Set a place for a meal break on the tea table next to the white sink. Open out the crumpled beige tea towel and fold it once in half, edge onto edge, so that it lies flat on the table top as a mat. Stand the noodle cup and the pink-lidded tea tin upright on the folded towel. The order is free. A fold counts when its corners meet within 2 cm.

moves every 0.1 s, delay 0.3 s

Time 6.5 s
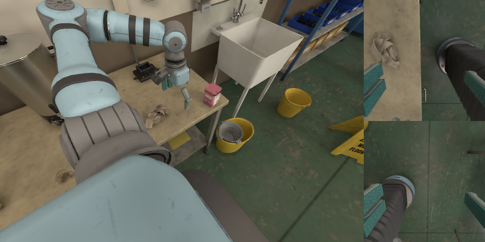C556 R659609224500600500558500419120e605571206 L497612352500600500558500419120e439542339 E554555

hold
L500502502500498500500
L498511508499493499500
L492526519497483498500
L481543529496473498500e494536499
L464560533495465501500e491540495
L446571529496460505500e489543490
L432573519497461509500
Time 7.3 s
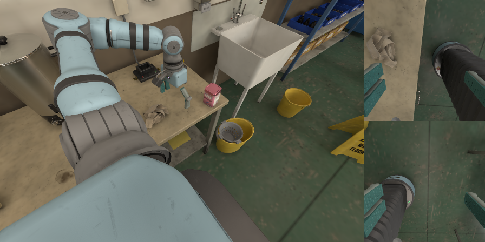C556 R659610224500600500558500419120e605571206 L494620358502600496572496430120e438547340 E554555

L427564506498466511500
L436548496500474511500
L457528494501485509500
L481511496501494505500
hold
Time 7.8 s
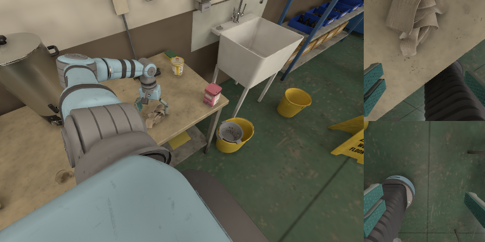C556 R660609224500600500558500419120e606571205 L463655367497599487599501489120e433569333 E554555

hold
hold
L499509500503500499478
L498519500505500497460
L498523499506500496460
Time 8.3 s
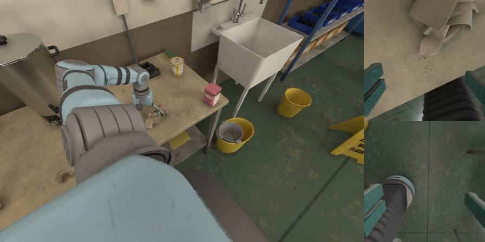C556 R659609224500600500558500419120e605571206 L455660366493599487600507499120e431572331 E554555

L499523500506500496460
L499524500506499496469
L500524500506499497500
L500523500504500498500
L500522500502500499496
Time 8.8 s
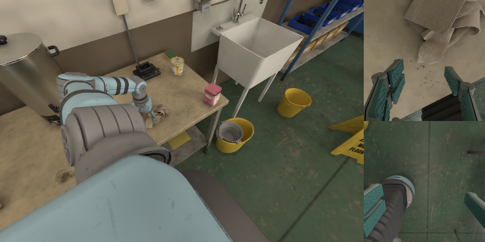C556 R659609224500600500558500419120e606571206 L455671366498600496600502499060e429578327 E554555

L500514500
L500506500
hold
hold
hold
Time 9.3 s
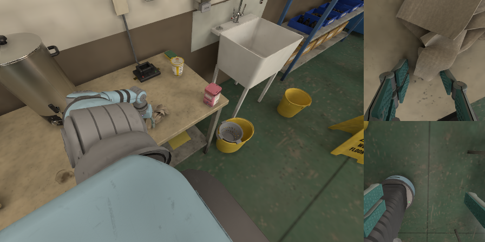C556 R659609224500600500558500419120e605571206 L455681366501600500600499500052e431589322 E554555

L500500500500500500486
hold
hold
hold
hold
hold
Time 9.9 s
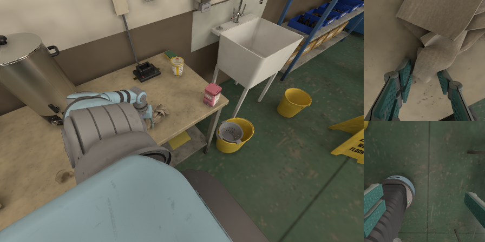C556 R659609224500600500558500419120e605571206 L455681366501600500600499500038e432590321 E554555

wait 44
L500500500500500500490
L500500500500500500490
L500500500500500500490
L500500499500500500494
hold
hold
hold
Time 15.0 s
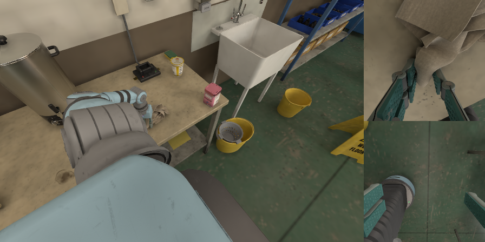C556 R659609224500600500558500419120e605571206 L455681366501600500600499500027e432590321 E554555

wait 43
L500500500500500500490
L500500500500500500490
L499500500500500500490
L500500500500500500496
L500500500
hold
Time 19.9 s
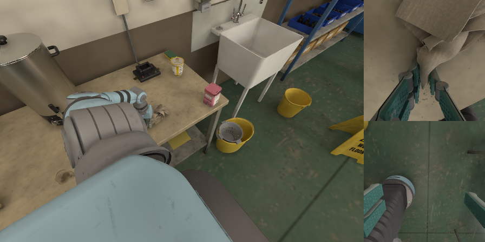C556 R659609224500600500558500419120e605571206 L455681366501600500600499500012e432590321 E554555

L500500500500500500495
hold
hold
hold
hold
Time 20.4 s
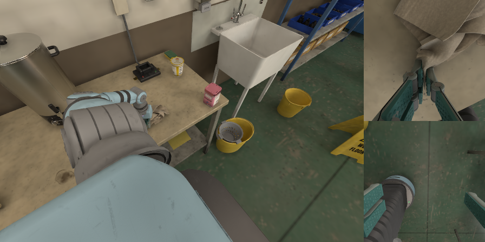C556 R659609224500600500558500419120e605571206 L454681366501600500600499500003e432590321 E554555

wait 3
L509481498500493503500
L519462497499486505500
L522455495497483506500
L524454495496482506500
L523454496496482506500
L523455496496482505490
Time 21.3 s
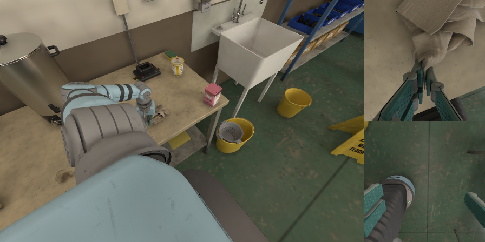C556 R660609224500600500558500419120e606571206 L460671365496600500599504512003e430584324 E554555

L524456496496483505500
L524456495497483505500
L525457495499483503500
L527457494500484501500
L528458494501485499500
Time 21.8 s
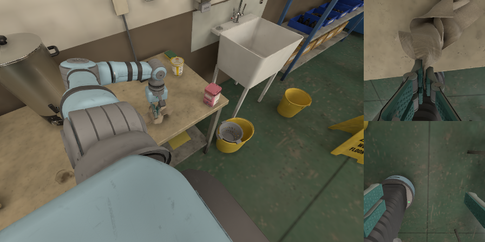C556 R659609224500600500558500419120e605571206 L472647363487599492589516542002e433572333 E554555

L529458494503485497500
L529460493505485496500
L529459493507484494500
L528460493507484492500
L527461493507485491500
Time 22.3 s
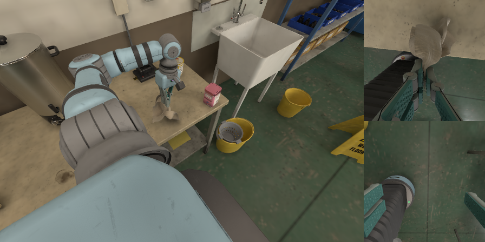C556 R659609224500600500558500419120e605571206 L487624360490599492574513566002e439571337 E554555

L526464493507486490500
L525465494507486488500
L524467494507487487500
L524467494506488486500
L524467494505488485500
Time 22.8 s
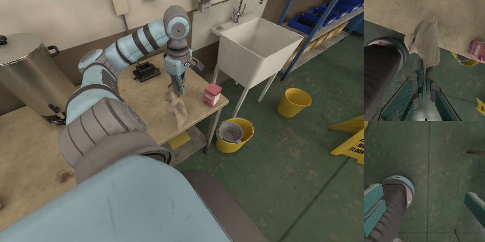C556 R659609224500600500558500419120e605571206 L501603357505600506553492584002e445571340 E554555

L522469495505489486500
L514481496503493490500
L506493499
hold
L500500500
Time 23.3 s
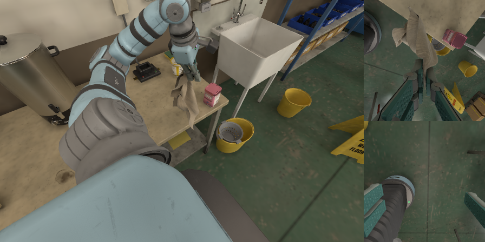C556 R659609224500600500558500419120e605571206 L513586354525595520531473591002e451570343 E554555

hold
hold
hold
hold
hold
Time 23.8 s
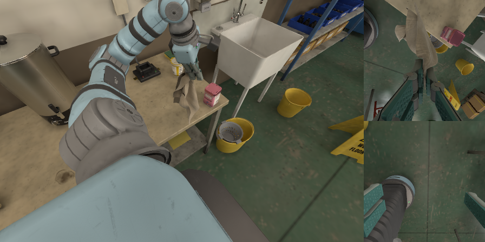C556 R659609224500600500558500419120e605571206 L513586354527594520529472591002e451569343 E554555

hold
hold
hold
hold
hold
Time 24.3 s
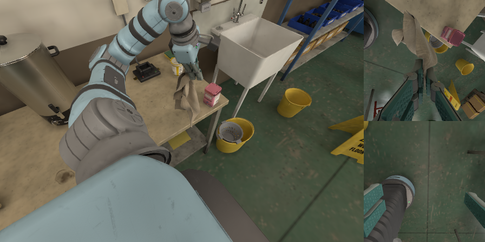C556 R659609224500600500558500419120e605571206 L513586354527594520529472591002e451569343 E554555

hold
hold
hold
hold
hold
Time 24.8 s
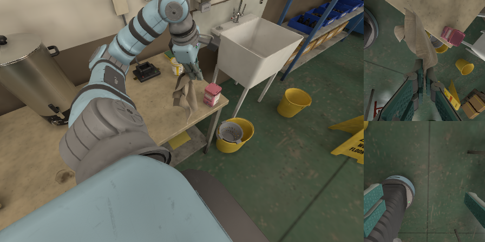C556 R659609224500600500558500419120e605571206 L513586354527594520529472591002e451569343 E554555

hold
hold
hold
hold
hold
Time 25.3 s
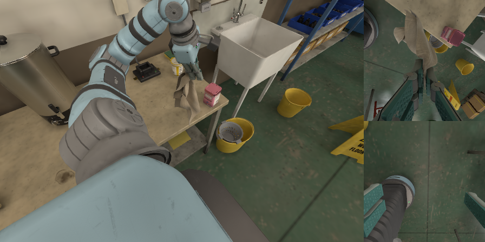C556 R659609224500600500558500419120e605571206 L513586354527594520529472591002e451569343 E554555

hold
hold
hold
hold
hold
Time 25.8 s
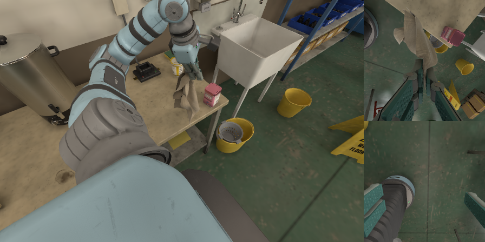C556 R659609224500600500558500419120e605571206 L513586354527594520529472591002e451569343 E554555

hold
hold
hold
hold
hold
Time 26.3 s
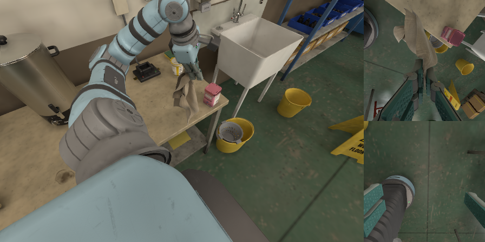C556 R659609224500600500558500419120e605571206 L513586354527594520529472591002e451569343 E554555

hold
hold
hold
hold
hold
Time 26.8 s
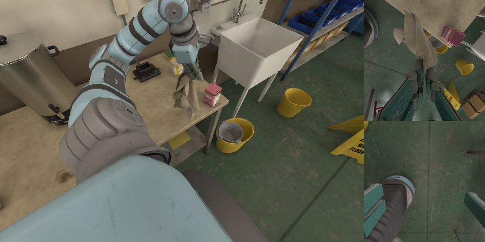C556 R659609224500600500558500419120e605571206 L513586354527594520529472591002e451569343 E554555

hold
hold
hold
hold
hold
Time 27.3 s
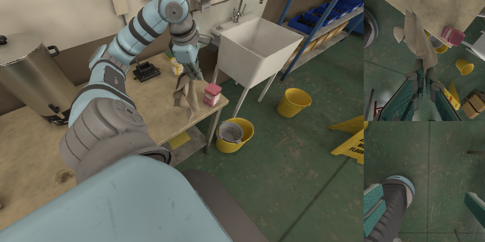C556 R659609224500600500558500419120e605571206 L513586354527594520529472591002e451569343 E554555

hold
hold
hold
hold
hold
hold
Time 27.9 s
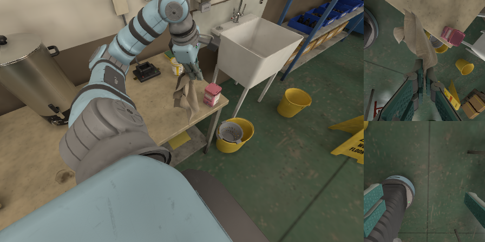C556 R659609224500600500558500419120e605571206 L513586354527594520529472591002e451569343 E554555

hold
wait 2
L512548500
L523596501
L523586499501500499500
L513495499501500495500
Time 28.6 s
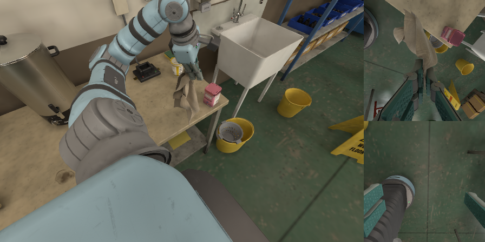C556 R659609224500600500558500419120e605571206 L514588354527594520529472591002e451569343 E554555

L504419499501501493500
L499462498500501497500
L500558499500499503500
L500566499500499504500
L498478500501500499500
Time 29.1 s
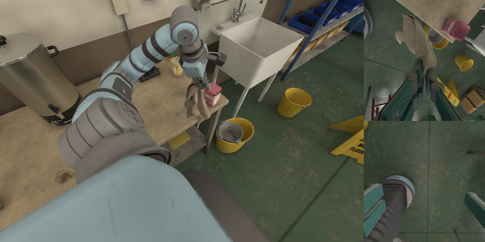C556 R659609224500600500558500419120e605571205 L521594354533592520529470591002e455580340 E554555

L499412501500501494500
L498428499
L500473498
hold
hold
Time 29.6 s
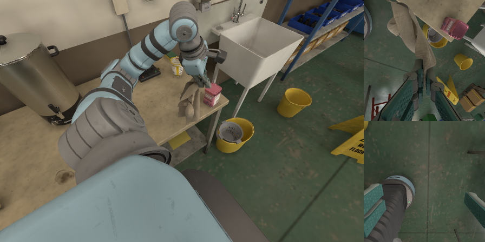C556 R659609224500600500558500419120e605571205 L521590353534592520528470591002e455579340 E554555

hold
hold
hold
hold
hold
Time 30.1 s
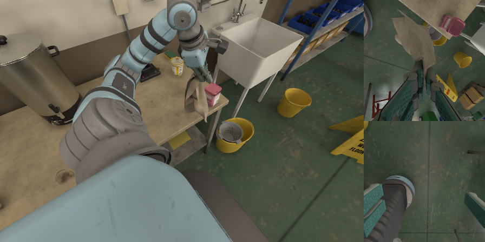C556 R659609224500600500558500419120e605571206 L521588353535592519528470591002e458577343 E554555

hold
hold
hold
hold
hold
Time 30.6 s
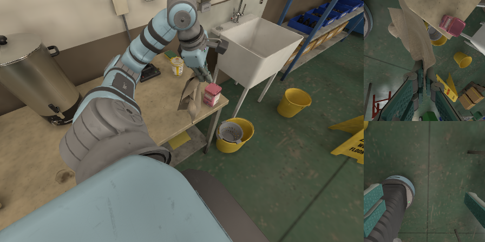C556 R659609224500600500558500419120e605571206 L521588354535592519528470591002e458577343 E554555

hold
hold
hold
hold
hold
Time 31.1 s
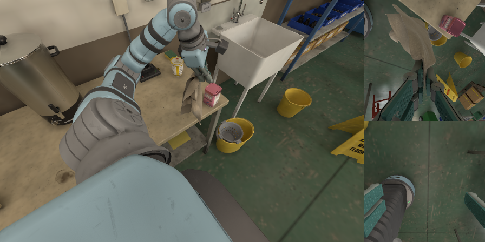C556 R659609224500600500558500419120e605571206 L521588354535592519528470591002e458577343 E554555

hold
hold
hold
hold
hold
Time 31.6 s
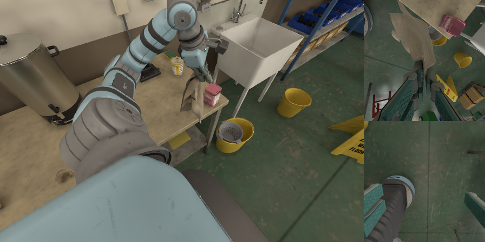C556 R659609224500600500558500419120e605571206 L521588354535592519528470591002e458577343 E554555

hold
hold
hold
hold
hold
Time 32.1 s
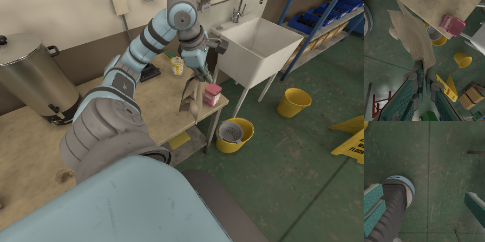C556 R659609224500600500558500419120e605571206 L521588354535592519528470591002e458577343 E554555

hold
hold
hold
hold
hold
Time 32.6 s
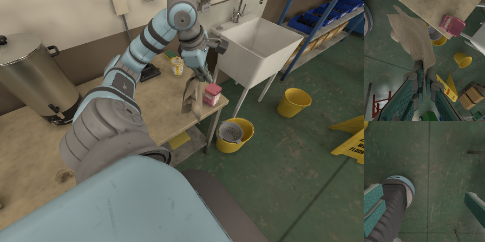C556 R659609224500600500558500419120e605571206 L521588354535592519528470591002e458577343 E554555

hold
hold
hold
hold
hold
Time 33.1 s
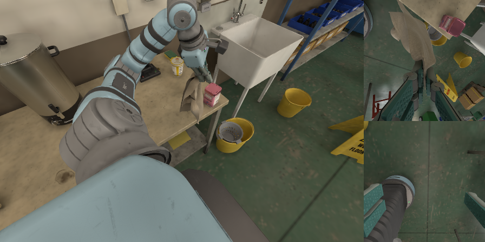C556 R659609224500600500558500419120e605571206 L521588354535592519528470591002e458577343 E554555

hold
hold
hold
hold
hold
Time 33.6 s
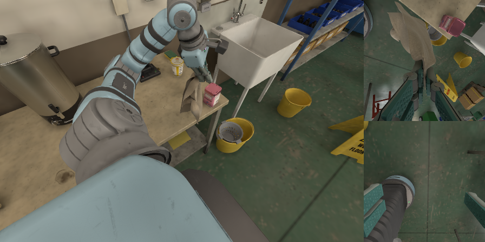C556 R659609224500600500558500419120e605571206 L521588354535592519528470591002e458577343 E554555

hold
hold
hold
hold
hold
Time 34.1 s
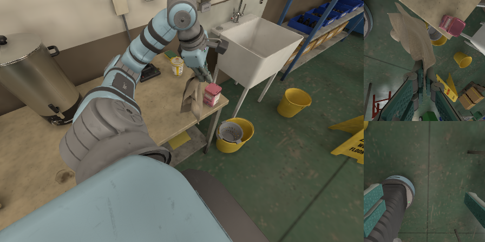C556 R659609224500600500558500419120e605571206 L521588354535592519528470591002e458577343 E554555

hold
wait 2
R494503508502497507497 L507500497500501497500
R487506516505494513492 L515500494500502495500
R482507521508491513500 L520499492500503494500
R480508524510490511496 L523500491500504493500
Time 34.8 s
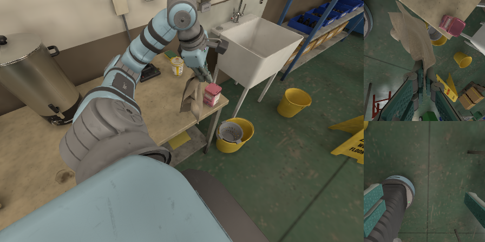C556 R659609224500600500558500419120e605571206 L521588354535592519528470591002e458577343 E554555

R479509525512489509500 L524500491500504492500
R479508524513489509497 L523499491500504493500
R480508522514489508500 L521499491500504493500
R481508520515490507497 L520499492500503494500
R482508519516490506500 L519499493500503494500
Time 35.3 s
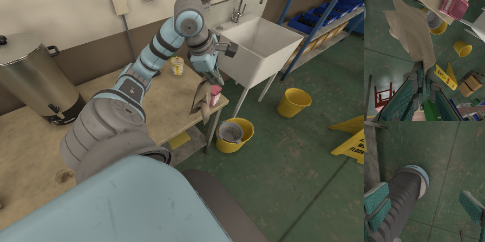C556 R650614235478597512568525431108e606564209 L532588349545587517530467589002e466583341 E554555

R486507517516492504500 L516499493500503495500
R489506513513496498500 L512500495500502496500
R491504507510501492500 L508499497500501497500
R491503504507504487500 L505499497500501498500
R491502502506506485497 L503499497
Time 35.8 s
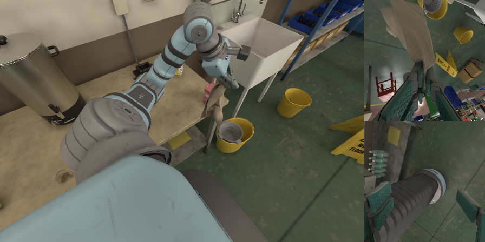C556 R641618246463587532575548455101e605569209 L542588345555582513533464588002e475589339 E554555

R492502502506506484500 L502500498500501499500
R492502502505506484500 L503500499
R493501503505507484500 L503500499500500499500
R492502505506506485495 L504500499500500498500
R486505511509501488500 L511499496500502497500
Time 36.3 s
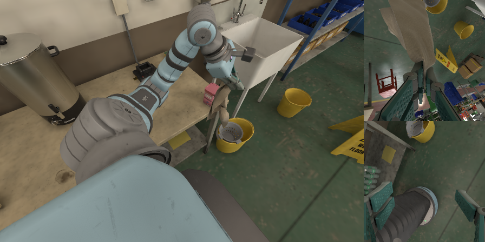C556 R637619249484589543581537455098e596594199 L545588344558581512533464587002e478591337 E554555

R480508518512495491496 L518499493500503496500
R477510524514492493500 L523499490500503494500
R477510525515491494496 L525500490500503494500
R475511526515490494500 L526500490500504494500
R475511526515489494495 L525499490500504495500
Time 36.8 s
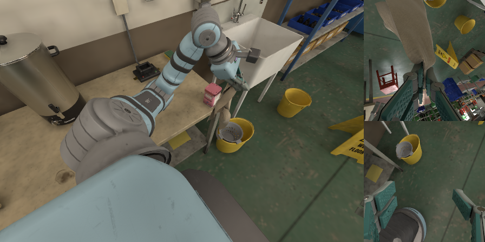C556 R630621254512582556586519453088e584608191 L551588342561578509534463586002e484594335 E554555

R474511527515489494500 L525499490500503495500
R474511527515490494496 L525499490500503495500
R475511527515490494500 L525499490501503496500
R475511527515490494495 L526499490501503496500
R475512526515490494500 L526499490501502497500
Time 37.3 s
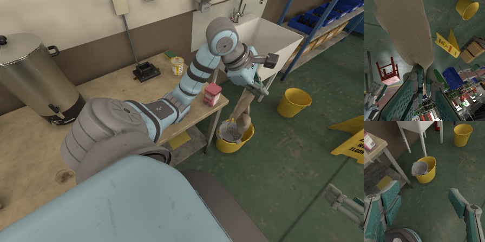C556 R618627268509563577595518474079e570617190 L564588337569572505536460584002e496599327 E554555

R475512526515490494496 L526499490501502497500
R476511527515490494500 L525499490502502498500
R476511527515490494495 L525499490502502499500
R476511526514490494500 L525498491502502500500
R477511525514491494500 L525498490502502501500
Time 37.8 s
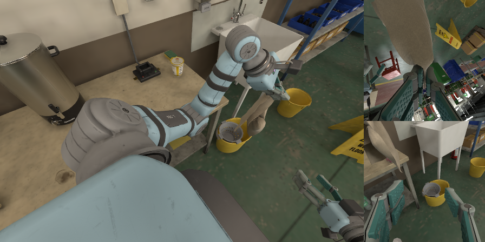C556 R605634283499539592599511496065e557622196 L578588332573568501538457582002e510601317 E554555

R486506515 L515499494
R494502505503498499500
hold
R499499500
hold
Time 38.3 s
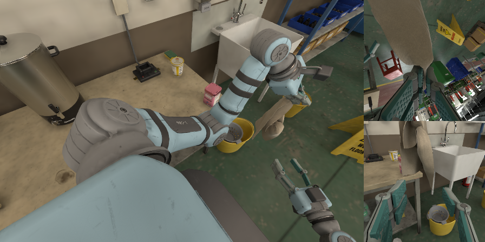C556 R594639296488518598599500512060e552622204 L590587327572569501542456579002e522598308 E554555

L500500500
hold
hold
hold
hold
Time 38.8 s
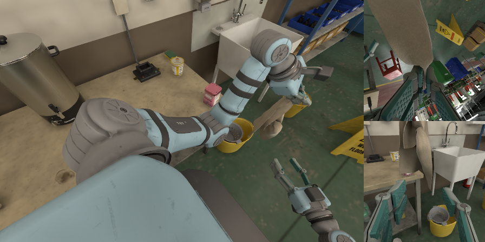C556 R593639296487517598599500513060e553622204 L590587327573569501541455579002e522598308 E554555

hold
hold
hold
hold
hold
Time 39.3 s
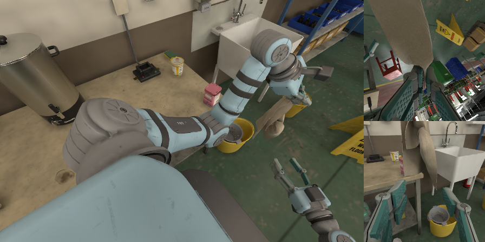C556 R593639296487517598599500513060e553622204 L590587327573569501541455579002e522598308 E554555

hold
hold
hold
hold
hold
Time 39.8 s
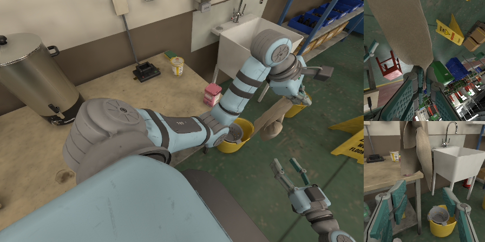C556 R593639296487517598599500513060e553622204 L590587327573569501541455579002e522598308 E554555

hold
hold
hold
hold
hold
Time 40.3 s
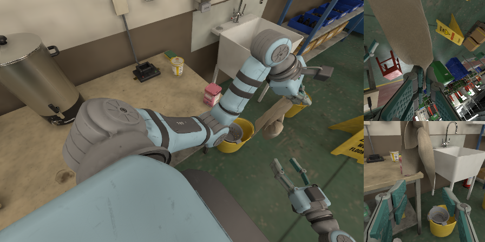C556 R593639296487517598599500513060e553622204 L590587327573569501541455579002e522598308 E554555

hold
hold
hold
hold
hold
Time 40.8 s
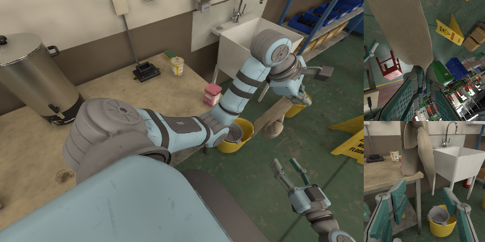C556 R593639296487517598599500513060e553622204 L590587327573569501541455579002e522598308 E554555

hold
hold
hold
hold
hold
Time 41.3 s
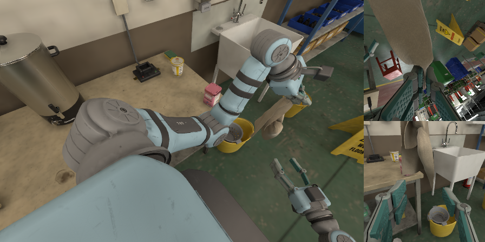C556 R593639296487517598599500513060e553622204 L590587327573569501541455579002e522598308 E554555

L498487493499501496500
L496475486497503492500
L494471483497504490500
L495472484497504490500
L497482490498503493500
hold
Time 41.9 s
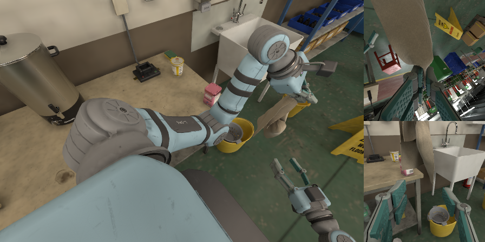C556 R593639296487517598599500513060e553622204 L589581324577563498540454580002e522597308 E554555

hold
hold
hold
hold
L499499499500500500500
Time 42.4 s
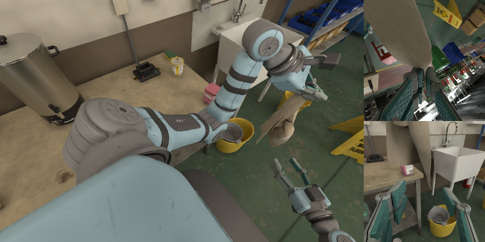C556 R593639296487517598599500513060e553622204 L588575320582557494539453579002e521597310 E554555

hold
hold
hold
hold
hold
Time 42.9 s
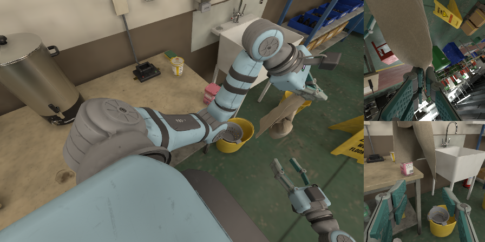C556 R593639296487517598599500513060e553622204 L588575320582557494539453579002e521597310 E554555

L500500500
hold
hold
hold
hold
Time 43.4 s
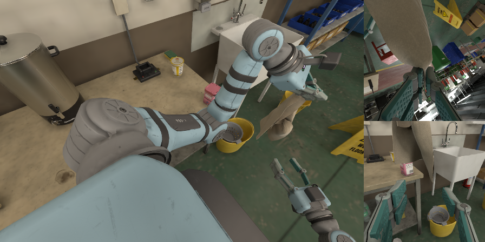C556 R593639296487517598599500513060e553622204 L588575320582557494539453579002e521597310 E554555

hold
hold
hold
hold
hold
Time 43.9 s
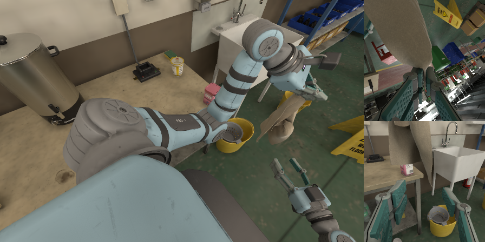C556 R593639296487517598599500513060e553622204 L588575320582557494539453579002e521597310 E554555

hold
hold
hold
hold
hold
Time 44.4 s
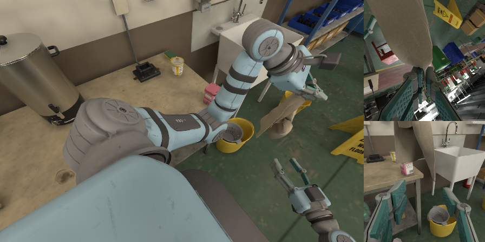C556 R593639296487517598599500513060e553622204 L588575320582557494539453579002e521597310 E554555

hold
hold
hold
hold
hold
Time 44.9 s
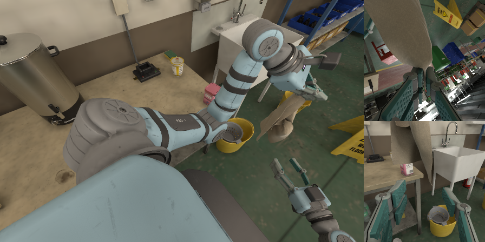C556 R593639296487517598599500513060e553622204 L588575320582557494539453579002e521597310 E554555

hold
hold
hold
hold
hold
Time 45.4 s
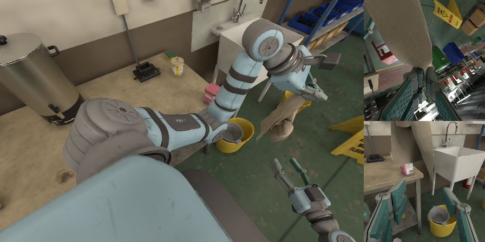C556 R593639296487517598599500513060e553622204 L588575320582557494539453579002e521597310 E554555

hold
hold
hold
hold
hold
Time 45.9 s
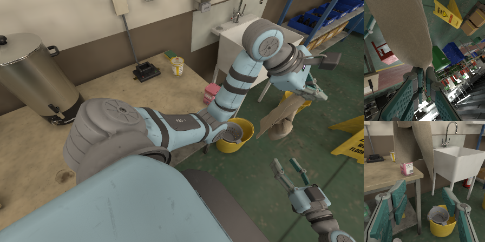C556 R593639296487517598599500513060e553622204 L588575320582557494539453579002e521597310 E554555

hold
hold
hold
hold
hold
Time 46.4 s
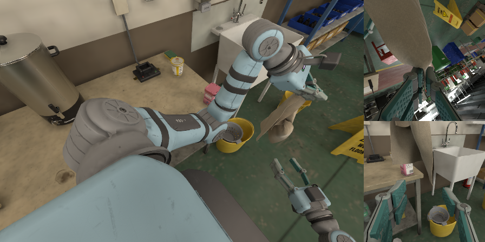C556 R593639296487517598599500513060e553622204 L588575320582557494539453579002e521597310 E554555

hold
hold
hold
hold
hold
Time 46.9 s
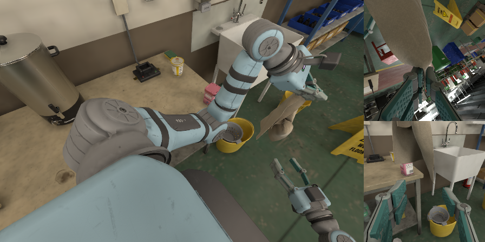C556 R593639296487517598599500513060e553622204 L588575320582557494539453579002e521597310 E554555

hold
hold
hold
hold
R503502517500500500497
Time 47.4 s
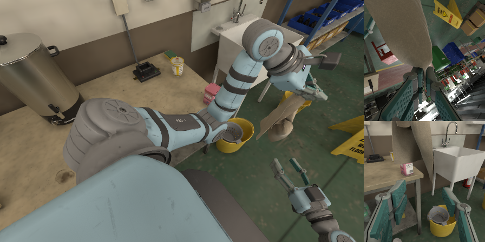C556 R593639296487517598599500513060e553622204 L588575320582557494539453579002e521597310 E554555

R505504535500500500496
R505505541
R503505539
R500505534
R498504530499500499489
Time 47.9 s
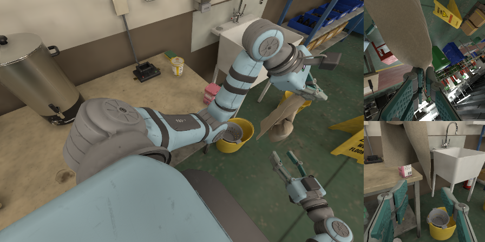C556 R595640306487516598599500513056e555619211 L588575320582557494538453579002e521597310 E554555

R498503522
R498503516
R499502508
hold
hold
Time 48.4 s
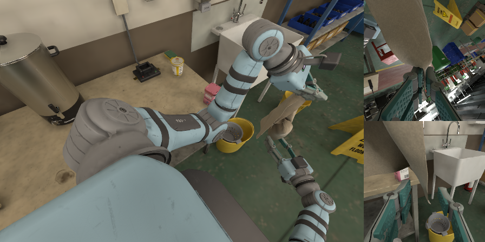C556 R594642321487517598599500514045e562611225 L588575320582557494539453579002e521597310 E554555

R500500500500500500480
hold
hold
hold
R500500500499500500483
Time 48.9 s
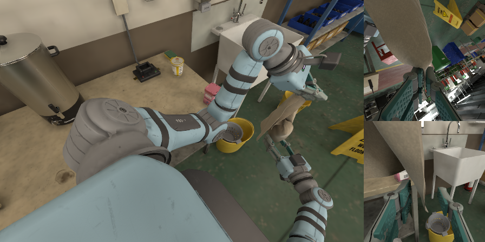C556 R594642322487517598599500513044e563609227 L588575320582557494539453579002e521597310 E554555

hold
hold
hold
R500500500501500500497
hold
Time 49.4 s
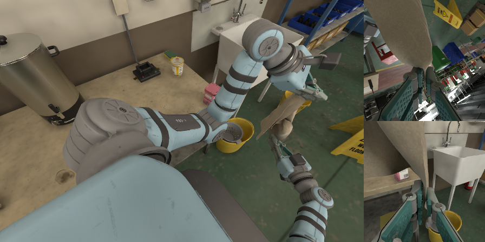C556 R594642323487518597599500514005e563609227 L588575320582557494539453579002e521597310 E554555

R500500499500500500505
hold
R499500500500500500495
hold
hold
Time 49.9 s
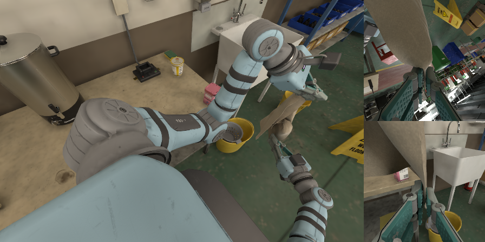C556 R594642322487517598599500513004e564609227 L588575320582557494539453579002e521597310 E554555

hold
hold
hold
hold
hold
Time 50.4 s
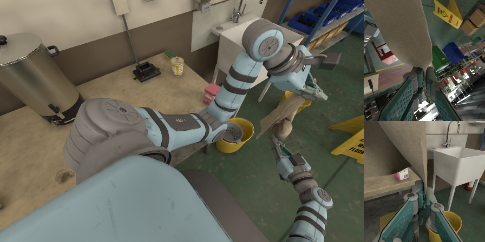C556 R594643323487517598599500513002e563609227 L588575320582557494539453579002e521597310 E554555

L491498509
L483496518
L479495523
L478496524
L479497522
L480496521
L480495521
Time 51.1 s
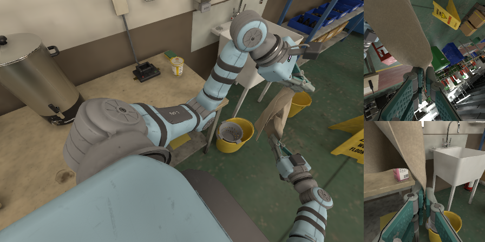C556 R594643323487517598599500514002e563609227 L581573328582557494539453579002e513596320 E554555

L480495521
L479496522
L480496521
L487497513
R501501499
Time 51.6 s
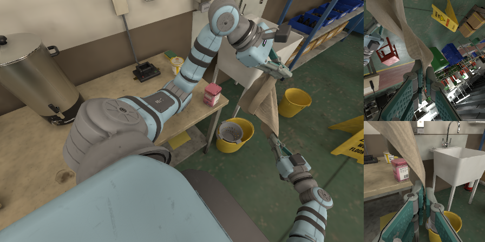C556 R594642323487517598599500514002e563609227 L570571340582557493539453580002e496591333 E554555

hold
hold
hold
hold
hold
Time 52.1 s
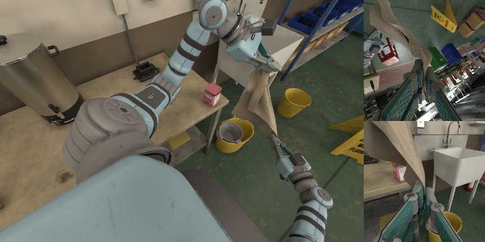C556 R594642323487517598599499514002e564609227 L566571344582557493539454580002e487588338 E554555

hold
hold
hold
hold
hold
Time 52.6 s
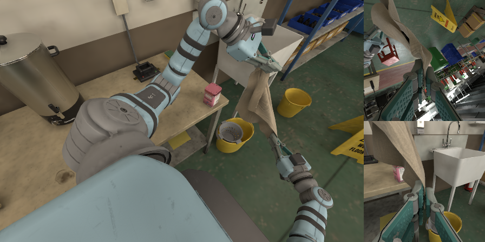C556 R594642323487517598599499514002e564609227 L566571344582557493539454580002e488588338 E554555

hold
hold
hold
hold
hold
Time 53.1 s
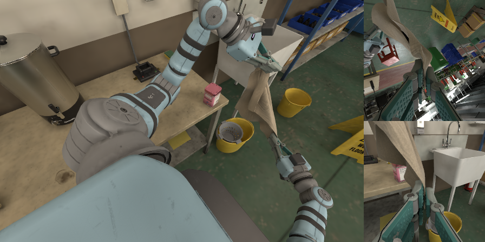C556 R594642323487517598599499514002e564609227 L566571344582557493539454580002e487588338 E554555

hold
hold
hold
hold
hold
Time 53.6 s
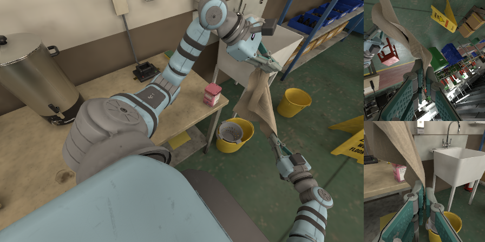C556 R594642323487517598599499514002e564609227 L566571344582557493539454580002e487588338 E554555

hold
hold
hold
hold
hold
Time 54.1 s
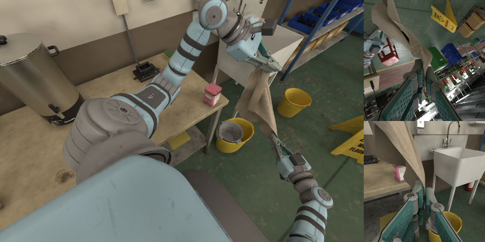C556 R594642323487517598599499514002e564609227 L566571344582557493539454580002e487588338 E554555

hold
hold
hold
hold
hold
hold
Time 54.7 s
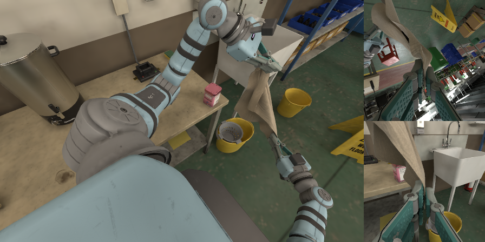C556 R594642323487517598599499514002e564609227 L566571344582557493539454580002e487588338 E554555

hold
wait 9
R501502498499501500525 L500500500
R501502498499501500540 L500502500
R501501495499501501540 L496503500500499502500
R503499489499502501540 L490504501500497504500
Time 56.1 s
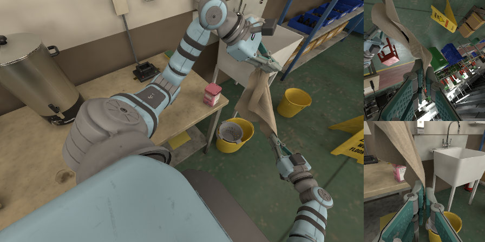C556 R594642323487517598599499514002e564609227 L566571344582557493539454580002e487588338 E554555

R506498478498505500540 L479507503499495508500
R508495468497507500540 L468510505498493512500
R508493463497508500540 L463512506496492514500
R509493461497508500532 L462513507496491515500
R509493462497508501500 L462513508496491515500
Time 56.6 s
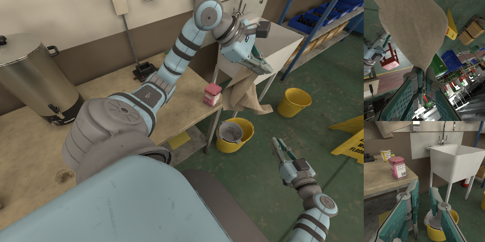C556 R596642316492520598600500508027e559613222 L560574345578563497538458582002e483588339 E554555

R510494463497508501507 L462514508496491515500
R511494462497509500500 L462514508495491516500
R510494463498509500508 L462513508496491516500
R510493462498508500500 L461514508496491516500
R510493463497508500507 L462514508496491515500
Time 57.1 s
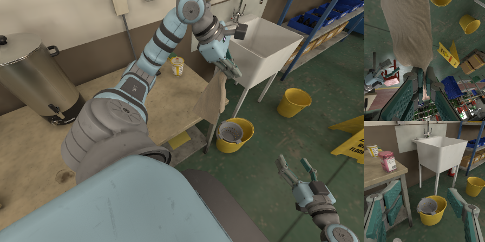C556 R601638296506527596600501493076e550622206 L540580349560580503533472590002e469581343 E554555

R510494462497508500500 L462514508496490515500
R509495466497508500500 L465513507496491514500
R506496479 L477508505498494510500
hold
R501500500500501500500
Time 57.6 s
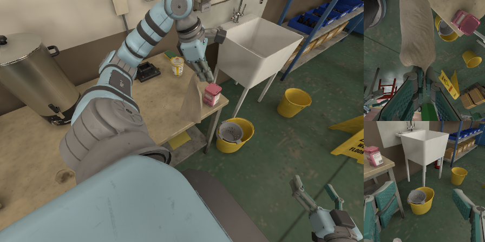C556 R607635276520533592598500479090e547624189 L520587354536593505522487597002e456574343 E554555

hold
L500500500499500500500
hold
hold
hold
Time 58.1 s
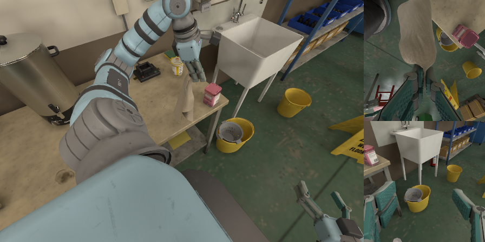C556 R608634272524534591597500475090e547624184 L516589355530595505520489597002e453572343 E554555

hold
hold
hold
hold
hold
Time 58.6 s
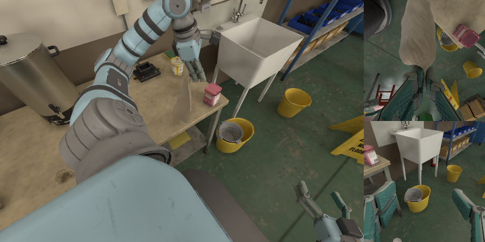C556 R608634272524534591597500475090e547624184 L516589355530595504520490597002e453572343 E554555

hold
hold
hold
hold
hold
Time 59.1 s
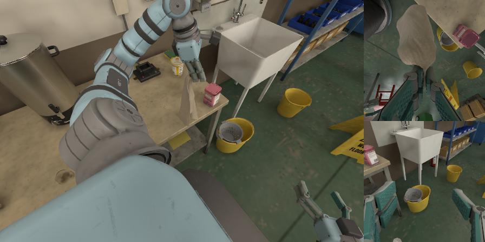C556 R608634272524534591597500475090e547624184 L516589355530595504520490597002e453572343 E554555

hold
hold
hold
hold
hold
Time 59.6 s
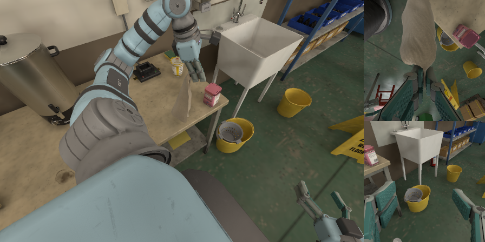C556 R608634272524534591597500475090e547624184 L516589355530595504520490597002e453572343 E554555

hold
hold
hold
hold
hold
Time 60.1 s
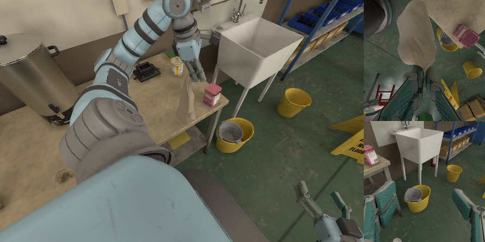C556 R608634272524534591597500475090e547624184 L516589355530595504520490597002e453572343 E554555

hold
hold
hold
hold
hold
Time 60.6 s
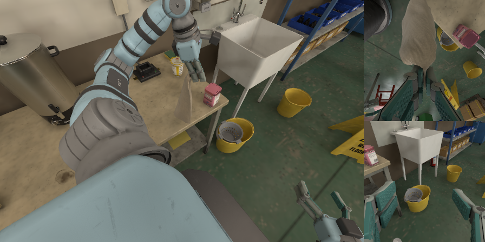C556 R608634272524534591597500475090e547624184 L516589355530595504520490597002e453572343 E554555

hold
hold
hold
hold
hold
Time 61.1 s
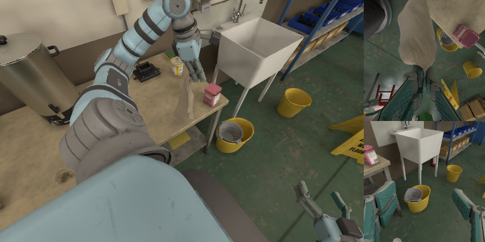C556 R608634272524534591597500475090e547624184 L516589355530595504520490597002e453572343 E554555

hold
hold
hold
hold
hold
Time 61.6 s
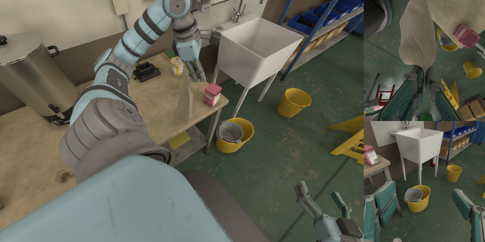C556 R608634272524534591597500475090e547624184 L516589355530595504520490597002e453572343 E554555

hold
hold
hold
hold
hold
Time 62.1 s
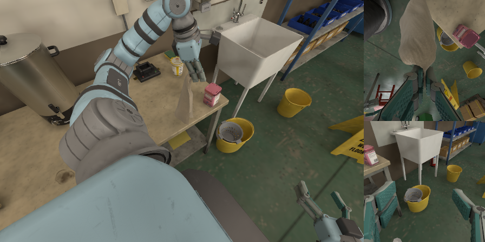C556 R608634272524534591597500475090e547624184 L516589355530595504520490597002e453572343 E554555

hold
hold
hold
hold
hold
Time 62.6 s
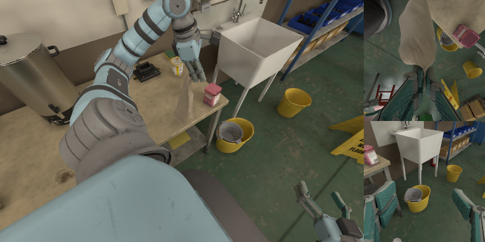C556 R608634272524534591597500475090e547624184 L516589355530595504520490597002e453572343 E554555

hold
hold
hold
hold
hold
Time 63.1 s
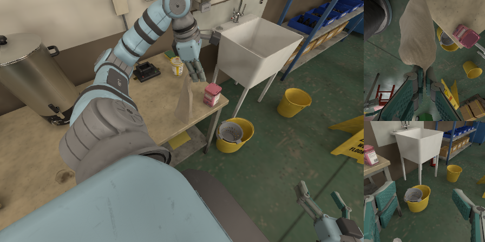C556 R608634272524534591597500475090e547624184 L516589355530595504520490597002e453572343 E554555

hold
hold
hold
hold
hold
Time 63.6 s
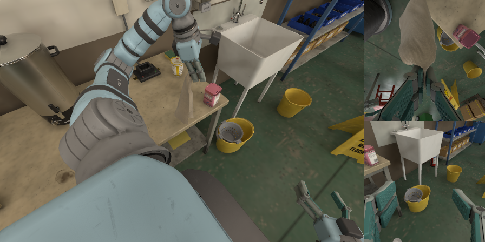C556 R608634272524534591597500475090e547624184 L516589355530595504520490597002e453572343 E554555

hold
hold
hold
L499504500500500501500
L496523499500502504500
L493543499500504507500
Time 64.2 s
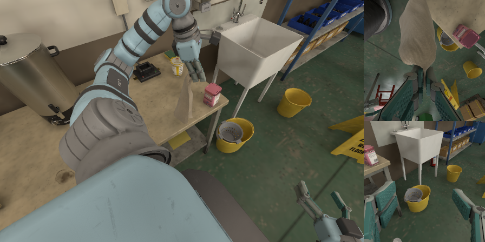C556 R608634272524534591597500475090e547624184 L516589355530595504520490597002e453572343 E554555

L490552499499504508500
R500500500 L489554498499504508500
L489553498500505509500
L490552498501505509500
L491552498500504509500
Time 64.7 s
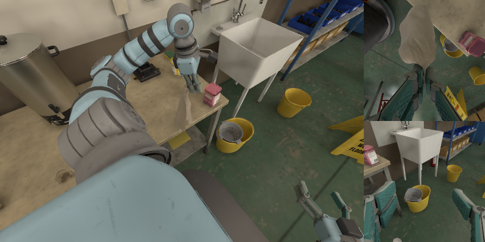C556 R608634272524534591597500475090e547624184 L514604355522597502525492597002e449577340 E554555

L490554498500504509500
L490554499500505509500
L491553500501504508500
L492553503501502505500
L493554505
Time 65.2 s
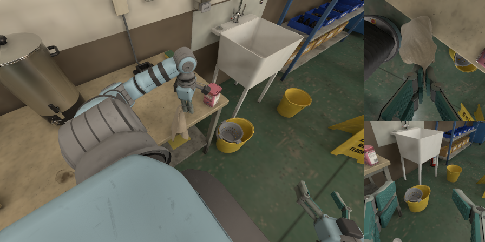C556 R608634272524534591597500475090e547624184 L508634354507600500534498594002e452594331 E554555

L493552507
L491550510
L484535515502501500500
L475522521
L469512525
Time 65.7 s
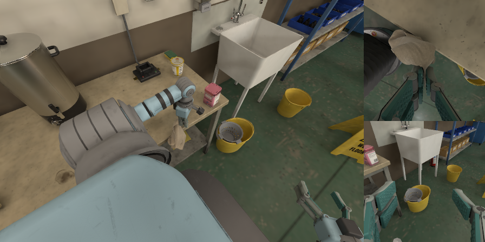C556 R608634272524534591597500475090e547624184 L504663356499600498537502593002e457608320 E554555

L466507527
L465505528502499501500
L466503527503498501500
L465501526506496503500
L465499525508495505500
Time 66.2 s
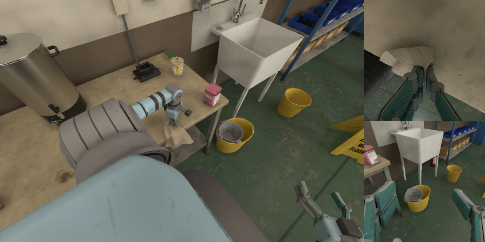C556 R608634272524534591597500475090e547624184 L490676367499600499538501592002e453605322 E554555

L465498525509494505500
L465498526509494505500
L465498525509494505500
L465498525509494505500
L465498526509494505500
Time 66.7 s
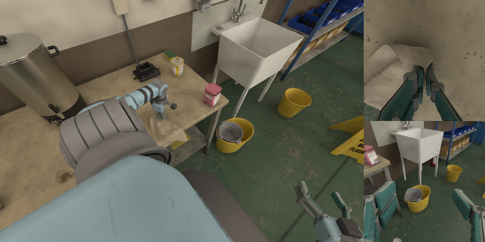C556 R608634272524534591597500475090e547624184 L474677379495600507533495594002e448599325 E554555

L466498525509494505510
L469498522509494505505
L474498519508495504520
L485498512
hold
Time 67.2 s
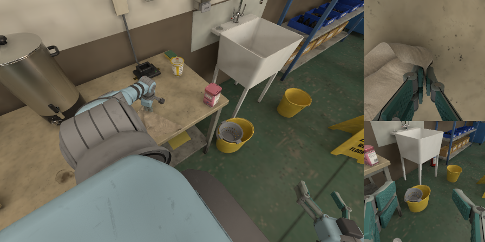C556 R608634272524534591597500475090e547624184 L453677393484596522522482596005e448596328 E554555

hold
L500497501501500501517
L500483501
L500470499500500500514
L499469493496505500500
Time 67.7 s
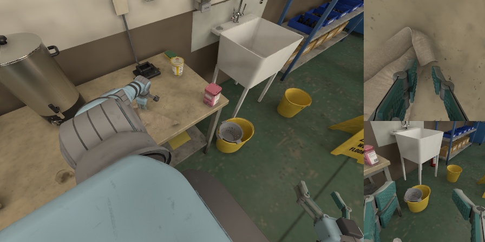C556 R608634272524534591597500475090e547624184 L445676398480594528519476595025e449595329 E554555

L498477488492510501500
L498485484489513502500
L498490483487514502504
L498492482487515501500
L497492482487515501500
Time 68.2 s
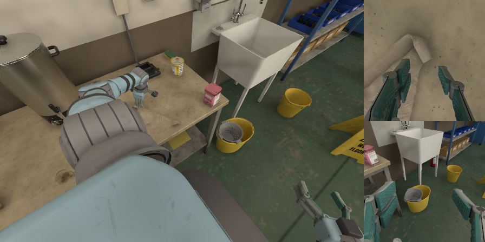C556 R608634272524534591597500475090e547624184 L445665396480595525526480594047e438586329 E554555

L497492482487515502500
L497491482487515502504
L497492481487515502500
L498492481487515502500
L498492482487515501500
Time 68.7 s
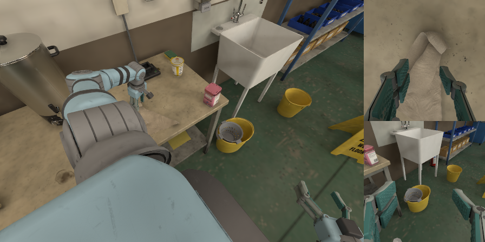C556 R608634272524534591597500475090e547624184 L444660387481598509551502586051e434579331 E554555

L497492482487515501503
L497492481487515502500
L498491480487516502500
L498492481488515502500
L498492483488514502500
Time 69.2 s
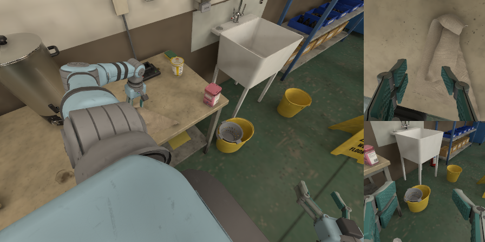C556 R608634272524534591597500475090e547624184 L442657378479598495571519568057e433573332 E554555

L499495489492509501500
L500498495496503500503
hold
hold
hold
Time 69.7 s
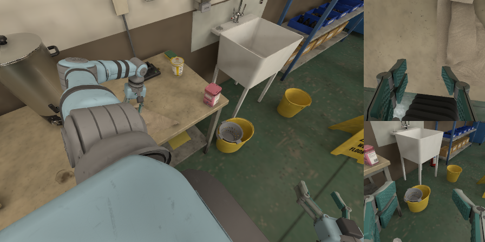C556 R608634272524534591597500475090e547624184 L441653369472594481585534540058e432571333 E554555

hold
L500504500502493500504
L500508500504485500509
L500510500505483499500
L501510500505483499505
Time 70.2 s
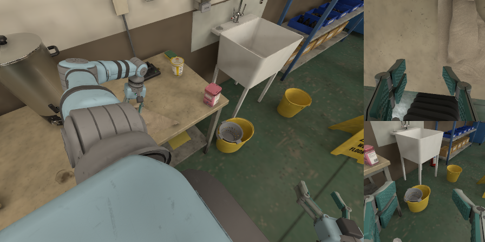C556 R608634272524534591597500475090e547624184 L441653368472594480584534541063e433572332 E554555

L501510501505482500500
L501510501505482499505
L500510500504482499500
L500510500504483499504
L501510500505483500500
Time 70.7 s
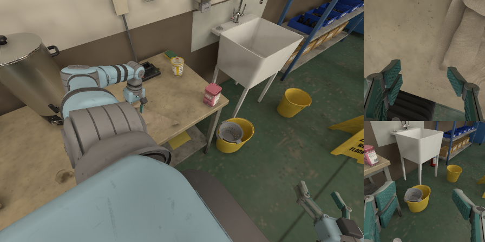C556 R608634272524534591597500475090e547624184 L442658369480596480566529569077e433575331 E554555

L501510500505483500505
L500510500505483499500
L500510500505482499505
L501510500505482499500
L501510500504483499504
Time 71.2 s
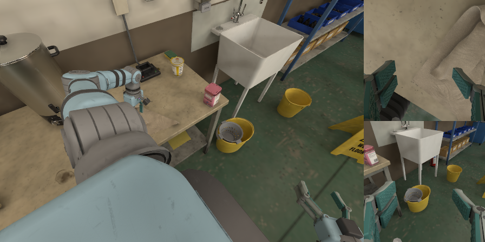C556 R608634272524534591597500475090e547624184 L442664369487598482540522589090e432578329 E554555

L501510500504483500500
L501510500505483500505
L501510500505483499500
L500510499505483499505
L501510500505483499500
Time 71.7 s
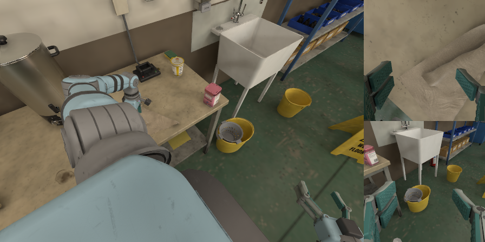C556 R608634272524534591597500475090e547624184 L442670369493599487509514599102e431581328 E554555

L501510500505483499505
L501510500504482499500
L501510499504482500504
L501510500505483500500
L501511500505485499500
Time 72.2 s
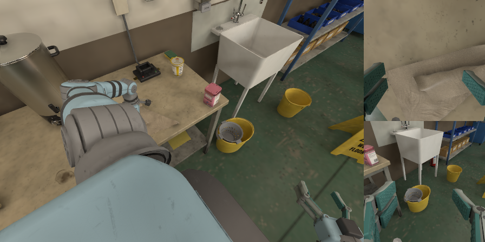C556 R608634272524534591597500475090e547624184 L443675369498600494476505597115e430583325 E554555

L500514499503490499500
L500516500
L500514500
L500510500
L500505499
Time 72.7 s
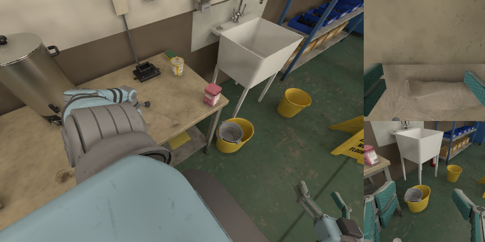C556 R608634272524534591597500475090e547624184 L443682368500600500452500588120e430587322 E554555

L500501500
hold
hold
L503502499500503501500
L506502497500508501500
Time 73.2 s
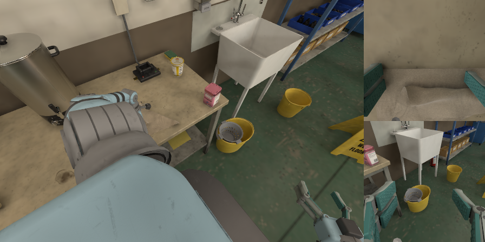C556 R608634272524534591597500475090e547624184 L443685369500600500452500588120e433592321 E554555

L510502495500513500500
L513502494500517500500
L515502494500519500500
L516502494500519500500
L516502494500519500500
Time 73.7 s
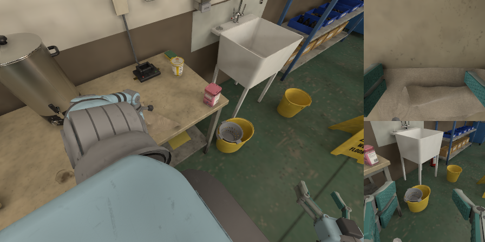C556 R608634272524534591597500475090e547624184 L446685367499600500465500594120e433592321 E554555

L515502493500519500500
L515502493500518500500
L515502494500518499500
L516502494500519499500
L516502493500519500500
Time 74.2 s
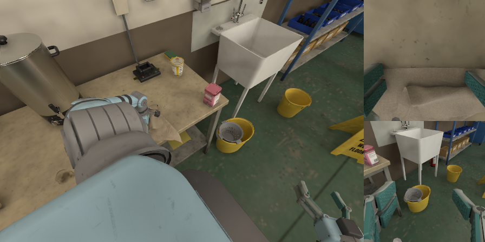C556 R608634272524534591597500475090e547624184 L454685364499600500499500600120e433594320 E554555

L515502493500518500500
L515502493500519500500
L516502493499519500500
L516502494499518499500
L515502494500518499500
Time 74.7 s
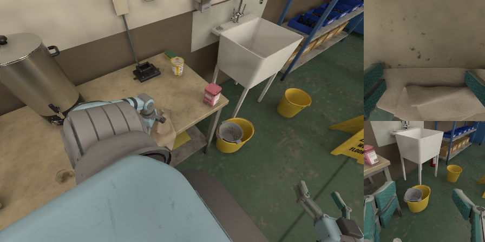C556 R608634272524534591597500475090e547624184 L462685361499600501533500595120e434596318 E554555

L516502493500519500500
L516502493500519500500
L517503491499519500500
L521503486499519500500
L524503482500517500500
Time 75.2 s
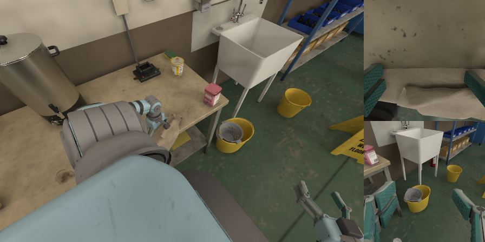C556 R608634272524534591597500475090e547624184 L470685358499600501563500578120e437600316 E554555

L517502487500511499500
hold
hold
hold
L500502500500500500500
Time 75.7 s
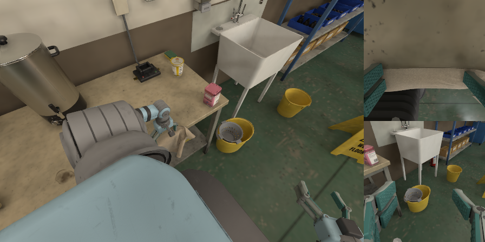C556 R608634272524534591597500475090e547624184 L479685351499600501581500558120e440605313 E554555

hold
hold
hold
hold
hold
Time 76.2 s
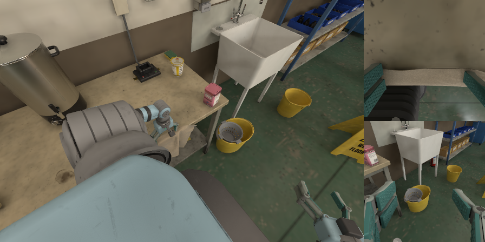C556 R608634272524534591597500475090e547624184 L480685351499600500581501559120e440605313 E554555

hold
hold
hold
hold
hold
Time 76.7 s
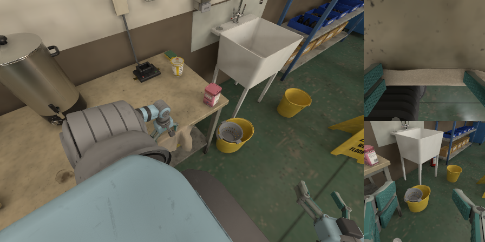C556 R608634272524534591597500475090e547624184 L480685351499600500581501559120e440605313 E554555

hold
hold
hold
hold
hold
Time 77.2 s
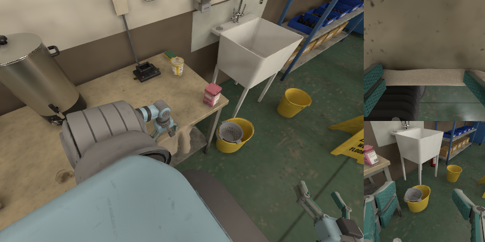C556 R608634272524534591597500475090e547624184 L480685351499600500581501559120e440605313 E554555

hold
hold
hold
hold
hold
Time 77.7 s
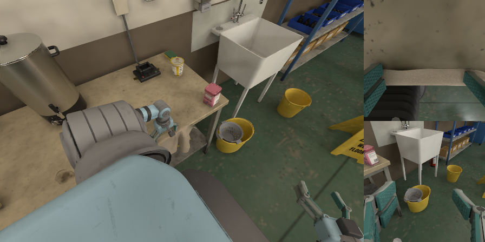C556 R608634272524534591597500475090e547624184 L480685351499600500581501559120e440605313 E554555

hold
hold
hold
hold
hold
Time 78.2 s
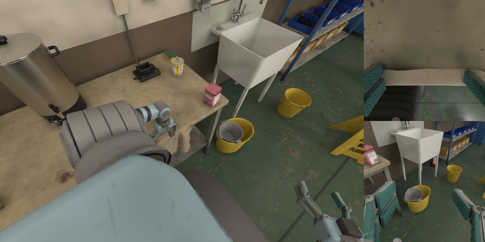C556 R608634272524534591597500475090e547624184 L480685351499600500581501559120e440605313 E554555

hold
hold
hold
hold
hold
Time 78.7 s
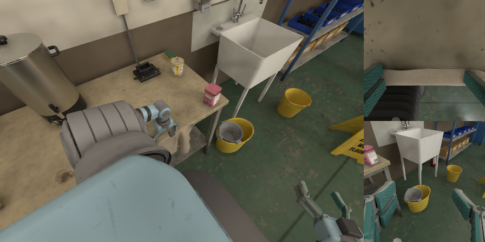C556 R608634272524534591597500475090e547624184 L480685351499600500581501559120e440605313 E554555

hold
hold
hold
hold
hold
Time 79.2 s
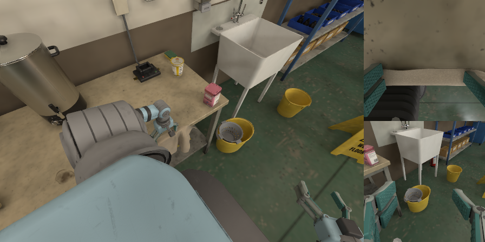C556 R608634272524534591597500475090e547624184 L480685351499600500581501559120e440605313 E554555

hold
hold
hold
hold
hold
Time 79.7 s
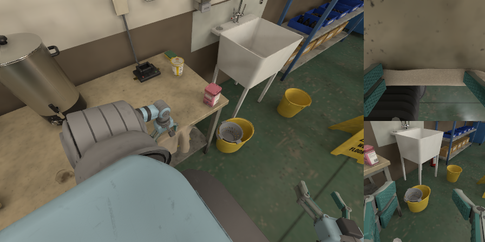C556 R608634272524534591597500475090e547624184 L480685351499600500581501559120e440605313 E554555

hold
hold
hold
L494503505
L486503510500499500500
L476503518500498500500
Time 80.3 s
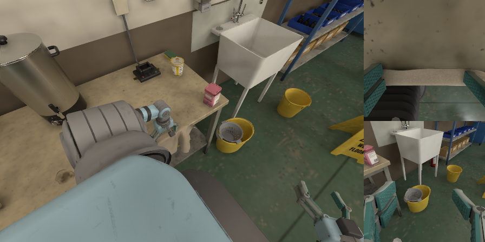C556 R608634272524534591597500475090e547624184 L480685351499600500581501559120e440605313 E554555

L469502524500497500500
L465502527
L465502527500498500500
L465502526
L468502523501499501500
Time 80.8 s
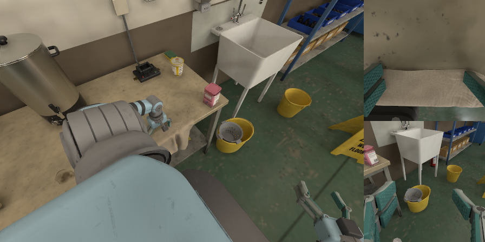C556 R608634272523534591597500475090e547624184 L469685359499600500579501561120e438601317 E554555

L480502515
L492502506
hold
hold
hold
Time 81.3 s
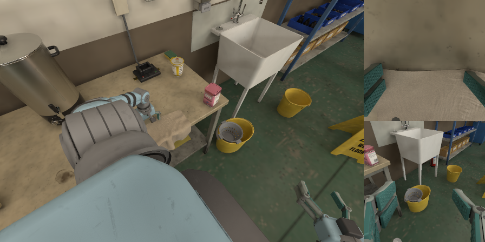C556 R608634272524534591597500475090e547624184 L456685370500600500578500563120e439597322 E554555

hold
L499502500500500500500
hold
hold
hold
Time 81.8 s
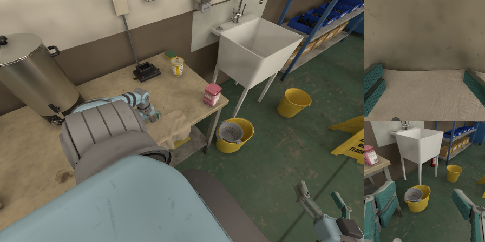C556 R608634272524534591597500475090e547624184 L456685370499600500578500563120e439596322 E554555

hold
hold
hold
hold
hold
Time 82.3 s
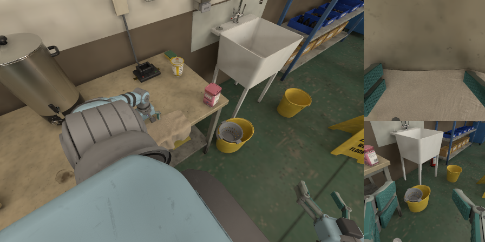C556 R608634272524534591597500475090e547624184 L456685370499600500578500563120e438596322 E554555

hold
hold
hold
hold
hold
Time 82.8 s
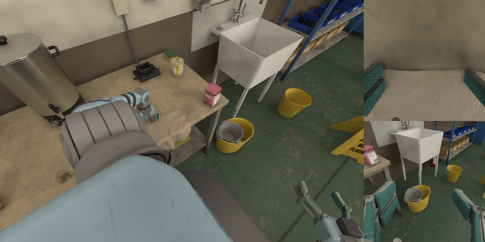C556 R608634272524534591597500475090e547624184 L456685370499600500578500563120e438596322 E554555

hold
hold
hold
hold
hold
hold
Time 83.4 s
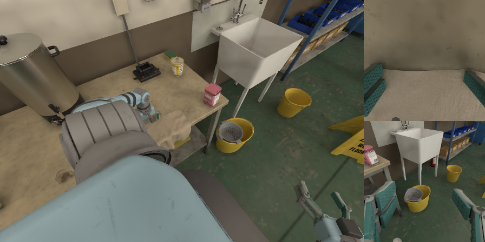C556 R608634272524534591597500475090e547624184 L456685370499600500578500563120e438596322 E554555

hold
hold
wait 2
L493502506
L487502512500499500500
L482502520500498500500
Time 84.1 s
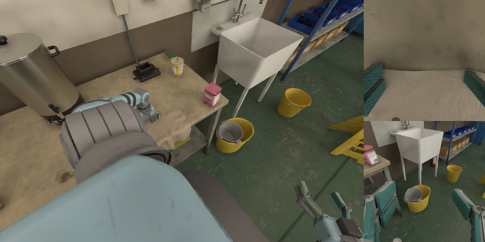C556 R608634272524534591597500475090e547624184 L456685370499600500578500563120e438596322 E554555

L478502525501498501500
L477501525503498503500
L479501523505498505500
L480500524509499509500
L481499524512499512500
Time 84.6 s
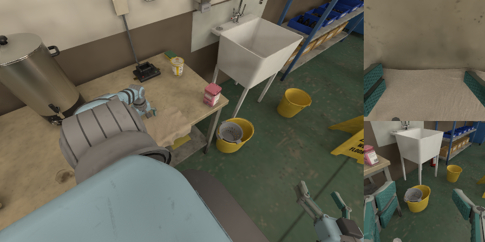C556 R608634272524534591597500475090e547624184 L449685377500600500577500564120e446597327 E554555

L483495522512499512500
L486491518509499510497
L492483509504499506500
L498477497499500502490
L505476482492501500500
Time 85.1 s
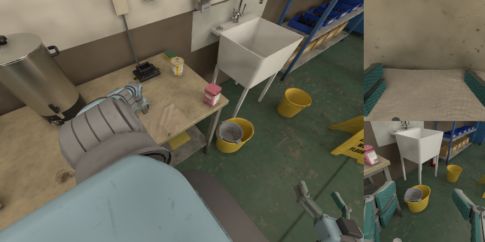C556 R608634272524534591597500475090e547624184 L439684389485598514575502566120e452596330 E554555

L510477470485501500485
L512478464482501500500
L512479462481501500483
L512480461480501499500
L512480461480501499483
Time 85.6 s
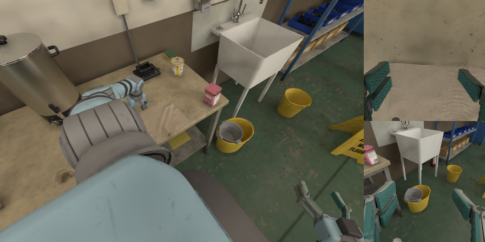C556 R608634272524534591597500475090e547624184 L439673385480598508574510566100e440590328 E554555

L511480462480501500500
L512479461479501500484
L511480462480500499500
L511480464481500499500
L507487477487500500500
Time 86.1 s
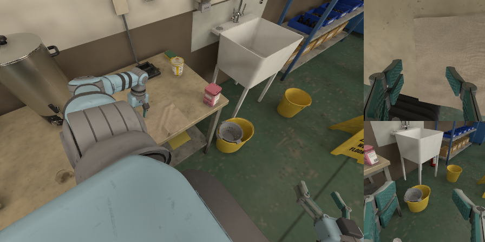C556 R608634272524534591597500475090e547624184 L445663365479595477576531558071e434582329 E554555

hold
L500499497
hold
hold
L497510502507500497495
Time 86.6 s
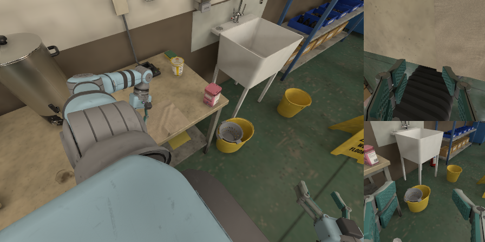C556 R608634272524534591597500475090e547624184 L449655352478587455576544548060e434581330 E554555

L494521505514499494490
L492524505516498492500
L492523506516498493495
L493524506516499493500
L493524506516499493497
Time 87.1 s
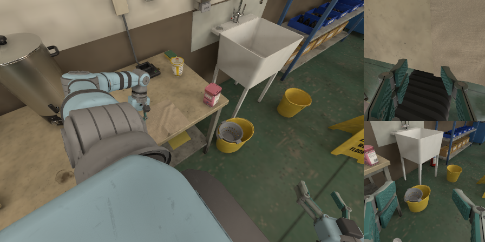C556 R608634272524534591597500475090e547624184 L448660352482591463577536552049e431577329 E554555

L494524505516498492500
L494523505515498493500
L496521503511499495500
L498519501506500497496
L499513500503500499500
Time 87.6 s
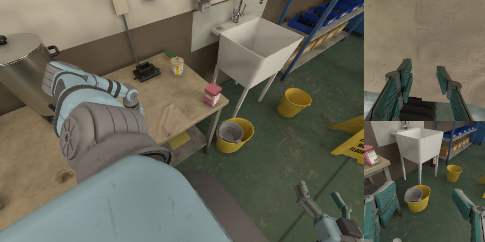C556 R608634272524534591597500475090e547624184 L444673355496599490578509561041e425571327 E554555

L500507500
hold
L499503500500500501490
hold
hold
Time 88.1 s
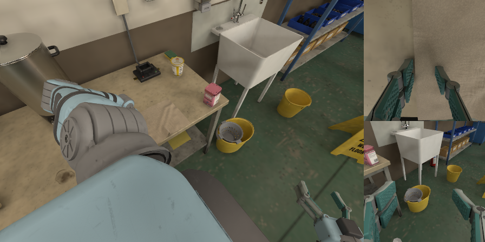C556 R608634272524534591597500475090e547624184 L443681356501600501578498563037e423579321 E554555

hold
hold
hold
L499503500499500501490
hold
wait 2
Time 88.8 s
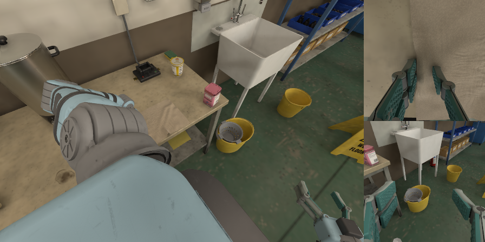C556 R608634272524534591597500475090e547624184 L443681356501600502578498562027e422579321 E554555

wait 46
L498503499499500500491
hold
hold
hold
hold
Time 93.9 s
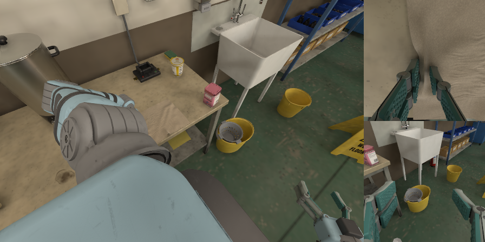C556 R608634272524534591597500475090e547624184 L443681356501600502578498562016e423579320 E554555

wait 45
L499502500500500501495
hold
hold
hold
hold
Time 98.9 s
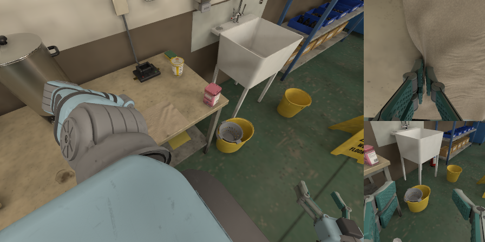C556 R608634272524534591597500475090e547624184 L443681356500600502578499562002e423579320 E554555

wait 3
L508483506496501505500
L518465513493501509500
L524458518493501510500
L527460520495502509500
L529466520502501506500
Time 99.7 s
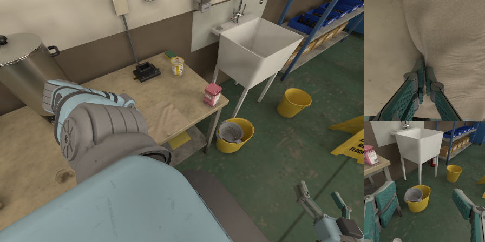C556 R608634272524534591597500475090e547624184 L444679357498600500578502562002e424577322 E554555

L533470523508501503500
L535478525509501499500
L536487527507500496500
L536498530502500492500
L537508532498500488500
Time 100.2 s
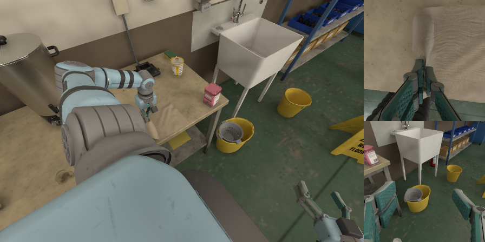C556 R608634272524534591597500475090e547624184 L459659367484599499579513560002e431573331 E554555

L535519529498500491500
L534526525500500496500
L528529518505501498500
L522531513509501497500
L514531509512500496500
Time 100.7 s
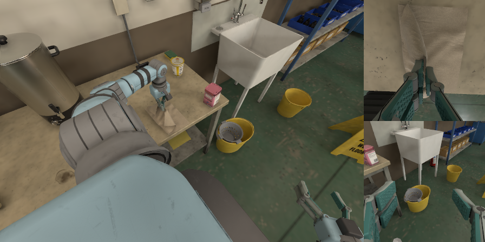C556 R608634272524534591597500475090e547624184 L478660383499600499579502561002e450592332 E554555

L508529506513500495500
L504517503509500496500
L502506501
hold
L500500500
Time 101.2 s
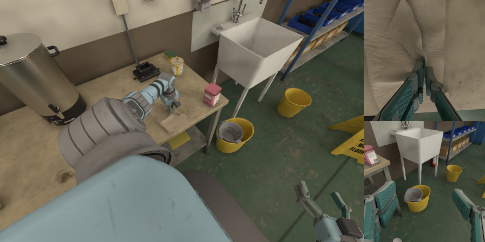C556 R608634272524534591597500475090e547624184 L487676389504599512579489560002e463600329 E554555

L498498499
L489486491495500502500
L479473482490500504500
L473467477489500505500
L472469476490500504500
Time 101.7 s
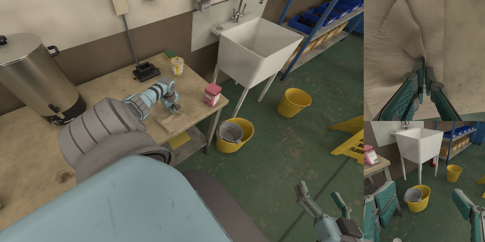C556 R608634272524534591597500475090e547624184 L487678389506599516579486559002e461601328 E554555

L478474482493500502500
L489482491
L507498506
L523514518
L527525520
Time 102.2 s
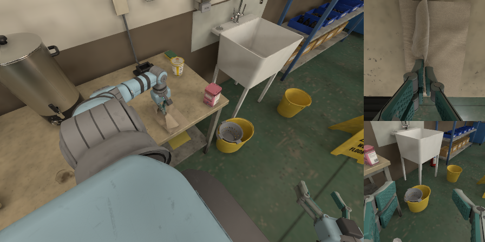C556 R608634272524534591597500475090e547624184 L476663379500600503580499561002e444591329 E554555

L523530517
L516532512
L510528507502500501500
L505516503
L502506501
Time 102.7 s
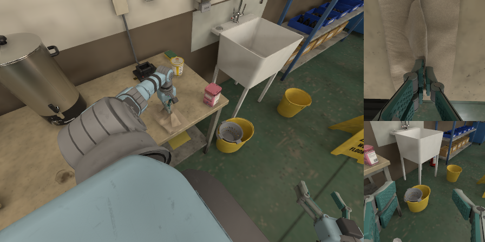C556 R608634272524534591597500475090e547624183 L484671386500600499579501561002e463597332 E554555

hold
hold
L500500500500500500513
hold
hold
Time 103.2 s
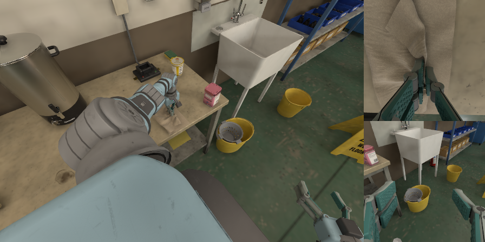C556 R608634272524534591597500475090e547624184 L487678388499600500579500561002e475596334 E554555

hold
L500498500500500500509
L499492500
L498485499
L493480496
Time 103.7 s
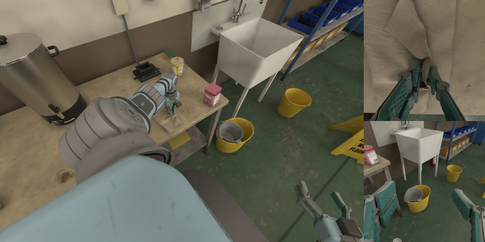C556 R608634272524534591597500475090e547624184 L487678388499600500579500561015e475596334 E554555

L484480492499500500491
L470490485
L460502481499499499491
L466510484
L479515490
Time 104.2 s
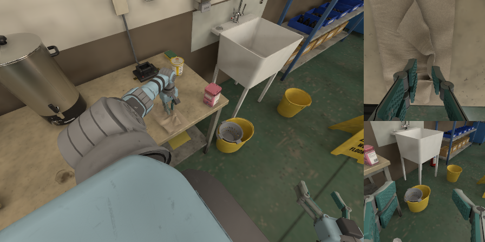C556 R608634272523534591597500475090e547624184 L483671386499600501579500561023e463597332 E554555

L491519496
L498519499
L501516500
L501511500
L500505499
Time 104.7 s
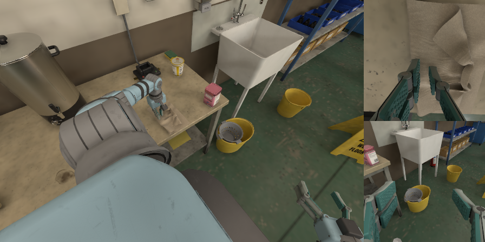C556 R608634272524534591597500475090e548624184 L470676380500600500579500562014e450597328 E554555

hold
hold
hold
L501502499500503501500
L503502498500508501500
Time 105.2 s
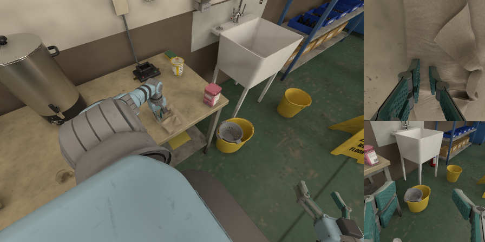C556 R608634272524534591597500475090e547624184 L470681380500600500579500562014e454599328 E554555

L505503496500513500500
L507503494500517500500
L508503493500519500500
L508503494499519500500
L507503494499519500500
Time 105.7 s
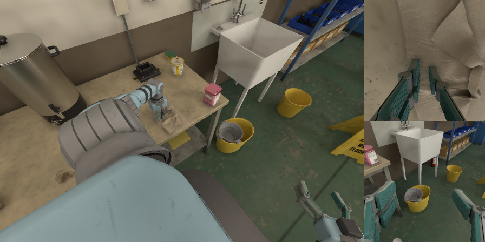C556 R608634272524534591597500475090e547624184 L471681380499600500585501553014e454600327 E554555

L508503494499519500500
L508503494499519500500
L508503494499519500500
L508503494500519500500
L508503494500520500500
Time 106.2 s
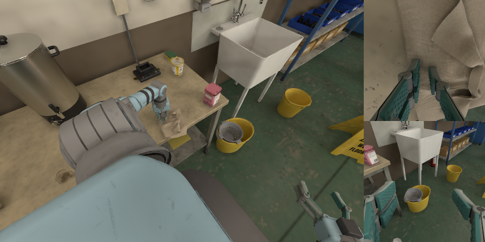C556 R608634272524534591597500475090e547624184 L475681377499600501598501521014e453601326 E554555

L508503494499519500500
L508503494499519500500
L508503494499519500500
L508503493499520500500
L508503493499520500500
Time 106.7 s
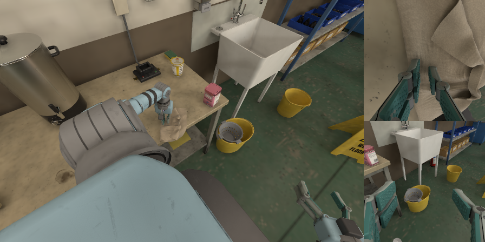C556 R608634272524534591597500475090e547624184 L479681374499600501599501485014e453603324 E554555

L508503494500519500500
L511503492500519499500
L514503490499519499500
L519503486499519500500
L523503484499519500500
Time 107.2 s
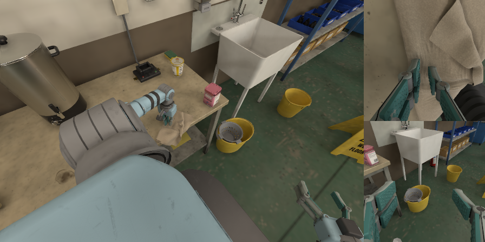C556 R608634272524534591597500475090e547624184 L484681371499600501588501452014e453604323 E554555

L525503482499519500500
L524503483499517500510
L515503488499510500500
L508503492499504500518
L504504494
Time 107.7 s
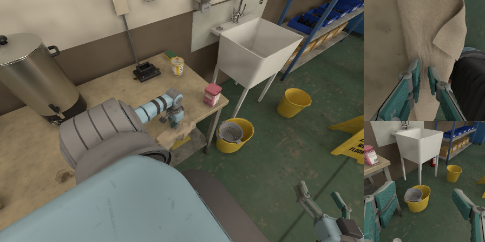C556 R608634272524534591597500475090e547624184 L494681364499600501565501424014e457609319 E554555

L503504495500500499505
L503504495499500499500
L502503497
L501503498
hold
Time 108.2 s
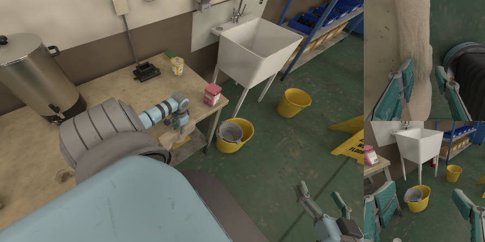C556 R608634272524534591597500475090e547624184 L499681359499600501558502419038e459611316 E554555

hold
hold
hold
hold
hold
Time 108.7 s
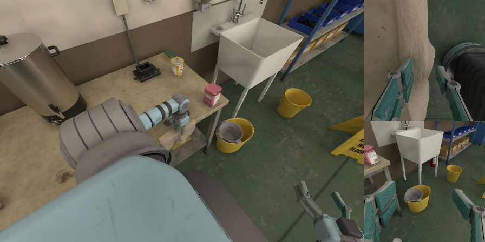C556 R608634272524534591597500475090e547624184 L499681359499600501558501419038e459611316 E554555

hold
hold
hold
hold
hold
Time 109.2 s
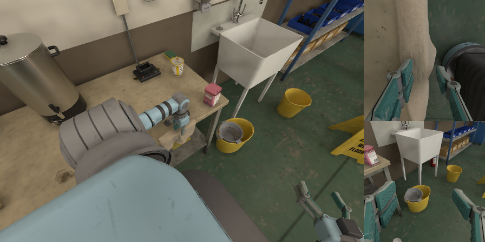C556 R608634272524534591597500475090e547624184 L499681359499600501558501419038e459611316 E554555

hold
hold
hold
hold
hold
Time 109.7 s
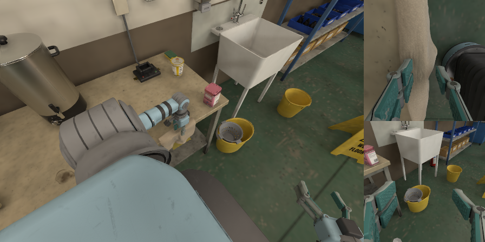C556 R608634272524534591597500475090e547624184 L499681359499600501558501419038e459611316 E554555

hold
hold
hold
hold
hold
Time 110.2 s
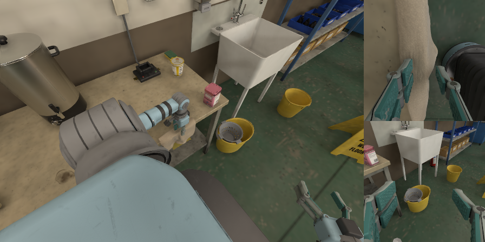C556 R608634272524534591597500475090e547624184 L499681359499600501558501419038e459611316 E554555

hold
L499503500
L496503506
L491503514
L485503524
L480503532
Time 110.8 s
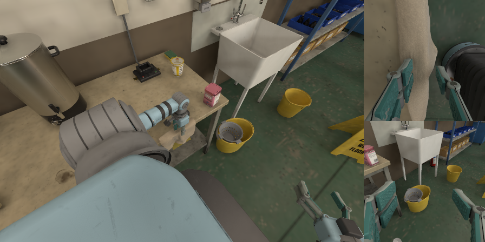C556 R608634272524534591597500475090e547624184 L499681359499600501558501419038e459611316 E554555

L477503536
L476503538
L477503537502500500500
L477502537504500499500
L478502535506500498500
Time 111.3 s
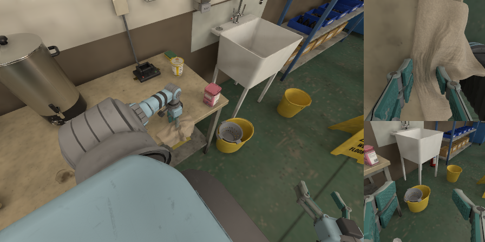C555 R608634272524534591597500475090e547624184 L490681373500600499558499419038e461606324 E554555

L479500531507499497500
L484493524507499497500
L489484514505499499505
L485473505502498501500
L479468495499496502513
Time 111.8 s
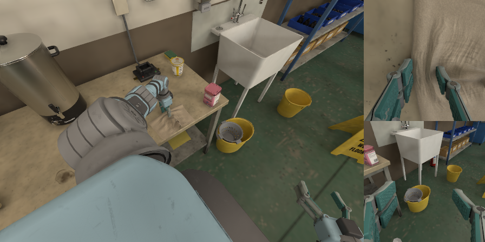C556 R608634272524534591597500475090e547624184 L479680390506600505559501419038e468597333 E554555

L471466490497493502500
L465467487495492502509
L461467487494491502500
L463469488494492503500
L478480492496495502500
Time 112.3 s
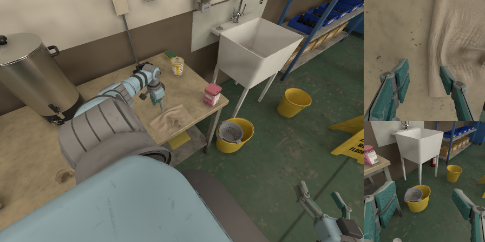C556 R608634272523534591597500475090e547624184 L468665390503600506565503424054e450592332 E554555

L493492496
hold
hold
L504504500500493500506
L507509501500485500511
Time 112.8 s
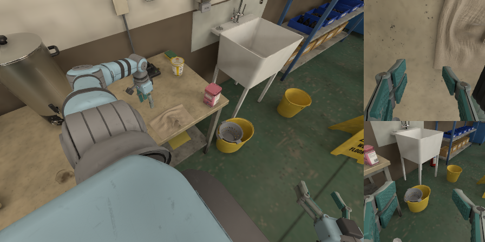C556 R608634272524534591597500475090e547624184 L457655386499600501572501430060e436577333 E554555

L509511501500482500500
L510510501501483500505
L511509501502483500500
L510510501501483500505
L509510501501483500500
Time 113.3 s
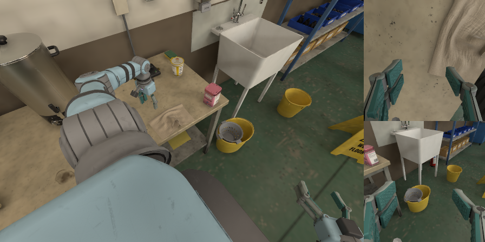C556 R608634272524534591597500475090e547624184 L460659386499600500584501446073e439582332 E554555

L510510501501482500505
L510510501502483500500
L510510501502483500505
L509510501501483500500
L510510501501482500505
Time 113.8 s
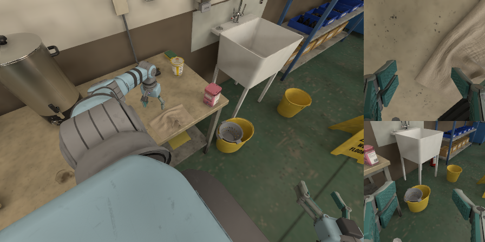C556 R608634272524534591597500475090e547624184 L465664387499600502597502476086e445589332 E554555

L510510501501483500500
L510510501501483500505
L510510501501483500500
L510510501502483500505
L509510501502483500500
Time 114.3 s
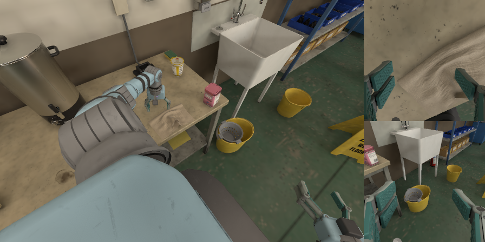C556 R608634272524534591597500475090e547624184 L470669387498600503600502508099e452594331 E554555

L509510501501483500505
L510510501501483500500
L510509501502483500504
L509511501502484500500
L507512501501486500500
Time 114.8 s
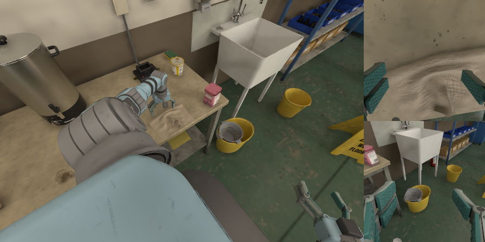C556 R608634272524534591597500475090e547624184 L475675388497600503592502540113e460597331 E554555

L504514501501491500500
L503515501
L501513501
L500509500
L500504500
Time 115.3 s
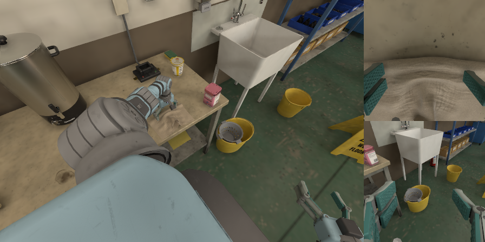C556 R608634272524534591597500475090e547624184 L479682388496600504580501561117e470598333 E554555

hold
hold
hold
L503502497501500501500e488514490
L507503491500500501500e478522483
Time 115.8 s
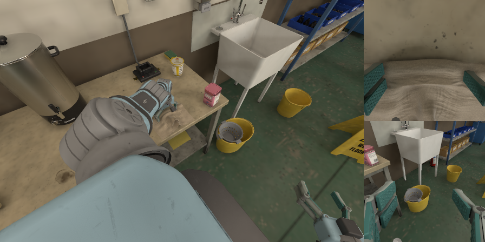C556 R608634272524534591597500475090e547624184 L479685388496600505580500560117e478594336 E554555

L514503479497501498500
L520504470495502496500
L522503467496502496500
L523503465
L523503467
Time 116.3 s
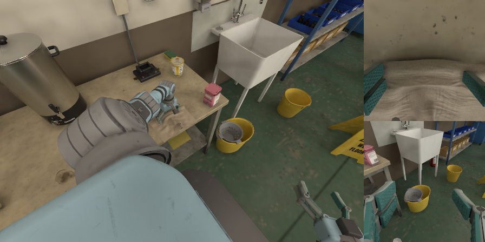C556 R608634272524534591597500475090e547624184 L482685384496600504580501560118e471601330 E554555

L520503471499501499500
L508503489
L496503507
L486503523
L481503531
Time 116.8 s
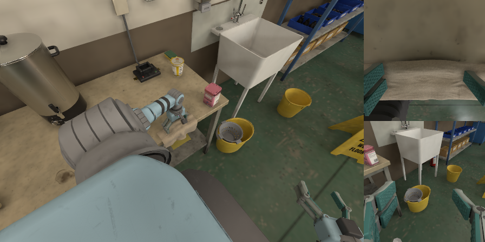C556 R608634272524534591597500475090e547624184 L494685368499600502581500559118e462609321 E554555

L480503532
L481502530501500501500
L482502526504500504500
L484501524507501506500
L484500525511501509500
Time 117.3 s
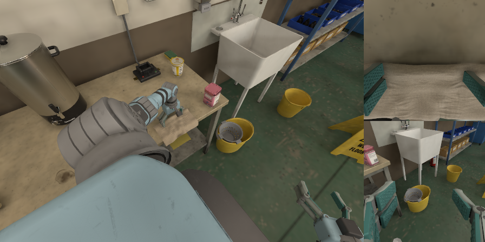C556 R608634272524534591597500475090e547624184 L487685381500600500581500559118e469603328 E554555

L485499524512500511500
L488493520511500510500
L491486514508500507497
L490476508503501503500
L489469503498504498496
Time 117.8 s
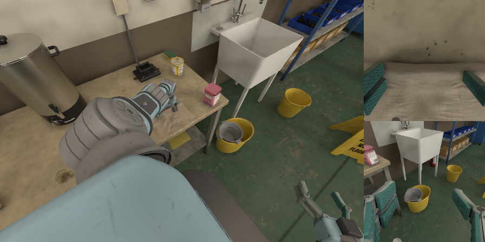C556 R608634272524534591597500475090e547624184 L479684393487598514581502559117e478596335 E554555

L485464501493507495500
L480462501489509492497
L477462502487510491500
L478464502488510492500
L487476501492506495500
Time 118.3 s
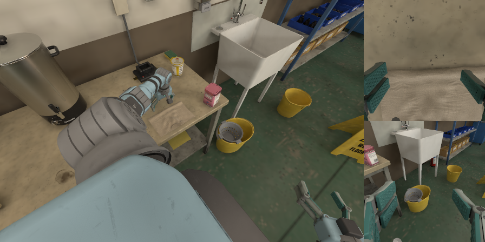C556 R608634272524534591597500475090e547624184 L473669396489598513585502553110e463597333 E554555

hold
L500498499
hold
L502498500500502500500
L515493502502508499500
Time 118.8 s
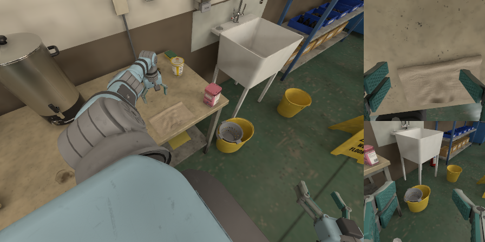C556 R608634272524534591597500475090e547624184 L466658397499600501590501544108e458586338 E554555

L531487504505514499500
L538484504506517499500
L540482504506518499500
L540482504505518499500
L540483504505518498500
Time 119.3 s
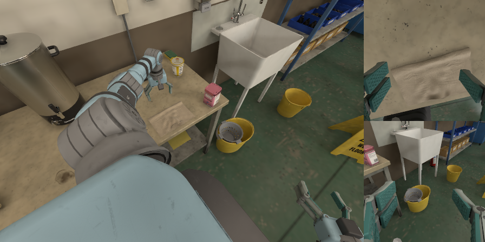C556 R608634272524534591597500475090e547624184 L474654398500600505595498531108e458587338 E554555

L539484505506518498500
L539484505506518498500
L539486505506518499500
L539488505506518499500
L539492504506518498500
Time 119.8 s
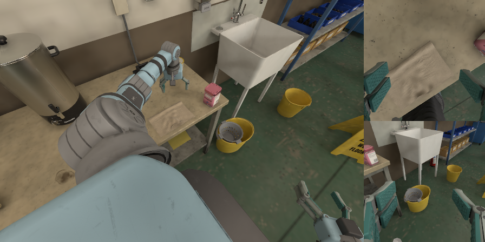C556 R608634272524534591597500475090e547624184 L495645400505599515600495497108e464590338 E554555

L538496505506517498500
L538501505506517499500
L539504505506518499500
L539507505506518498500
L538508505507517498500
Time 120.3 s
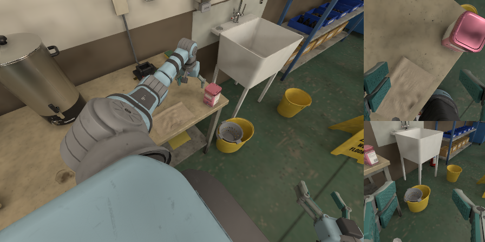C556 R608634272524534591597500475090e547624184 L516640403513597522593496464108e477590338 E554555

L538509506507517498500
L535509505506516499500
L522505503504510499500
L508501501
hold
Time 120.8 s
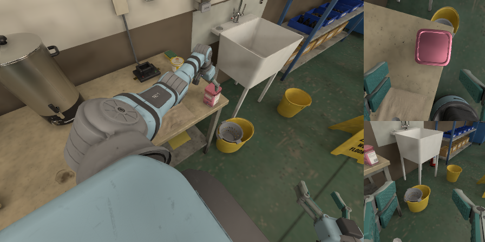C556 R608634272524534591597500475090e547624184 L537644405523594526576499435108e494587337 E554555

hold
hold
hold
hold
R500502500
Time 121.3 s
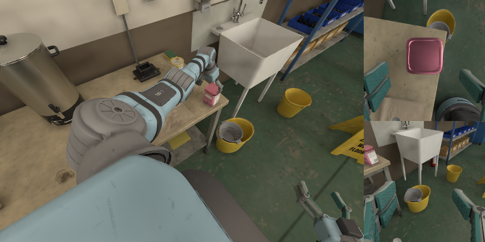C556 R608634272524534591597500475090e547624184 L540645406525593527572500431108e499583337 E554555

R500504500e500504500 Le499505500
R500506499e501507499 Le498509500
R500509499e501511499 Le497512500
R500510500e500512500 Le497512501
R500512500e500513500 L500499500e497513501
R500514500e500515500 L500499500e498514501
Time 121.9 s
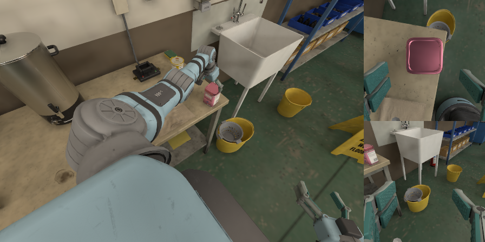C556 R608635272524534591597500475090e547624184 L540644406525593527572500431108e498584337 E554555

R500516500e500517500 Le498516502
R500517500e501519500 Le498516502
R500519500e501520500 Le499517502
R500520500e500521500 Le499516503
R500521500e500521500 Le500515503
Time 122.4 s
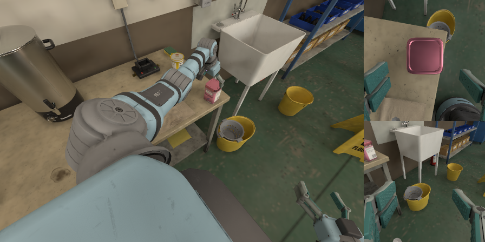C556 R608635272524534591597500475090e547624184 L540636406525593527573501431108e496584338 E554555

R500522500e500521500 Le501514503
R500522499e500521499 Le501513503
R500522499e500521499 Le502513503
R500522500e500521500 Le502513503
R500522500e500521500 Le502512503
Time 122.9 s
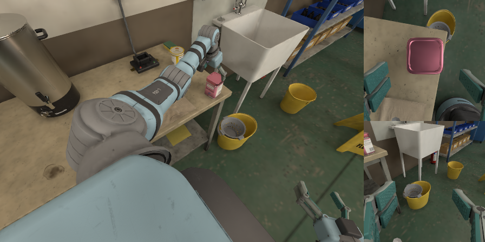C556 R608635272524534591597500475090e547624184 L540625406525593527573501431108e496582339 E554555

R500522500e500521500 Le503512503
R500521500e500521500 Le503511503
R500519500e500520500 Le503510503
R500518499e501520499 Le504509503
R500517499e501520499 Le504510502
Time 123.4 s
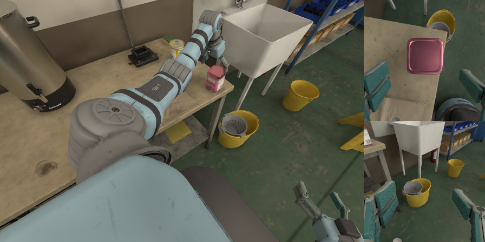C556 R608636272524534591597500475090e547625184 L540615406525593527573500431108e496579341 E554555

R499515500e501519500 Le504509502
R500513500e501516500 L500500500e503507502
R500511500e501512500 L500501500e503505501
R500510500e500509500 Le502504501
R499508500e500507500
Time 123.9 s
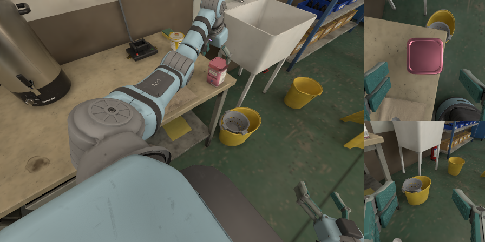C556 R608634272524534591597500475090e547624184 L540603406525593527572500431108e498572342 E554555

R500506500e500505500
hold
hold
hold
hold
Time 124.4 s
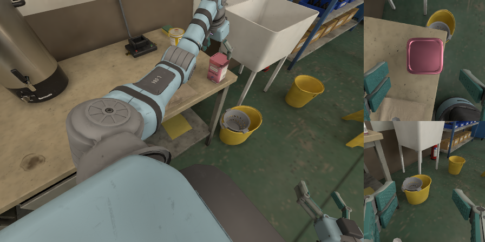C556 R608634272524534591597500475090e547624184 L540598406525593527572500431108e499569343 E554555

hold
L504514504
L508527508500501500500
L508529509
L507524508501501500491
L505515505
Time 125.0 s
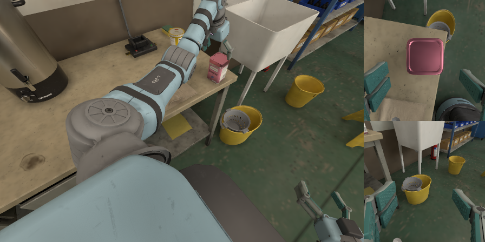C556 R608634272524534591597500475090e547624184 L541600407525593527572500431108e500569343 E554555

L503508502
hold
hold
hold
L500501500500500500487
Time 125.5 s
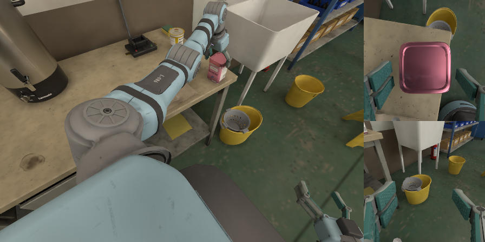C556 R608634272524534591597500475090e547624184 L544611410526593527571501430099e502567342 E554555

hold
L500500500
hold
hold
L500500500500500500488
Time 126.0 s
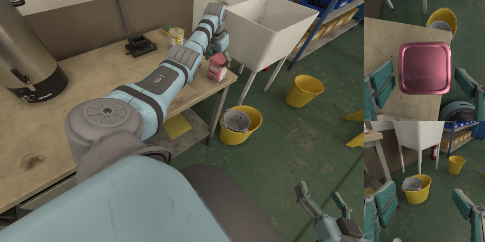C556 R608634272524534591597500475090e547624184 L544611410526593527571501430091e502568342 E554555

hold
hold
hold
L500500500
L500500500500500500490
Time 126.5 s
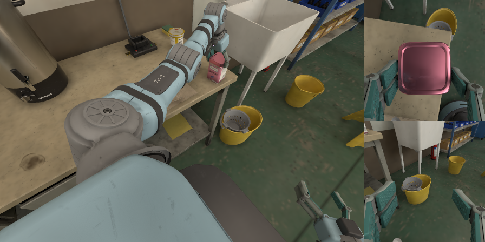C556 R608634272524534591597500475090e547624184 L544611410526593527571501430081e502567342 E554555

hold
hold
L498485499
L496471499500499499500
L491471502501494494500
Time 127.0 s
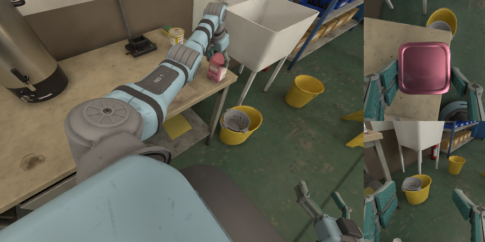C556 R608634272524534591597500475090e547624184 L544611410526593527571501430081e502567342 E554555

L485476506501489490500
L482482509501488488500
L480485512502486487500
L480487513502486487500
L480487513502486487500
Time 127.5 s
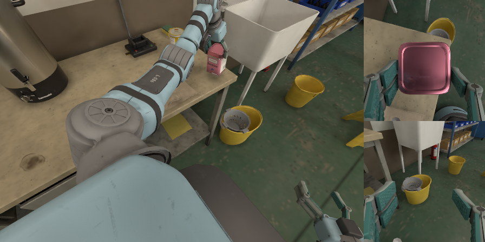C556 R608634272523534591597500475090e547624184 L539599412531590531578494438080e498569343 E554555

L481486512502486488500
L481486511502486488500
L481487512502486487500
L481487512502486487500
L481487512501486488500
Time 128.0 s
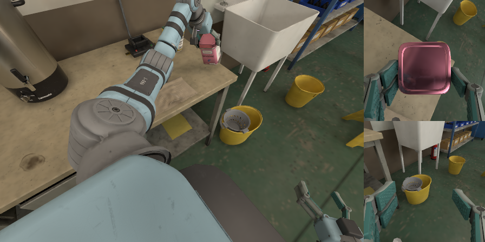C556 R608634272523534591597500475090e547624184 L529593418542580543588476459080e483574345 E554555

L481487511502487488500
L482487511502486488500
L481487511502486488500
L481487512502486487500
L481488513502487487500
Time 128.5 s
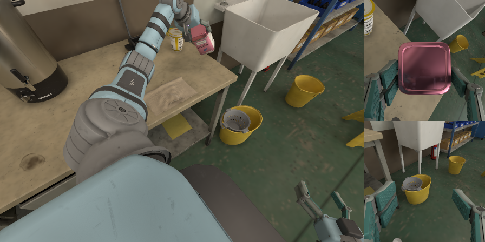C556 R608634272523534591597500475090e547624184 L519586425546567557588455482080e469575345 E554555

L480488513502487488500
L480488512502486488500
L480488512502486488500
L480489513502486488500
L478488514502486487500
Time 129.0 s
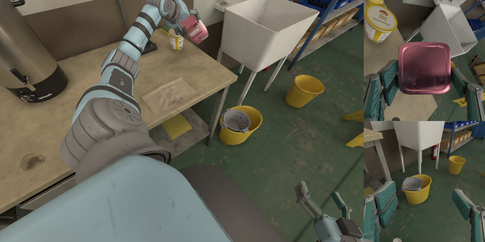C556 R608634272523534591597500475090e547624183 L509580432544555571577436502080e457573343 E554555

L478489514502486488500
L478489514502486488500
L479489514503486488500
L479489514502486488500
L479489513502486488500
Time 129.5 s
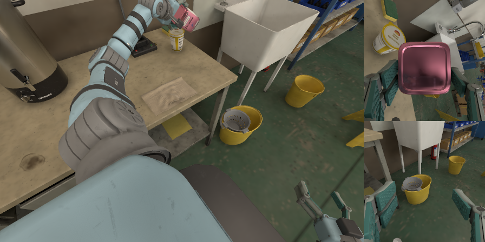C556 R608634272524534591597500475090e547624184 L497575440535544583557420518080e450570342 E554555

L478489514502485487500
L478489515502485487500
L479489515502485487500
L480489514503486488500
L480489514503486488500
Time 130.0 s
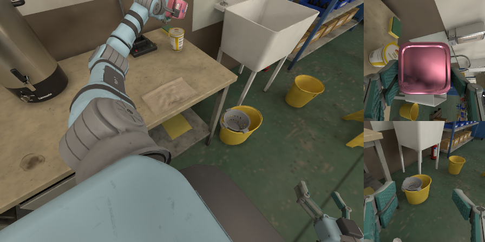C556 R608634272524534591597500475090e547624184 L486569448521534591530409527080e451569343 E554555

L479489514502485488500
L479488515502485487500
L480488515503486487500
L480488515503486488500
L481489513502486489500
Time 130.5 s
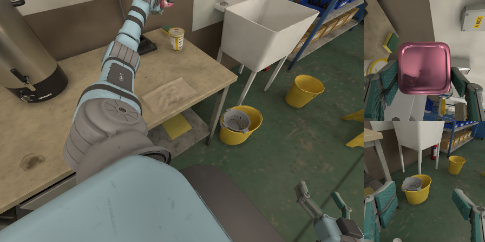C556 R608634272524534591597500475090e547624184 L474564456504528596501404528080e459568345 E554555

L490493507501491493500
R500500499
hold
L501498499
hold
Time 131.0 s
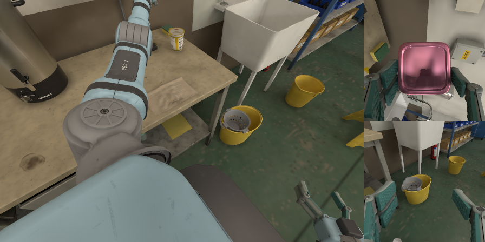C556 R608634272524534591597500475090e547624184 L465560463489526596478405523080e471556348 E554555

hold
R500503499e500503500 L500501499e500503500
R500508499e500508500 L500506499e500508500
R500513499e500514500 L500512499e500514500
R500517500e500518500 L501517500e500518500
R500523500e500520500 L501522500e499522500
R500524500e500521500 L500523499e499524500
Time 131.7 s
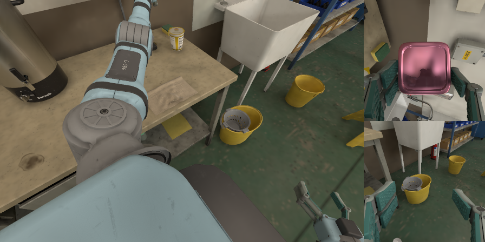C556 R608635272524534591597500475090e547624184 L466560463489527596478405524080e471556349 E554555

R500523499e500521500 L500522499e498524500
R500520499e500520500 L500519499e499521500
R500521499e500520500 L500519499e500520500
R500519499e501520500 L500517499e500519500
R500520499e501521500 L500518499e500520500
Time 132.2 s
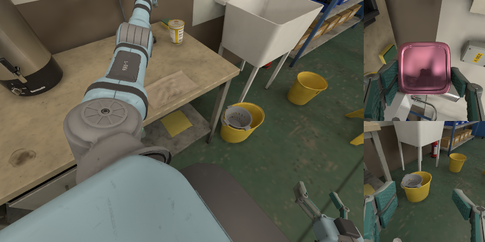C556 R608636272523534591597500475090e547624183 L466561463489526596478405524080e471557348 E554555

R500521499e501521500 L500519499e500522500
R500520500e501521500 L500518499e500521500
R500520500e501521500 L500518500e500520500
R500520499e501521500 L500520499e500521500
R500520499e501520499 L501519499e499522500
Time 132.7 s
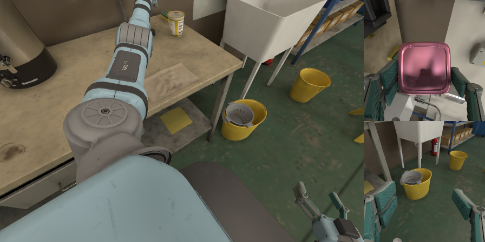C556 R608636272524534591597500475090e547624183 L466561463489527596478405524080e471557348 E554555

R500520499e500520500 L500519499e500521500
R500521500e500521500 L500519500e500521500
R500520500e501521500 L500519500e500521500
R500520499e501521500 L500519499e500521500
R500520499e501521499 L500519499501500500500e499521500
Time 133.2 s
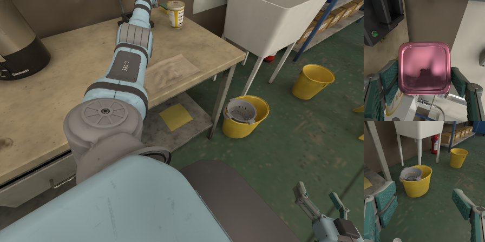C556 R608636272524534591597500475090e547624183 L466561463489527596478405524080e471557348 E554555

R500519500e501521500 L500517499e500520500
R500514500e502521500 L500513499e501517500
R500508499e502514500 L500507499
hold
hold
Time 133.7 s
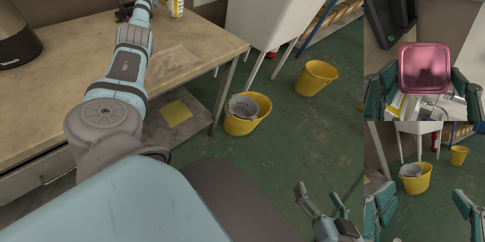C556 R608636272524534591597500475090e547624184 L466561463489526596478405523080e471557349 E554555

R500501500
hold
hold
hold
E499497
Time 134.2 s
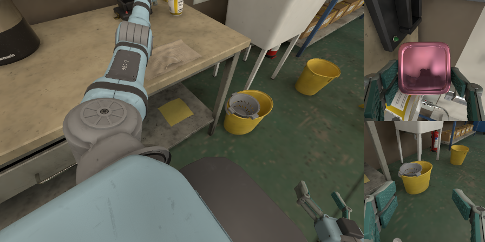C556 R608634272524534591597500475090e547624184 L466559463489526596478405523080e471556349 E554555

E495479
E488450
E482423
E480414
E483429
hold
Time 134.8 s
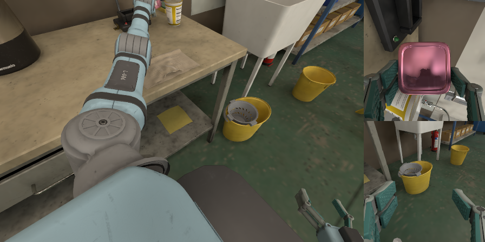C551 R607636273522534591597500477090e548626184 L461561461487526596478405523080e469558347 E553551

hold
hold
hold
hold
hold
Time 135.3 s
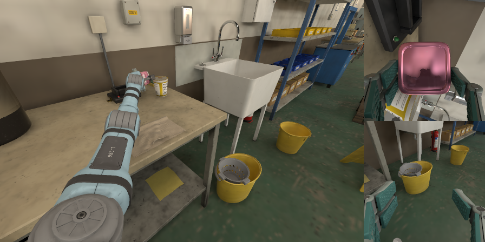C532 R603643278515534593599500484090e551633185 L443569455479526594476405521080e460566341 E549532

hold
L502507501
L505515502501501500500
L508518503501503500500
L509517503500504500500
L510513502500504500500
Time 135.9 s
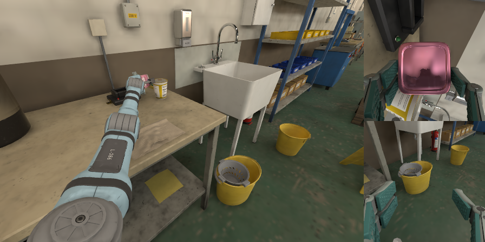C532 R603644279515534593599500485090e551634185 L443571455480526594476405521080e460566341 E549532

L511510501500505500500
L511507500500505500500
L511505500500505500500
L511502500500506500500
L511500500501506500500
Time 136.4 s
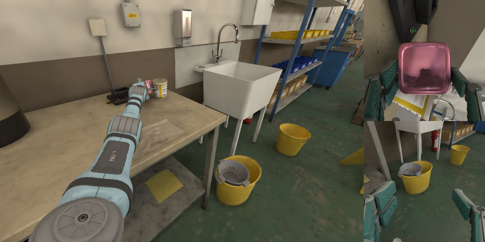C532 R603644278515534593599500485090e551634185 L449579456487526596478405523080e461568341 E549532

L507498500501504500500
hold
hold
hold
hold
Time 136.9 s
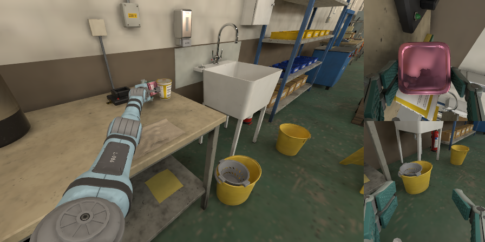C532 R603644278515534593599500485090e551634185 L453580457495526596480405525080e460570341 E549532

hold
L500497499
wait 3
L510499500501505500500
L519499500500510500500
L523499499500512500500
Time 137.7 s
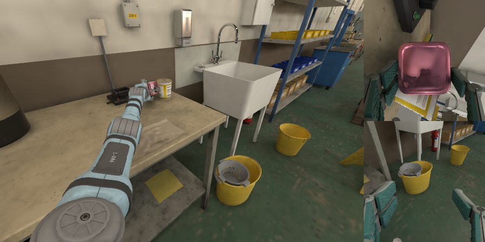C532 R603644278515534593599500485090e551634185 L453580456495526596480405525080e460570341 E549532

L523498497501512499500
L523498496501512500500
L523498496501512500500
L523498495501512500500
L522499494500511500500
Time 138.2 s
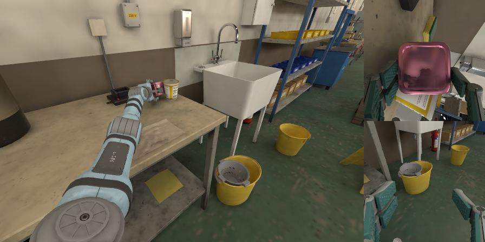C532 R603644278515534593599500485090e551634185 L462580456511526596484405528080e460570341 E549532

L514499496500507500500
hold
hold
hold
L501498503501496499500
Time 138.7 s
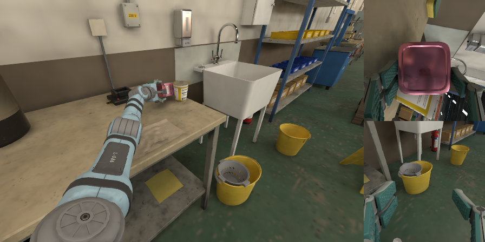C532 R603644278515534593599500485090e551634185 L473580454528526592490405530080e460570341 E549532

L504498505501492499500
L509499504500493500500
L513498502
L515498498501503500500
L515499494501509500500
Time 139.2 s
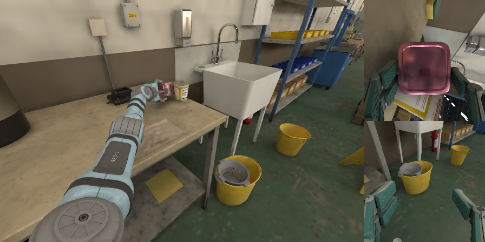C532 R603644278515534593599500485090e551634185 L474580455523526594487405530080e463569341 E549532

L516499492501513499500
L515499491500513499500
L514499490500513500500
L515498489501513500500
L515497488501512500500
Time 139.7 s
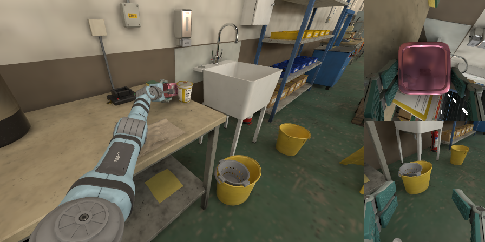C532 R603644278515534593599500485090e551634185 L481580454531526591490405531080e464570341 E549532

L513498488501511500500
L508498492501507500500
hold
L500499499500501499500
hold
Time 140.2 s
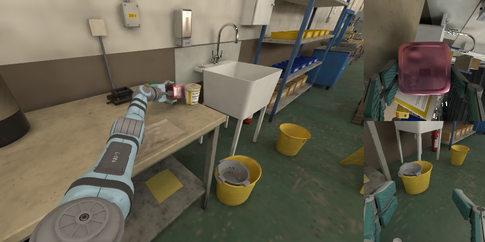C532 R603644278515534593599500485090e551634185 L489580449550526582497405532080e462570341 E549532

hold
L508499495500504500500
L516499490501508500500
L520498488501510500500
L519498487500510499500
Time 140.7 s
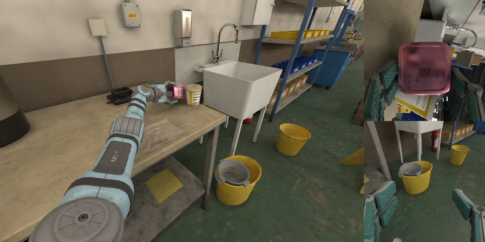C532 R603644278515534593599500485090e551634185 L489580448553526581498405532080e462569341 E549532

L519499486500510499500
L518499486501511500500
L517499486501511500500
L517499485500510500500
L516498485500510500500
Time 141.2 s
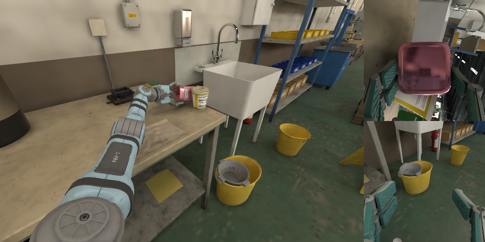C532 R603644278515534593599500485090e551634185 L499580442565526571503405532080e463570341 E549532

L515498486500509499500
L509498490500506499500
hold
L495495503501497499500
L489492509500492499500
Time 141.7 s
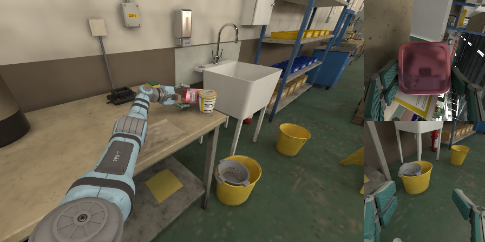C532 R603644278515534593599500485090e551634185 L507580435577526558509405531080e464569342 E549532

L491494507500494499500
L496497502
hold
hold
L491491504501495500500
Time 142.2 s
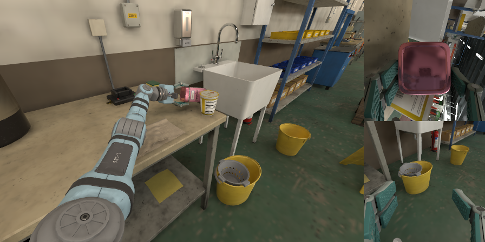C532 R603644278515534593599500485090e551634185 L505578437574526562507405532080e463571341 E549532

L484484508500492500500
L487487506500494499500
L495494502501498499500
hold
hold
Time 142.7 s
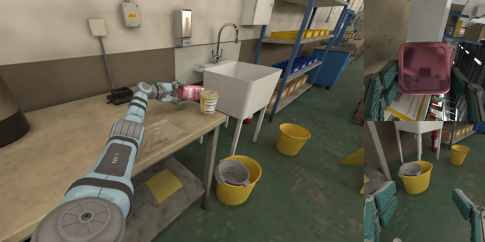C532 R603644278514534593599500485090e551634185 L502575438570527566506405532080e462571341 E549532

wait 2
R500499499 L500498499
R500495499e501495500 L500494499e500496500
R500490499e501490500 L500489500e500490500
R500485500e500484500 L500484500e500485500
R500481500e500480500 L500480499e500481500
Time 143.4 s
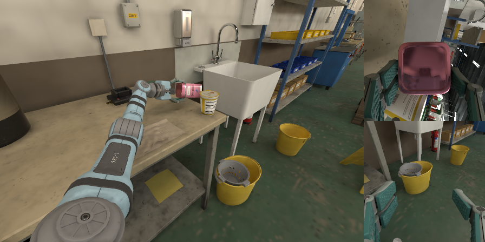C532 R603644278515534593599500485090e551634185 L500574439569526568505405532080e461571341 E549532

R500476500e501477500 L500475499e500477500
R500473499e501478500 L500472499e501475500
R500474499e501479500 L500473499e501477500
R500478500e501479500 L501476499e500479500
R500479500e500478500 L500478500e500479500
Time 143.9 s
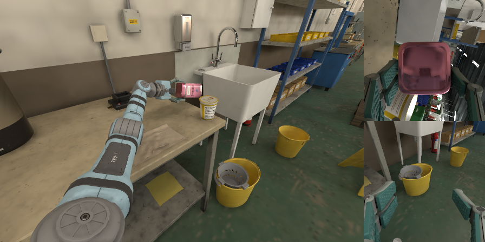C532 R603643278514534593599500485090e551633185 L500574439569526568505405532080e461570341 E549532

R500479500e500478500 L500479500e500479500
R500478499e500478500 L500477499e500479500
R500478499e501479500 L500477499e500479500
R500479499e500479500 L500478499e500480500
R500479500e500479500 L500478499e500480500
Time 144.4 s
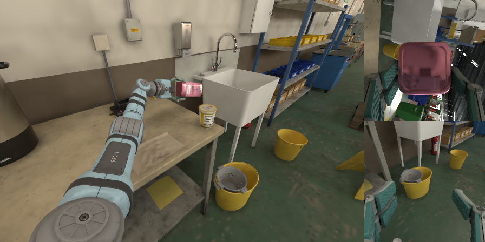C532 R603642278514534593599500485090e552633185 L500572439569526568505405532080e462569341 E549532

R500480500e500479500 L500479500e500480500
R500479500e500479500 L500478500e500479500
R500479499e500479500 L500477499e500479500
R500479499e500479500 L500477499e499480500
R500479499e500479500 L500478499e499480500
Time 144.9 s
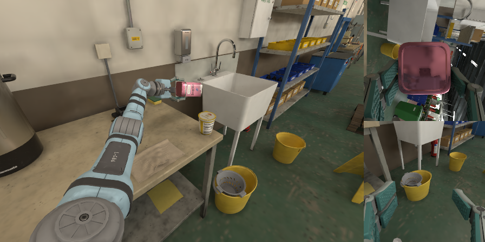C532 R603642278514534593599500485090e552633185 L501572439569526568505405532080e462569341 E549532

R500480500e500479500 L500479499e500481500
R500480500e500480500 L500479499e500480500
R500479499e500480500 L500479500e500480500
R500480499e500480499 L500480499e500481500
R500479499e500479500 L500478499e500480500
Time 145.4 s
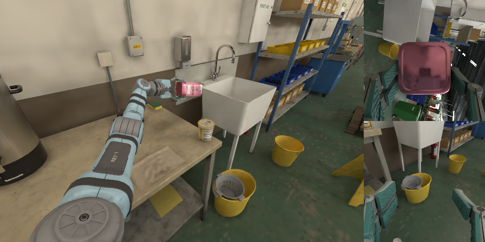C532 R603642278514534593599500485090e552633185 L501572439569526568505405532080e462570341 E549532

R500480500e500479500 L499478499e500480500
R500483499e499479500 L500482499e499482500
R500488499e499482500 L500487499e499485499
R500493499e499489500 L500492500e500491500
hold
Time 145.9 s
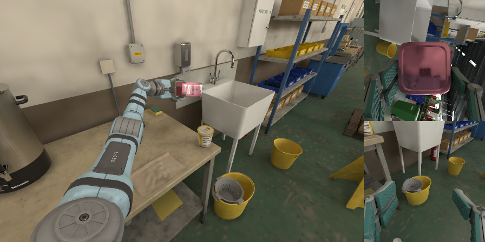C532 R603642278514534593599500485090e552633185 L501572439569526568505405532080e462569341 E549532

hold
R500499500
L500497499
hold
E500505
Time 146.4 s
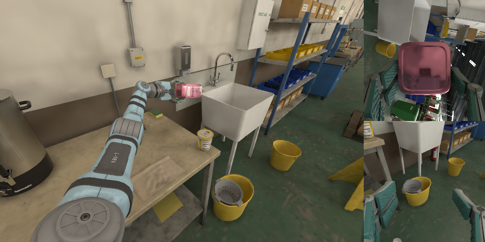C532 R603644278515534593599500485090e551634184 L501575439569526568505405532080e462570341 E549532

E500524
E500550
E500567
E500562
hold
hold
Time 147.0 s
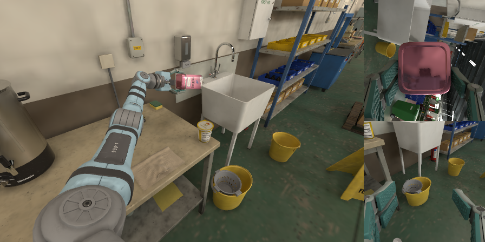C537 R603642279515534593599500485090e551632185 L501572440569526568505405532080e461568341 E549536

hold
hold
hold
hold
hold
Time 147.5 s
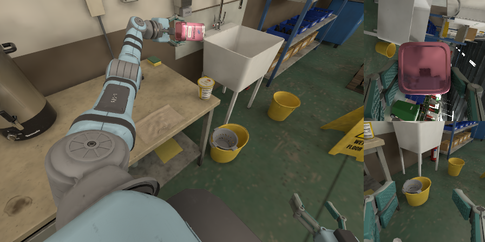C549 R603637281515534593599500485090e551627187 L501567442569526568505405532080e461563343 E549548

L497504490500502506500
L494510481499504514500
L493513476498506516500
L493514476498507516500
L493514476498507516500
L493514476498506516500
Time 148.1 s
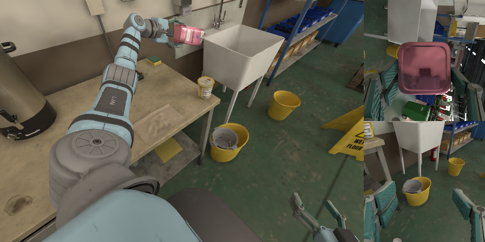C549 R603637281514534593599500485090e551627187 L499570437567536565519407533080e458567342 E549549

L493513477498506516500
L493514477498507517500
L494514477498507517500
L494514477498506516500
L493514477498506516500
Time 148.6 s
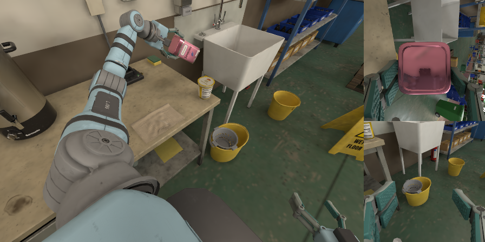C549 R603637281514534593599500485090e551627187 L495578425558558556549419532080e449570339 E549549

L493515476497506517500
L493516475497506517500
L494517475498506516500
L493520474497507517500
L493521474497507517500
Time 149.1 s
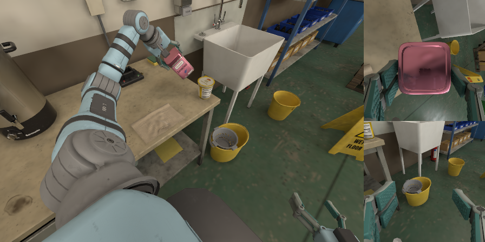C549 R603637281515534593599500485090e551627187 L491586413542576549575440529080e444572338 E549549

L493522473497506516500
L492523472497506516500
L492524471497506517500
L492525471497506517500
L492527472497506517500
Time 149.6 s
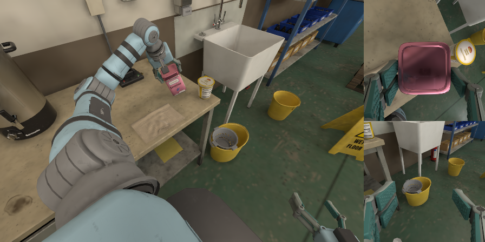C549 R603637281515534593599500485090e551627187 L488598399521588543592467521080e440574335 E549549

L493528474497505515500
L495530481497503511500
L497531489498502505500
L498526495499501502500
L499516498
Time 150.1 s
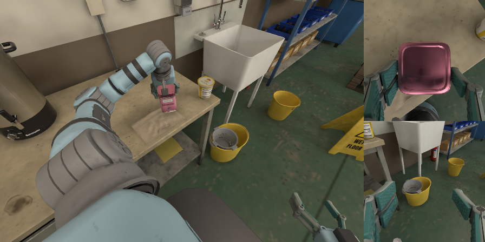C549 R603637281515534593599500485090e551627187 L484612385499592539599496512080e438580332 E549549

L500507499
hold
hold
hold
L500500500500500501517
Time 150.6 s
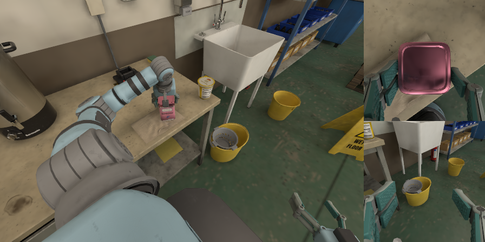C549 R603637281515534593599500485090e551627187 L484622384496593537599499511080e438586329 E549549

hold
L500499499500500500500
hold
hold
hold
hold
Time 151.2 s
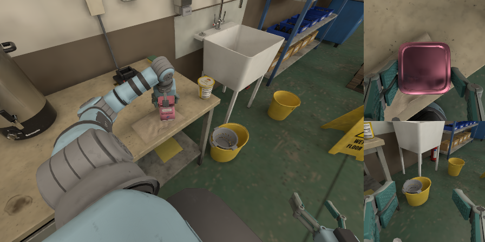C549 R603637281515534593599500485090e551627187 L483622384496593537599500511080e439586329 E549549

hold
L500499500
L500496500
L501489499500500500503
L503476499
L507466502502501500507
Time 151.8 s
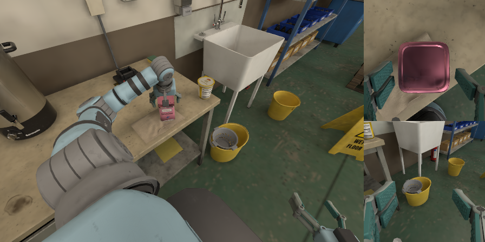C549 R603637281515534593599500485090e551627187 L483622384496593537599500511098e439586329 E549549

L520469512505504499500
L533477523508507498503
L540489528510509499500
L543497530512510499500
L544504530514511499500
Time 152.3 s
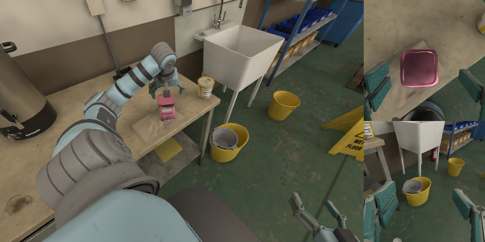C549 R603637281515534593599500485090e551627187 L488609386498591540600499508107e445585333 E549549

L544508528515511499504
L544510528515511499500
L545511528515511499500
L545511528515511498500
L542510527515511498500
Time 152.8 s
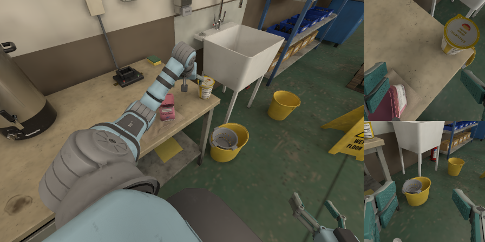C549 R603637281515534593599500484090e551627187 L510608401508582556599497490114e470594333 E549549

L525506516510507499500
L510501504505503499503
L501499499
hold
hold
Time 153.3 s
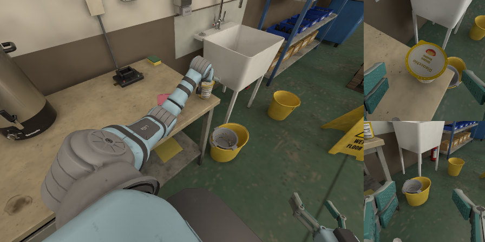C549 R603637281515534593599500484090e551627187 L530614415521568570596500472114e484596330 E549549

hold
hold
hold
L500500500
L500501501
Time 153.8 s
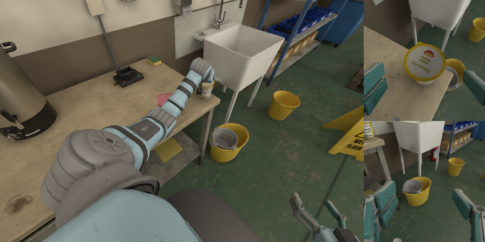C549 R603637281515534593599500485090e551627187 L531614415522567571596500471117e484597329 E549549

hold
hold
hold
L503509510
L506519521
L507523524
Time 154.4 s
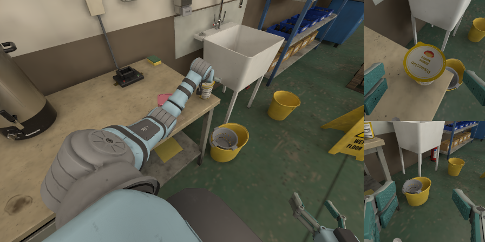C549 R603637281515534593599500485090e551627187 L531614415522567571596500471117e484597329 E549549

L507522522500500500495
L505516517
L503510510501499500483
L502505504
L501501501
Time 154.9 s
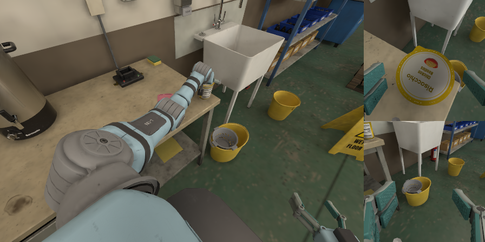C549 R603637281515534593599500484090e551627187 L534624426522567571596500471114e491590332 E549549

hold
hold
L500500500500500500488
hold
hold
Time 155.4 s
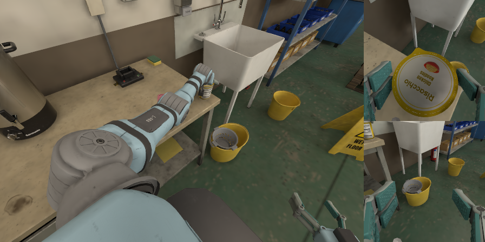C549 R603637281515534593599500485090e551627187 L534626428521567571596500472100e494585333 E549549

hold
hold
L500500499500500500497
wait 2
L498490494
L496481489
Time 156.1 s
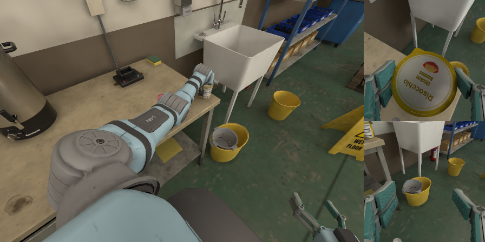C549 R603637281515534593599500485090e551627187 L534626428521567572596500472090e494585333 E549549

L496484491
L499493496
hold
hold
L500499500
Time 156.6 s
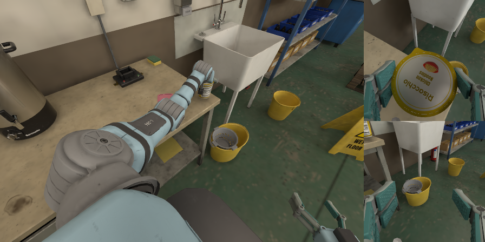C549 R603637281514534593599500485090e551627187 L533621424521567571596500472090e491590332 E549549

R500496500e500496500 L500496500e500496500
R499490499e500490500 L499490499e500490500
R499483499e500483500 L500482499e500483500
R500478499e501479500 L500477499e500479500
R500473500e502478500 L500473500e500476501
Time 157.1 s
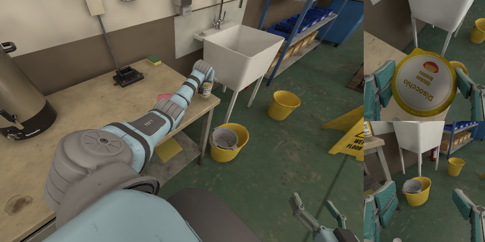C549 R603637281515534593599500485090e551627187 L533620424521567571596500472090e491590332 E549549

R500474500e501478500 L499474500e500477501
R500477500e501478500 L499476500e500477500
R500480500e500478500 L500479500e500479500
R500479500e500479500 L500479500e500479500
R500480500e500479500 L500480499e500480500
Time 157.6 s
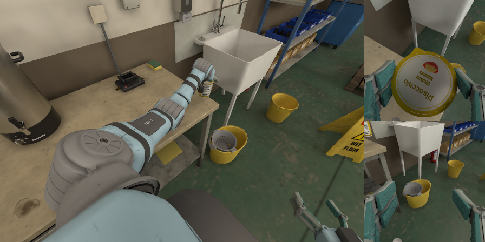C549 R603635281515534593599500485090e552627187 L533618424521567571596500472090e491590332 E549549

R500479499e500479500 L500478499e500479500
R500479499e500478499 L500479499e500478500
R500480499e500478500 L500480500e500478500
R500479500e500478500 L500479500e500478500
R500480500e500479500 L500480499e500479500
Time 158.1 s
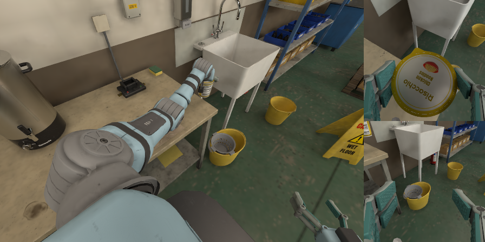C549 R603635281515534593599500485090e552627187 L533618424521567571596500472090e491590332 E549549

R499484500e499479500 L500484499e500480499
R499491500e499485500 L500490499e500486499
hold
hold
L500500500
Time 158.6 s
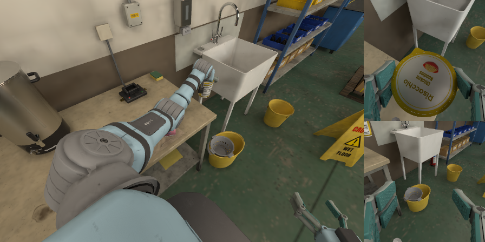C549 R603636281514534593599500485090e551627187 L533620424521567571596500472090e491590332 E549549

hold
hold
R500499499 L478498494500497500500
L457499489500493500500
L447500486500492500500
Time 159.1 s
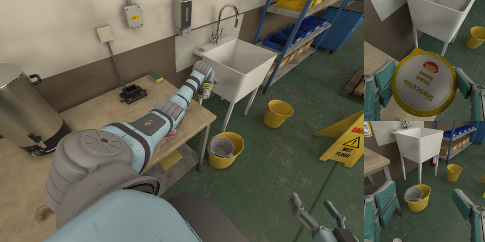C549 R603637281515534593599500485090e551627187 L533621424521567571596500472090e491590332 E549549

L447500486500492500500
L447500486500491500500
L449501487499491500500
L448501487499491501500
L447501486499491501500
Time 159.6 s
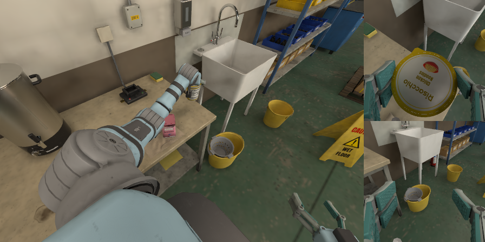C549 R603637281514534593599500485090e551627187 L513621419514566573598500482090e472599329 E549549

L448503485500491501500
L449505484500491501500
L450509483500489502500
L453512482500487503500
L454516481501486504500
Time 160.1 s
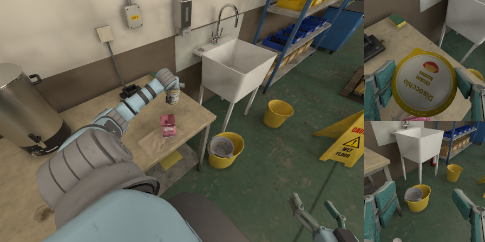C549 R603637281514534593599500485090e551627187 L486622411502566575600500498090e443594326 E549549

R501500500 L455518480501486505500
L458520478501485505500
L464520476501486504500
L475522471
L488523466499498499500
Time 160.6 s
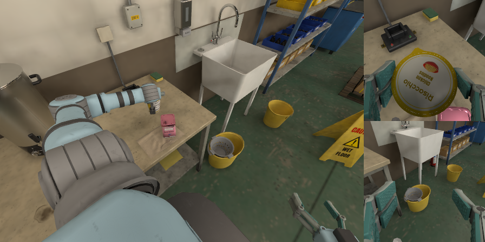C549 R603637281514534593599500485090e551627187 L464628403485564575598503517090e425578324 E549549

L501524461498502497500
L512525459497504496500
L516526459497505496500
L516528462497505496500
L512529474498503497500
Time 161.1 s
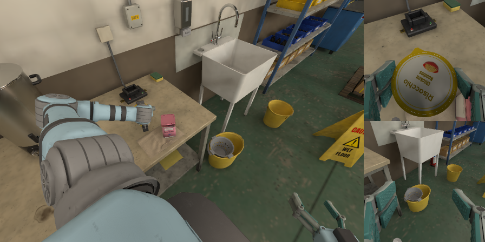C549 R603637281514534593599500485090e551627187 L452641386475563573596504529090e419576319 E549549

L508530485
L504523493
L502514497
L501506498
hold
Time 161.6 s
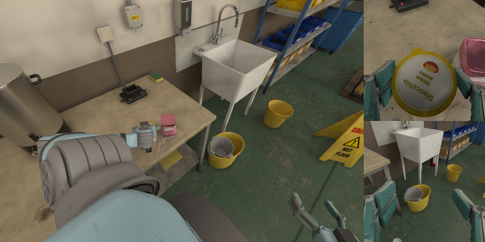C549 R603637281515534593599500485090e551627187 L459657370483566573597500523090e419597302 E549549

hold
hold
L500500500500500500516
hold
hold
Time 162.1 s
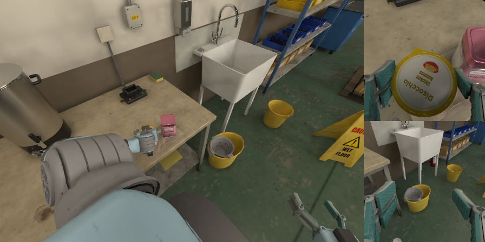C549 R603637281515534593599500485090e551627187 L459660369483567572597500523090e420601298 E549549

hold
hold
hold
L501492494
L504478483
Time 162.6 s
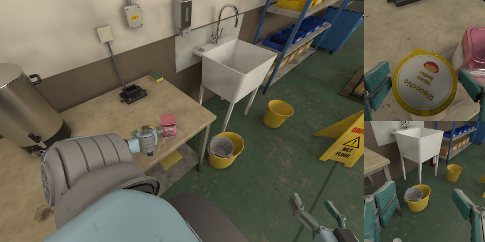C549 R603637281515534593599500485090e551627187 L459660369483567572597500523106e420601299 E549549

L505468477502500501500
L505466478506500501500
L504466484510500502500
L503464489515500503500
L502463492518500504500
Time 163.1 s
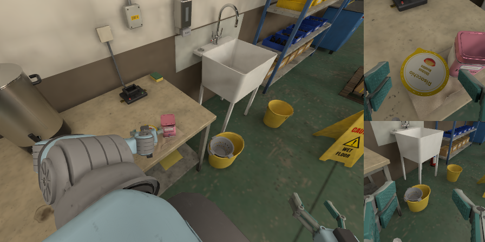C549 R603637281515534593599500485090e551627187 L461651362483565574597500523106e417596300 E549549

L501463493520499504500
L500471494516499503500
L500486497509499502500
hold
hold
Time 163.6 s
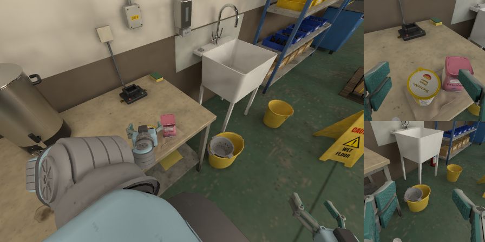C549 R603637281515534593599500485090e551627187 L462632356480542589597499522106e416600290 E549549

L499500500
hold
hold
L500499500
hold
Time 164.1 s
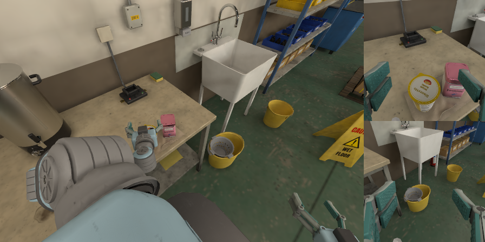C549 R603637281515534593599500485090e551627187 L462630355479537590597499523106e417603285 E549549

hold
hold
hold
hold
hold
hold
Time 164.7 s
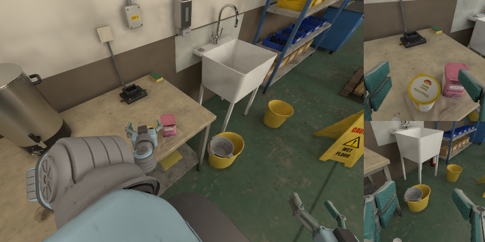C549 R603637281515534593599500485090e551627187 L462630356479537590597499523106e417602286 E549549

hold
hold
hold
hold
hold
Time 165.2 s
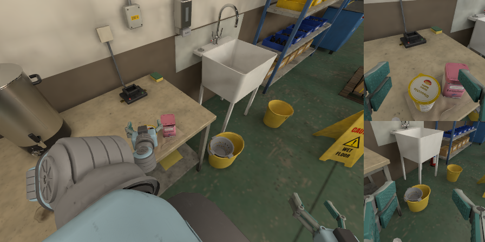C549 R603637281515534593599500485090e551627187 L462630356479537591597499523106e417602286 E549549

done
